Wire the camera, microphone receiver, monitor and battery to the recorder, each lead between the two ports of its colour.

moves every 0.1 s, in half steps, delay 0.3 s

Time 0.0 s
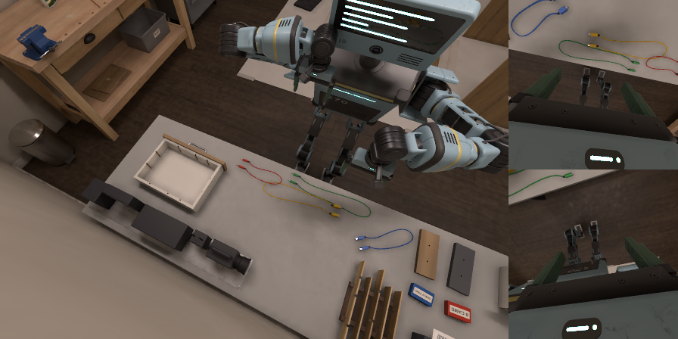C565 R555673410500600500410500544110e484635436 L590688330500600501410500544110e666645331

hold
B500501500
B501504500
B502509500
B502514500
B502518500
B503522501
B504525501
B505529500
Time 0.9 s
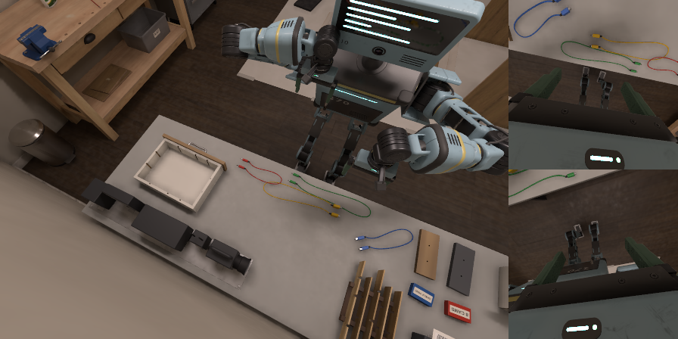C565 R557673408501600500410500544110e487635434 L593688328501600501410500544110e669645329

B505532500
B505533501
B506535501
B506537500
B506537500
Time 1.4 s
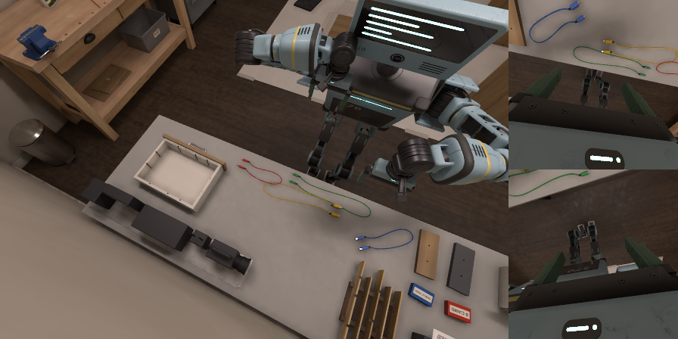C565 R569673400501600500410500544110e499635426 L605688320500600501410500543110e681645321

B506538501
B506538501
B506537501
B505535500
B505532500
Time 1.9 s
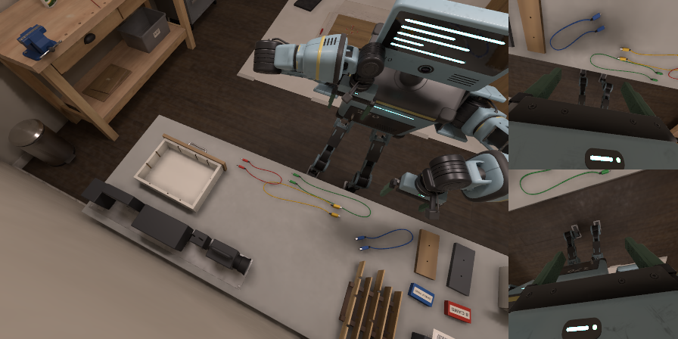C565 R586673388501600500410500544110e515635414 L622688308500600501410500543110e698645310

B505530500
B505527501
B504524501
B503521501
B502517500
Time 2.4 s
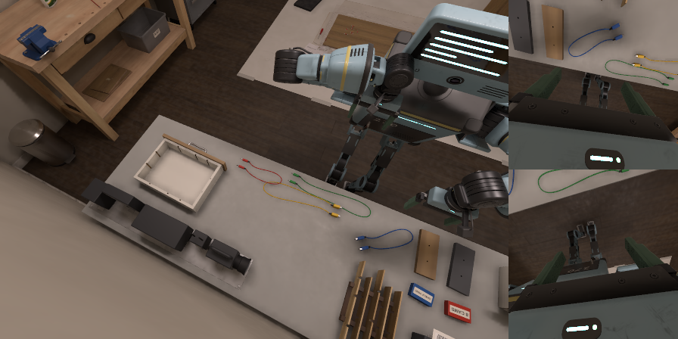C565 R600673378500600500410500544110e531635403 L636688298500600501410500543110e714645299

B502513500
B501508500
hold
hold
hold
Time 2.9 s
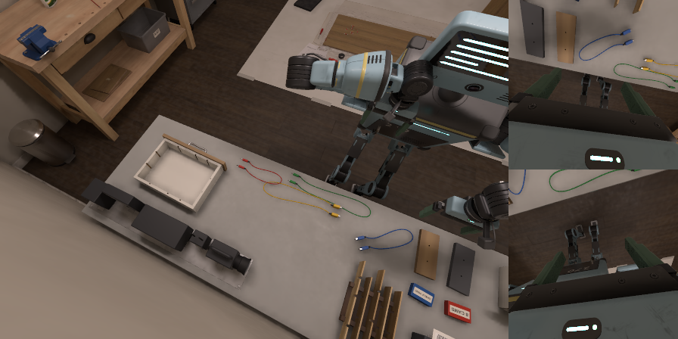C565 R610673371500600500410500543110e540635397 L647688292500600501410500543110e723645293

hold
hold
hold
Re499512487
Re497528470
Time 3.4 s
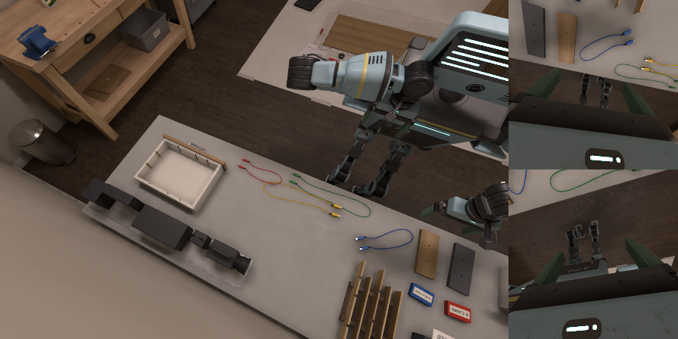C565 R611673371501600500410500543110e540635396 L647688291500600501410500543110e723645293

Re498536460
Re500538459
Re502540459
Re505542456
R497500497e507542458 L497502500499502501460
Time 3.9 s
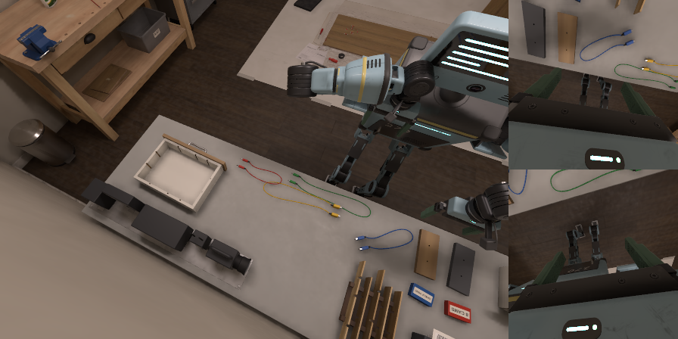C565 R611673371501600500410500543110e540640391 L647688291500600501410500543110e723645293

R486504477e502540470 L487518501493510501460
R474506455e491518503 L473540504487520501460
R461508432e485496528 L456560503480530502460
R454508420e486482535 L448572503474538505460
R447510412500500500500e492478530 L443580504473542506461
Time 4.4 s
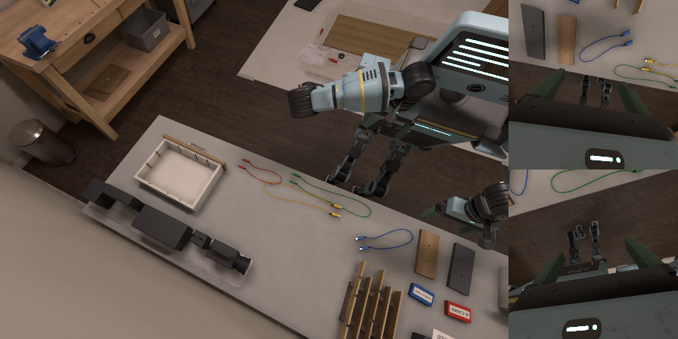C565 R610673369501600500410500543110e541651381 L646690291500600498411500546092e723646292

R447510410e498472524 L442580506472542508500
R447512410e505470514 L440580507470542506500
R444514409499502501496e510472504 L440580507472542505500
R441524415496506501500e504492499 L439578506473542506500
R440538425490512501484e494516497 L439580506472544508500
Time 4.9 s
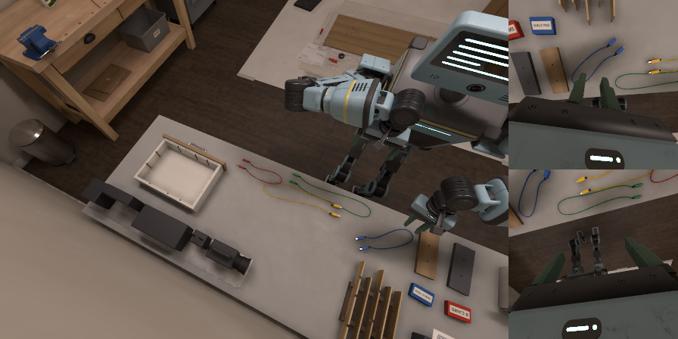C565 R598676347501600501410500543110e539647388 L633709292491597477431511572024e713652291

R436554439479528504500e480532514 L439578508470542506500
R436562453469544508481e472532532 L442572508473540506500
R434574466464552509500e469534543 L452562507477534505500
R434580471462554509481 L463546505482526504500
R434582477463554508500 L480524502491514503500
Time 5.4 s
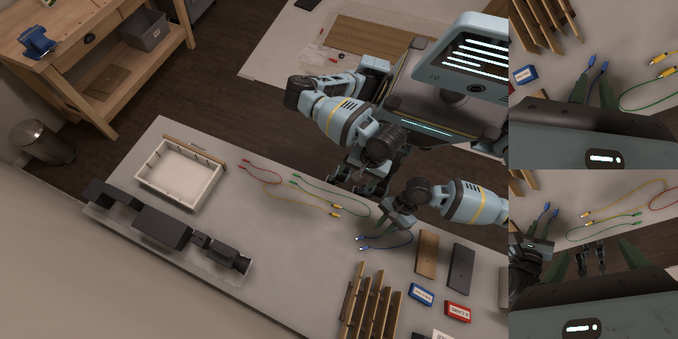C565 R583684326499600494415503553090e538648389 L616731294474587459463530588024e700662291

R433582478463554508482
R433580478464552509500
R434578480464550509487
R441568482469546508500
R454554486476536506500
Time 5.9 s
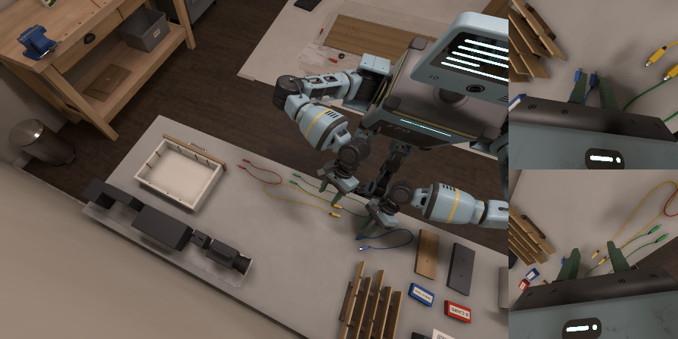C565 R565706318482592466450521584043e530659399 L608741295463581455480540589024e695668292

R473532492486520502500
L500500500
R500498500499500501500
hold
hold
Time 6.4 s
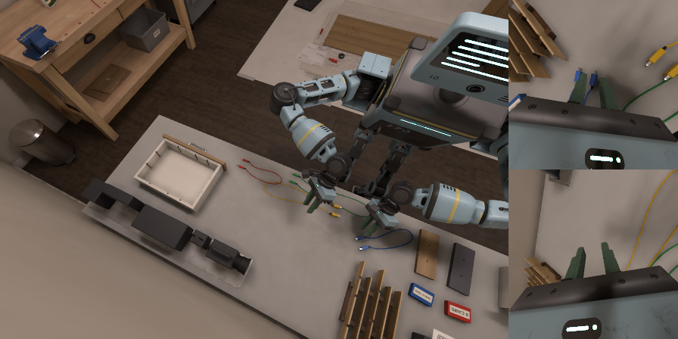C565 R552722313464581455480540589030e528669401 L608741295463581455480540589024e695668292

R500500500 L500520497
L499538496
L499546496497502500500
L499540496
L501532499
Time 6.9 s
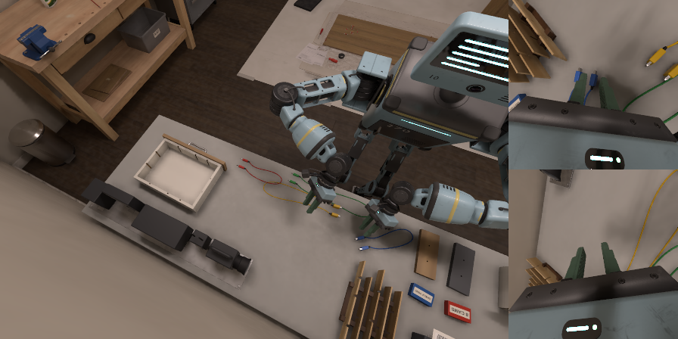C565 R552722314463581454479541589030e528669401 L608743295463581455480540589024e695669292

L501522499
L500514494
L502516490
L503518486
L503520486
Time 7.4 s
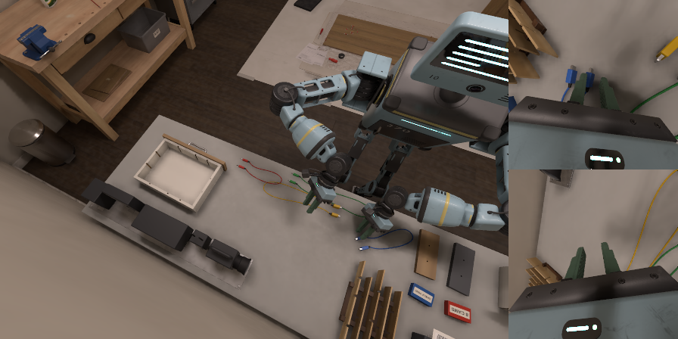C565 R552722314463581454479541589030e528669401 L608751294462580454481542589024e693675292

L502520490
L502516496507502499496
L502510490513500502500
L503512489520500503500
L503514489525500503497
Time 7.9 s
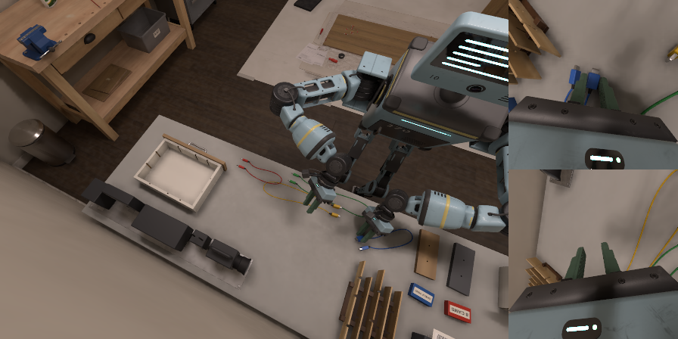C565 R552722313463581454479541589030e528669401 L609753291462580454481542589023e694676291

L503514489528500504500
L503514489528498504500
L502514493527498505500
L502514496528500504500
L503514497527500505500
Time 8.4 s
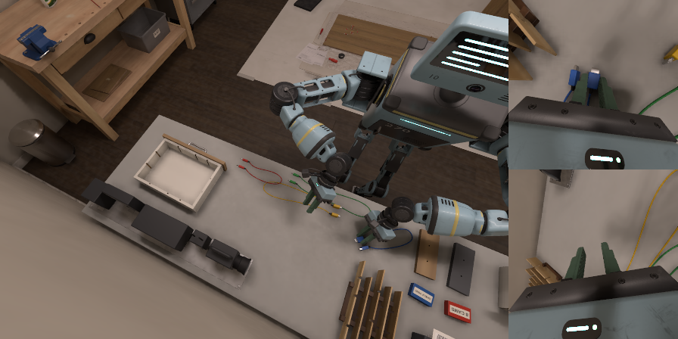C565 R552722314463581454479541589030e528669401 L609754290459586470480524595021e701677290

L503512497516500502500
hold
hold
L501516499501498499500
L501518499
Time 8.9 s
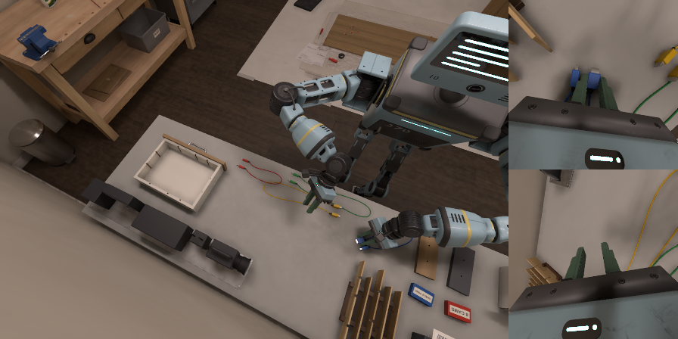C565 R552722314463581454479541589030e528669401 L609755289454588490480500598021e706679288

L503518497
L503518497
hold
hold
L501510499499500496490
L501504499499500496490
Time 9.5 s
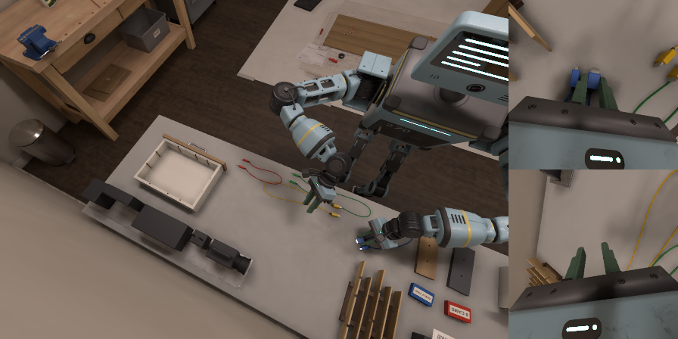C565 R552722314463581454479541589030e528669401 L609755289453588490479500598020e707680288

L501504499500500497490
hold
hold
hold
hold
hold
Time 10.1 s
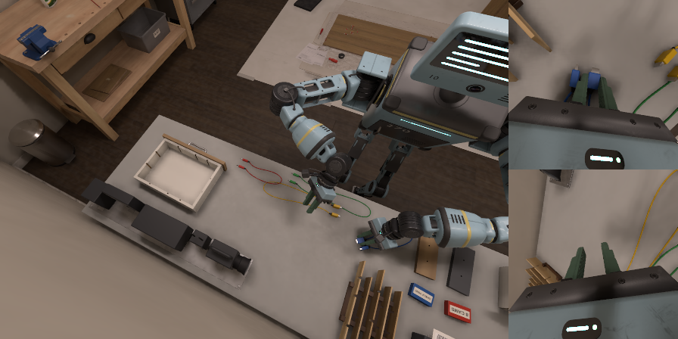C565 R552722314463581454479541589030e528669401 L609755289454588491480500598020e706679288

L501480499
R503502497500500500494 L506456500
R520508489 L524444502500498500500
R543516478e514498457 L549450503500494500500
R567524466500498500500e524502433 L569460503500492500500
R580528460e532508423 L579474505501494499500e571472496
R585534458500498500500e540516415 L582482505500494497500
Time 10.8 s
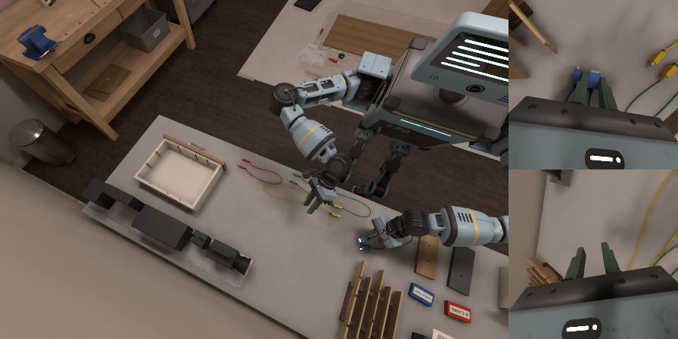C565 R553723313463581454480541589030e528670400 L611748290455589490479500598020e709675288

R587530456500496500500e546514418 L579478505500492497500
R589536457e550520419 L582482508501492499500
R589530454499496499500e557518424 L579478505501492499500
R590538458500496500500 L583484506501492499500
R589530457 L581478503500494500500
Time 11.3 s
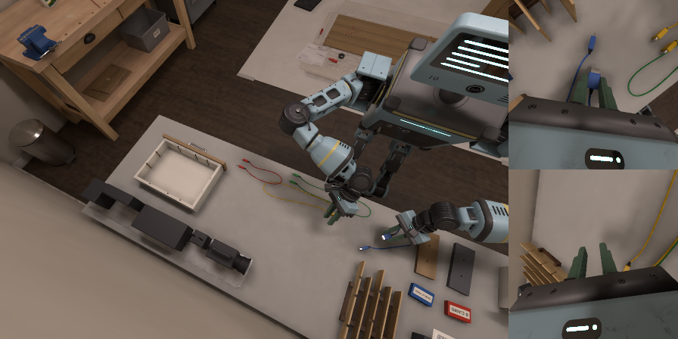C565 R574731303464581454478540589024e538672379 L632740291457589487472500596020e729668288

R586534460500496500500 L582484505500494497500
R583528460 L579480505500492497500
R569524465 L569484506501492499500
R554520473500498500500 L556486504501494499500
R529512487 L530492502
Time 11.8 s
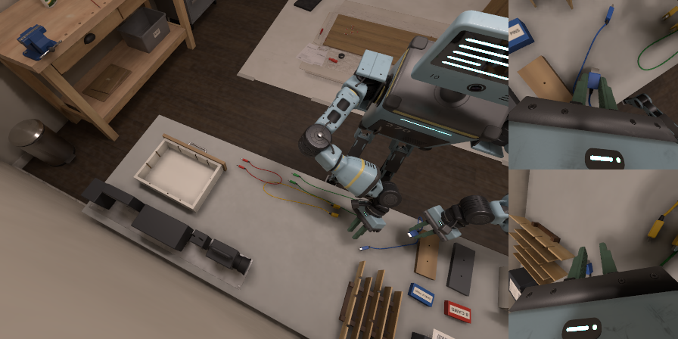C565 R599739291465581453475540588024e556678360 L654734293458589484465500594020e751666293

hold
R499500499
hold
hold
R501512499499504499500
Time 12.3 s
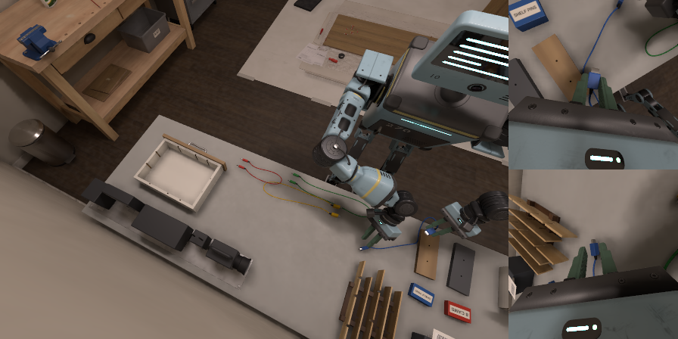C565 R611744286466581453474540588024e566682353 L666731294460590483461500592020e763666299

R502526496499508499500
R503530494500508500500
R504526496500508500500
R501522499
R499520499
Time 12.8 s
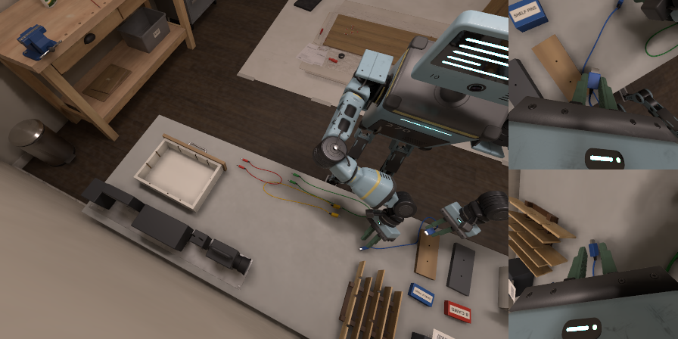C565 R611746285465581453477541588024e567684352 L665731294460590483461500592020e763666299

R500514494
R502514493
R502516490
R502518490503500500500
R502518493
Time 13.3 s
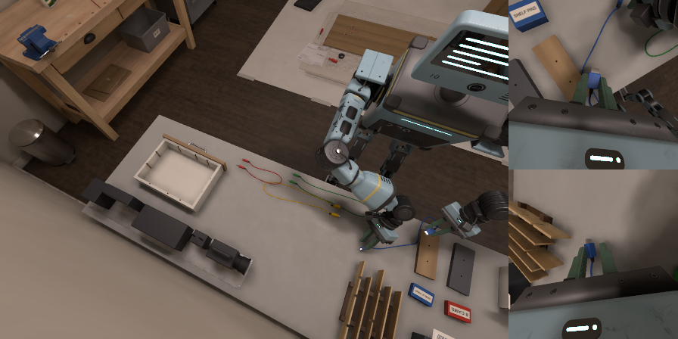C565 R611751284463581454480542589024e570686352 L666731294460590483461500592020e763666299

R500518494506500500496 L500500500
R502516496516500502500 L500500500
R500508489520500503500
R502510490524500505500
R500510492527500505500
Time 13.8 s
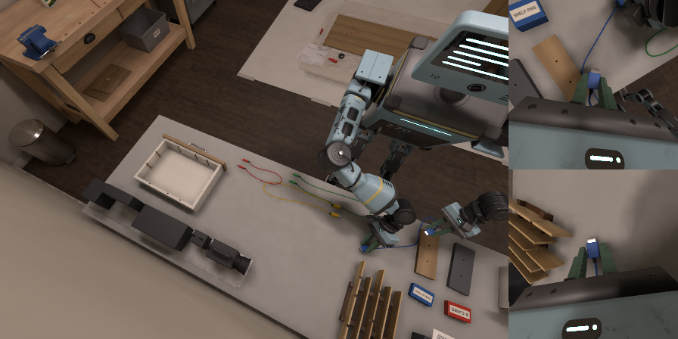C565 R612752282463581455480541589021e572687350 L666731294460590483461500592020e763666299

R500510494528500504500
R500510497528500504500
R500510497527500505500
R500510497527500505500
R501508499517500503500
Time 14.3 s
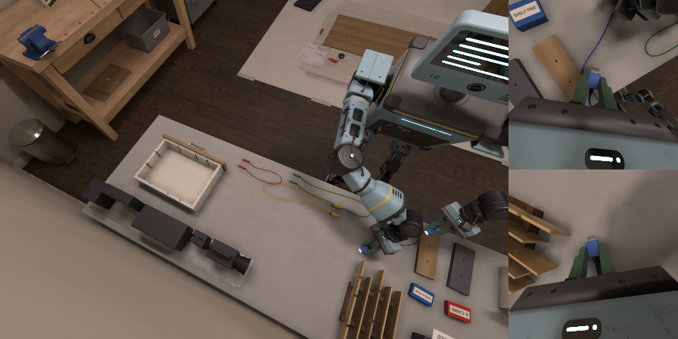C565 R612754280458587474479518596021e582687347 L666731294460590483461500592020e763666299

hold
R500506500
hold
R500506500501498499479
R500504500
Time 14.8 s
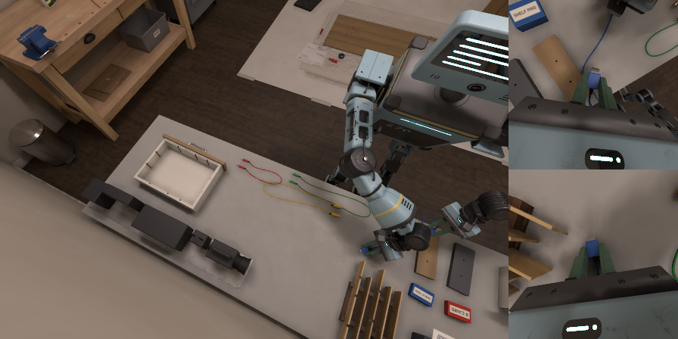C565 R612754280454588490479500598021e591687344 L666731294460590483461500592020e763666299

R501502499
hold
hold
hold
hold
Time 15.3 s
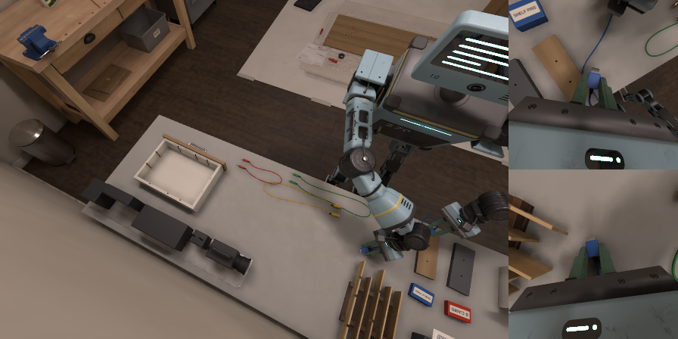C565 R612754279455589490478500598021e591687344 L666731294460590483461500592020e763666299

hold
R500478500
R499454501
R482432504499490501500
R464430509497482503500 L499498499
R459440509497480503500 L490494493500496500500
R463460510500480503500 L482488487499490501500
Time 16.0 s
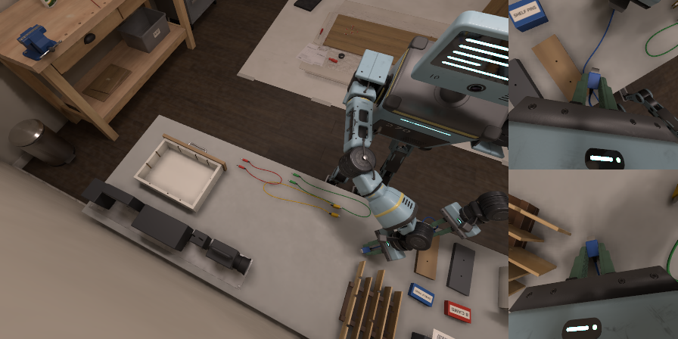C565 R612750279455589490478500597020e590685344 L666731294460590483461500592020e763666299

R464468509498480504500 L479484484499488501500
R466468508497480503500 L476484484499490501500
R464468509499482501500 L471480481499488501500e466482488
R463466508499482501500 L467476477499484501500e462478486
R463468508498480504500 L464474474499480501500e459480486
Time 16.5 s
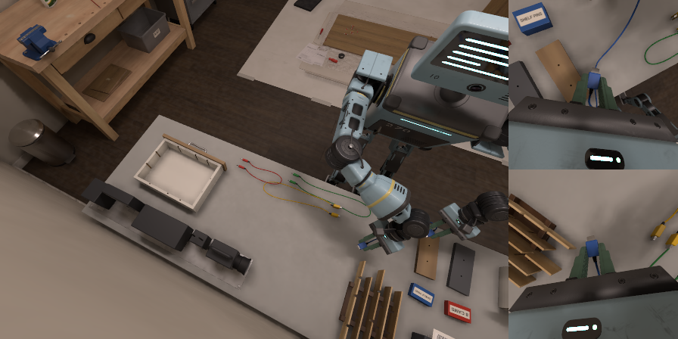C565 R602735282455587479460501592020e575675348 L663729292460590480456500590020e760665297

R466466508498480504500 L464474474499480501500e458480488
R466470510498482504500 L464474474499482501500
R466464508497482503500 L463470472497482503500
R464468509499480501500 L463472472497482503500
R464466509499480501500 L463472472497482503500
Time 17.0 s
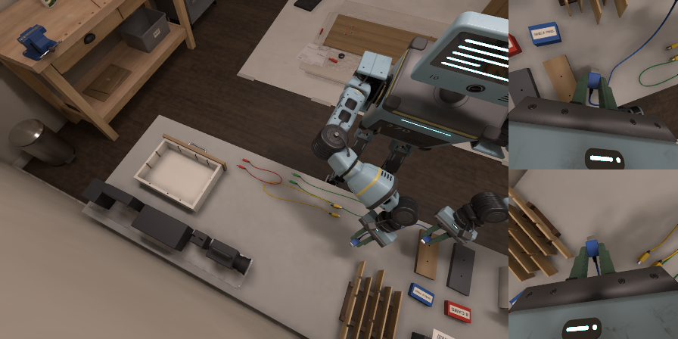C565 R594728284458586471446502584020e563669355 L655723286463589474444501583020e750660294

R464468509497482503500 L464474474499480501500
R466468508498482504500 L464474474499480501500
R466468508498480504500 L463472472499482501500
R463466510497480503500 L460472472498480504500
R452454513497474503500 L449462463498474504500e438476501
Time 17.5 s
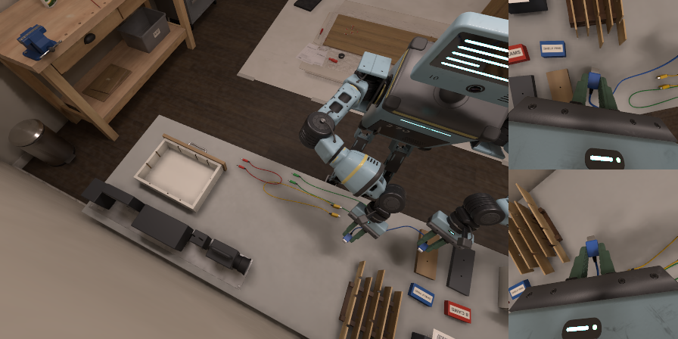C565 R583717286462584460430502571020e552664364 L644715277467588465430501571020e738656291

R443446516498468504500 L438454455497468503500e418468506
R446450516498470504500 L440456457497470503500e422476508
R457462513497476503500 L454468469497476503500
R480476505 L476480481497488503500
R496494501499496501500
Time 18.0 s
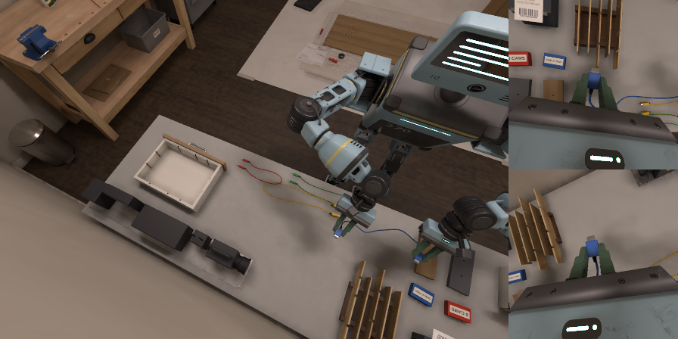C565 R572706289470581450415501553020e541659377 L631706267474587457415500553020e722650291

hold
hold
hold
hold
R500500500
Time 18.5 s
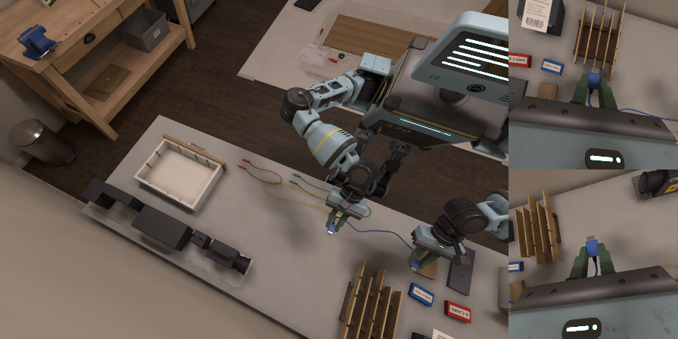C565 R566701290474580446410500543020e537658384 L625701263477586453410500543020e714649292

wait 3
B500499500
B500497500
B500496500
B500495500
B501493500
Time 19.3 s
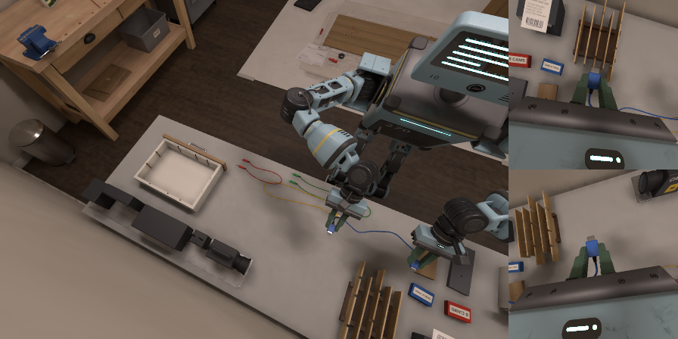C565 R566701291474580446410500543020e537658384 L625701263477586453410500544020e714649292

B501491500
R497502500 B501489500
B501488500
B501487500
B501485500
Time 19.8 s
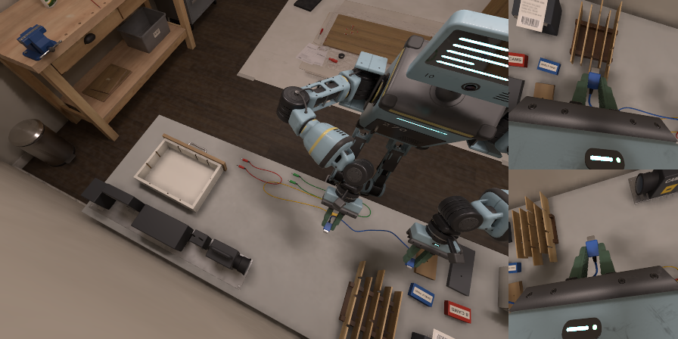C565 R562701292474580446410500543020e534658385 L621701264477586454410500544020e711649293

B501483500
B501482500
B502481500
B502479500
B502478500
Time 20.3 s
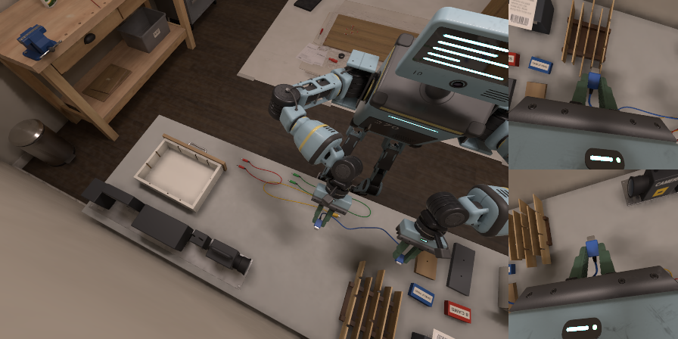C565 R555701295474580446410500543020e527659388 L614701267477586453410500544020e704649296

B502476500
B502475500
B502474500
B502473500
B502471500
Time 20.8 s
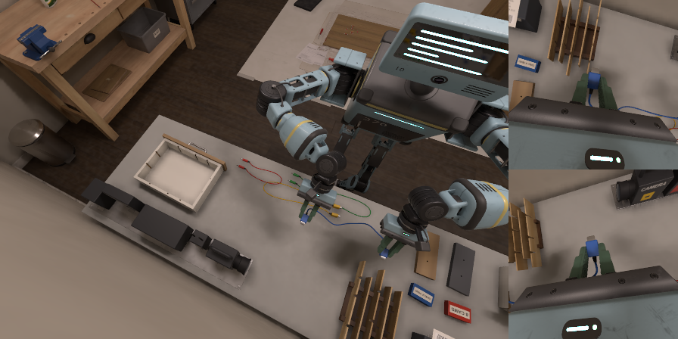C565 R543701299474580446410500543020e516659392 L602701272477586453410500544020e693649300

B502470500
B502469500
B502468500
B503467500
B503467500
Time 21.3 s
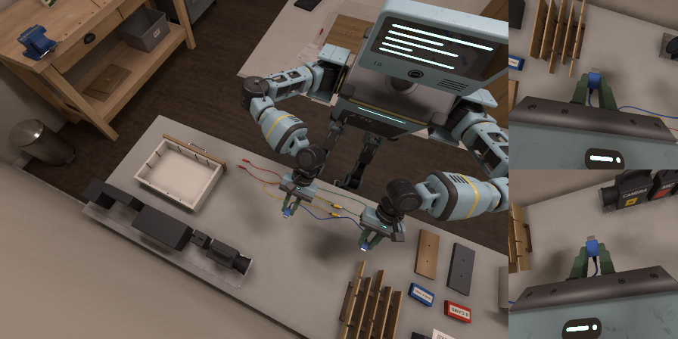C565 R529701305474580446410500543020e501659398 L588701277477586453410500544020e679649306

B503466500
B503464500
B502463500
B502463500
B503462500
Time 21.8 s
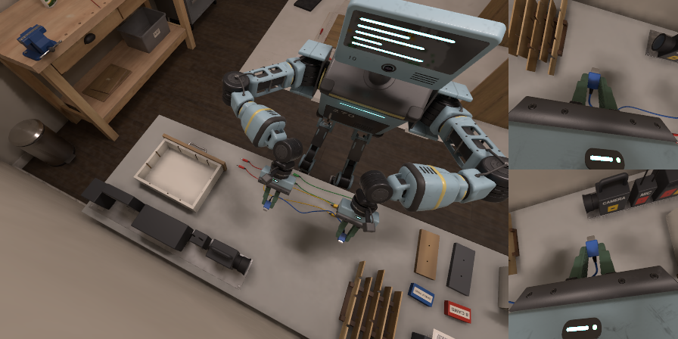C565 R512701311474580446410500543020e485659405 L571701284477586453410500544020e662649312

B503462500
B503461500
B503460500
B503460500
B503460500
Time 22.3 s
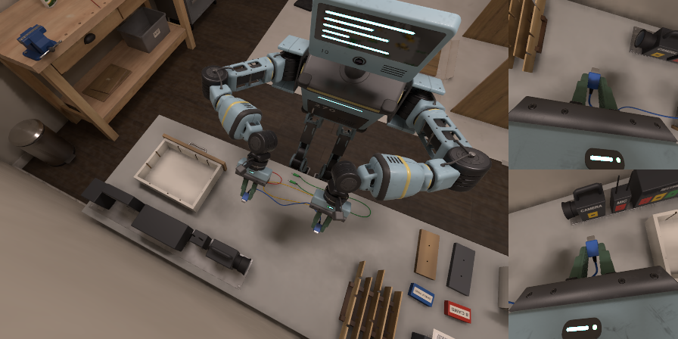C565 R492701319474580446410500543020e465659412 L551701291477586453410500544020e643649320

B503460500
B503459500
B504459500
B504458500
B503459500
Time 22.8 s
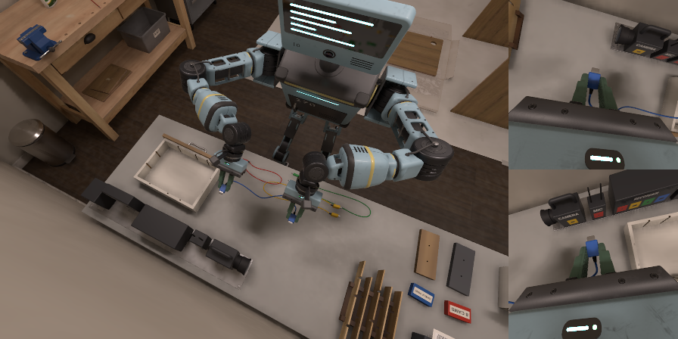C565 R472701327474580446410500543020e445659420 L531701299478586453410500544020e622649328

R500500500 B503459500
B503459500
B503459500
B503460500
B503459500
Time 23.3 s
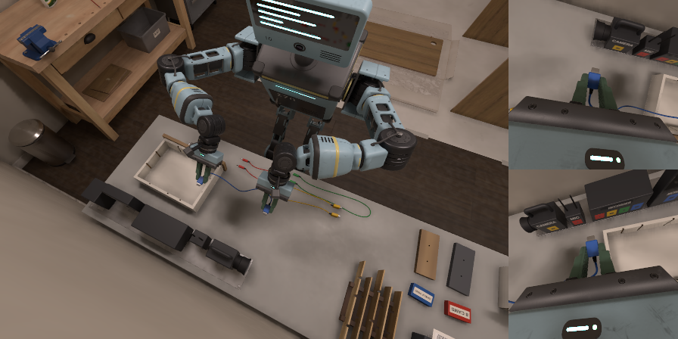C565 R451701335474580446410500543020e424659428 L510701307477586453410500544020e601649336

B503460500
B503460500
B503461500
B503461500
B503462500
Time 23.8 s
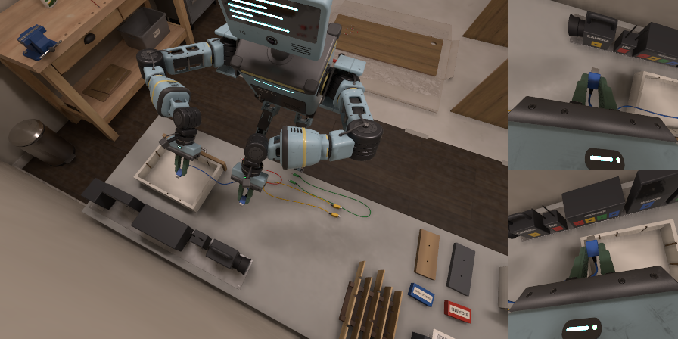C565 R430701343474580446410500543020e403658436 L489701316477586453410500544020e581649344

B503463500
B503463500
B503464500
B503465500
B502465500
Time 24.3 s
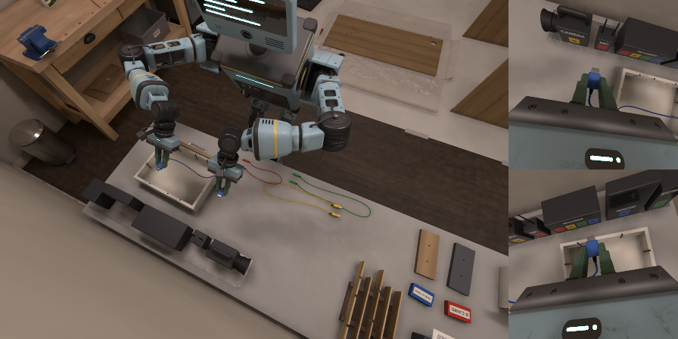C565 R411701351474580446410500543020e384658444 L470701323478586453410500544020e561649351

B502466500
B503468500
B503469500
B502470500
B502470500
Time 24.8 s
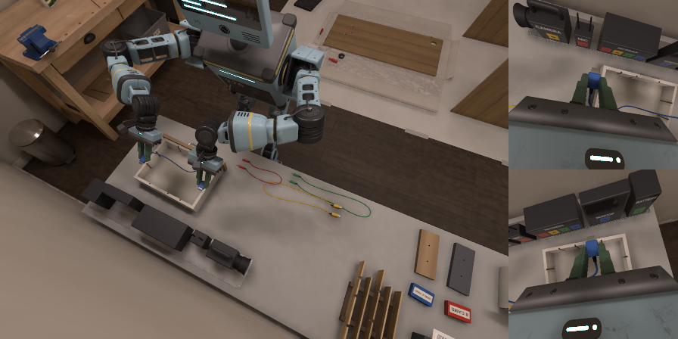C565 R395701357474580446410500543020e366658451 L454701329478586453410500544020e543649358

B502472500
B502474500
B502475500
B502476500
B502477500
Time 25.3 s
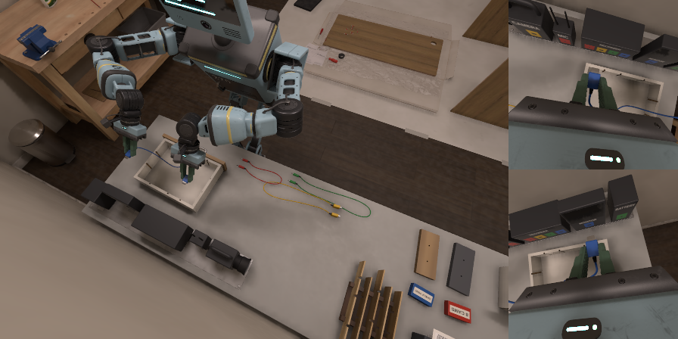C565 R378701364474580446410500543020e350658457 L437701336478586453410500544020e528649364

B502478500
B501480500
B501481500
B501483500
B501484500
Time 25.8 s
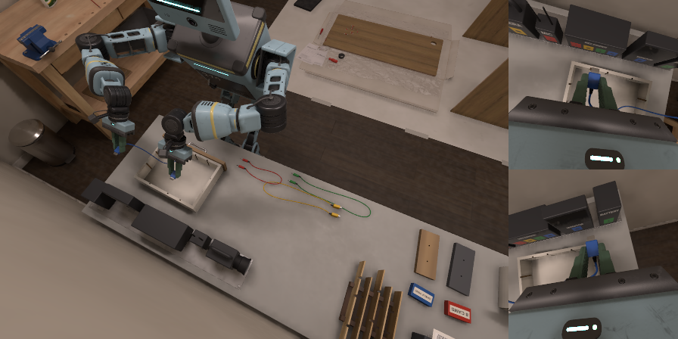C565 R366701368474580446410500543020e338658461 L425701340478586453410500544020e516649369

B501486500
B501487500
B501489500
B501490500
B501492500
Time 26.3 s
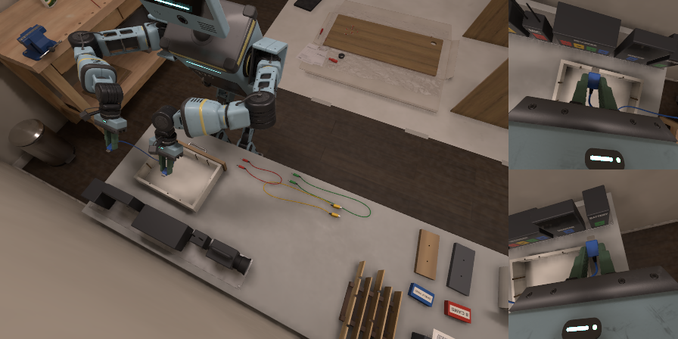C565 R358701371474580446410500543020e330658465 L417701344478586453410500544020e507649372

B501494500
B500495500
hold
hold
hold
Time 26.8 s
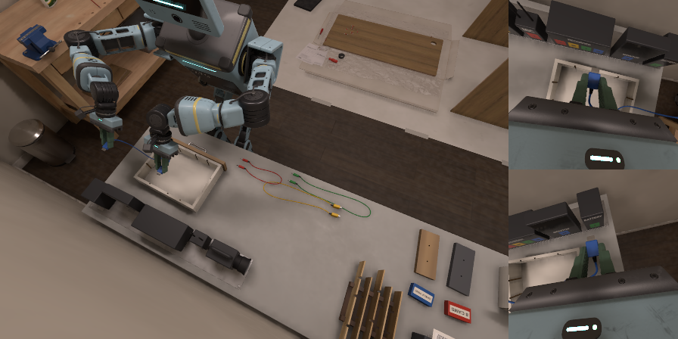C565 R354701373474580446410500543020e325658466 L413701345478586453410500544020e502649374

hold
hold
hold
hold
R505520485 L493518490
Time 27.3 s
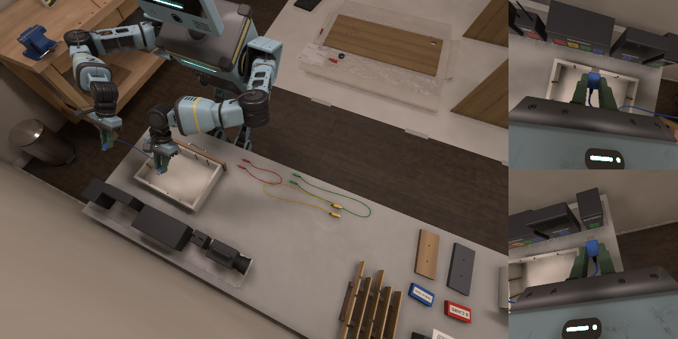C565 R354701373474580446410500543020e325658467 L413701345477586453410500544020e502649374

R508542468 L485538481
R511562454 L475558471
R511572445 L470568465
R514578442 L470576462500500500500
R516576444500498500500 L468576464
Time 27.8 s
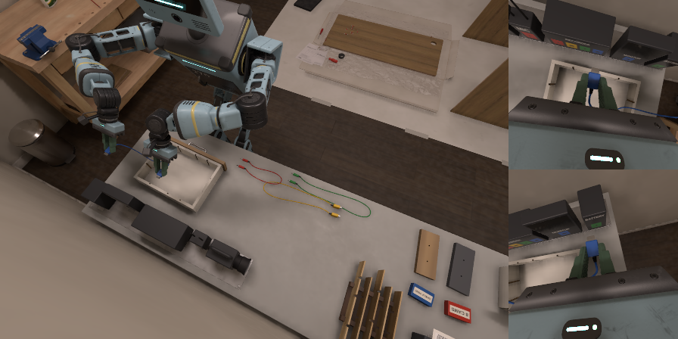C565 R355707369474580446410500543020e326661464 L410707343478586454410500543020e500651374

R513564452 L468572464
R509550463 L473568465500500500500
R505526482 L478556471
R503508494 L484544477
R500498500 L488536481
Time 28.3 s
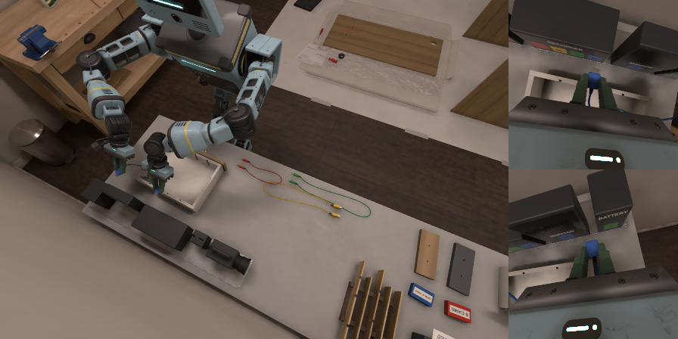C565 R358725355475580446410500543020e334671451 L403725334478586454410500543020e490663373

L492532483
L496518490
hold
hold
L500498500
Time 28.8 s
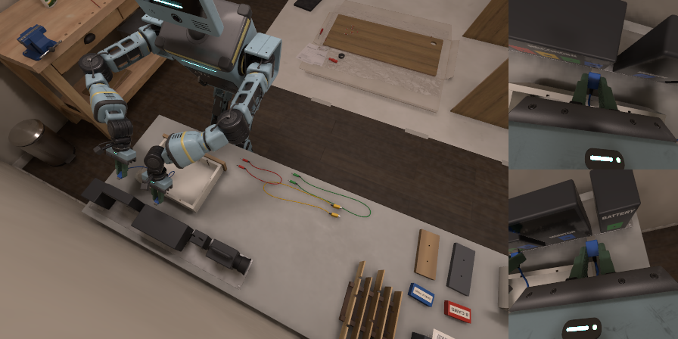C565 R359728353475580446410500543020e336673449 L399738327478586454410500543020e483672374

hold
hold
R501500499
hold
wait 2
L500512494
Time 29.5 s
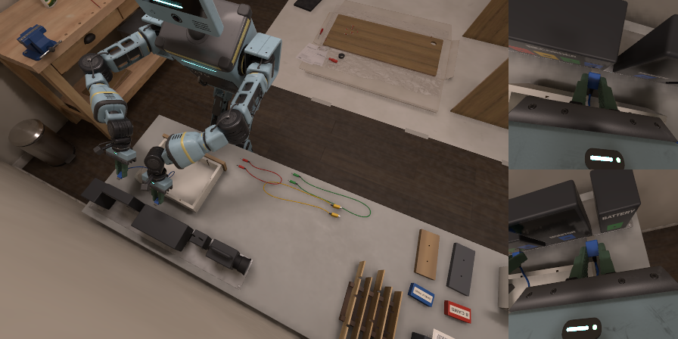C565 R359728353475580446410500543020e336673449 L399738327478586454410500543020e483672374

L499524490
R500500500 L499530490
L499530496
L499530499
L500526500
hold
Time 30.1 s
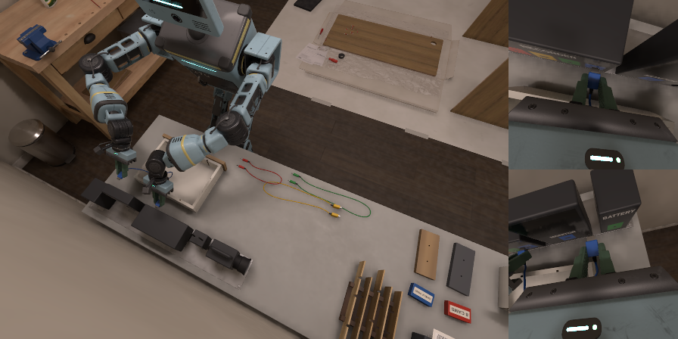C565 R359728353475580446410500543020e336673449 L399743325478586454410500543020e481675374

L500504500
hold
L500500500
hold
L500498497
L499498496
L497500494501500501500
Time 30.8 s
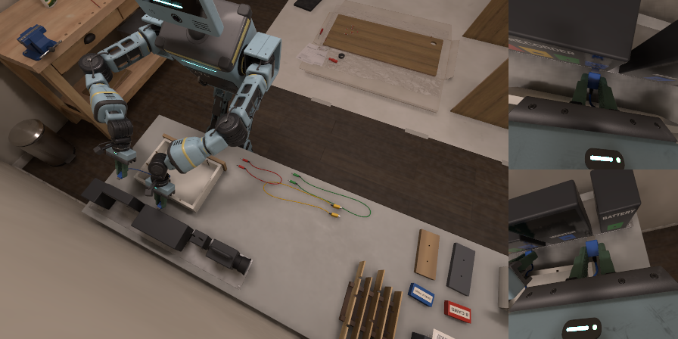C565 R359728353475580446410500543020e336673449 L398747325478586454410500544020e481678375

L496500493
L495500491
L495500489
L493502487
L492502486
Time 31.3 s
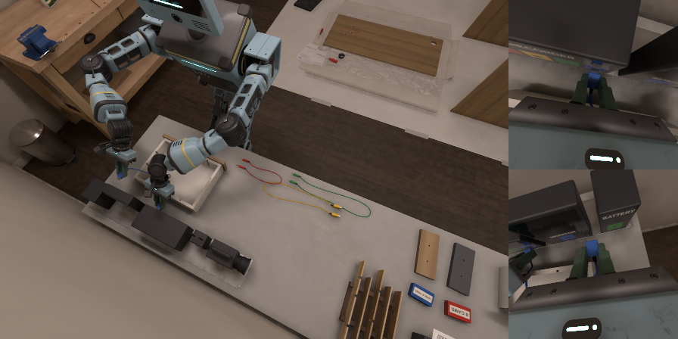C565 R359728353475580446410500543020e336673449 L398747324477586454410499544020e480678375

L492502483
L489502480
L489502480
L491502479
L487502474
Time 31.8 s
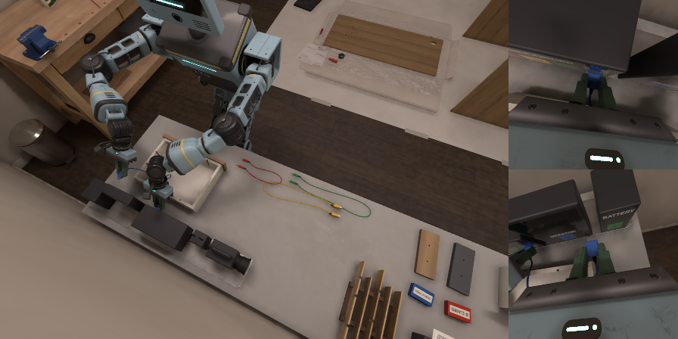C565 R359728353475580446410500543020e336673449 L397747322478587455410500543020e478679376

L487502471496502501500
L497504494499500501500
hold
hold
L496504493499502501500
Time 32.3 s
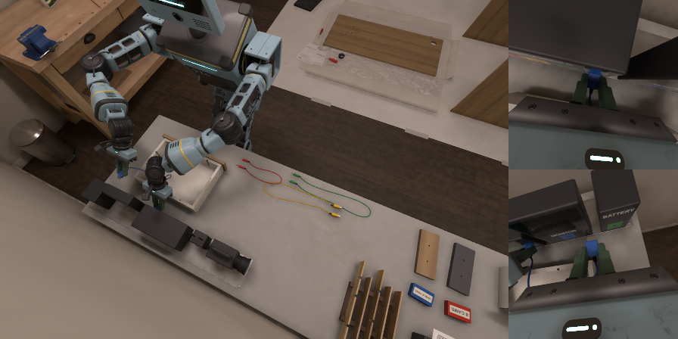C565 R360727353475580446410500543020e336673449 L397747322479588456410500543020e476680377

hold
hold
L499502499496502501500
L500502503
L501502504
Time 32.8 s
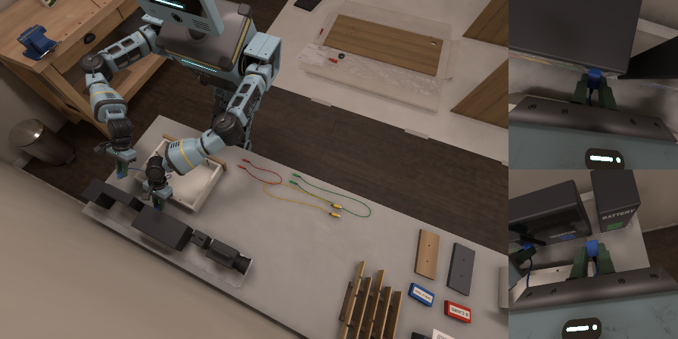C565 R359728353475580446410500543020e336673449 L397747322479587456410500543020e477679376

hold
hold
L500500500500500500500
hold
hold
hold
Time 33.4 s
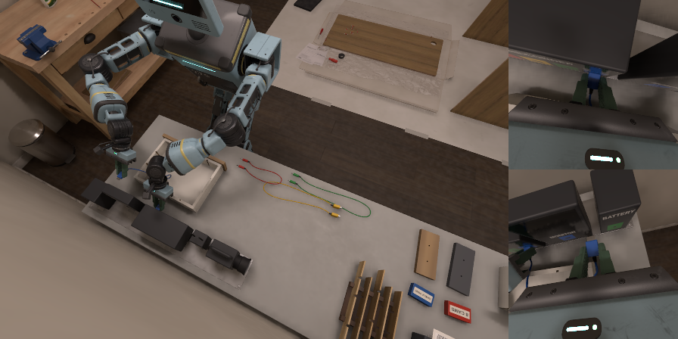C565 R359728353475580446410500543020e336673449 L397747322478586454410500543020e478679375

L501500501500500500513
hold
hold
hold
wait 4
L504480510
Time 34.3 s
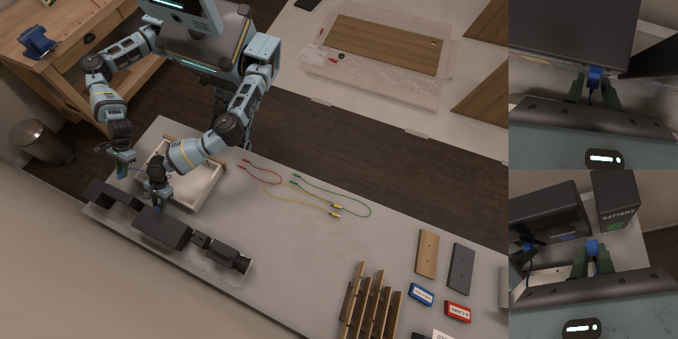C565 R359728353475580446410500543020e336673449 L397747322478586454410500543033e478679375

L509460521
L515444527
R504500499 L519440532
R519504488 L525430537
R537508475 L536428543
R553512463 L559436533
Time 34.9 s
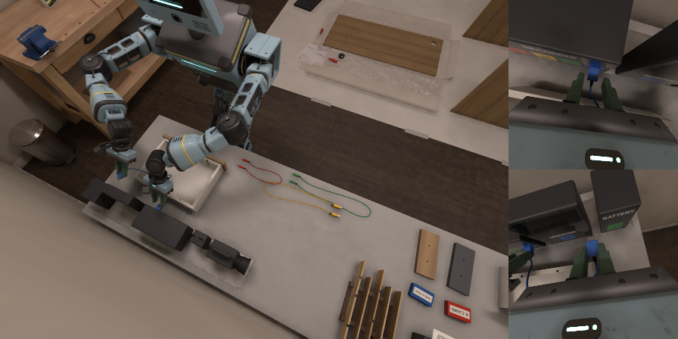C565 R359728353475580446410500543020e336673449 L399740326478586454410500543033e483674374

R559514458 L580448520
R546524459 L593460508503500500500
R528532465 L599468503
R508540476 L600472501
R499540484 L598474501e596482511
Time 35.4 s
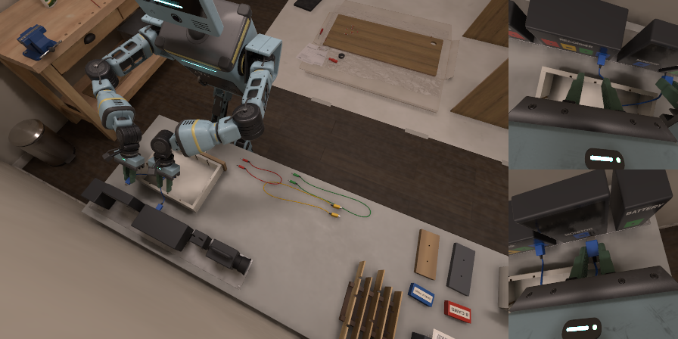C565 R370731346475580446410500543020e345675441 L412722335478586454410500543033e499661371

R496538493 L586478501
R497536497 L568482502
R497532497 L538490500
R499532499
R499520499
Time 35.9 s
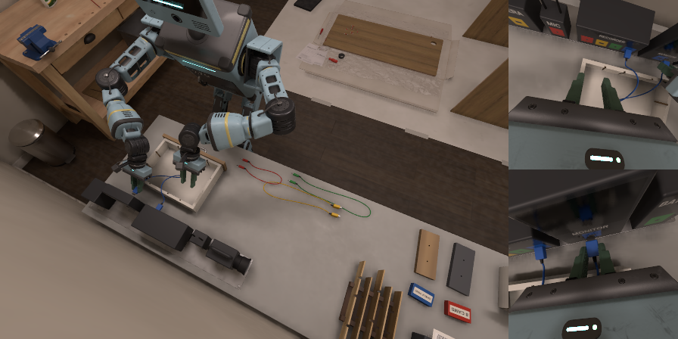C565 R373740340475580446410500543020e352681436 L438714336477586455410499544033e526657373

hold
hold
hold
hold
R497500497
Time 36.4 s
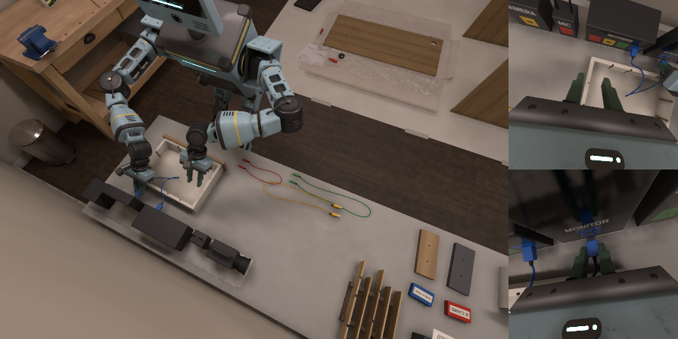C565 R372746339475580446410500543020e353684436 L442713336478586455410500544033e530657374

R497500494
R497500491
R496500490
R493500490
R495500491
R495500489
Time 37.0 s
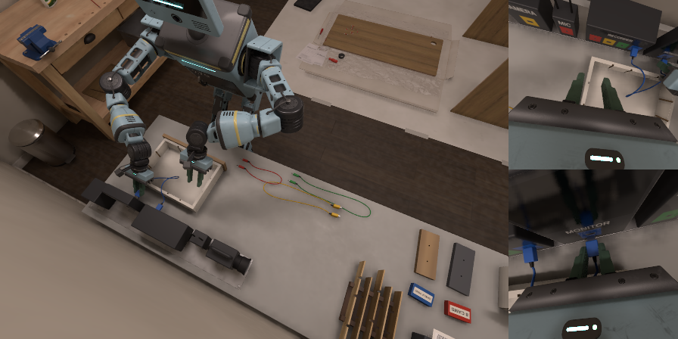C565 R372746338475580446410500543020e354684436 L442713336478586455410500543033e530657374

R493500487
R493500484499500501500
R492500483
R491500481
R491500481
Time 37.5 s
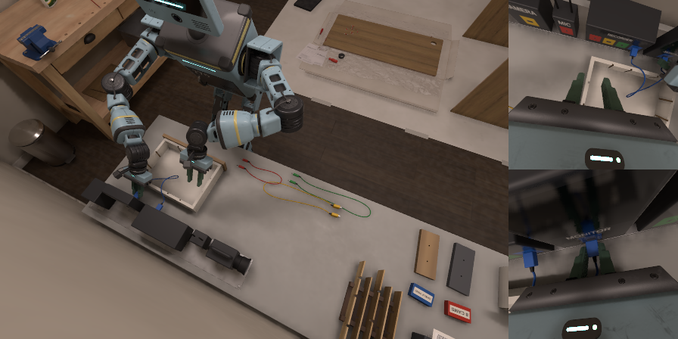C565 R371746336475581446410500543020e356685435 L442713337478586455410500543033e530657374

R489500477
R487500474
R499504496500500500500
R497502494497500500500
hold
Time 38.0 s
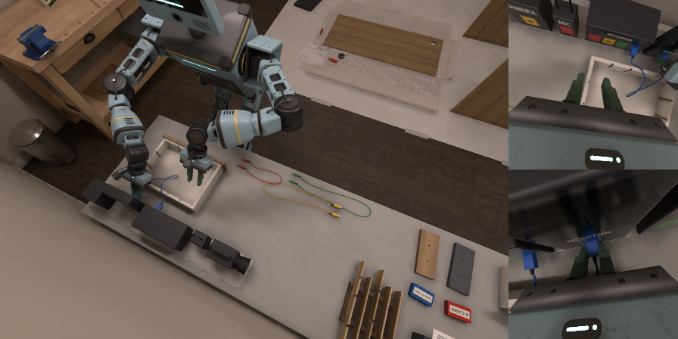C565 R371746335475581447410499543020e357685434 L443712337478586455410500544033e530657374

R499502493
hold
hold
R499502493497500500500
R500500497
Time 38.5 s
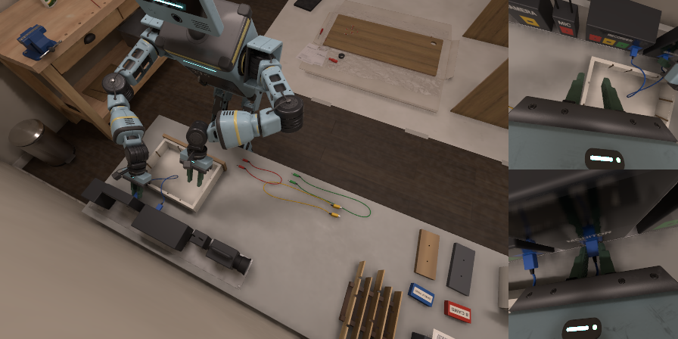C565 R371746335475581447409500542020e357685434 L442713337478586455410500543033e530657374

R501500501
R503500503499500501500
hold
hold
R503500503500500500513
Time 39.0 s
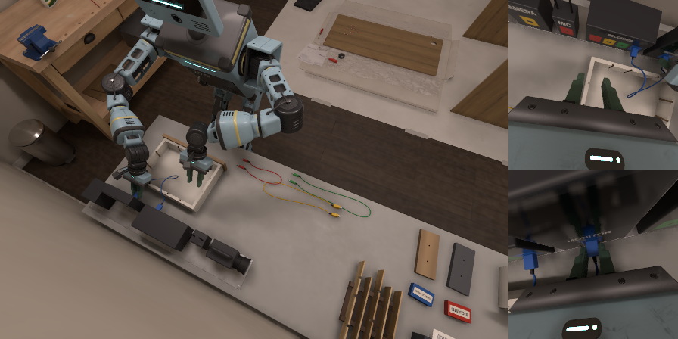C565 R371746335475580446409500543020e356685435 L442713336478586455410500543033e530657374

hold
hold
hold
R499500499
hold
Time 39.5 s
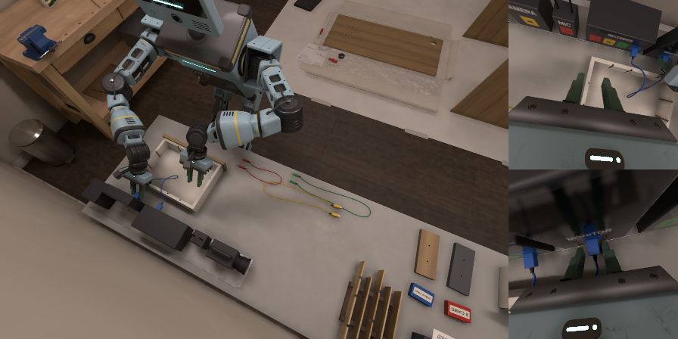C565 R371746336474580446409500542033e355685435 L442713336478586455410500543033e530657374

hold
hold
R507480510
R511462520 L497500503500502500500
R512448527 L485502519500512500500
R515444533 L471506539500522500500
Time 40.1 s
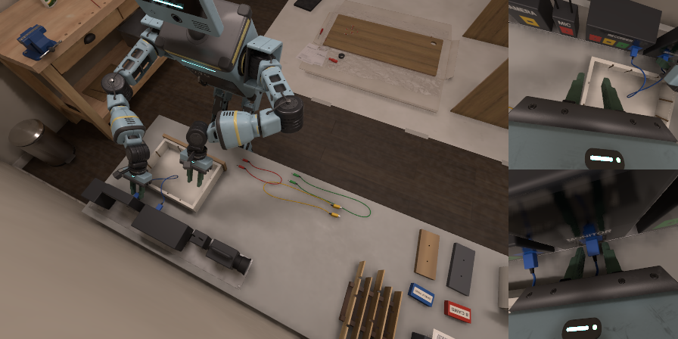C565 R371746336474580446409500542033e356685435 L442713336478586455410500543033e530657374

R517434541 L456508555500532497500
R514430553501504499500 L444508569500540497500
R495442568500518497500 L437510579501546499500
R475464579502536496500 L440512582501548499500e468498495
R458480587503548494500 L438512583501548499500
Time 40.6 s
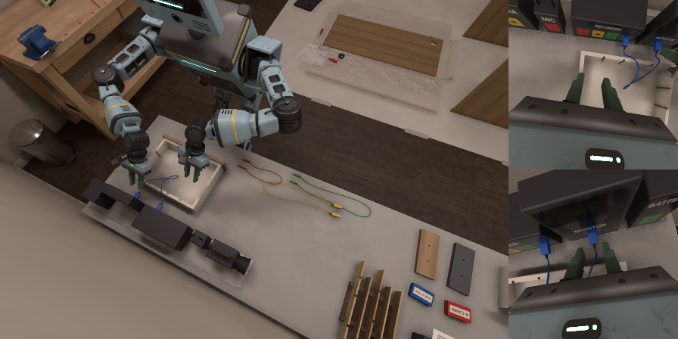C565 R375733344474580446409500542033e348676438 L437714344472587459418500557033e528657374

R448490591504552493500 L439510580501548499500
R444494595503554494500 L439512580501548499500
R444494595503554494500 L440510582499548499497
R445496596504554493500 L441512583499546499497e443502499
R445496596504554493500 L441510583501546499500e438502501
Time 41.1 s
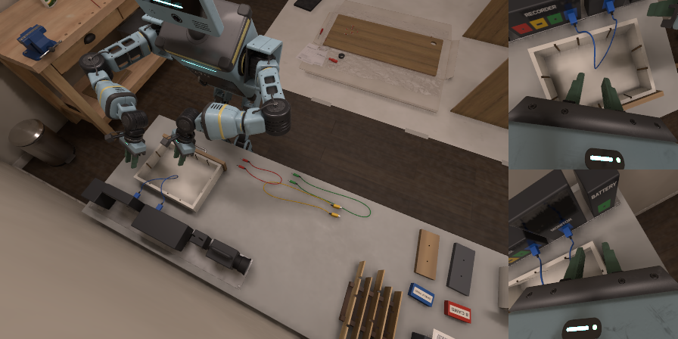C565 R367723365462582457428502569033e338669447 L420717365458587476450500587033e519658372

R447496595503554494500 L441510581501546499500e441508501
R447494595503554494497e468480550 L443510579501546499500e438512501
R449496595503552494500e473462550 L454510568501540499500e446512504
R452496592503552494500 L463506554501532499500
R460496580503546494500e480470549 L479502531500518500500e477508502
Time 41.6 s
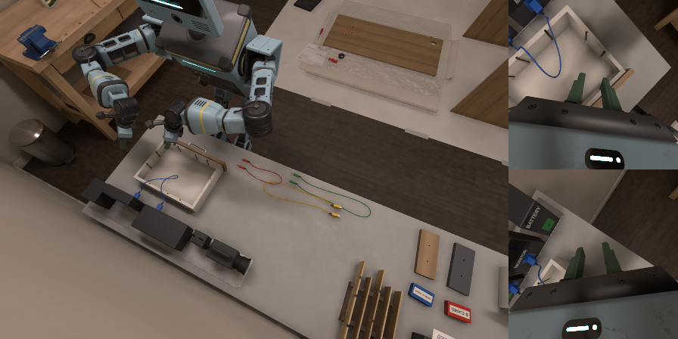C565 R352721391451585482470503595033e328669459 L403719388453588496492501600030e503659371

R467498564504536496500e486466541 Le493502501
R482496536503520497500e494480522
R494498511e497496508 L501500499
hold
hold
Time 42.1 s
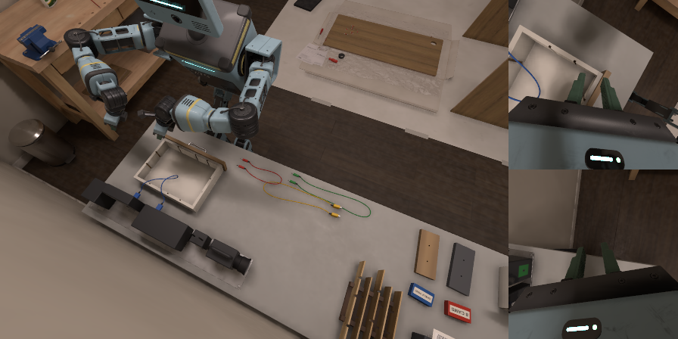C565 R340720412452588503510501600030e321660472 L395721399454588508516500599030e493661372

hold
B499501499
B498504498
B498507498
B497510497
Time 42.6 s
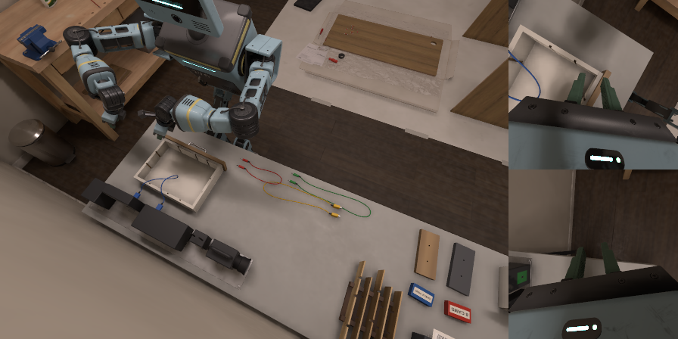C565 R339720414453588507515500599030e321660473 L395721399454588507516500599030e493661372

B496513496
B495516495
B495519494
B494521493
B493523492
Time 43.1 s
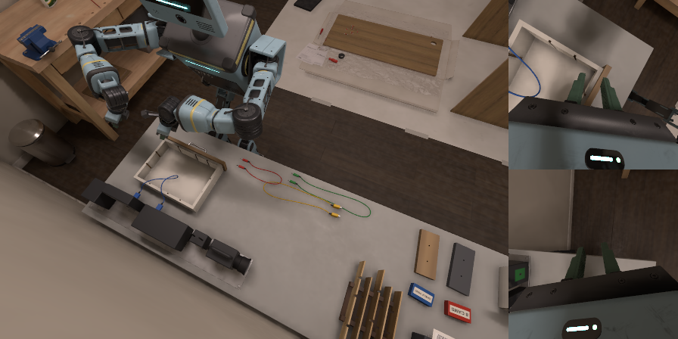C565 R343720415453588508516500599030e325660474 L399721399454588508517500599030e496661371

B493525492
B492528491
B491530490
B491532489
B490533489
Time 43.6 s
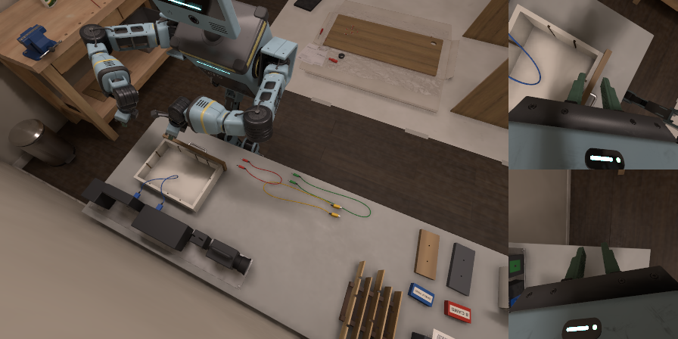C565 R354720416454588509519500598030e337660475 L409721399454588509520500598030e505661368

B490535489
B490537488
B489537488
B489538487
B489539487
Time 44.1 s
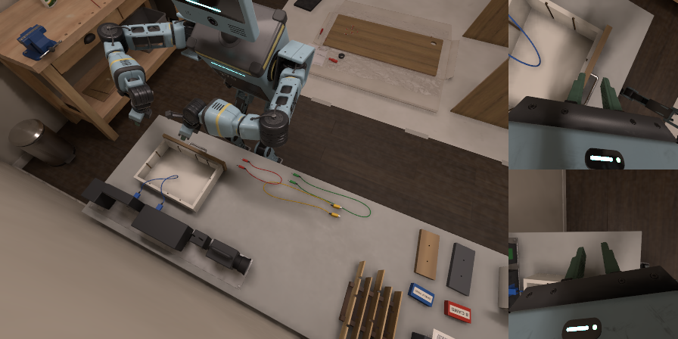C565 R369720418454588511523500597030e354660477 L424721398454588511524500597030e518661363

B489539487
B488540487
B488540487
B489540487
B489539488
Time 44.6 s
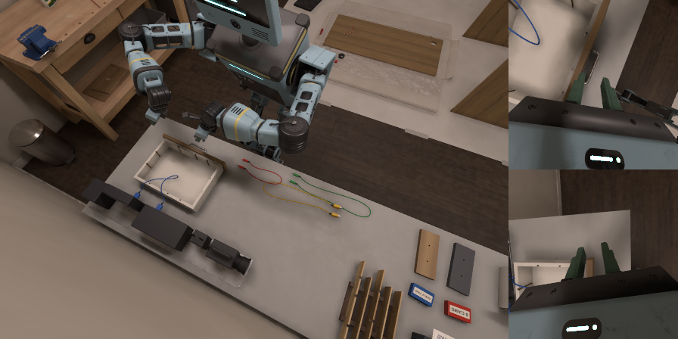C565 R387720418454588513528500596030e375660478 L441721396455588513528500596030e533661357

B489538488
B489538488
B489537487
B490535488
B490534489
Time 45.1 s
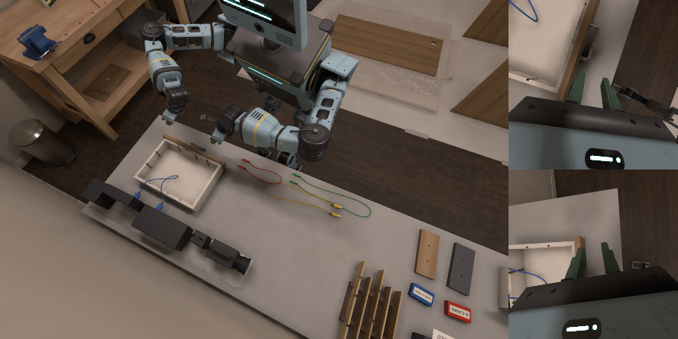C565 R405720417455588515532500595030e396660478 L458721393456588516533500594030e548661349

B491533490
B491531490
B491529490
B492527491
B493524492
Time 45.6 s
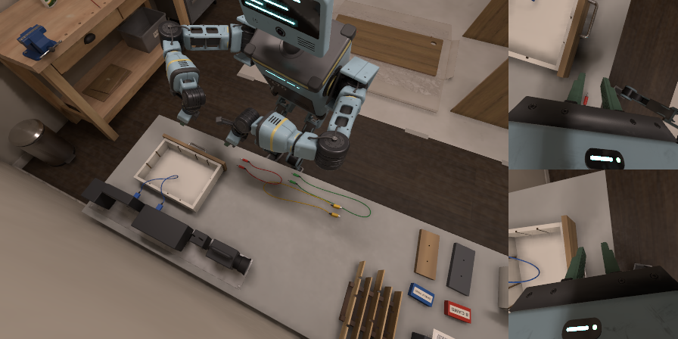C565 R420720417456588517536500593030e415660478 L471721390456588517537500593030e561661342

B494522493
B494520493
B495517494
B496514496
B497511497
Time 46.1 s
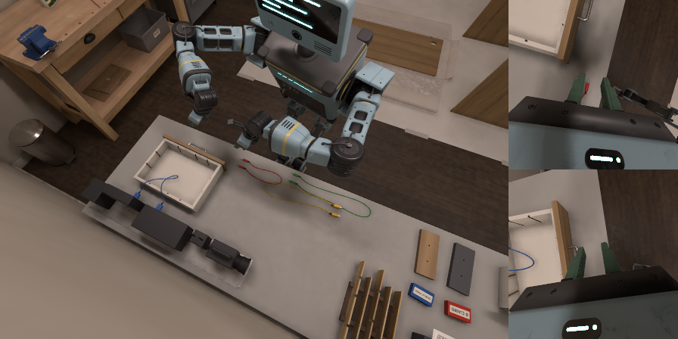C565 R433720415456588518539500592030e429660477 L483721387457588519540500592030e571661336

B497508497
B498505498
B499503499
hold
hold
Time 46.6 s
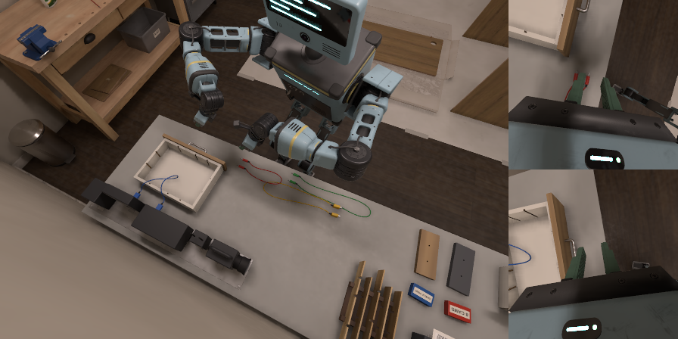C565 R438720415457588519541500591030e436660476 L488721385457588519541500591030e576661333

hold
hold
hold
R506514492500502500500 L499518499
R513528485 L500540497
R517538481500504500500 L500560494500502500500
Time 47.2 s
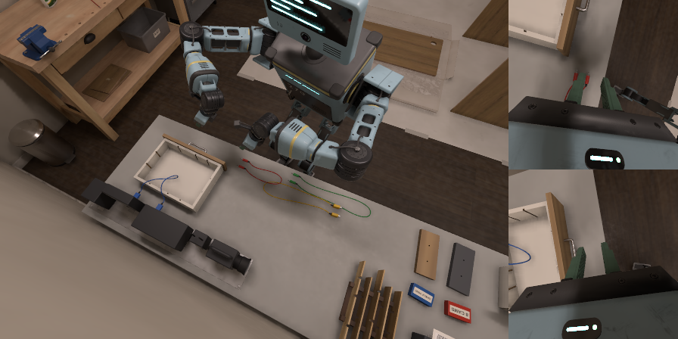C565 R439720415457588519541500591030e437660476 L488721385457588519541500591030e576661333

R517536481 L499568493
R510522488499502499500 L497574494500502500500
L499572496
R500500500 L500564497500502500500
L499546496e494520503
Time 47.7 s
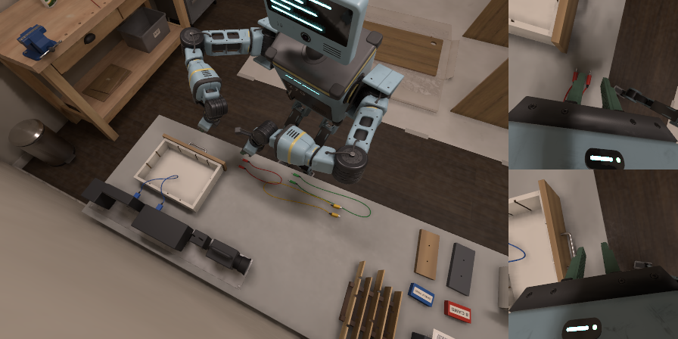C565 R442727411457588520543500590030e438663470 L488733384458588520542500591030e575668333

L500526497
hold
hold
hold
L499512499
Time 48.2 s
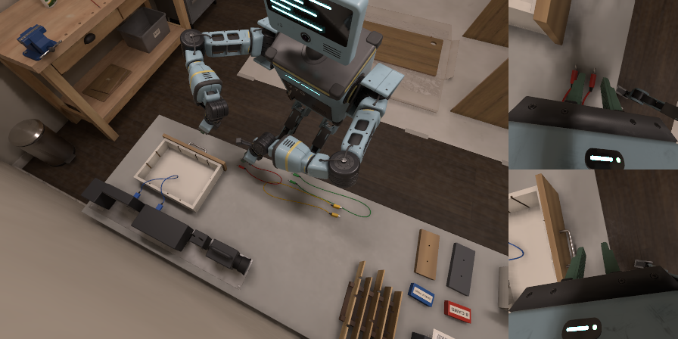C565 R442728411458588520543500590030e438663470 L488747383458588521543500590030e574676333

L497526500
L499532501501500501500
L499530501
L499526499500500503500
L500524500
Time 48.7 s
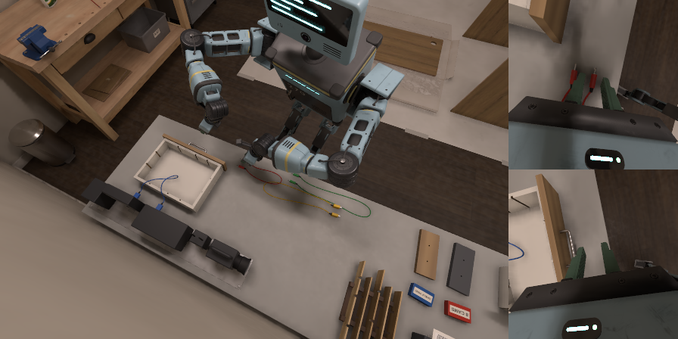C565 R443728411458588520543500590030e438663470 L488750383458588520544500590030e574678333

L500514500
L500514500500500500500
hold
hold
L504508499
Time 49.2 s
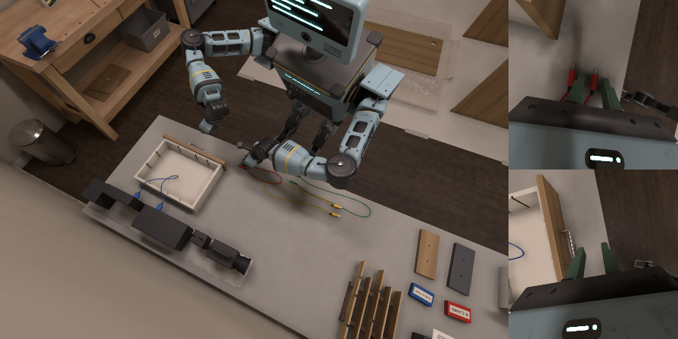C565 R443727411458588520543500590030e438663470 L488755384456587521544500590030e574681333

L508504500499500499470
L510504499
L506506494
hold
hold
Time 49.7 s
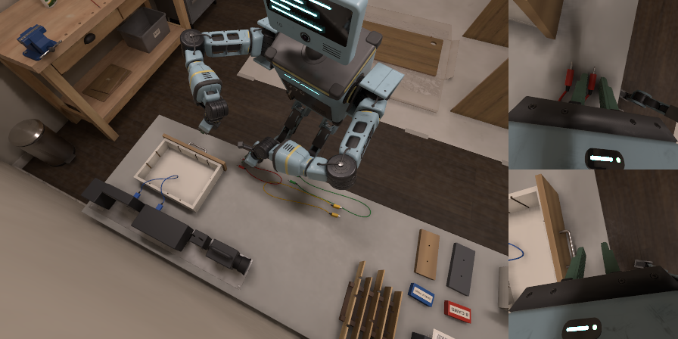C565 R442728411458589520543500590030e438663470 L489755385456587522544499590015e574682333

hold
L502482496
R504502499 L504458493
R521506499 L522444485499496499500
R544512497 L543450473499492499500
R567520492501498501500 L558462462501490499500
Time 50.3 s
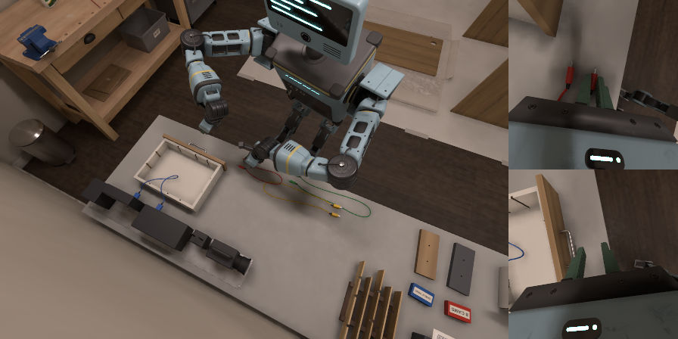C565 R442728411458588520543500590030e438663470 L489753384456587521544500590010e575681332

R580526482e518494441 L565476455500490497500e570474475
R581526467501498501500e530486424 L569482454500490497500e571476479
R578522451e536492416 L569480454500488497500
R574524441500498500500 L570482455500488497500
R570522434500496500500 L569480454497488497500
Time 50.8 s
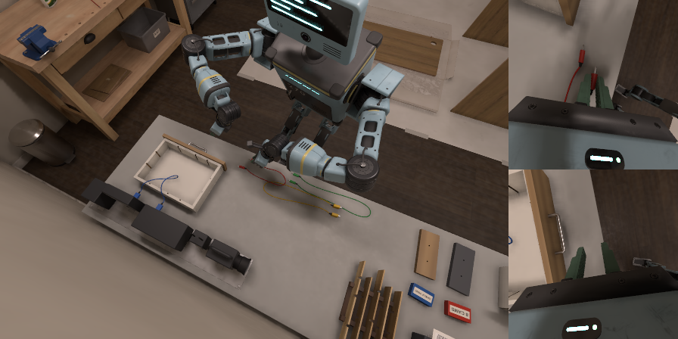C565 R453731410457588520543500591030e440664462 L499742377456588518538500592010e588672327

R563526429 L569482454499488496500
R554526426500498500500 L568482455500488497500
R543530423 L569482454500488497500
R533530424 L566482456500488497500
R523528434499498501500 L559482460499490499500
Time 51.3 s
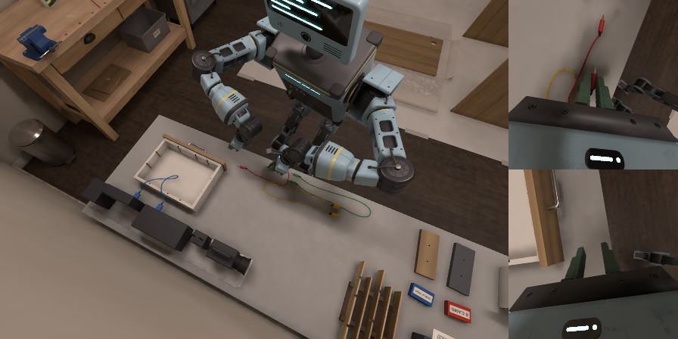C565 R475738394456588520541500591030e452666439 L520736364456589512527500596010e611668324

R515520449 L547486469499492499500e558492511
R509512472500498500500 L527492482
hold
hold
hold
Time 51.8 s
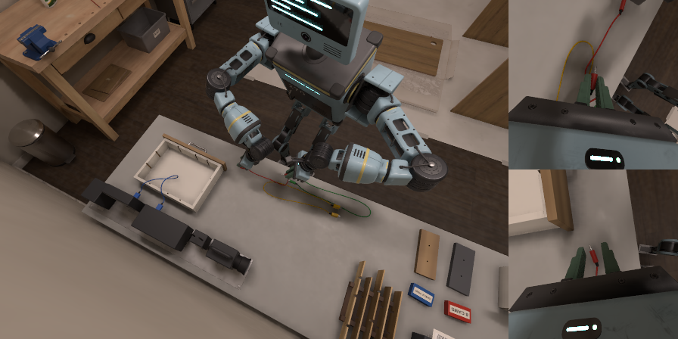C565 R484745375455587519540500592030e466673424 L537732353456590507517500599010e633667326

hold
hold
R501510499500492500500
R506520497499482499500
R510526499500478497500
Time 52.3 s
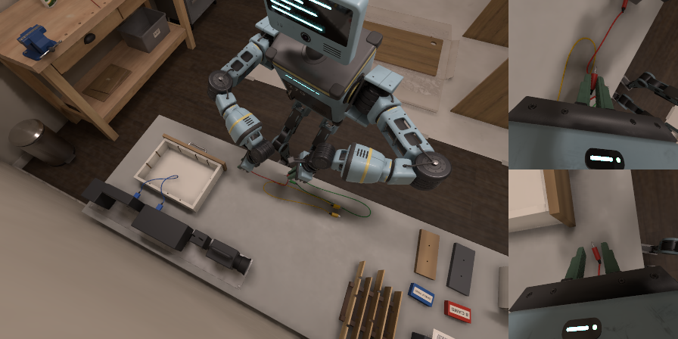C565 R485746374455587519539500592030e467674423 L538731352457590507516500599010e634667326

R510528499500478497500
R507534499499486499500
R503534500
R501520499
hold
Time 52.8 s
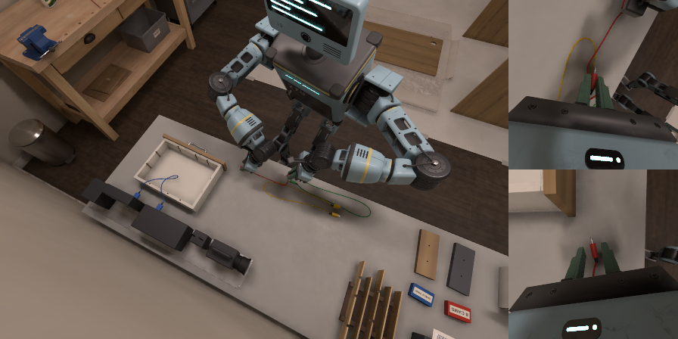C565 R487752374454588511524500597030e466676424 L538731352457590507516500599010e634667326

hold
hold
R500506500499500499470
R500504500
hold
hold
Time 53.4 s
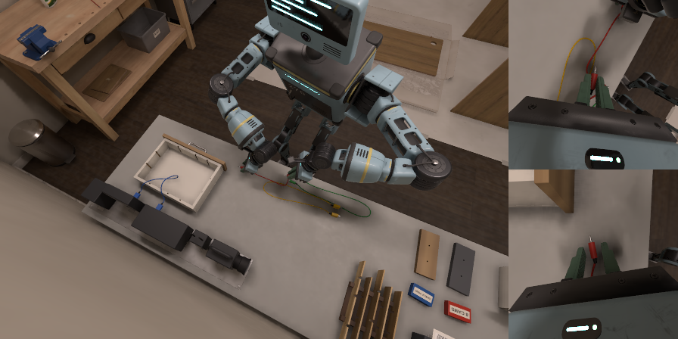C565 R487754374454588511523500597030e467678423 L538731353457590507516500599010e634667326

hold
hold
hold
R497482497
R496458496500498500500 L497498497500498500500
R489434491500488500500 L486488483500488500500
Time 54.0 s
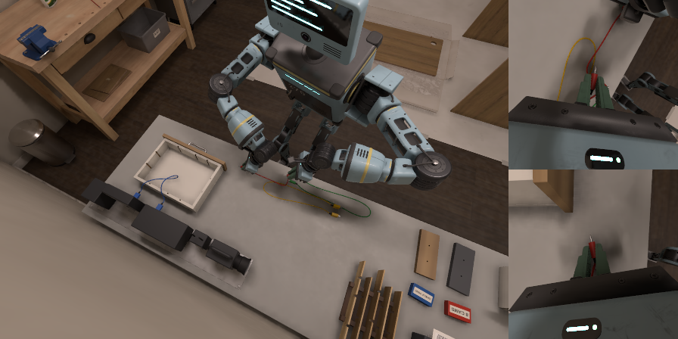C565 R487754374454588511523500597010e466678424 L538731353457590507516500599010e634667326

R478424488500476500500 L475474465500474500500
R462420478500460500500 L462462451500462503500
R454424472501448499500 L452454438498454504500
R451424469501444499500e469446540 L448450434498450504500
R450422468501444501500e472450543 L447446429498446504500
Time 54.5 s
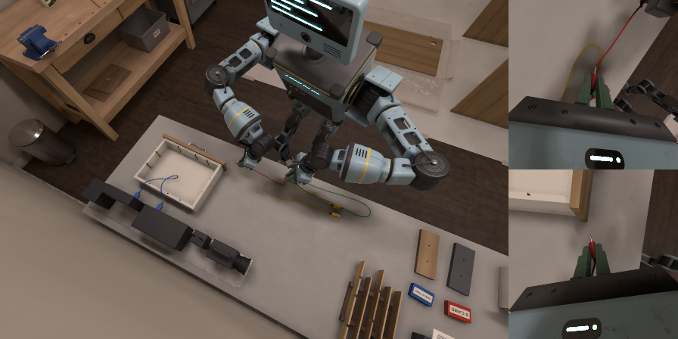C565 R484742372453588506514501599010e464670426 L535729349456590503507500600010e632666326

R451424469500444503500e472458546 L447446429498446504500
R451426469500442500500e472464549 L449448429500446503500
R454428472500444500500 L452450432499448501500e438466507
R457428472500448500500 L454450437497450503500e438466510
R465440478500456500500 L460456447498458504500e449472510
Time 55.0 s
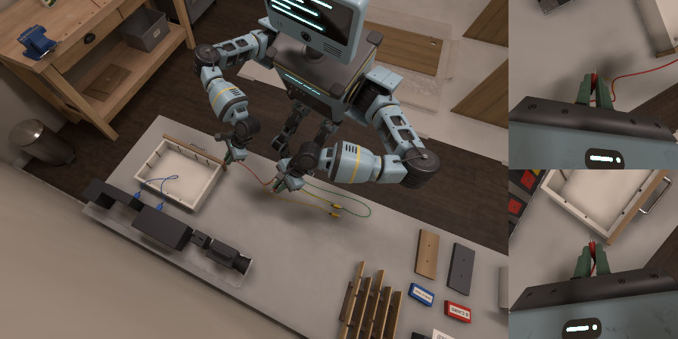C565 R470719363457588480458500591010e456656437 L520714328458588479456500590010e620659325

R474456484500464500500 L471470458500468503500
R488476490500480500500 L486484477499484501500
R496492496 L496494493
hold
L500500500500500500500
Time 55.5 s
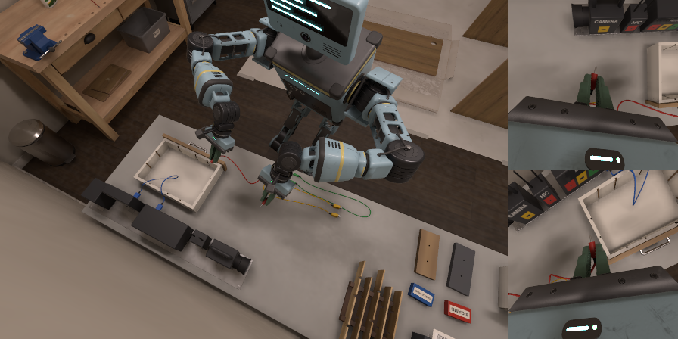C565 R461704357468588465427500568010e450651447 L510704314467588465426500568010e605652327

hold
B501497502
B504492505
B506487509
B508482513
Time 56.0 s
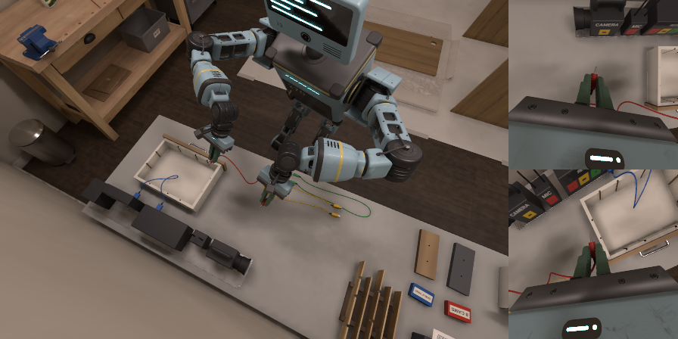C565 R461703356469588464425500566010e450651448 L510703313468587463425500566010e604651327

B511477517
L499500501 B513473519
B514470521
B515468524
B517466525
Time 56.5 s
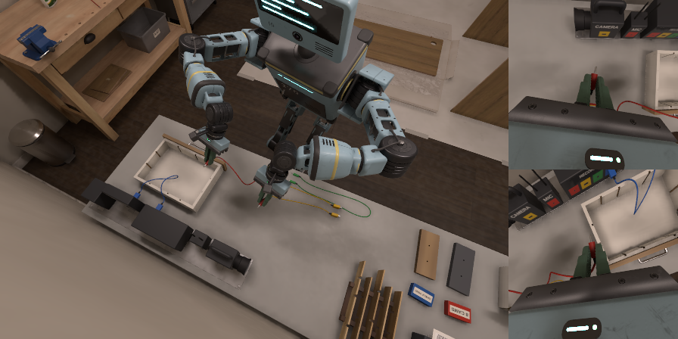C565 R456703354470588463422500562010e442651445 L507703313470587462422500562010e601651331

B518464526
B517464526
B517464526
B517465526
B515468524
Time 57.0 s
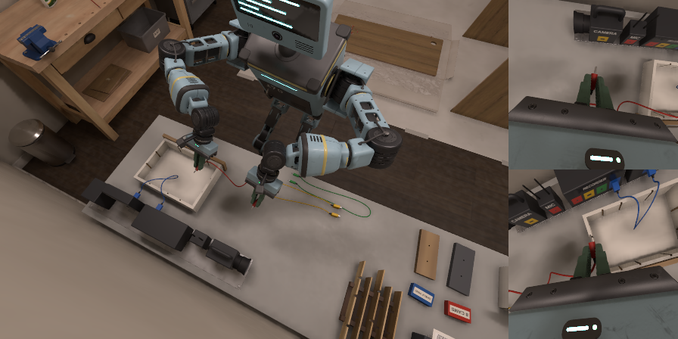C565 R448703349474588460417500556010e425651438 L502703312473587460417500556010e593651338

B514471521
L503500500 B513474519
B511478516
B508482513
B505487509
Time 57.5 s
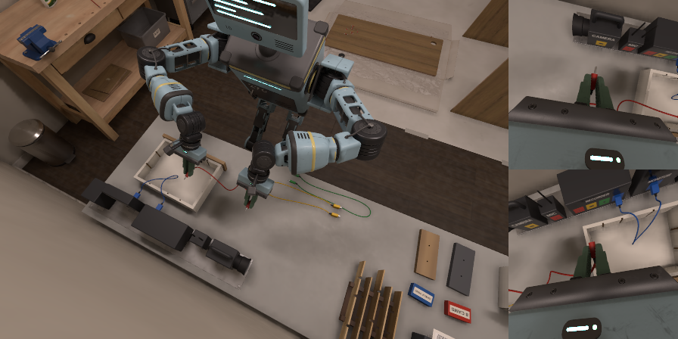C565 R438703342478588458412500547010e408651429 L495703311477587457412500547010e585651345

B503492506
hold
hold
R502520482 L495520491
R498542463 L482542484
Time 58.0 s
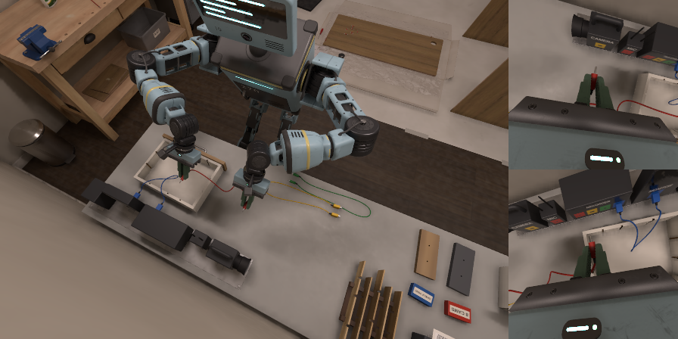C565 R435703339480588457410500544010e400651424 L493703310479587456410500544010e581651349

R496564446 L471564475
R495572436 L465572469
R496578429 L464578468
R496580429 L467576468499498501500
R494574439 L474566475
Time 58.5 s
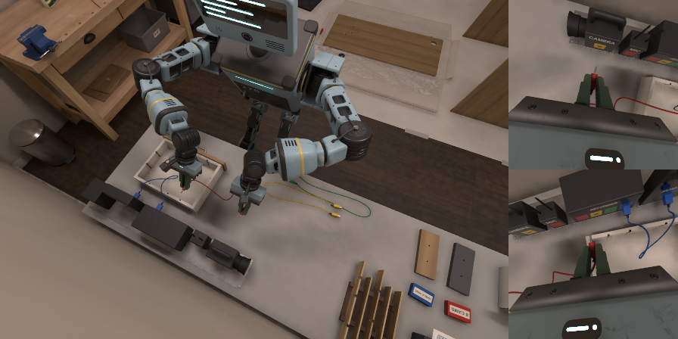C565 R435713330480588458410500544010e404656419 L489713306479588457410500544010e577655347

R494564450 L479550481
R494556464500498500500 L488526490
R494552476
R493546487
R496540493
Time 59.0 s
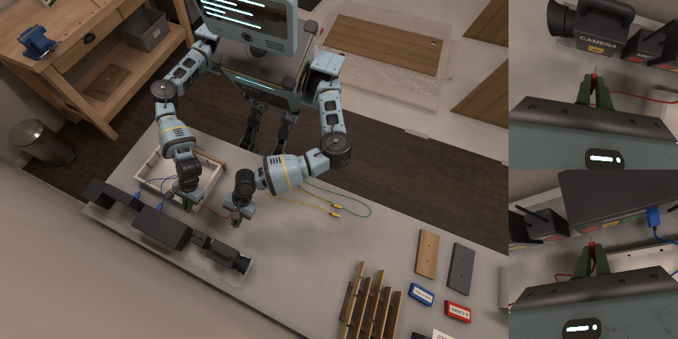C565 R434733314480588458410500544010e416670408 L482731299479587456410500543010e566666345

R496538496
R500534497
R501518499
hold
R499500501
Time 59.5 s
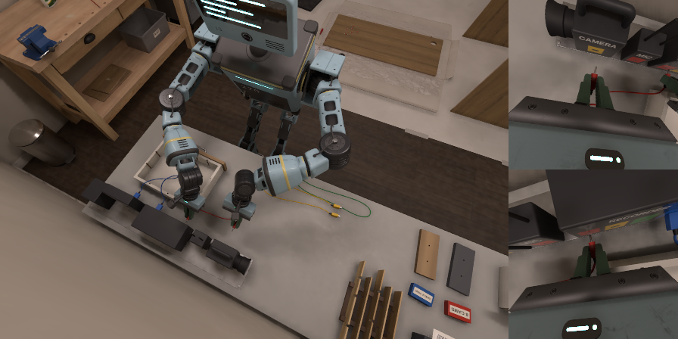C565 R432744311480588458410500543010e421679406 L482731299479587456410500543010e566666344

hold
hold
R500500497
R500500494
R499500493
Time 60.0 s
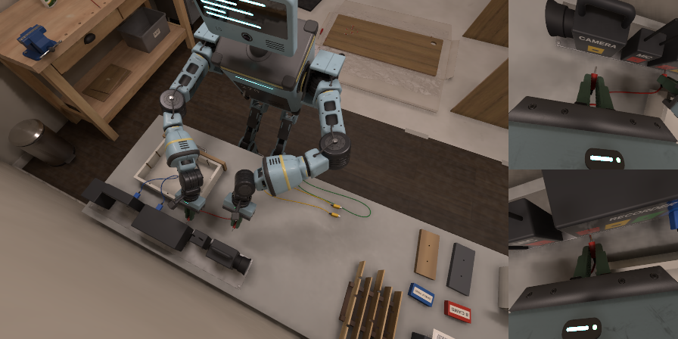C565 R432746311480588457410500543010e421680406 L482731299479587456410500543010e566666345

R495500491
R495500491
R496500490
R495502489
R495502489
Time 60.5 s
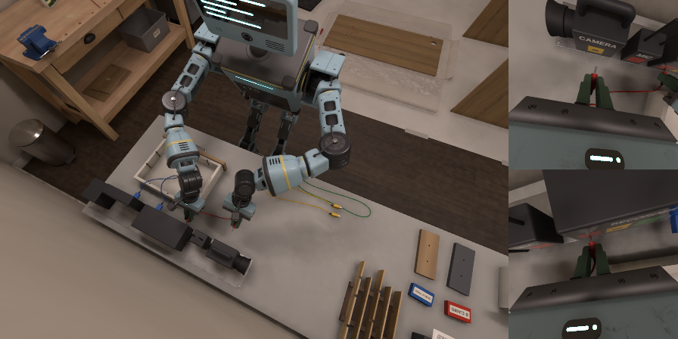C565 R432746309480588458410500543010e423681405 L482731299479587456410500543010e566666345

R492502486499500501500
R492502486
R491502484
R489502480
R488502478
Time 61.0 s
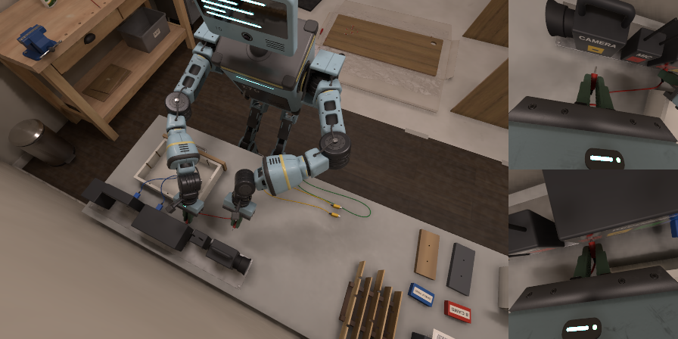C565 R431746307479589458410500544010e426682404 L482730300479587456410500543010e566666345

R486504477
R486502477
R485502473
R499504496500500500500
R497504494496500501500
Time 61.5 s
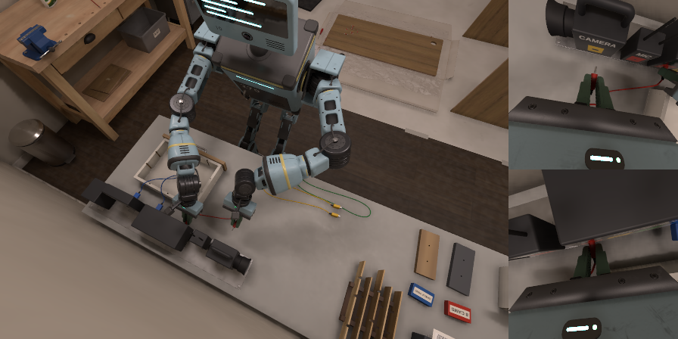C565 R430746306480589459410499544010e430683403 L482730300479587456410500543010e566666345

hold
hold
hold
hold
R499502499496498501500
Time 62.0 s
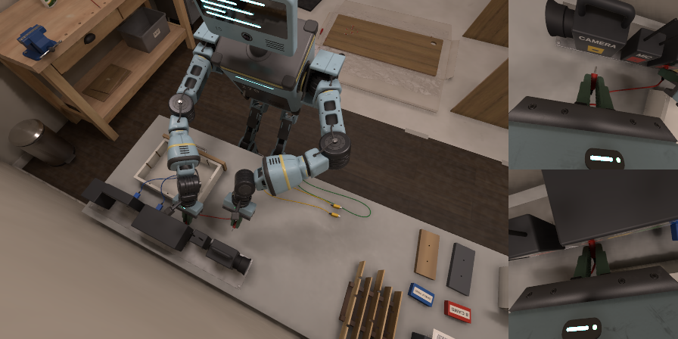C565 R430746306479589460410499544010e430683403 L482730300479587456410500543010e566666344

R500502503
R501500504497500500500
hold
hold
R501498501500500500500
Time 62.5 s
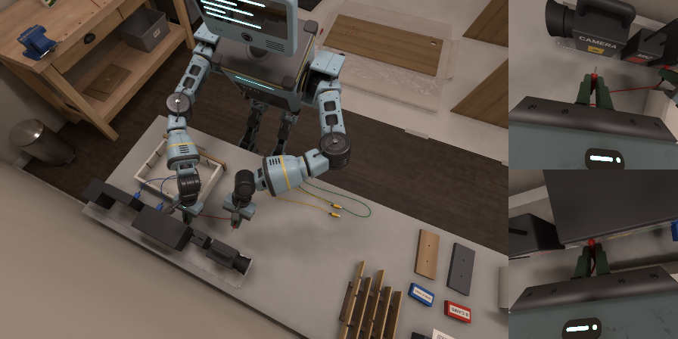C565 R430746306479588458410499543010e427682404 L482731299479587456410500543010e566666344

hold
hold
hold
R500500500
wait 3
R500500500500500500516
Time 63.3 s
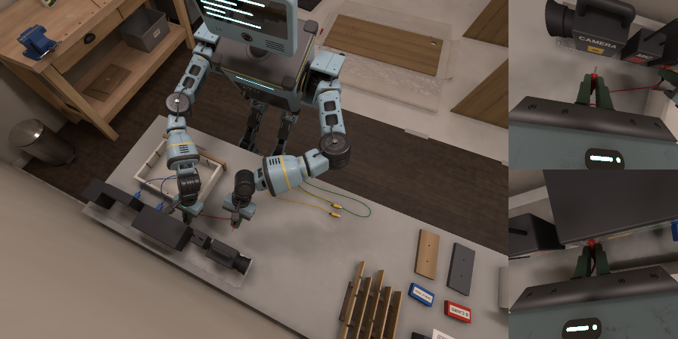C565 R430746306479588457410500543010e427682404 L482731299479587456410500543010e566666345

hold
hold
hold
hold
hold
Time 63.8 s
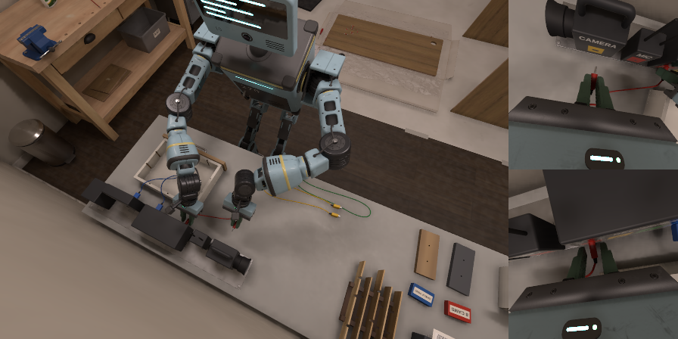C565 R430746306479588457410500543026e427682404 L482731299479587456410500543010e566666345

R504480510
R509460519
R511448526
R513446529
R515434536
R513428546 L496502501
R496434559 L479512507
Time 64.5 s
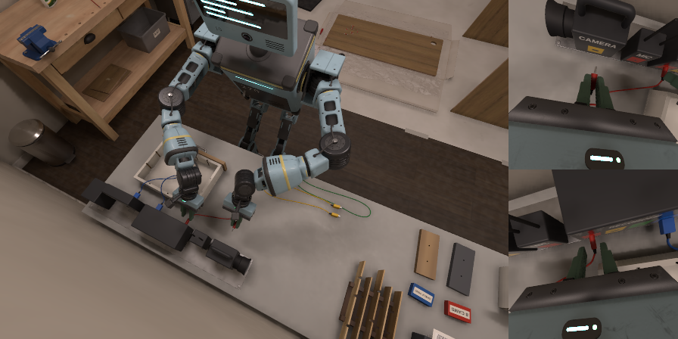C565 R432738311479588457410500543026e421677406 L482731299479587456410500543010e566666345

R474446571 L456524514
R454464574 L434536521
R442476572 L422544525
R437480573 L420546526
R439480575 L426542524
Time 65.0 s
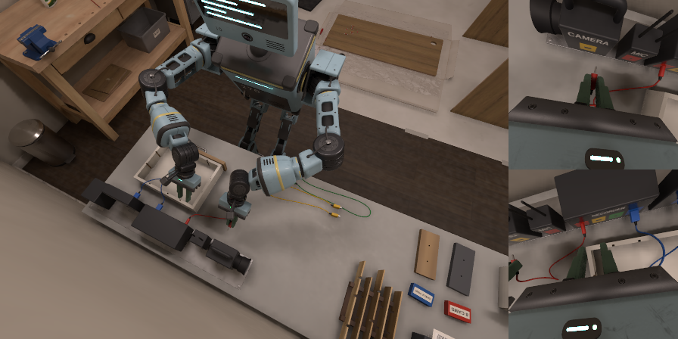C565 R431721326479588457410500543026e407664415 L475734301479587456410500543010e561668345

R440480573 L442534511
R442482569 L459522495
R448484561e460490568 L474514481
R461486548e473488553 L482508475
R478494529 L491504484
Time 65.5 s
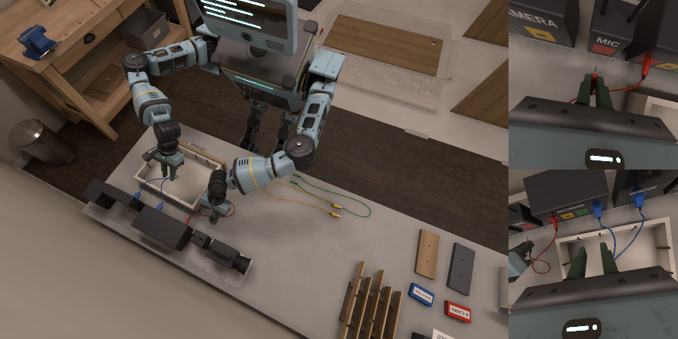C565 R416716344480588457410500543026e389660434 L457744306479587456410500543010e541676349

L497502494
hold
L501500499
hold
L499498496
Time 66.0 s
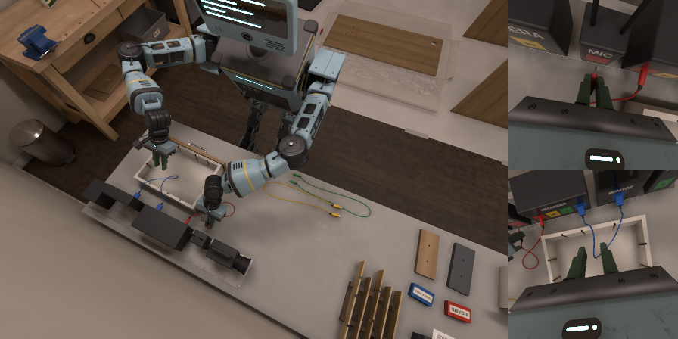C565 R407713354480588457410500543026e382658446 L453747302479587456410500543010e535679351

L499498493
L497500491
L495502491
L493500490
L496500490
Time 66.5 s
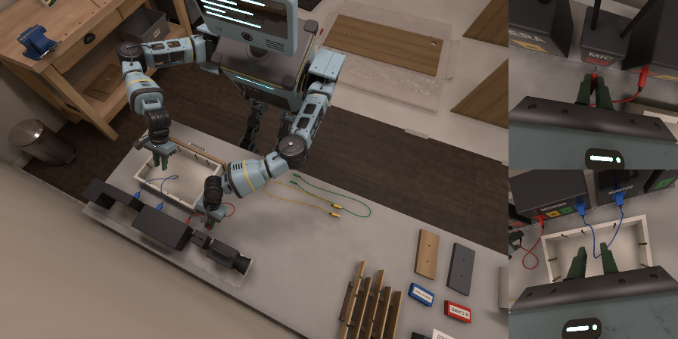C565 R407713354480588457410500543026e382658446 L453746301479587456410500543010e535679351

L496500490
L496500490
L495500489
R499500499 L495500486
L493500484
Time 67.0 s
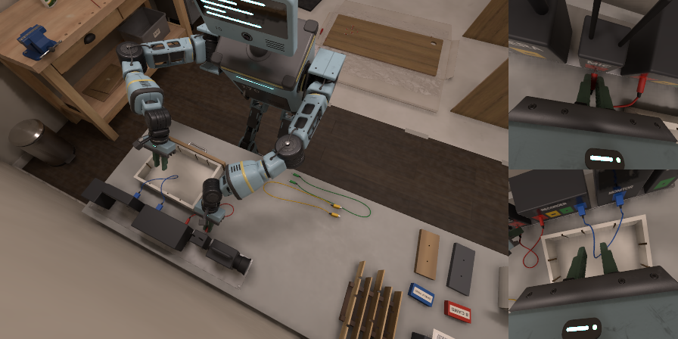C565 R407713354479588457410500543026e382658445 L452747299479587456410500543010e532680352

L493500484
L492500483
L491500479
L491500476
L491500479
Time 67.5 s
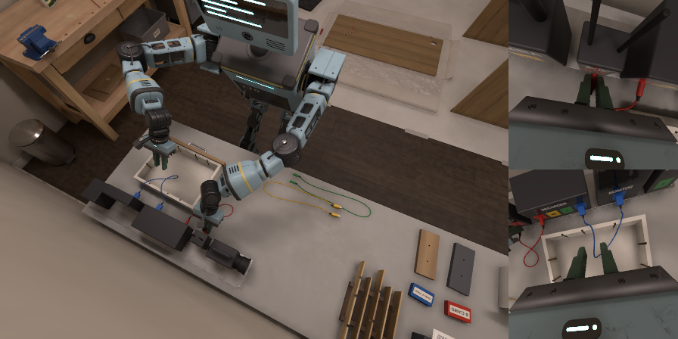C565 R407713354479588457410500543026e382658445 L451747297480588457410500543010e529681354

L489500474
L487500471
L496504496500500500500
L499502496497500503500
hold
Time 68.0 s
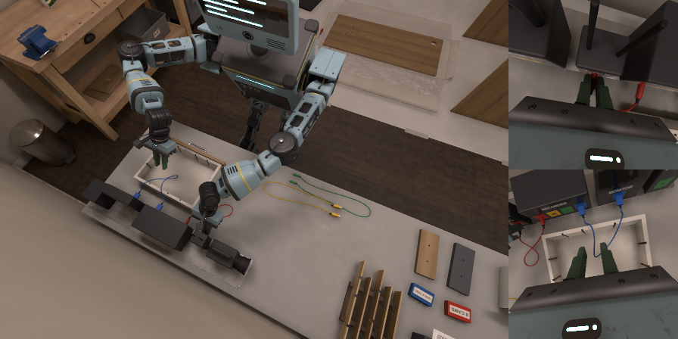C565 R407713355479588457410500543026e382658445 L450747296480589458410500543011e527682356

hold
hold
hold
L499498499496502504500
L500498500
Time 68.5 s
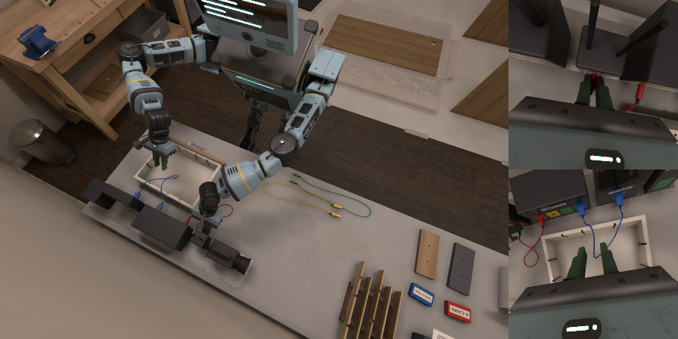C565 R407713354479588457410500543026e382658445 L450747296480589458410500543010e528682355

hold
hold
L500498500497500500515
hold
hold
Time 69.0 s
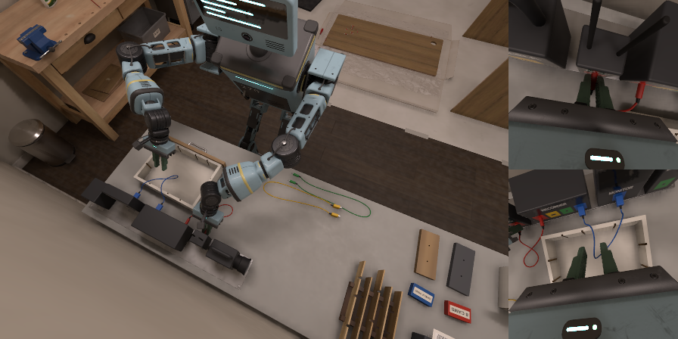C565 R407713354480588457410500543026e382658445 L450747296479588457410499543010e530681354

hold
hold
hold
R504502521500516500500 L504480510
R507506545500534500500 L509460519
R511508567499548501500 L512446524
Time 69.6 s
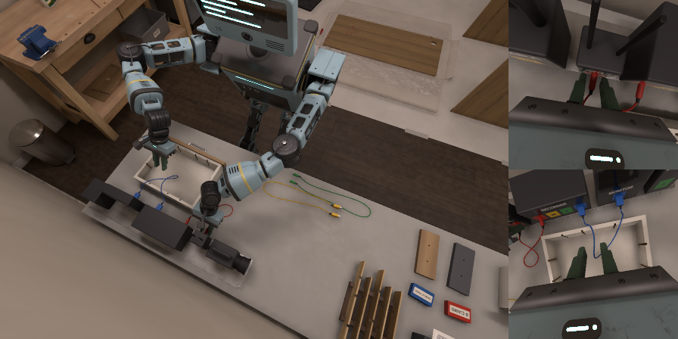C565 R407713354480588457410500543026e382658445 L451747296479587456410500543025e530681354

R515510580500558500503 L515444530
R515510588500564500500 L519434540
R516512592500568500500e501490501 L523430553501502499500
R519512595499570499500e504494496 L522442567501520499500
R522512595500568500500e502498496 L521462583501542499500
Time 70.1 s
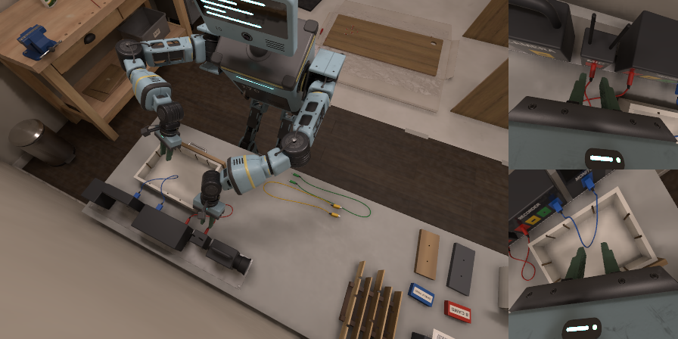C565 R409715370465588469433500575029e381657447 L453734303479587456410500543025e536673350

R522512595500568500500e502502496 L520480594500556500500
R522514593500566500500e506488497 L520494602501562499503
R518512580501558499500e508468503 L519498604501564499500
R515508563501546499500e506476503 L520498605501566499500
R510504537500526500500e503486503 L518494607501568499500
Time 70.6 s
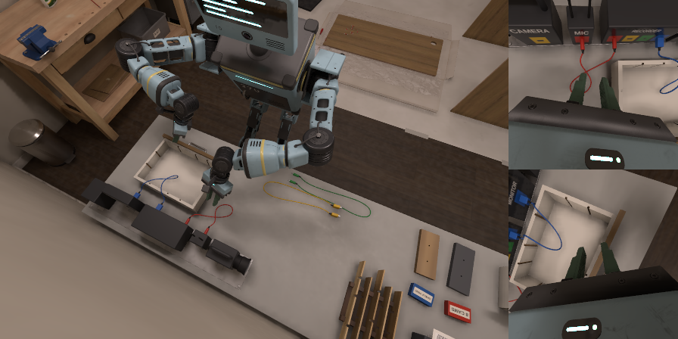C565 R414718395453588495491501600029e382656447 L459723324466587464428500570027e552663347

Re500498500 L518496607501566499500
R501500501501502499500 L521500607501566499500
L523496602500564500500
L520498591500556500500
L517498573501544499500
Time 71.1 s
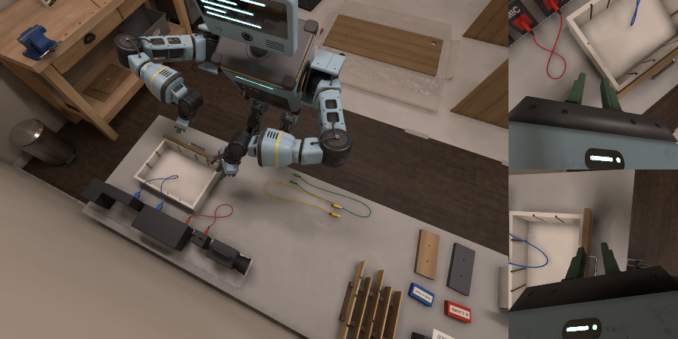C565 R416720407453588508518501598029e383652448 L464721352453588490480500598028e565663345

L509500538503524500500e503498500
L504500513e501494501
L500500500500502500500
hold
hold
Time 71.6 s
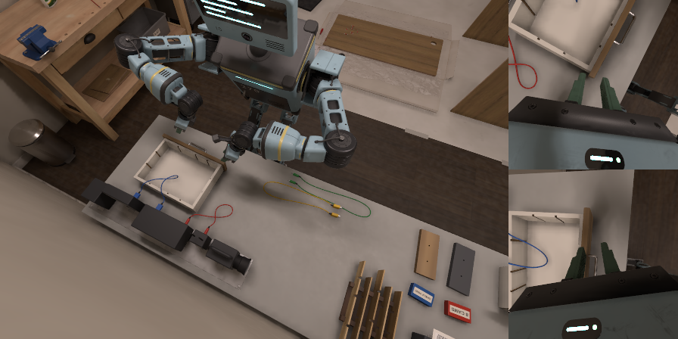C565 R416720407454588509519500598029e383652448 L468721370452587509519500598028e568664345

hold
B499502500
B498505499
B498508497
B497511495
B496514495
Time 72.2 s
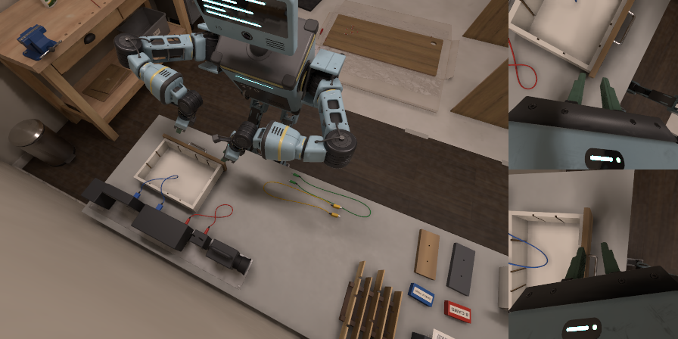C565 R416720407454588508519500598029e383652448 L468721370453588510520500598028e568663345

R500500500 B495517494
B494520493
B493524491
B492526490
B492528490
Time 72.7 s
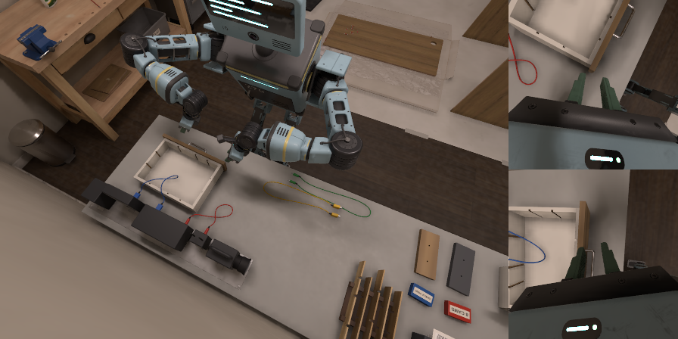C565 R422720407454588509520500598029e389652449 L473721370453587510521500598028e573663343

B492531489
B491533488
B490534487
B490535487
B489537487
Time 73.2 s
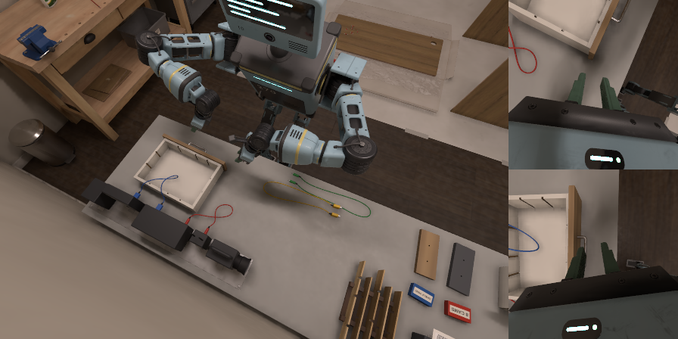C565 R434720408454588511524500597029e403652451 L484721369453588512525500597028e583663338

L500500500 B489538486
B489539486
B489539486
B489540486
R500500500 B489539486
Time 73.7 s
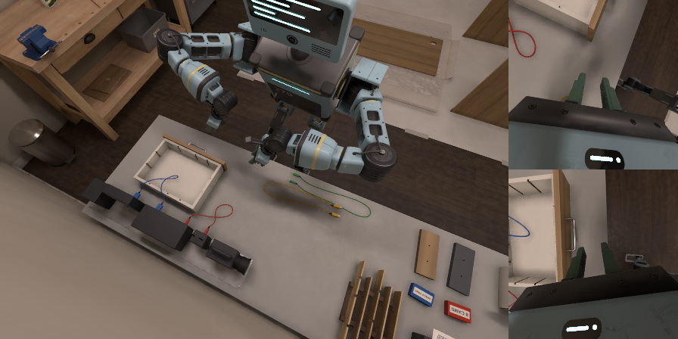C565 R452720409455588513529500596029e423652453 L500721368454587514530500596028e596663332

B489539485
B489538486
B490537487
B490536487
B490535487
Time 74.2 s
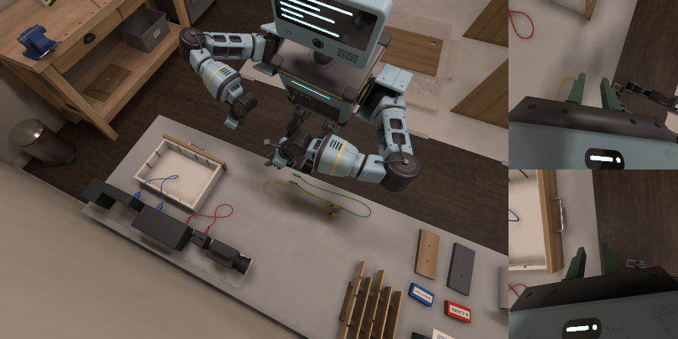C565 R470720408456588516534500594029e444652455 L516721365455587517535500594028e611663323

B491533488
B491531489
B492529489
B493526490
B493524491
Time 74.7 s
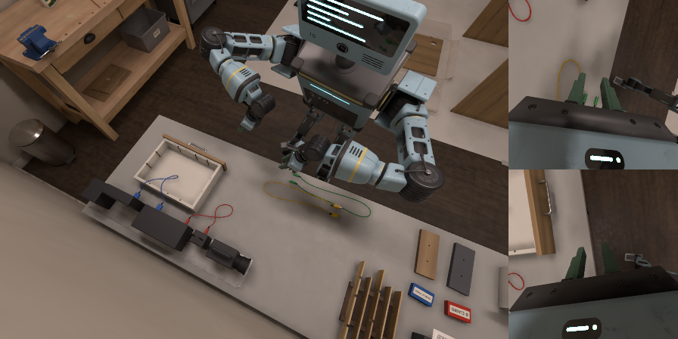C565 R487720407456588518538500592029e463652454 L531721361455587519539500592028e623663315

B494521492
B495518493
B495515495
B496512496
B497509497
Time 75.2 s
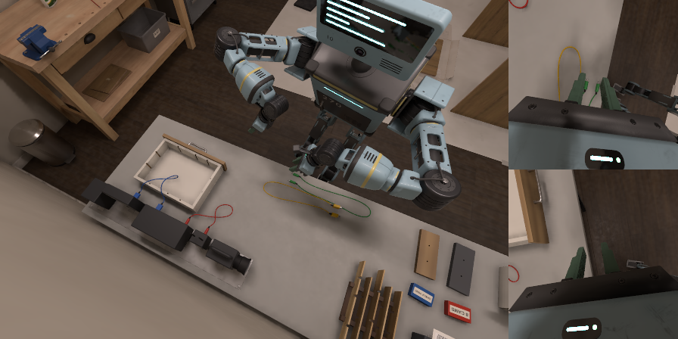C565 R499720406457588519542500591029e477652454 L541721358456587521543500590028e632663309

B499506498
hold
hold
hold
hold
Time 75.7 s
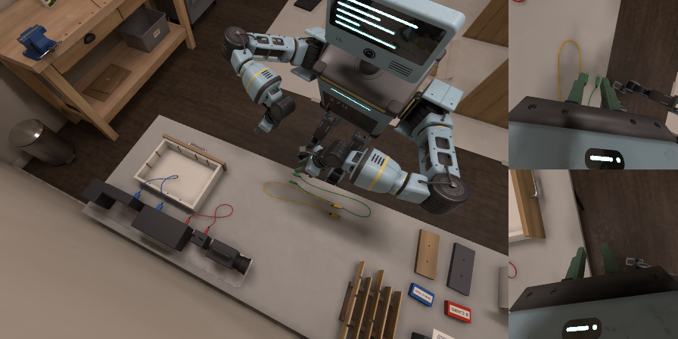C565 R504720405457588520543500590029e483652453 L546721357456587521544500590028e636663306

hold
hold
hold
R503514492500502500500 L499518499500500500492
R508530482499502499500 L497540497499500499500
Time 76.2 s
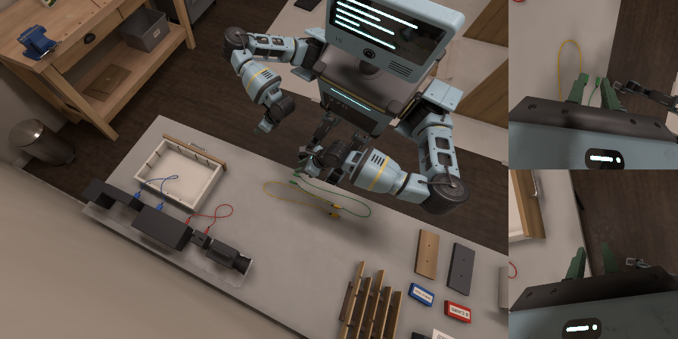C565 R504720405457588520543500590029e482652453 L545721357456587521544500590028e635663306

R509538475500504497500 L496560496
R509536475500504497500 L494572494499500499500
R507522485 L496576496499500499500
L496574496499500496500e484534504
R500500500 L494562497e487528504
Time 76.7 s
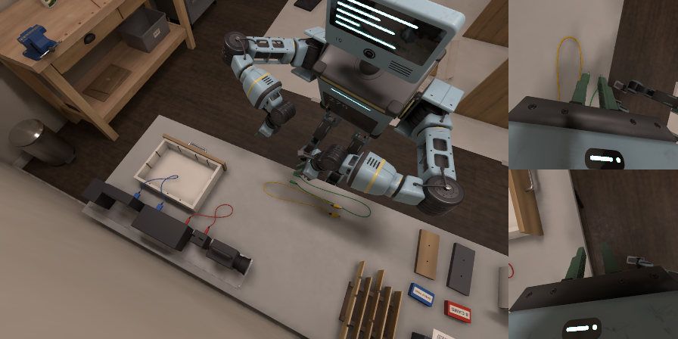C565 R505724402458589520544500590029e483654449 L545726356457588521544500590020e634668306

L496548498e490522504
L499528499
hold
hold
hold
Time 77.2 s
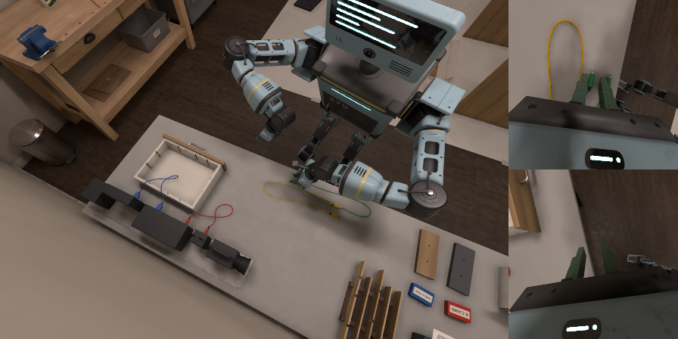C565 R506728400460589521545500589029e483656446 L544746355459589521544499590020e631676307

L500518500
L500536500499500499500
L500544500
L500538500
L500522500
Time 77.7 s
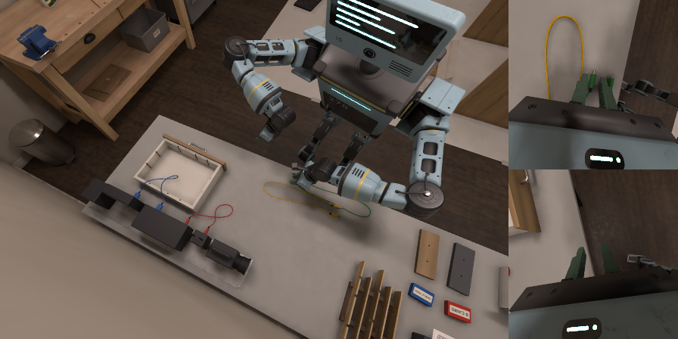C565 R506728400460589521545500589029e483656446 L544750355459589520544500590020e630678307

hold
hold
hold
L500508500499498499479
L500506500
hold
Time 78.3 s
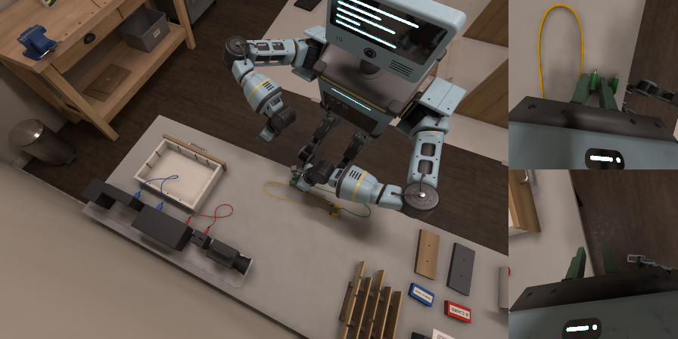C565 R507728400459589521545500589029e483656446 L544755355459589520544500590020e630682308

L497504494
L499504496
hold
hold
hold
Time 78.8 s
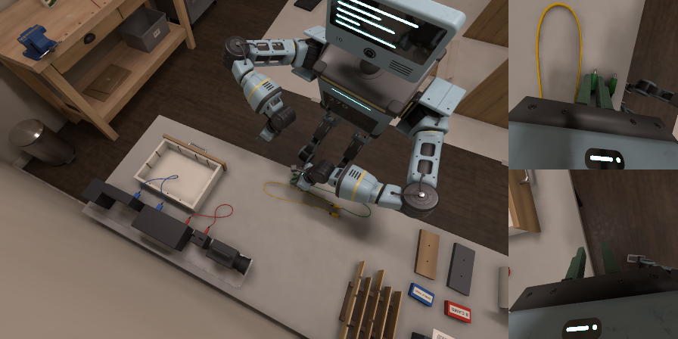C565 R507728400459589521545500589029e483656446 L544755356460589520544499590010e629681308

L499480496
L500454497
L499430499
L503422494
L506422480500494500500e523450492
R503502497 L509430463500486500500
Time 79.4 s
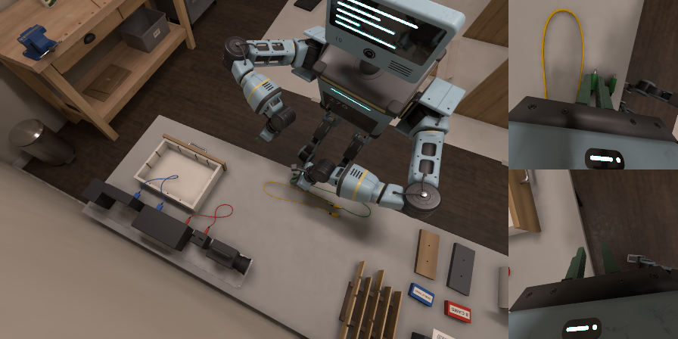C565 R506728400460589521545500589029e483656446 L544750355459589519543500590010e630679307

R517508483 L514446442500476500500
R536516466500502500500 L517462425501470501500
R556524449500504500500e528510419 L521474417501466501500
R568530438e536510408 L521478417500466500500
R575532434500502500500 L521478417500466500500
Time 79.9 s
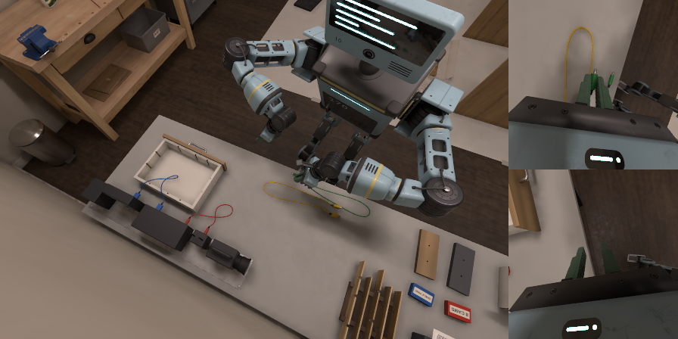C565 R507728399460589521546500589029e484656444 L545732349458589516537500593010e637668305

R575534434500504500500 L521480417500466500500
R575534434 L521478417499466501500
R575534434497504500500 L521478417499466501500
R574532435 L521478417500466500500e533486499
R570530437500502500500 L520480420500468500500e525484501
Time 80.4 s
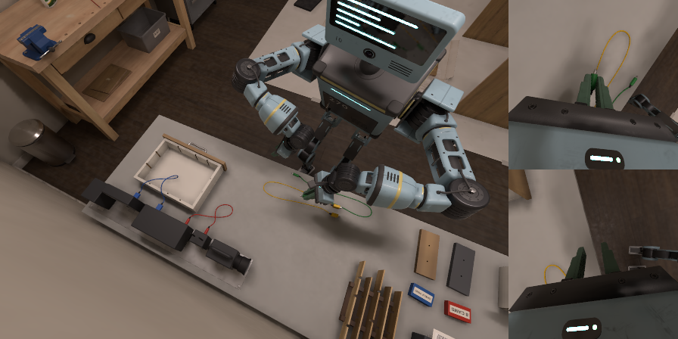C565 R526736383460589523549499587029e495661420 L552725325455589501503500600010e650665303

R558526448500502500500 L517482431500472500500
R545520460500502500500 L516486444500476500500
R526512478 L508490468499486501500
L503496489
L500500500500500500500
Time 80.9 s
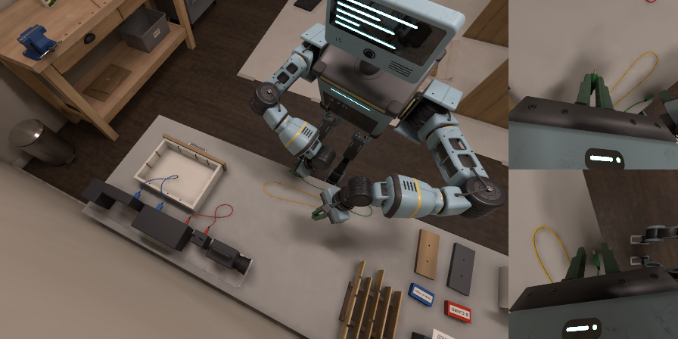C565 R545745366460589524551500586029e512670401 L557719303456589488473500596010e658662304

hold
hold
hold
R500512500500498500500
R500526500500494500500
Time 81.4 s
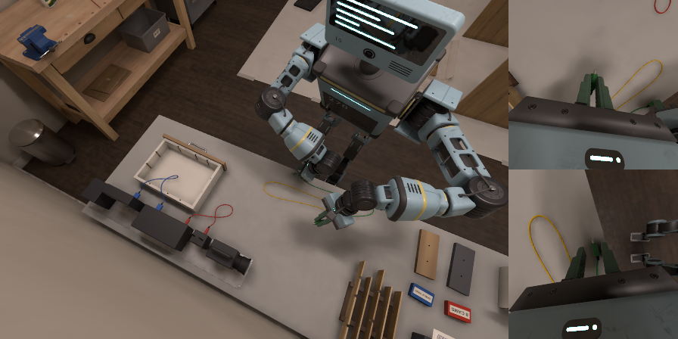C565 R548746364460589524551500586029e516672398 L558718299457589485467500594010e659662304

R501532501501492501500
R501530501500492503500
R501528501500494503500
R501524501501494501500
R501514499
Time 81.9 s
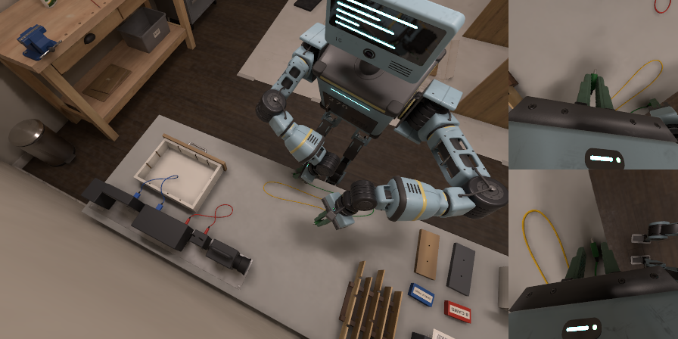C565 R549751364459588523548500588029e516674398 L558718299457589485467500594010e659662304

hold
hold
hold
R500506500499500499471
R500504500
hold
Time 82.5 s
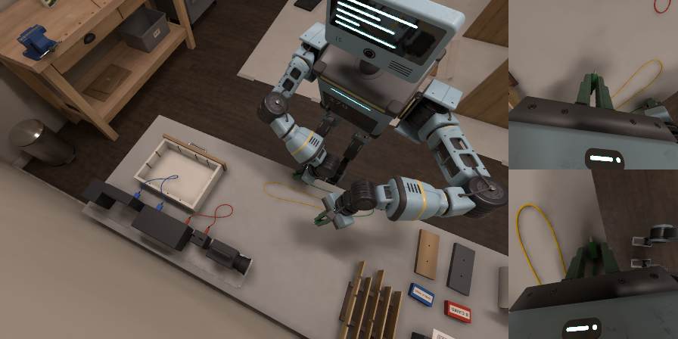C565 R549754364457587522545500589029e518676397 L559718300457589485467500594010e659662304

hold
hold
hold
hold
hold
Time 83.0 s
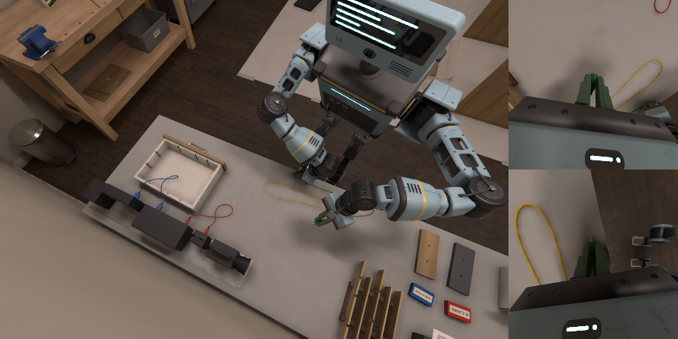C565 R549754364457588522545500589010e517676397 L559718299457589485467500594010e659662304

R499476499 L516484488500496500500
R499446496 L533466477500494500500
R505420485500492500500 L546454473500494500500
R509406472500482500500e514432498 L553450469500492500500
R511400462500474500500e524412496 L556448466500490500500
R511400456500470500500 L555448465500490500500
R511402454500470500500 L555450467501492499500
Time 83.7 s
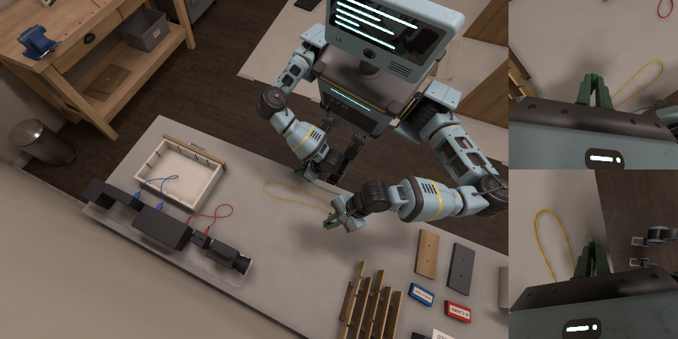C565 R549742362456588519541500591010e517670398 L566711295457589483463500593010e665661304

R511398451500470500500e525442503 L553442466500492500500
R511402454501470501500e534432507 L553448466500492500500
R511400454500468500500e537428509 L555448465500490500500
R505400456500466500500e525440515 L555446467500490500500
R491402462500464500500 L550446469500490500500
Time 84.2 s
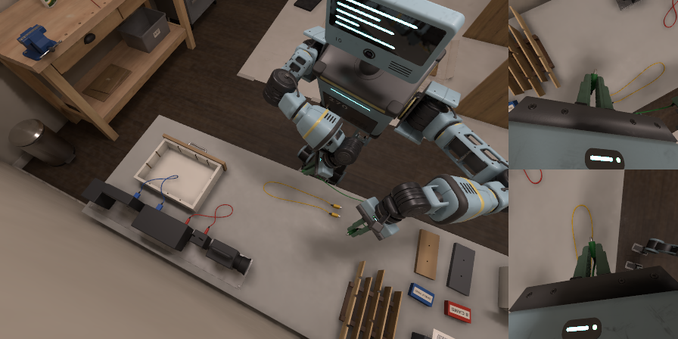C565 R552714349453588506514500599010e523651398 L581696285459589479456500590010e678658307

R465408472500462500500 L542440471500486500500
R441416484500462500500 L525434477500484500500e501474507
R421436504500466500500 L486444497500482500500e476466501
R406456517500470500500 L451458516499480499500e448462494
R399476527501472499500 L431480529499482499500e438466493
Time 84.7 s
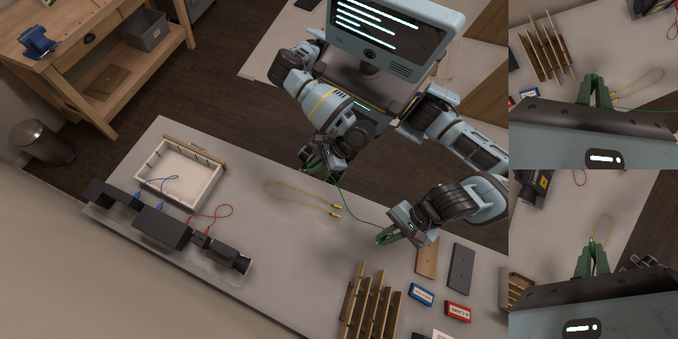C565 R549688339453588491481500598010e527636403 L594681277461588475446500584010e687656310

R397484531500476500500 L427492533500486500500e435468496
R400488534500478500500 L427498533500490500500
R400488534501478501500e430526572 L426498535499490501500
R399488536501476501500e437526573 L424500536500490503500
R399490536501476499500 L426502535501490501500
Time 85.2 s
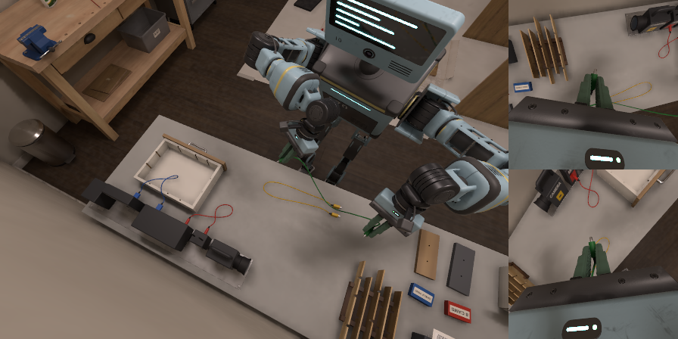C565 R523679344458588478455501589010e508633420 L580673282466589469434500575010e674647309

R399488536500476500500 L427500533500490500500
R400488534500478500500 L430498534500490500500
R403488534500478500500 L437500532500492500500
R404490533500478500500 L447500526499494501500
R419492528500482500500 L469500513499496501500
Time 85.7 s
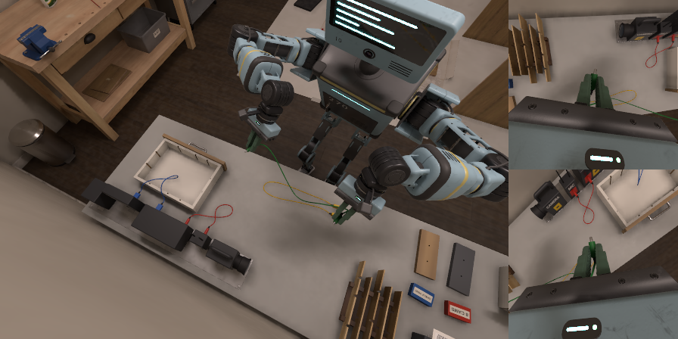C565 R496676353463588470436500577010e491639440 L560673291468588466427500568010e654641310

R440492521501486501500 L490500504
R469494511501492501500
R490498504
hold
R500502500500500500500
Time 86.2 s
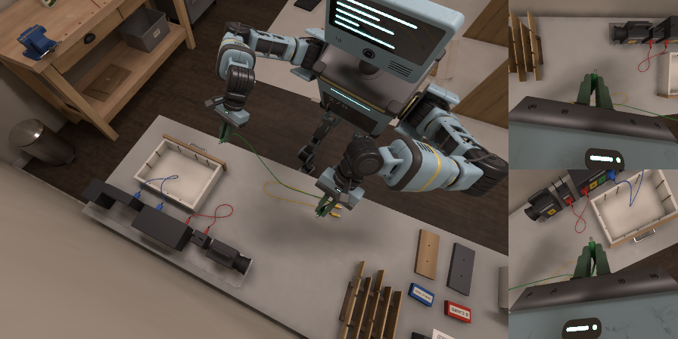C565 R474673360469588464425500566010e485645453 L550673296470588464424500565010e643639312

hold
hold
hold
hold
hold
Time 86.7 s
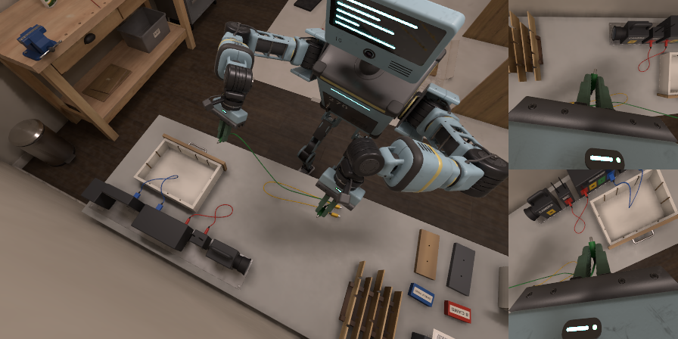C565 R474673360469588464424500565010e484646454 L550673296469588464424500565010e643639312

hold
hold
hold
hold
hold
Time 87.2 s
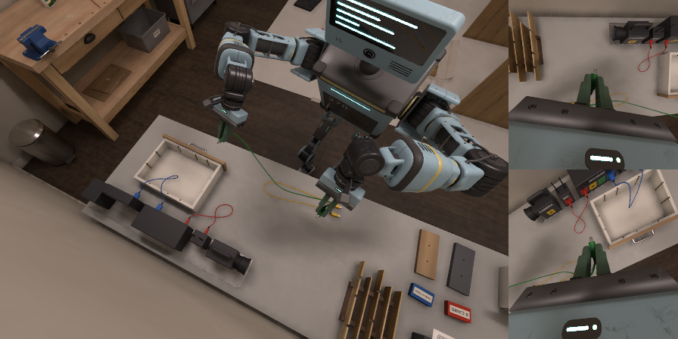C565 R474673360469588464424500565010e484646454 L550673296469588464424500565010e643639312

hold
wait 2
B500499500
B501497501
B502494502
R499500501 B502491502
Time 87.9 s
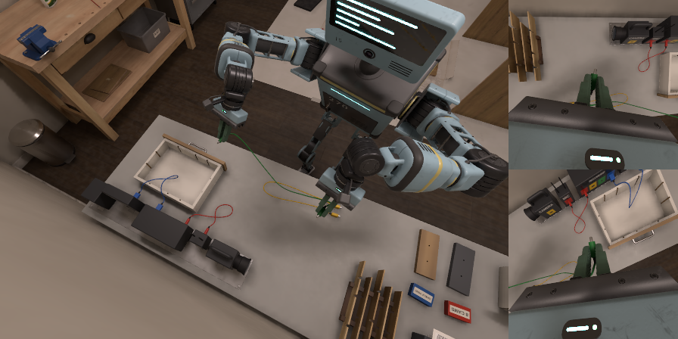C565 R474673360469588464424500565010e484646454 L550673296469588464424500565010e643639312

B502489502
B503487503
B504485504
B504483504
B505481505
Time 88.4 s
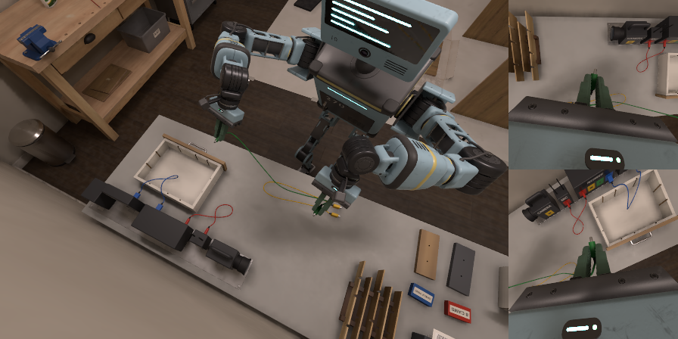C565 R471673361469588464424500565010e481646455 L548673297470588464424500564010e640639314

B505479505
R500500500 B506477506
B506475506
B507473506
B507471507
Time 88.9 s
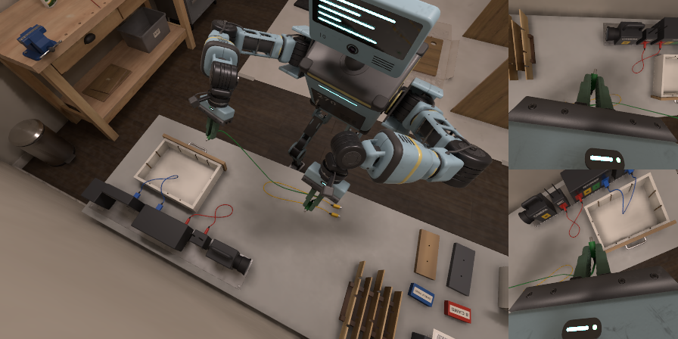C565 R464673363470588463423500564010e472646457 L541673300470588463422500563010e633639319

B508469508
B508468508
B508467508
B508466508
B509464508
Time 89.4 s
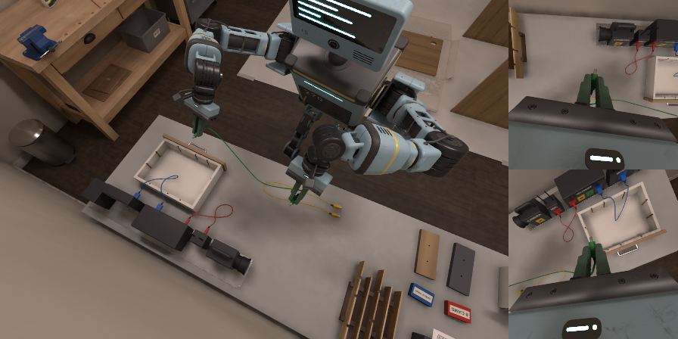C565 R452673366471588463421500562010e457646460 L531673305471588463421500561010e623639326

B509463509
B510462509
B510462509
B510461510
B510460510
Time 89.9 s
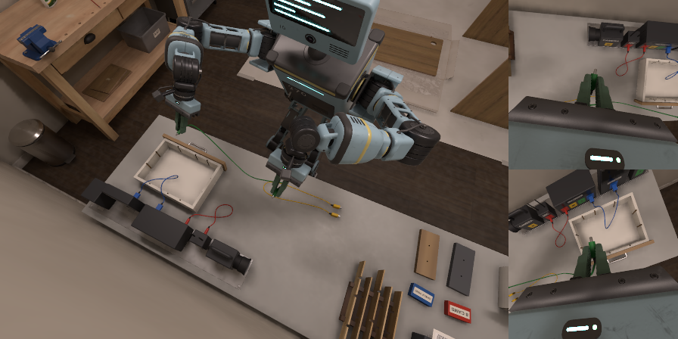C565 R435673370472588462419500559010e439646464 L516673311473588462419500558010e609639335

B510460510
B510460510
B510460510
B510459509
B510460509
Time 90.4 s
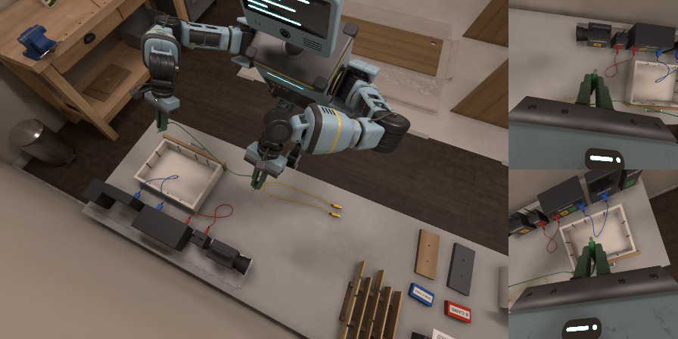C565 R419673372473588461417500556010e419646467 L503673317474588461417500556010e593639344

B510460510
B510461510
B510461510
B509462509
B509463509
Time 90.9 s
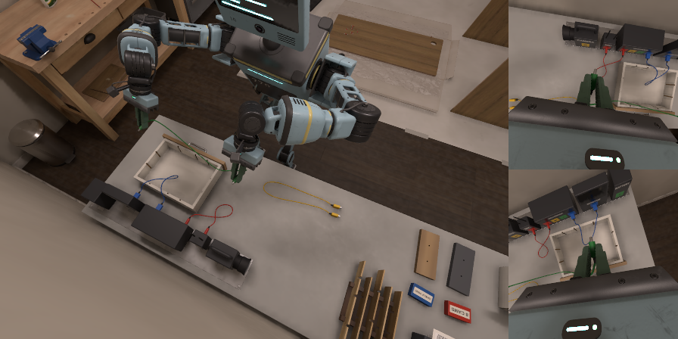C565 R400673375475588460415500553010e398646469 L485673323475588460415500552010e576639353

B509464508
B509465508
B508467508
B508468508
B508470508
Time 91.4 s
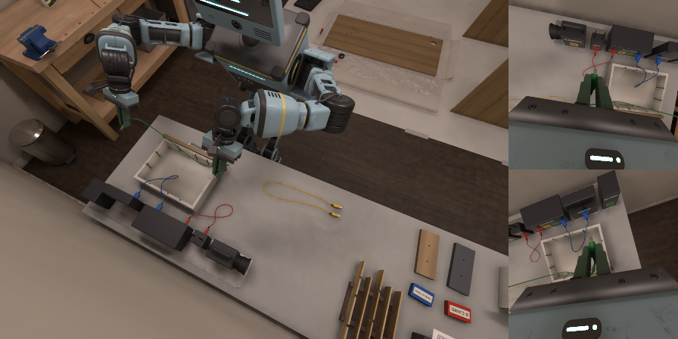C565 R383673377476588459413500550010e378646471 L471673328477588459413500549010e560639361

B507472507
B506473507
B506474506
B506476505
B506478505
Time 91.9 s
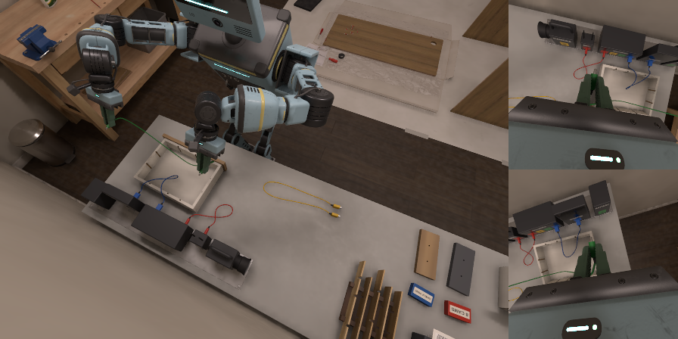C565 R370673378478588458412500547010e361646471 L459673331478588458412500547010e546639367

B505481505
B504483505
B503485504
B503487503
B503489502
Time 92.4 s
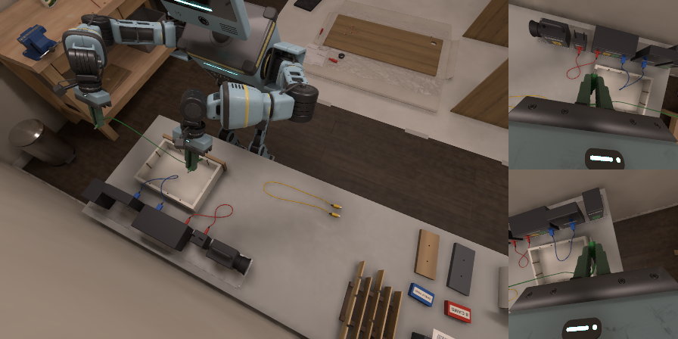C565 R361673378478588458411500546010e349646471 L450673333479588458411500545010e536639371

B502492502
B501494502
B501496501
hold
hold
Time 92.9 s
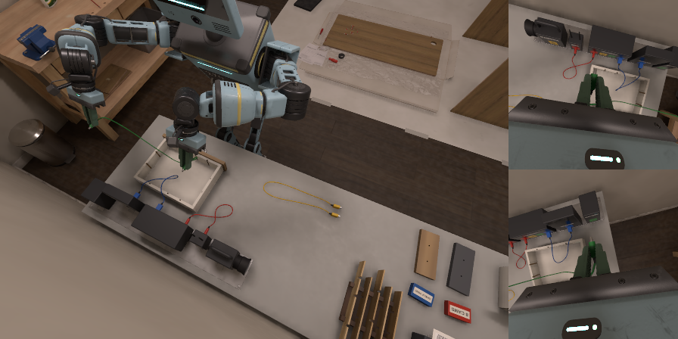C565 R355673378479588457410500545010e342646472 L445673334479588458410500544010e531639373

hold
hold
hold
hold
R494526494 L487522495
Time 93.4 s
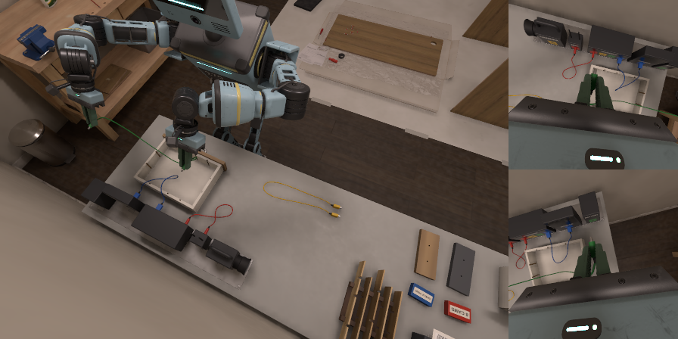C565 R355673378479588457410500544010e341646471 L445673334479588458410500544010e530639373

R486552488 L473546492
R476580481 L459568486
R474592478500498500500 L451578483
R472600477 L448586483
R472602477 L447590484
R474602478e495542491 L448590483
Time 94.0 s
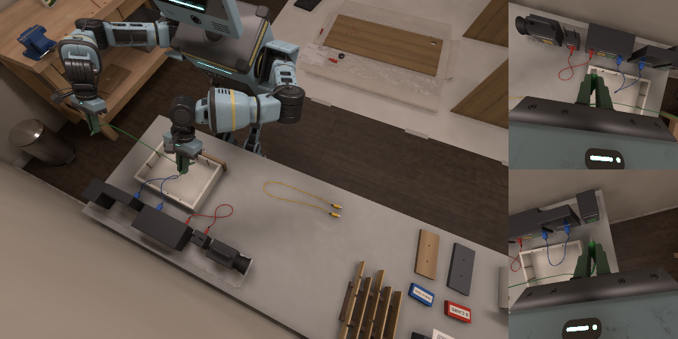C565 R352683376479588458410500544010e340650471 L440682333479588458410500544010e526643372

R474602478e496538490 L448588483
R474600478499498501500 L449586485500498500500e442542500
R474598478 L447590484e440542504
R476582481 L447588484
R485566487 L449590485
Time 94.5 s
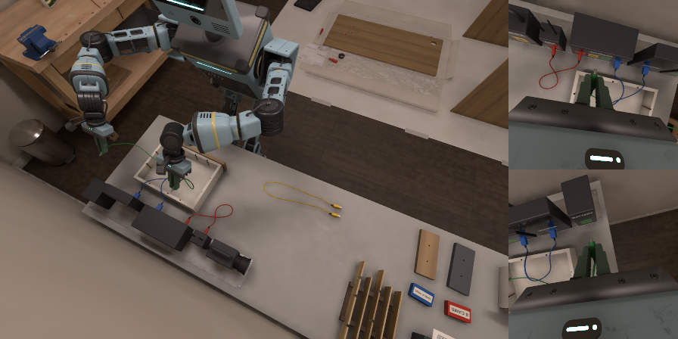C565 R345711370479588457410500544010e338662468 L426706328480588458410500544010e512655369

R492530491 L457574483
L468566484
L479556484
R501500501 L488550484
L493544487
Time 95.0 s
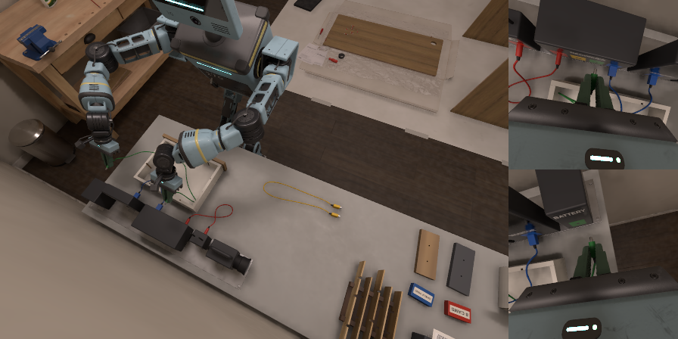C565 R340730365479588457410500543010e339671464 L412729324480589458410500543010e495668371

L499540493
L499536496
L500532497
L500520500
hold
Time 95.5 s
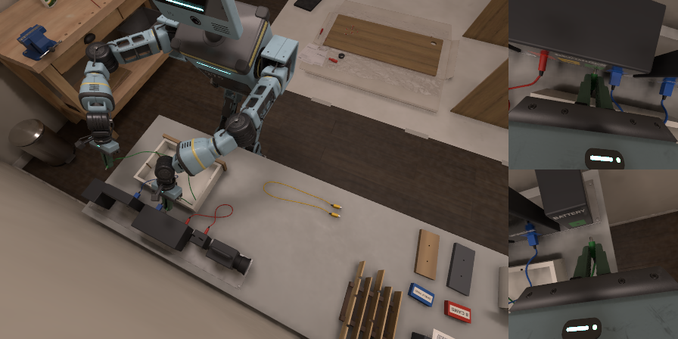C565 R340730365479588457410500543010e339671464 L409742320480588458410500543010e489677373

L500500500
hold
hold
hold
L500500497
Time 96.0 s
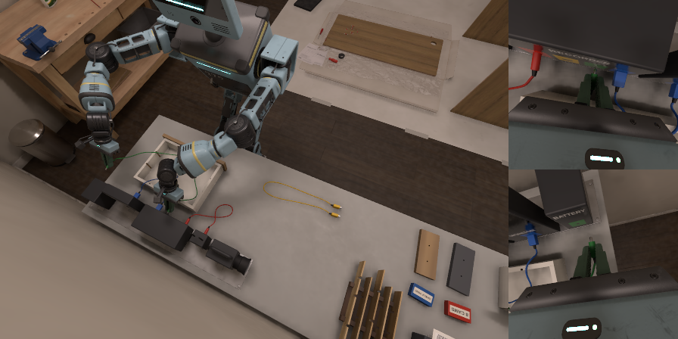C565 R340730365479588457410500543010e339671464 L409747320480588458410500543010e488680374

hold
L499500493
L496500490
L496500490
L496502490
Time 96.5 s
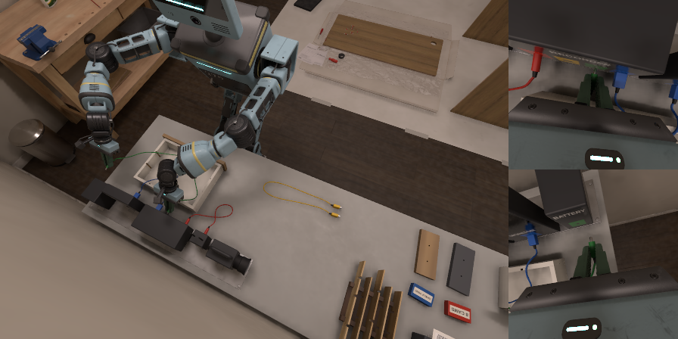C565 R340730365479588457410500543010e339671464 L409747319480588458410500543010e488680374

L493502487
L492502486
L492502483
L491502481
L491502479497500503500
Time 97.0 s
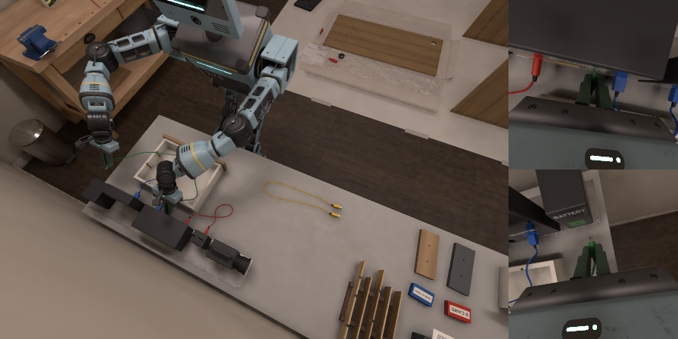C565 R340730366479588457410500543010e339671464 L408747318481589458410500543010e485681376

L491502479
L488502476
L485502470
L496506496500500500500
hold
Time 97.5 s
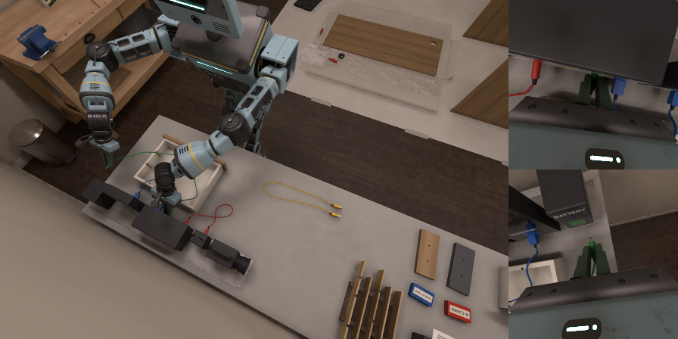C565 R341729366479588457410500543010e339671464 L408747317481590460410500543010e482682378

L497506497
hold
hold
hold
L497506500
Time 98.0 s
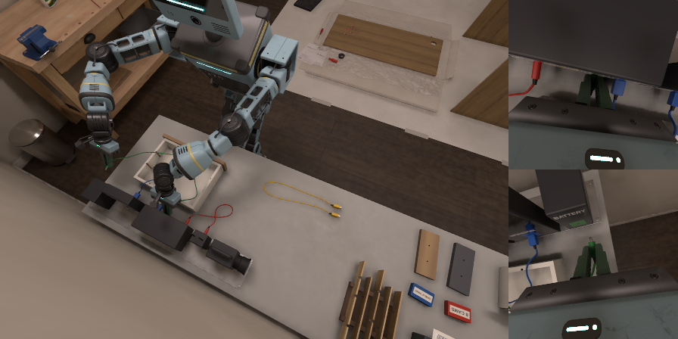C565 R340730365479588457410500543010e339671464 L408747316482590460409501542010e482682378

L500506503
L501506504
hold
hold
L500500500500500500500
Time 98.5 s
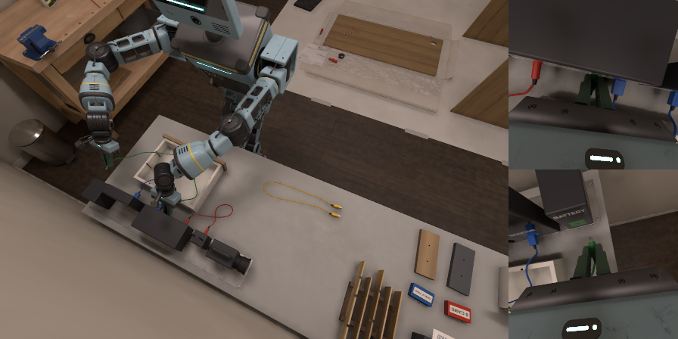C565 R340730365479588457410500543010e339671464 L408747316482590460409501542010e483682377

hold
hold
hold
L500500500500500500516
hold
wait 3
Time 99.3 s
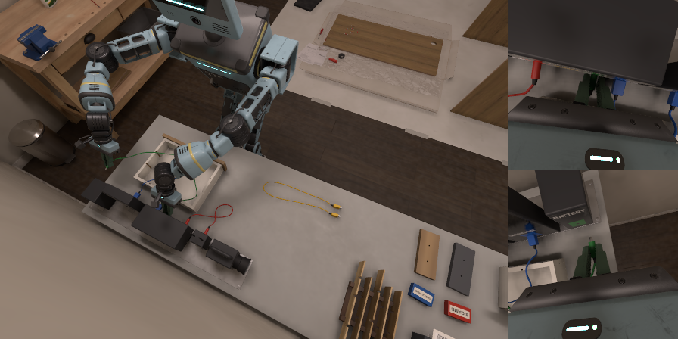C565 R340730365479588457410500543010e339671465 L408747316481589459410501543021e483682377

hold
R507520490 L504484510501500499500
R516542479 L508466520
R521558472 L512454522
R521560469 L513448526
R512548469500502500500 L518438533
R501532469 L523430544
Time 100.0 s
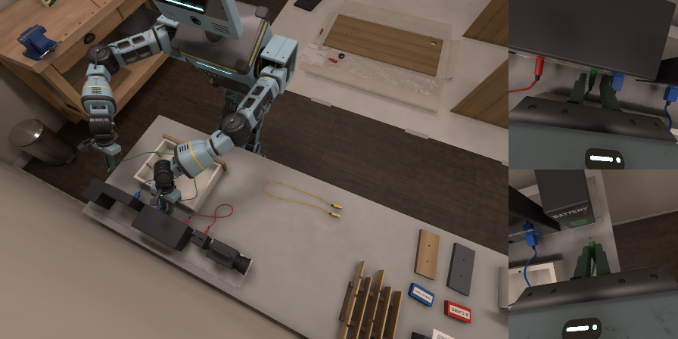C565 R342734363480588457410500543010e340673462 L408743319482590460410501543026e486679375

R494516470 L528430553
R489510474 L532438560
R491502484 L537446565
L541452566
L537462559
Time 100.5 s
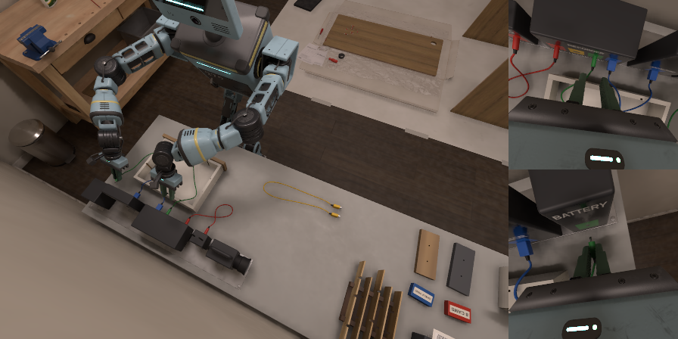C565 R344745356479588458410500544010e347680453 L413728327482590459410501543026e498666370

L528470547
L515486527
L505496509
hold
hold
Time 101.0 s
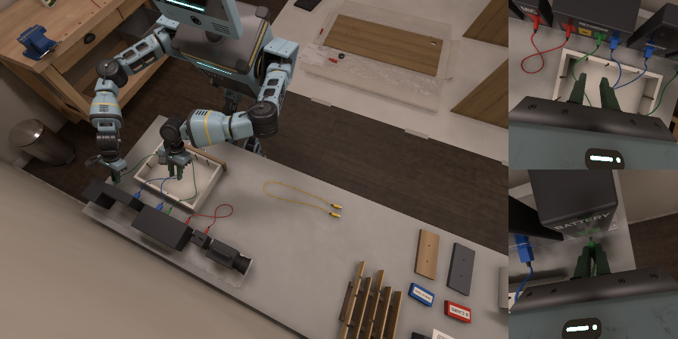C565 R343746353479588457410500544010e348680451 L422715344482590459410501543026e510656369

hold
hold
R500500497
R497502494
R497502491
R497500491
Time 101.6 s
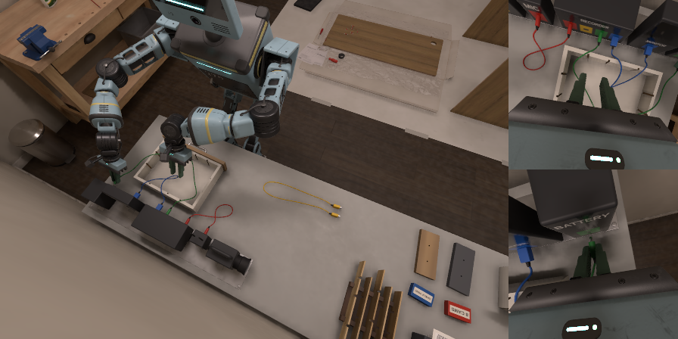C565 R343746353479588457410500544010e348680451 L424714346482590460409501542026e510655369

R496500490500498500500
R495500491
R496502490
R495502489
R495502489
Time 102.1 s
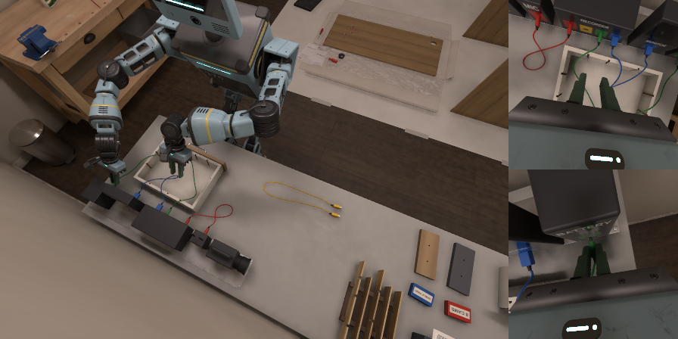C565 R342746351479588457410500543011e349681450 L424714346482590460409501543026e510655369

R492502486
R492502483
R491502481
R491502481
R488502478
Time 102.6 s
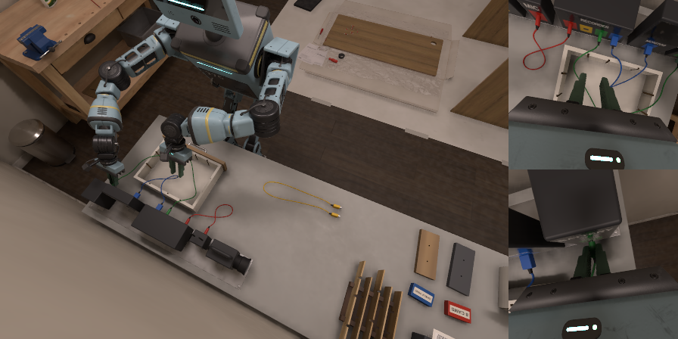C565 R341746349480588458410500543010e351682448 L424714346482590460410501543026e510655369

R487502474
R485502470
R497506494500500500500
hold
hold
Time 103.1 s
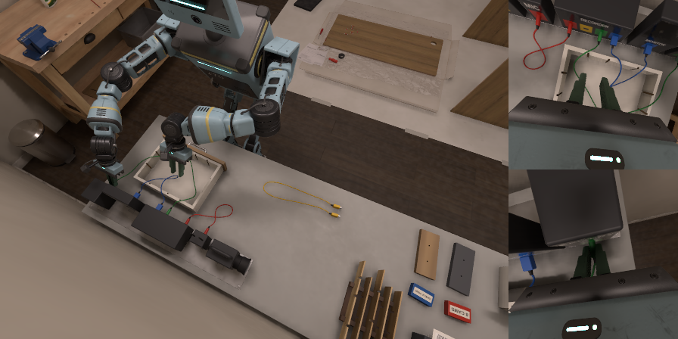C565 R341746349480589460410499543010e353682446 L424713347482590460410501543026e510655369

R499504493
hold
hold
R500504497
R503504500
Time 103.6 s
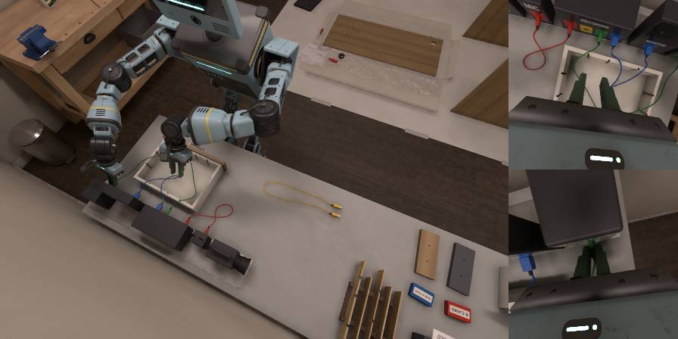C565 R341746349480590460410499543010e353682446 L424714346482590460409501543026e510655369

R503504503
hold
hold
R500500500500500500500
hold
hold
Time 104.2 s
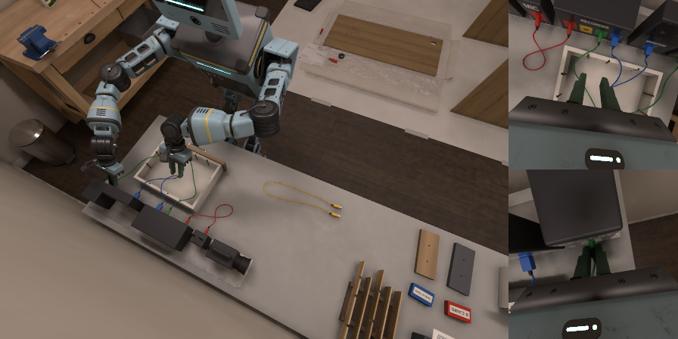C565 R341746349480589459410499543010e352682447 L424714346482590460409501543026e510655369

hold
R500500500500500500516
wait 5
R505480511 L521502496498488504500
R512458522 L545506493498476510500
R515442530 L568508488498466516500
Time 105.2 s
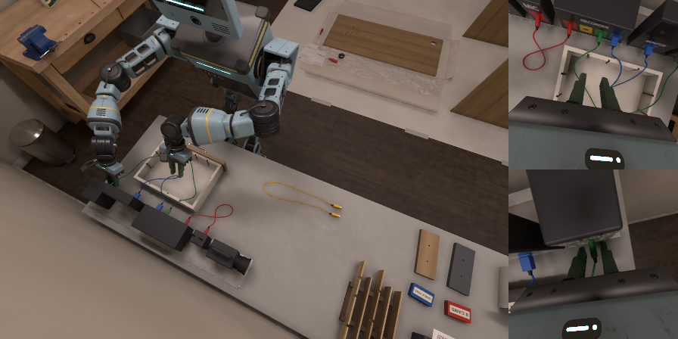C565 R341746349480589459410499543026e352682447 L424714346482590460410501543026e510655369

R520436533 L583508482497458517500
R530428540 L591510480498452518500
R546428542501496501500 L592510481497452520503
R569448531500482506500 L594510483497452520500
R589470518500468511500 L597512483497450520500e575510506
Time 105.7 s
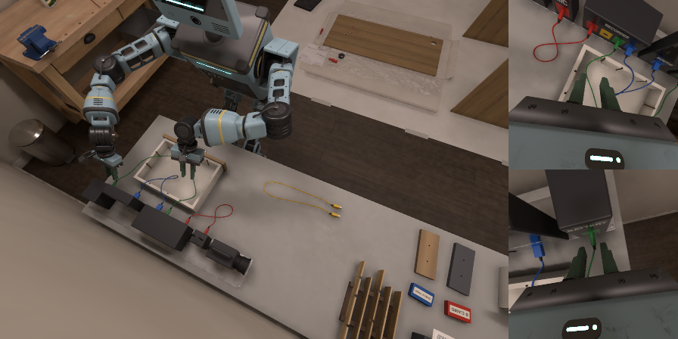C565 R344735355480589459410499543026e346675453 L437715344484587454402492520026e522656367

R602488508500462514500 L597512480498450518500e573508510
R610494503498460516500 L597510480497450520500
R613496503498460516500e516486479 L595510481497450520500
R612494504497460514503e520480475 L591510483498452518500
R610496503498460513500e525488468 L578510486498460516500
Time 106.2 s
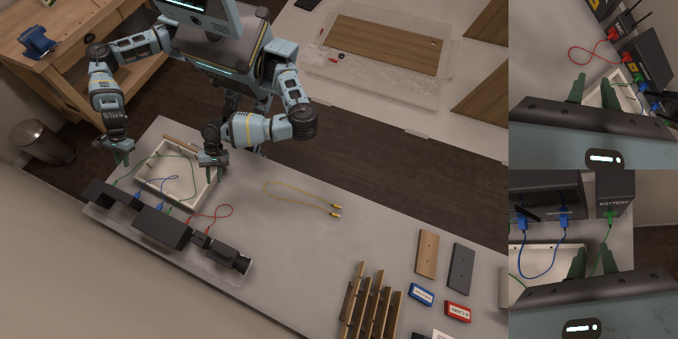C565 R363723362482587454403493524026e343668458 L463718339492583445407474475029e543659369

R612500504500460514500e531492463 L564510489497468511500
R612496504498462516500 L534502492498482507500
R613492503497462514500
R610500506500462514500 L501504501
R612494504497460514500
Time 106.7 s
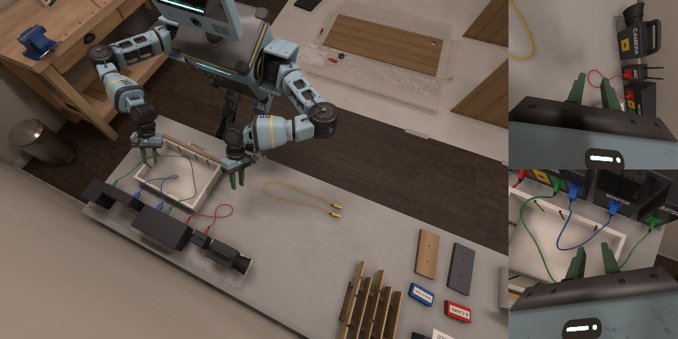C565 R394722364489584447403479488029e349664451 L485721335502581441428460443029e560664373

R612494504497460514500 L500500500
R610496506498462513500
R596496505498468513500
R575498503498474510500
R541500502500484506500
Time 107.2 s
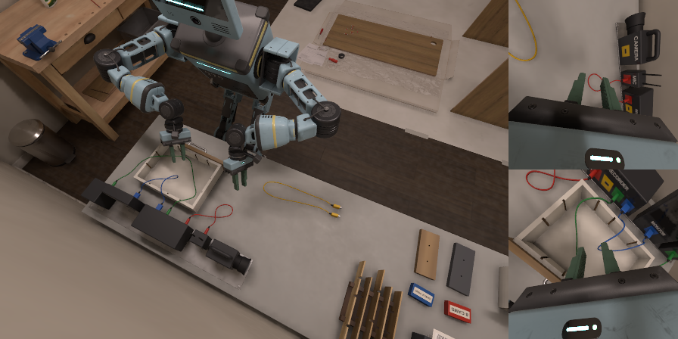C565 R424720366498581442418466455029e362661439 L487721335502581441431459441029e561664374

R513500502
hold
hold
hold
B501502502
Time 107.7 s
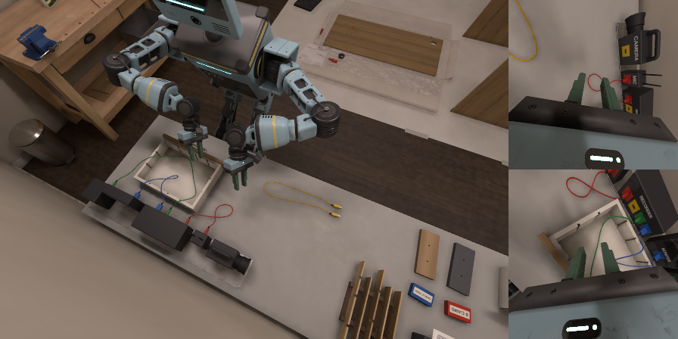C565 R440720368503581441431459440029e371660433 L487721335502581441430459441029e561664374

B501505505
B502509508
B502512510
B503516513
B504519517
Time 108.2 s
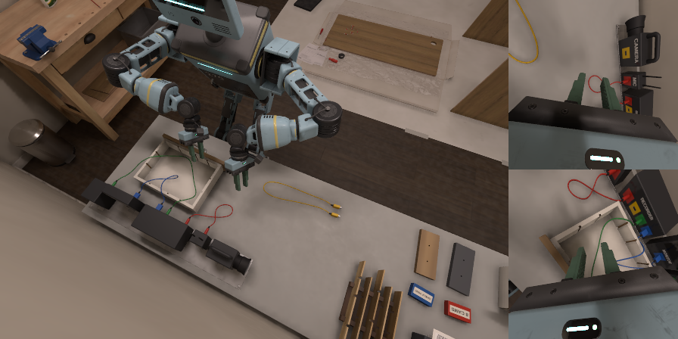C565 R442720367504581441431460440029e372660432 L489721334503581441431459440029e563664374

B504522520
B504525522
B505528524
B505530526
B506533528
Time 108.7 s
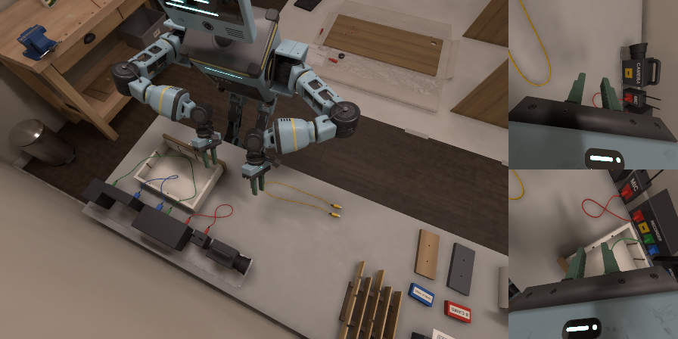C565 R458720359508581442435460435029e383660421 L507721329506581442435459436029e577664373

B506535530
B506536531
B506537532
B506538533
B506538533
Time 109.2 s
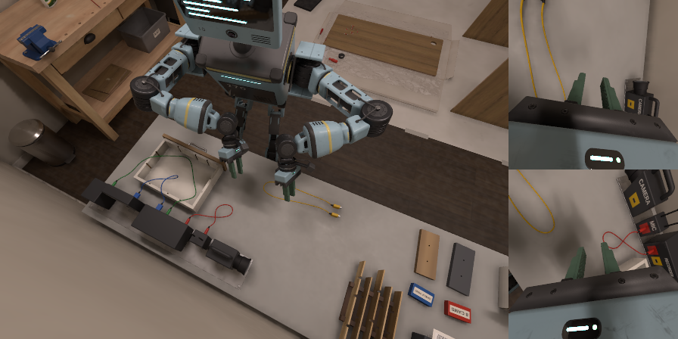C565 R487720347513581443442459429029e405660402 L539721323512581443442459430029e602664374

B507539534
B507539534
B507538533
B506538532
B506537531
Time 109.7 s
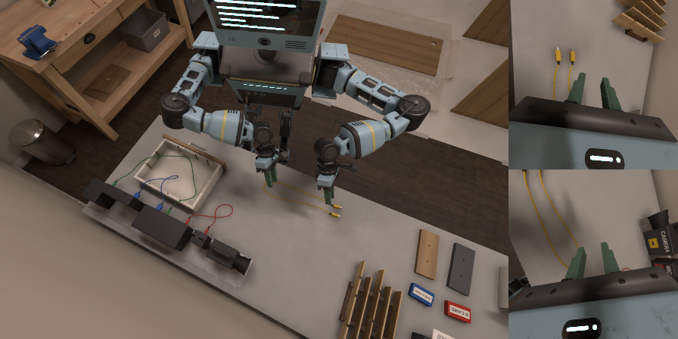C565 R523720338521581445452459422029e434660382 L577721321519581445451459423029e634664379

B506535531
B506533529
B505531527
B505529525
B505526523
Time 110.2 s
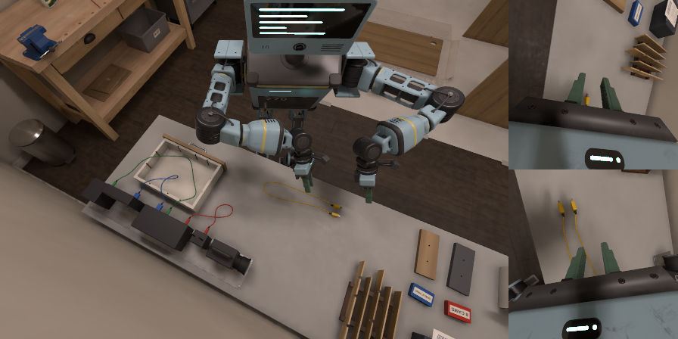C565 R555720334526581448461459418029e465660366 L611721323525581447460459418029e663664388

B504523520
B503520518
B503517515
B503514512
B502510508
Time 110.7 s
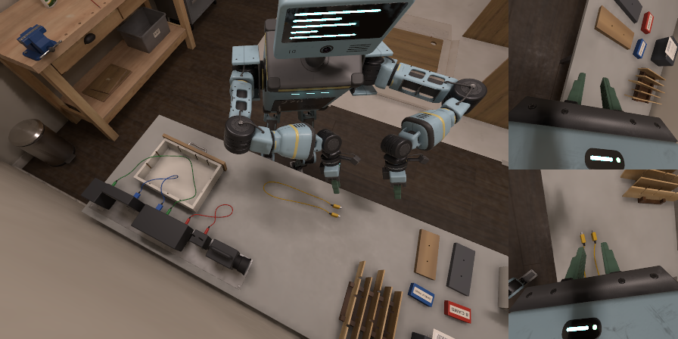C565 R584720333531581450469459414029e489660357 L640721327530581450468459414029e685664397

B501507505
B501503503
hold
hold
hold
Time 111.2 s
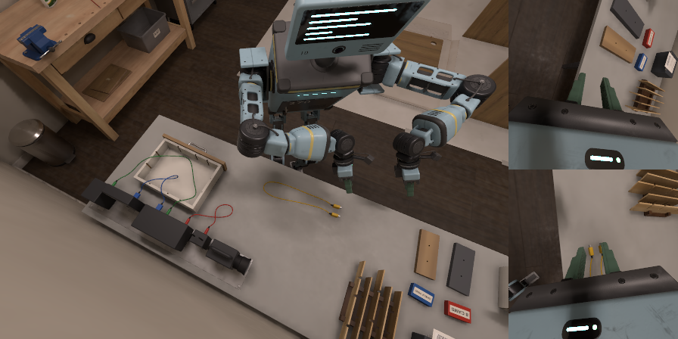C565 R594720333533581452472459413029e500660354 L651721330532581451471459413029e694664401

hold
hold
hold
R497526494500502500494 L495508491
R493554490 L491516484500502500500
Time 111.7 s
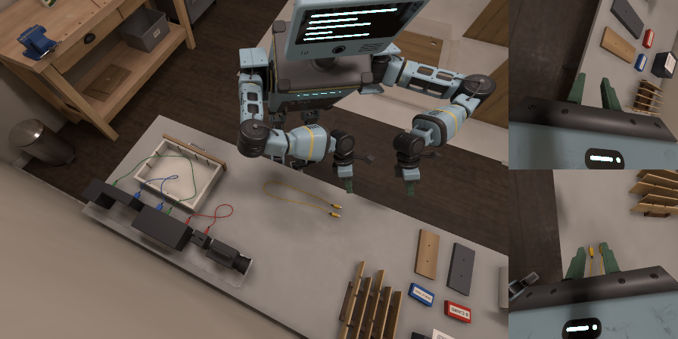C565 R594720333533581452472459413029e500660353 L650721330532581451471459413029e694664401

R492580486500502500500 L489520480500504500500
R491590484499504501500 L489518480
R490584487 L492512488
R493564490500502500500
R496536493 L500500500
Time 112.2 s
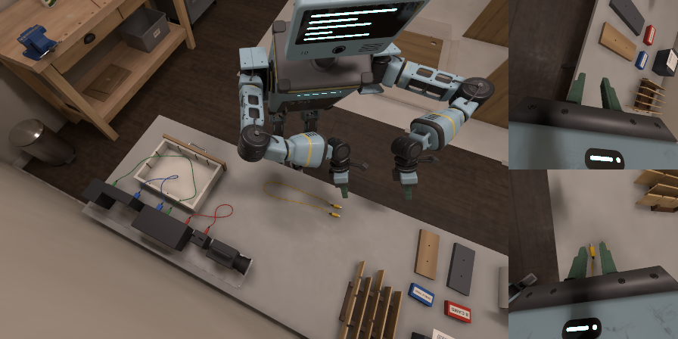C565 R593733331532581451471459413023e501666352 L649724326531581451470459414029e693665399

R499512499
hold
hold
R500510500
R497522500
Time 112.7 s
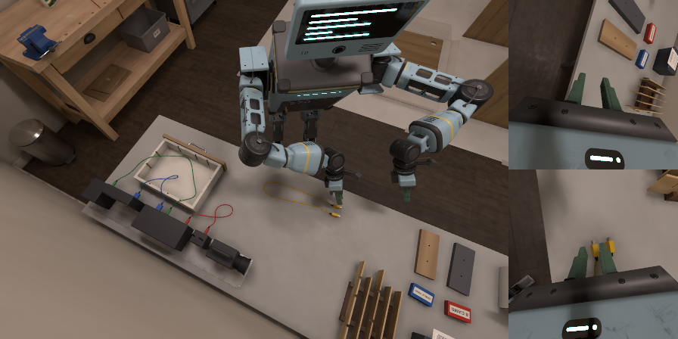C565 R591744329531581451469459414023e501674352 L648725325531581450470459414029e692666397

R497526500
R497522497
R499522499
R499520499
R497514497
R496512493
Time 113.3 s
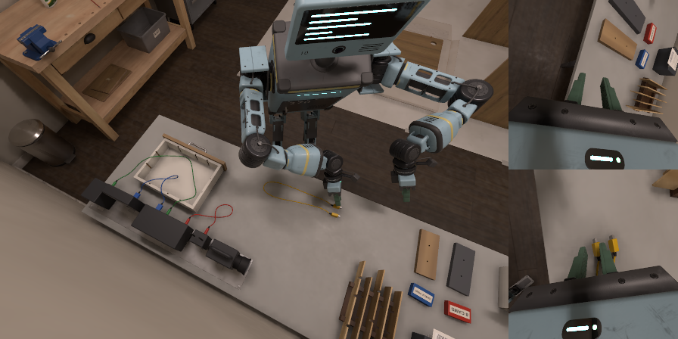C565 R591749329531581451469459414023e501677352 L648725325531581451470459414029e692666397

R495514489
R493516484
R492518486
R495518489506500500497
R497516494511500497500
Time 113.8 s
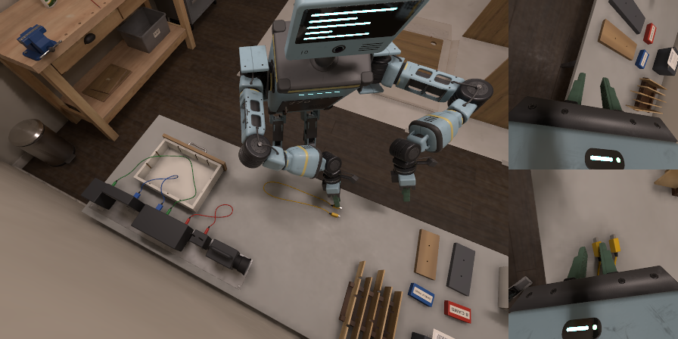C565 R591750328532580450469459414024e501679352 L648725326531581450470459414029e692666397

R497510494519500493500
R496510493524500491497
R496510493527500491500
R497510494528500492500
R497512497529500489500
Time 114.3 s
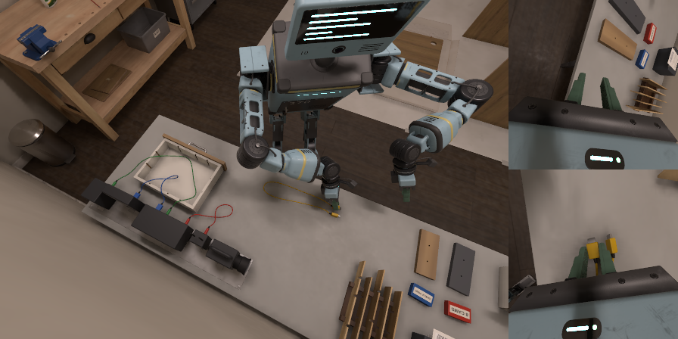C565 R590753325533583455469465412021e499680352 L648725325531581450470459414029e692666397

R499512499529502489500
R497512500527500491500
R499512501517500495500
hold
hold
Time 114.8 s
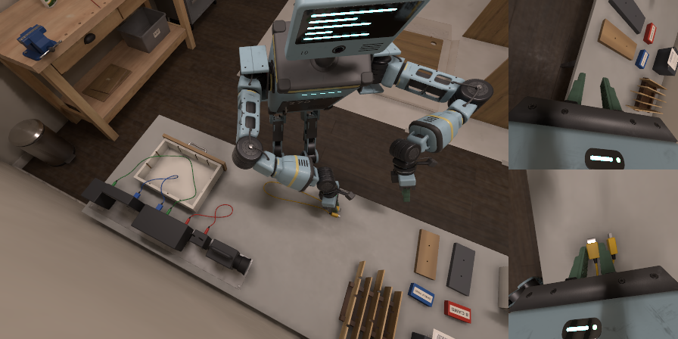C565 R589753324541588476467490406021e494682352 L648725325531581450470459414029e692666397

R499514501
R499518501
hold
hold
R499516501
hold
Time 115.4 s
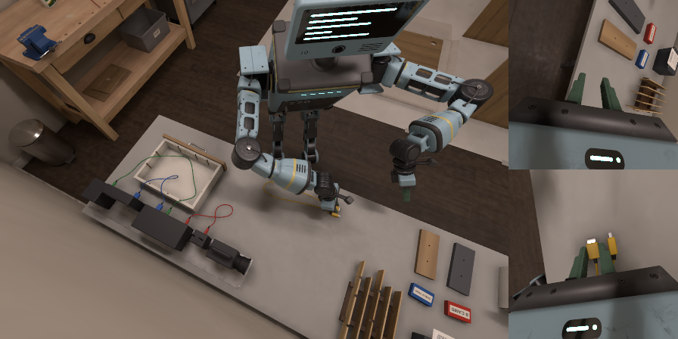C565 R589754324545588484466500406021e494683352 L648725325531581450470459414029e692666397

R499514501501500504490
R499508501501500504490
R500504500501500501490
R500502500
hold
hold
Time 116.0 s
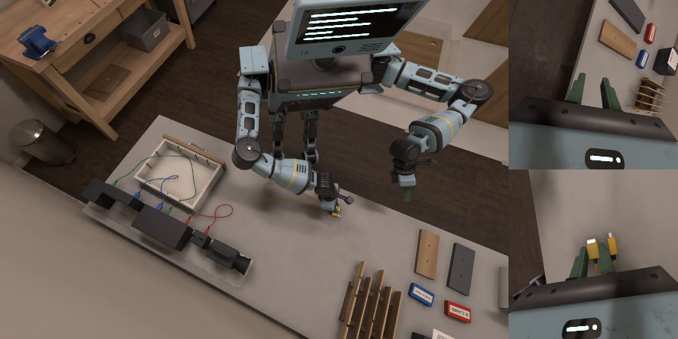C565 R589754324544588484466500406020e494683352 L648725325531581450470459414029e692666397

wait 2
R500478500
R496456501 L497502500500502500495
R476444504499502501500 L479508498
R453450512501506501500 L456516497
R433462514501508501500 L432522495
R423478515501508501500e429472515 L420526494500502500500
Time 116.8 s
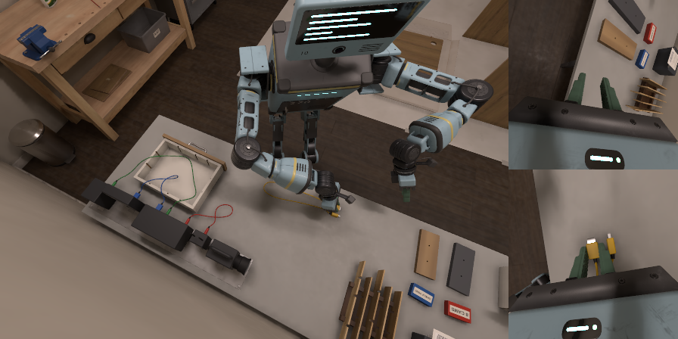C565 R589749324544589484466500406020e493681352 L648725325531581450469459414024e692666397

R420484515501510501500 L411528493
R422482516501510501500 L408530493500502500500e428510439
R422482516501510501500 L405532493500504500500e422512441
R419482516501510501500 L407532495e424516449
R419484516501508501500 L408532493500502500500
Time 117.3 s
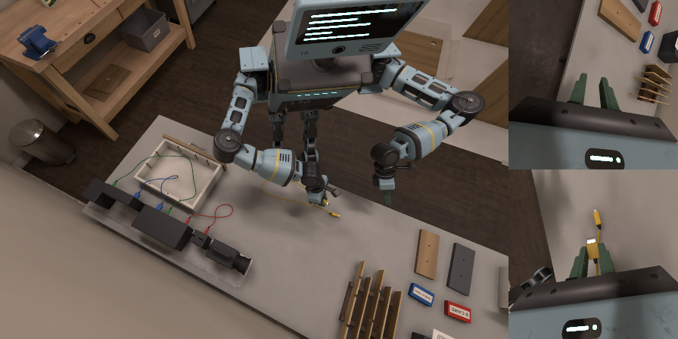C565 R571740327541589481459500409020e476673355 L630731324531581450468459414024e680668385

R422482516501508501500 L408530493500502500500
R422484516501510501500 L411530493500504500500
R422482516500510503500 L414528494
R432484515501508501500 L427524495
R446490513501506501500e459494536 L445518497500502500500
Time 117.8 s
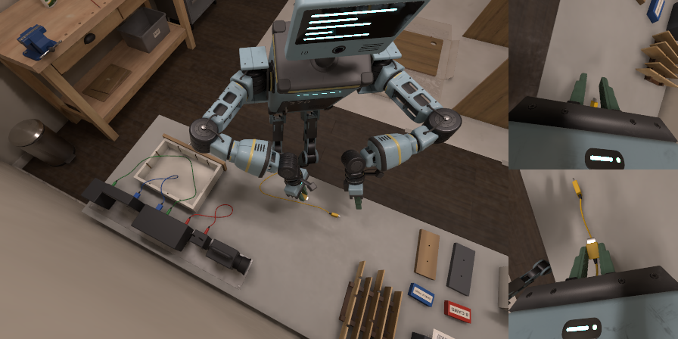C565 R550735331539590479452500412020e456670364 L605740322530581450466459415024e659673371

R470494506e478492521 L470510498
R490498501
R500500500500500500500
hold
hold
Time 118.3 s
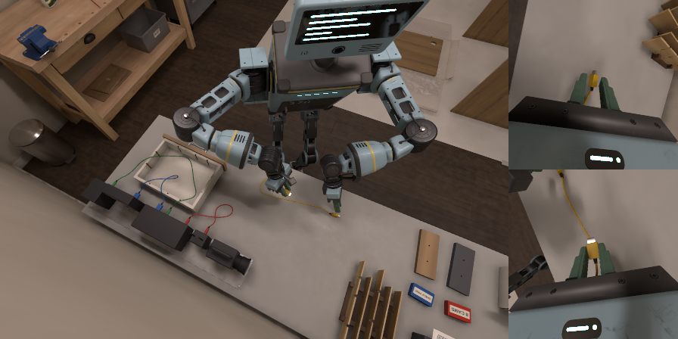C565 R534732335536590476446500416020e443668374 L588745320529581449465460416024e644678365

hold
L497512497500496500500
L496524493500492500500
L495528491500492500500
L496524493499494501500
L497522497
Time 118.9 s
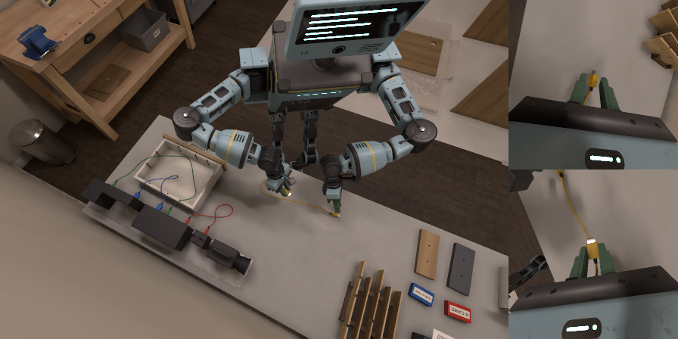C565 R534732335536590476446500416020e443668374 L588746320529581449466459415024e643678365

L499520499
L499516496
L497518491
L496520490
L497520491
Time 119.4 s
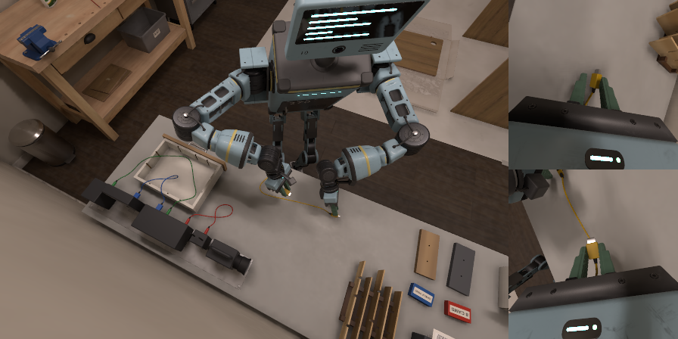C565 R534732335536590476446500416020e443668374 L587751318531580450470458414024e640682365

L499520496
L500516497507500499495
L497512491513500496500
L496514487519500493500
L496514487524500494500
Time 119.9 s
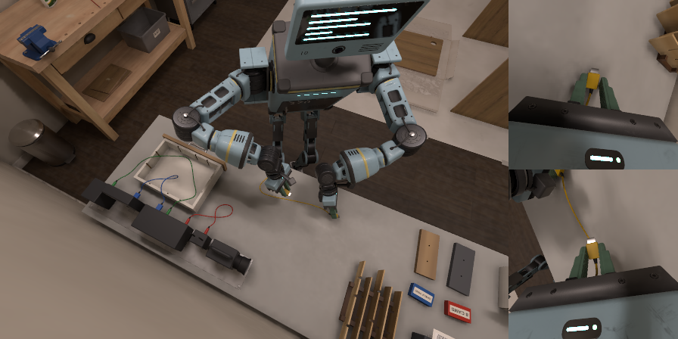C565 R534732335536590476446500416020e443668374 L586753316531580449470458415024e638683365

L497514489526500492500
L499514490527500491500
L499514490526500492500
L500514492524500491500
L499514493523502492500
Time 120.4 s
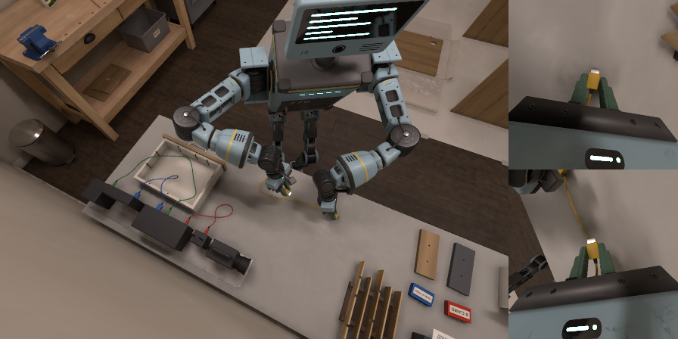C565 R534732335536590476446500416020e443668374 L585754315537586465468477408022e632683364

L499512493513502496500
L500510494503500500500
hold
L500510494
hold
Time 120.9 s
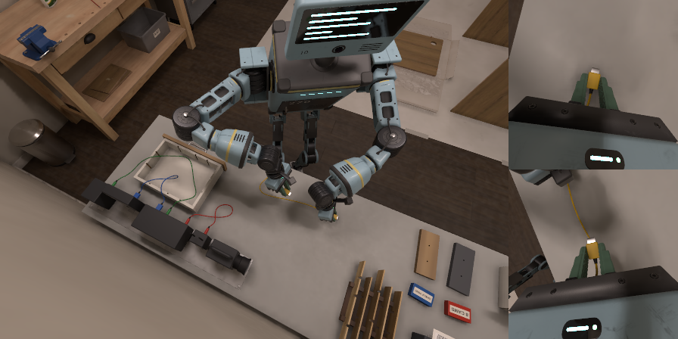C565 R534732335536590476446500416020e443668374 L585755314544589485467500406021e622685364

hold
hold
L500502497500500500500
hold
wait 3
L500506497
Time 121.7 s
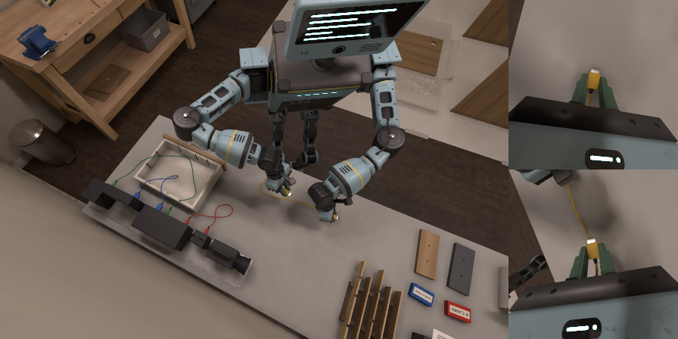C565 R534732335536590476446500416020e443668374 L585755314544588486467501405021e622685364

L502510496499500501500
hold
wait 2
L501508499499502501490
L501504499499502501490
L501504499499500501490
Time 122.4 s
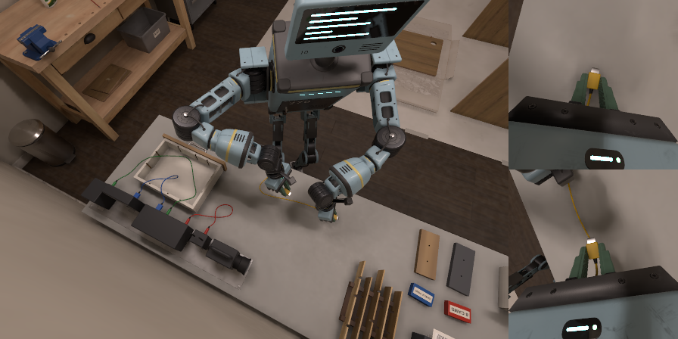C565 R534732335536590476446500416020e443668374 L585755314544589485467500405021e622685364

hold
hold
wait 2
R492482486500510500500 L501480499
R481460471500520500500 L501452499500502500500
R471440458499528499500 L510422496500514500500
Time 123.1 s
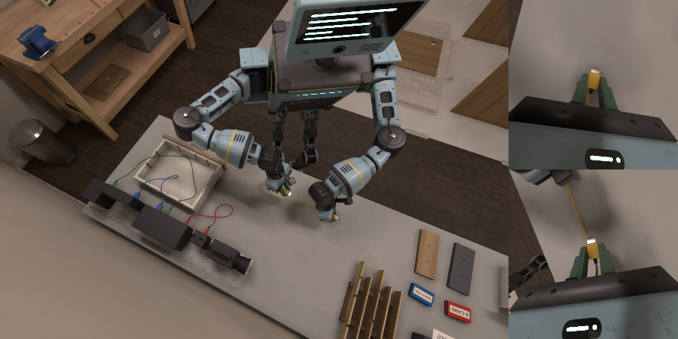C565 R534732335536590476446500416020e443668374 L585755314544589485467500406020e623685364

R464430451499536499500 L521408493500526500500
R463424447500540500500 L530402491499538499500
R463424447500538500500e506464503 L533406488499544499500
R462420445499540499500e510460502 L536404485500548497500
R460422444497540500500 L536404488500550497500
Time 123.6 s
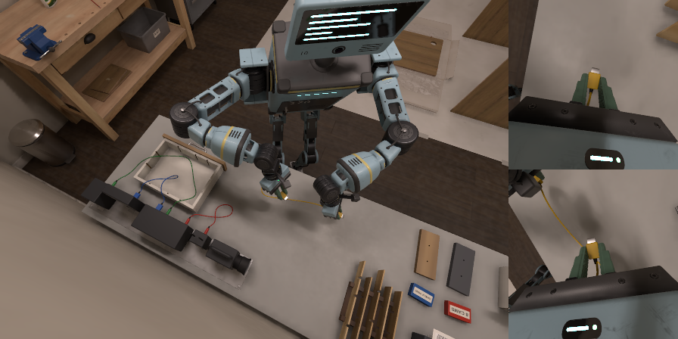C565 R528720326532590469430500429020e442664376 L587740313542589480457499410020e629676363

R459424445499540501500 L534404490499550499500
R460422447500540500500 L536402488499548499500
R462424448499540499500 L536404488499548499500
R464426451497536500500 L534406490499548499500
R469438458499532501500e526466492 L531406489499548499500
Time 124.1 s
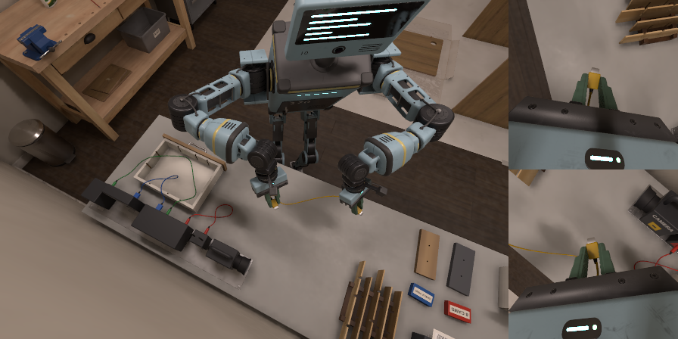C565 R518699311518590459409500459020e444655376 L597714310529588462422499437020e648660368

R478454468500524500500 L530412491500546497500
R488476481499512499500 L526424492500538497500
R494494494 L520444495500530500500
L510468496500516500500
L504490499
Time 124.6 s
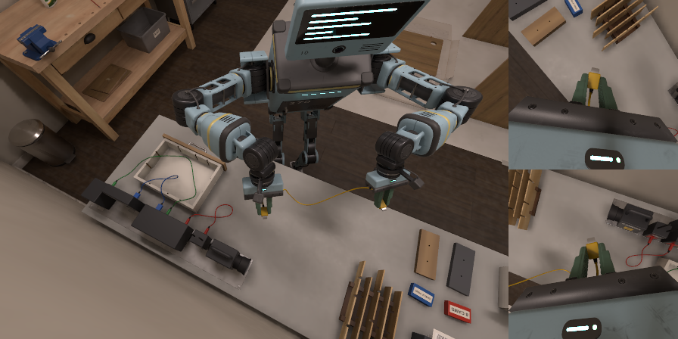C565 R510682299505589455401500488020e451646374 L605691307512587452404499473020e663650377

hold
hold
hold
B500498496
B500494485
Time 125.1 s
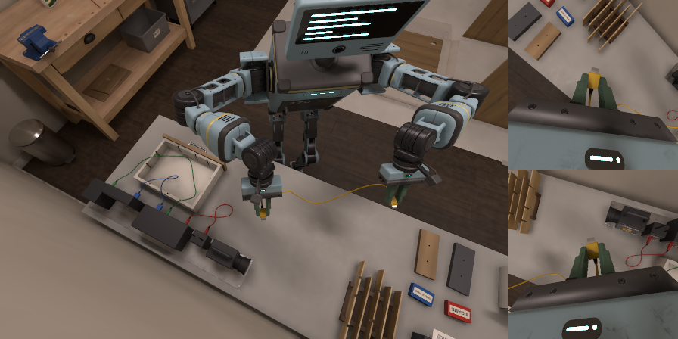C565 R509680298505589455400500491020e451646374 L608680306504587451400500491020e666648379

B499488470
B499482456
B498477445
B498473436
B498471430
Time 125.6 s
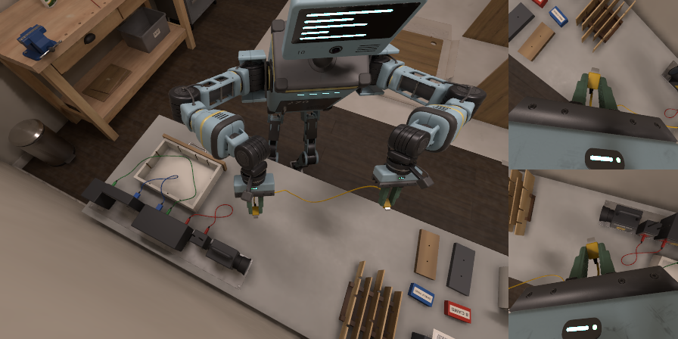C565 R500680300502589455400500495020e445646379 L600681304502587451400499495020e660648375

B497470427
B497471428
B497473433
R501498501501502501500 L501498501499502501500 B498476441
B499480451
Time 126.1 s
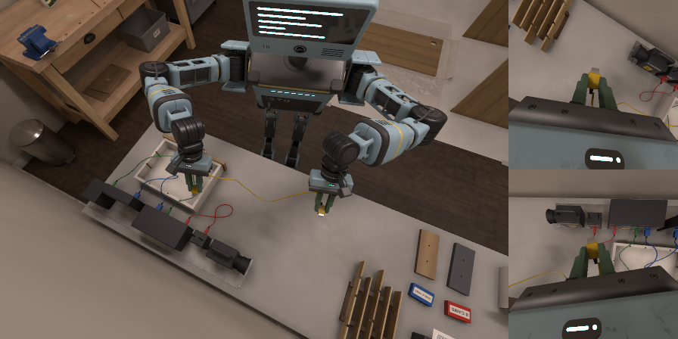C565 R449681320492589455402500519020e414646410 L547681300490587452402500519020e622648354

B499485463
B499491477
B500496491
hold
hold
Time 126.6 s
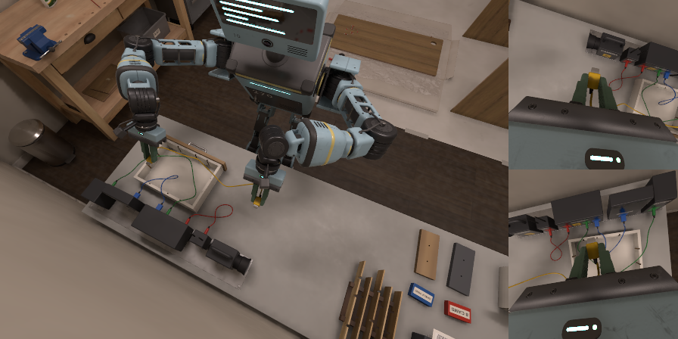C565 R410681347482589459408500540020e396646441 L502680307480587455408500540020e587648344

hold
L499500501
hold
hold
R501500499
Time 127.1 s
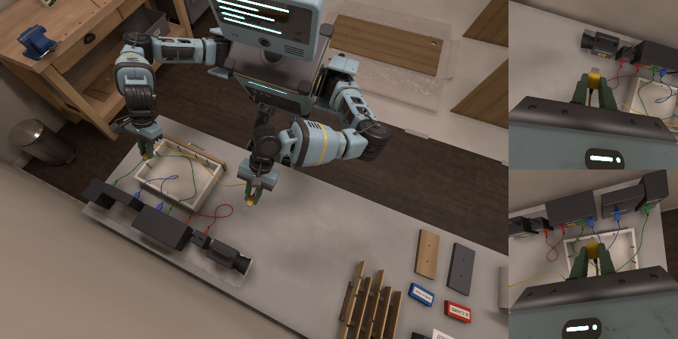C565 R408680349481589459409500541020e395646444 L499680308479587455409499541020e585648343

hold
hold
R506520492 L493524496
R512544480 L485554490501500499500
R516568468 L476582484
R518578464 L472592479501502499500
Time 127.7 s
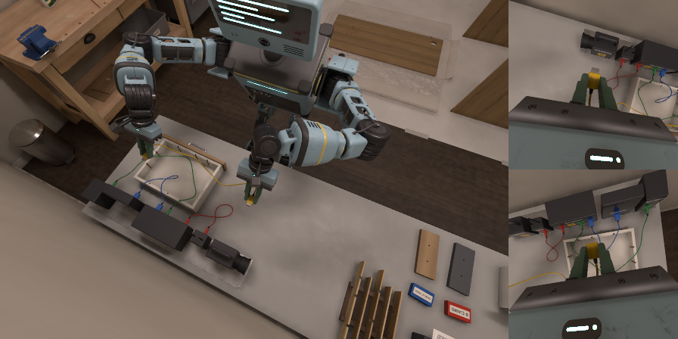C565 R408681349481589459409500541020e394646444 L498681308479587455409499541020e585648343

R521584461 L471600481503502500500
R522586462 L471600481503500500500
R524588461e515526458 L471602481501500499500
R522586460e517528459 L469602479501500499500
R522584462499502501500 L468602481501502499500
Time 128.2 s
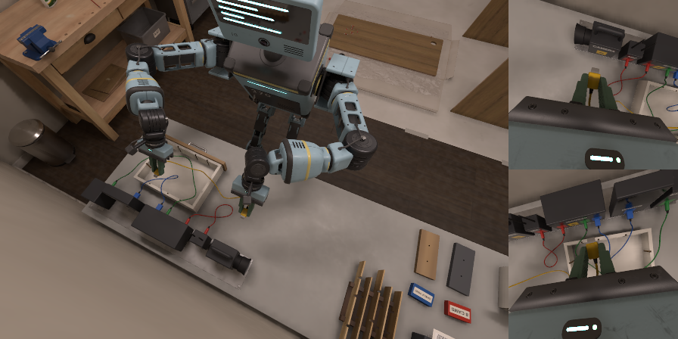C565 R413700340481589459409500541020e396653436 L492704303480588457409500542020e580658341

R522584465 L471602481501502499500
R518570469 L472598482
R513552476 L474588481503500500500
R507528487 L476568481
L479544478
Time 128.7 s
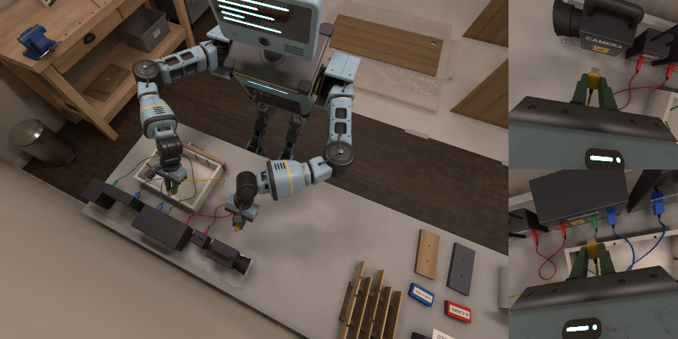C565 R419722331481589459409500542020e401662424 L485730298481589459410500543020e569672340

L484522474
L487510474
L492502483
L497502494
hold
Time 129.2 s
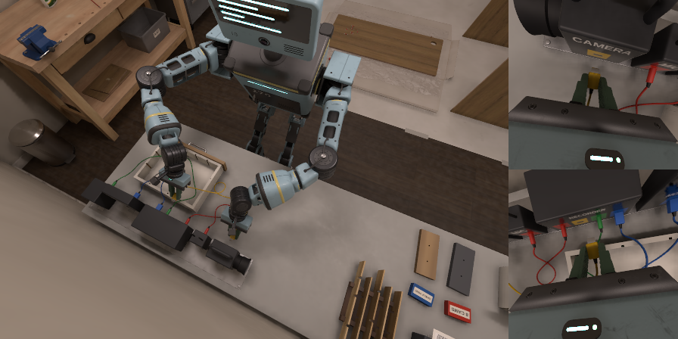C565 R421729328481589459409500542020e403665421 L478746292481590460410500543020e560682342

hold
hold
L500500497
L499500493
L496500490
L495500489
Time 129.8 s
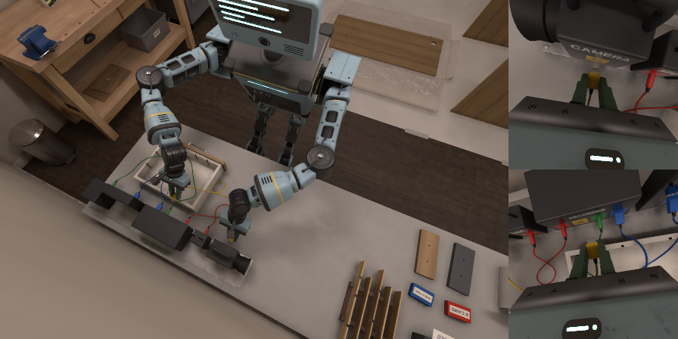C565 R421729328481589459409500542020e403665421 L478747290481590460410500543020e557683343

L495500491
L495500491
L496498490
L496498490
L495498489
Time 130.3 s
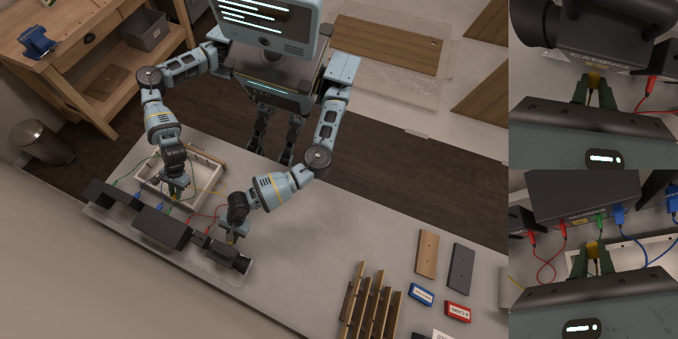C565 R420729328481589459409500542020e403665421 L477747288481590460409500542020e555683344

L493500487
L493500484
L492500483
L491500479
L489500477
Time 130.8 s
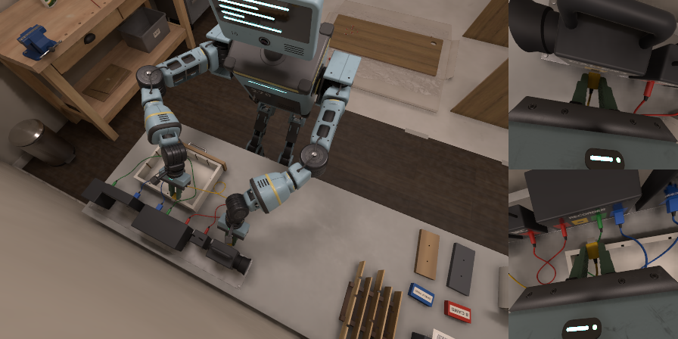C565 R421728328481589459409500542020e403665421 L476747286482590461409500543020e552684345

L491500479
L489500474
L488500473
L497504497500500500500
hold
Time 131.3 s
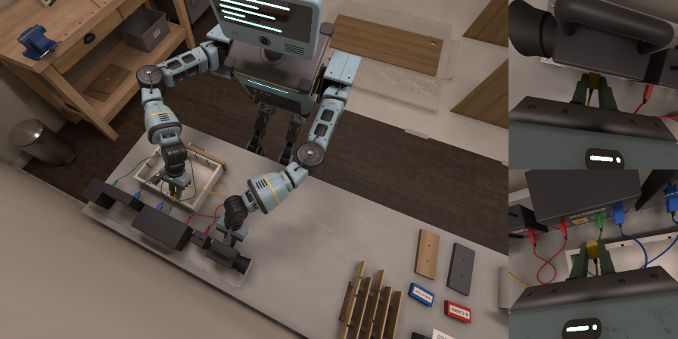C565 R421728329481589459409500542020e403665421 L475747285482591462410500543020e549684346

L496504496
hold
hold
hold
L497504500
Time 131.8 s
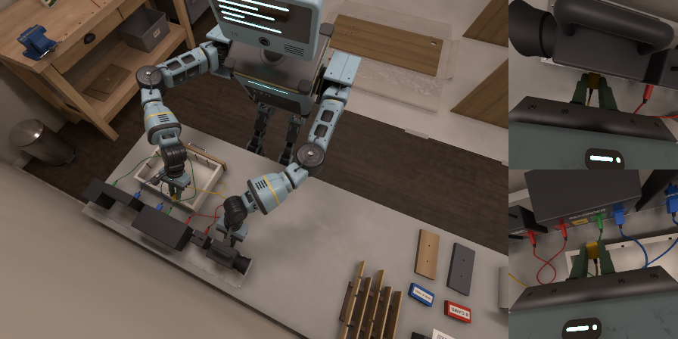C565 R421728328481589459409500542020e403665421 L475747285483591463410500543020e549684346

L501504504
hold
hold
L500504506
hold
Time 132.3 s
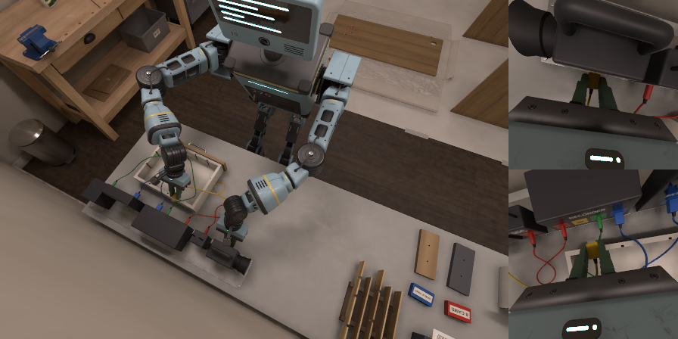C565 R420729328481589459409500542020e403665421 L475747285482591462410500543020e550684346

L500500500500500500500
hold
hold
hold
L500500500500500500513
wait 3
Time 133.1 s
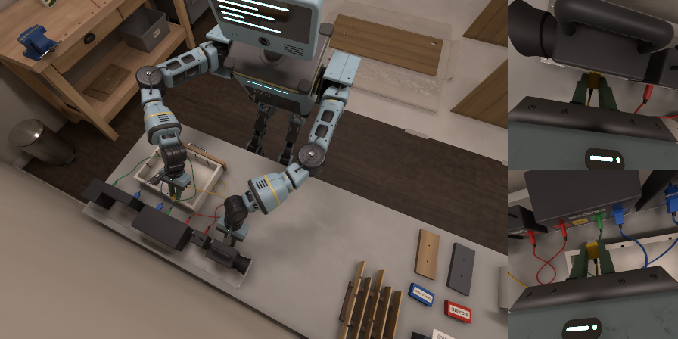C565 R420729328481589459409500542020e403665421 L475747285482591462410500543022e550684345

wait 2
R506506478501500499500 L504484510501500499500
R511512456501502499500 L509466519
R513522449503502500500 L512454522
R505532453 L515450524
R498538466 L516438534
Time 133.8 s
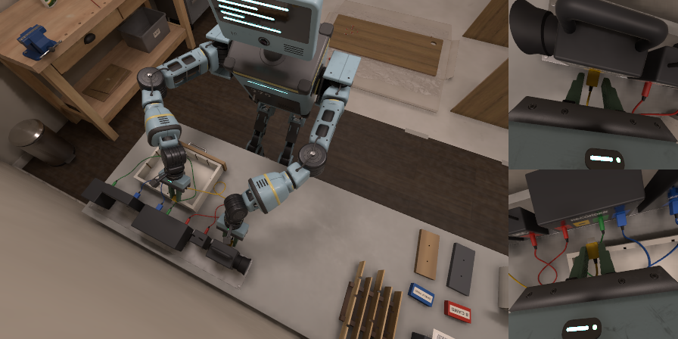C565 R421729325481590460409500542020e404666419 L476744287483591462410501543033e551683345

R495542480499500499500 L522432543
R495540491 L530430552
R499536496500500500500 L537438556
R499534499 L544446561
R499530499 L547454561
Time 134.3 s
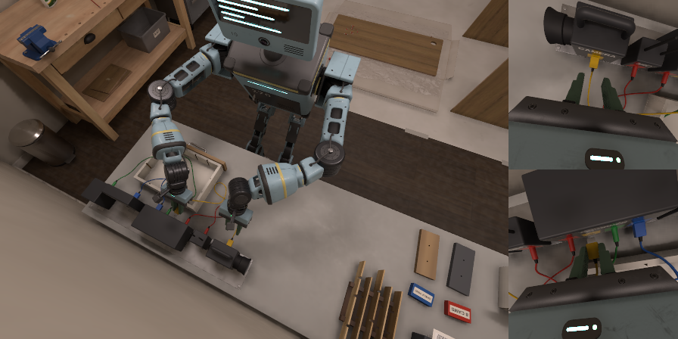C565 R422739315481590461410500543020e413672410 L481728296482591462410501543033e562673341

R499520499 L542462553
L533472543
R500500500 L518486525
L507496507
L500500500
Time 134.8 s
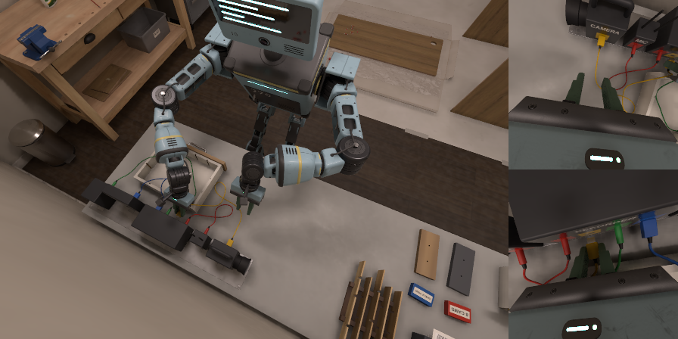C565 R421746315481590461410500543020e414677409 L492715311482591462410501543033e577665340

hold
hold
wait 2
R497500497
R497500494
R497500491
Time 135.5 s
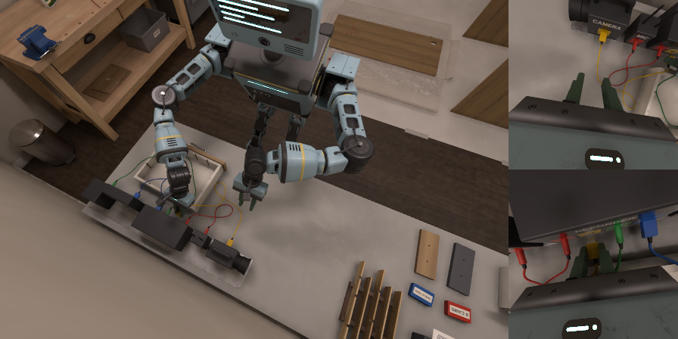C565 R421746315481590461410500543020e414677409 L493714313483591462410501543033e579664340

R496500490
R496500490
R496500490
R493502490
R493502487
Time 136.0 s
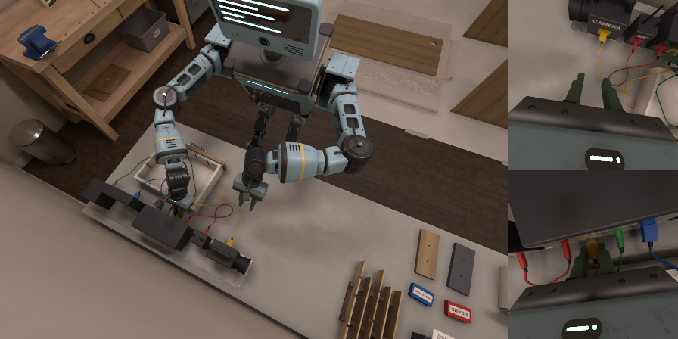C565 R421746313481590461410500543020e415678408 L493714313483591462410501543033e579664340

R492502483
R491502481
R489504480
R488504476
R487504474
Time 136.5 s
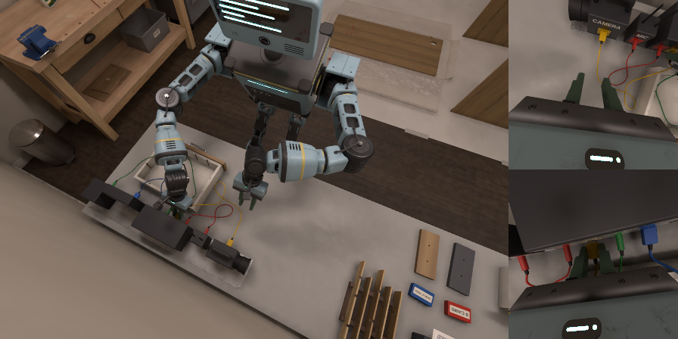C565 R420746312481591462410499543020e417678407 L493713313483591462410501543033e579664340

R487502474
R499504496500500500500
R497504494497500500500
hold
hold
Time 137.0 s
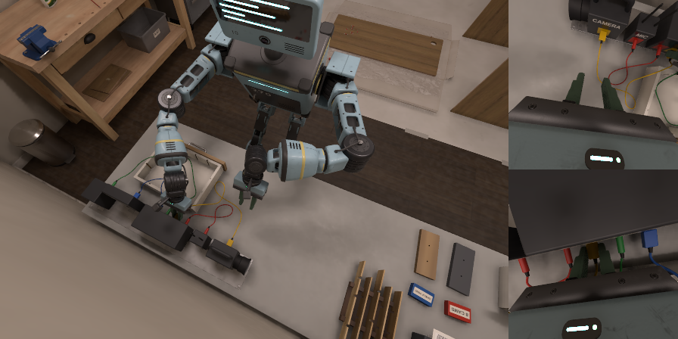C565 R420746311482591463410499543020e420679405 L493713314483591462410501543033e579664340

hold
hold
R500502497496500501500
R503502503
hold
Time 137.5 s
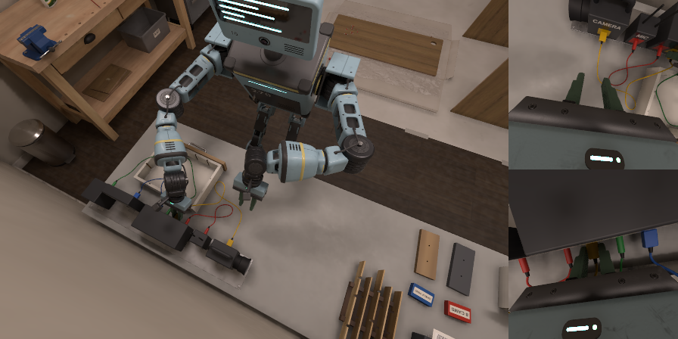C565 R420746311482591463410499543020e418679406 L493713313483591462410501543033e579664340

R503502503
hold
hold
R500500500500500500500
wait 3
R500500500500500500513
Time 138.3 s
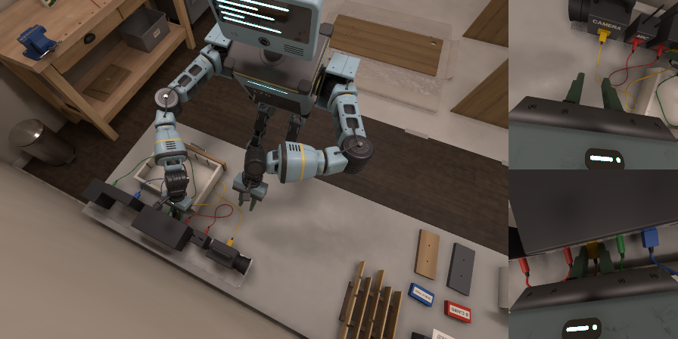C565 R420746311481590460410500543020e417678407 L493714313483591462410501543033e579664340

hold
hold
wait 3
R505480511
R509458521
R512442527
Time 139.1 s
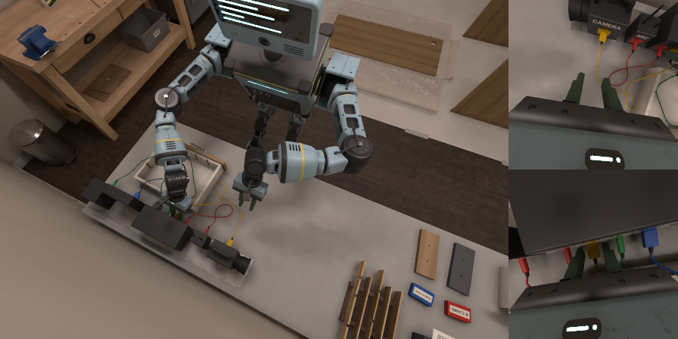C565 R420746311481590460410500543033e417678407 L493714313483591462410501543033e579664340

R516436532
R520426542
R524420552
R530422563
R535426569
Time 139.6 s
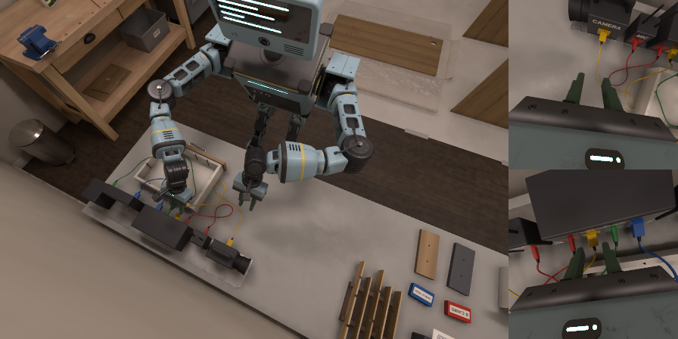C565 R422735317481590460410500543033e411671411 L493714313483591462410501543033e579664340

R535430572
R534438570
R531448562e486464532
R524460546e492470524
R513478526
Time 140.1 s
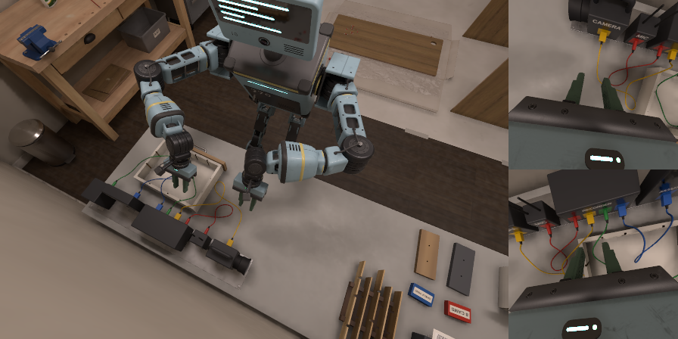C565 R430714334481590460410500543033e403658423 L493714313483591462410501543033e579664340

hold
hold
hold
hold
hold
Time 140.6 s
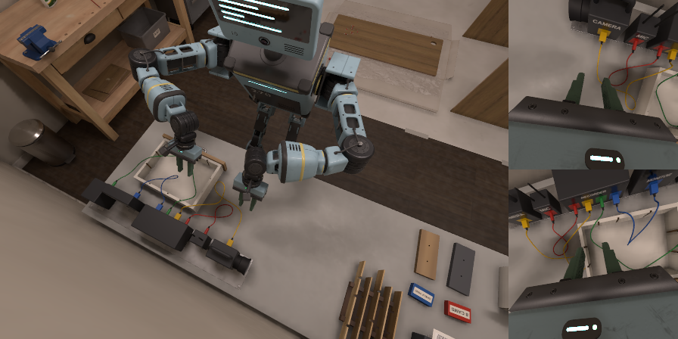C565 R435705344481590460410500543033e400652428 L493714313483591462410501543033e579664340

hold
hold
hold
hold
hold
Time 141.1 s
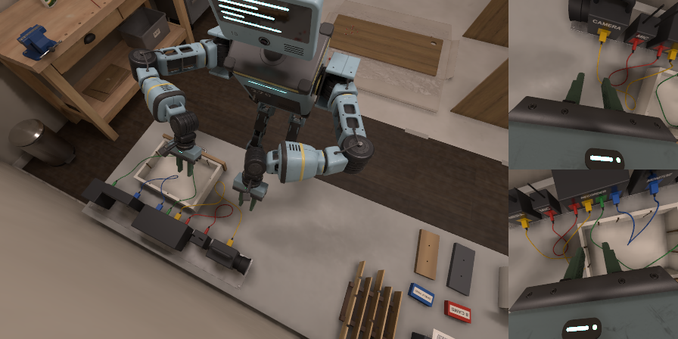C565 R435705344481590461410500543033e400653428 L493714313483591462410501543033e579664340

hold
hold
hold
hold
hold
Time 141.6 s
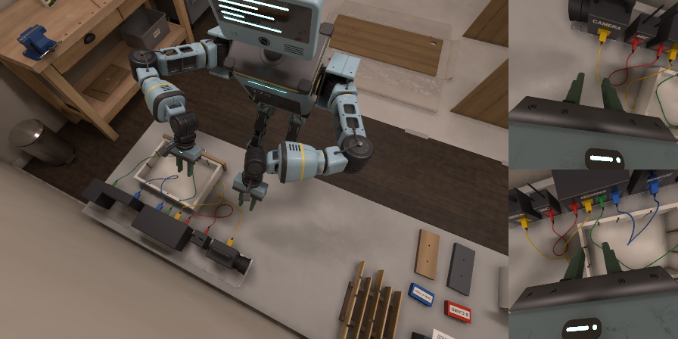C565 R435705344481590461410500543033e400653428 L493714313483591462410501543033e579664340

done
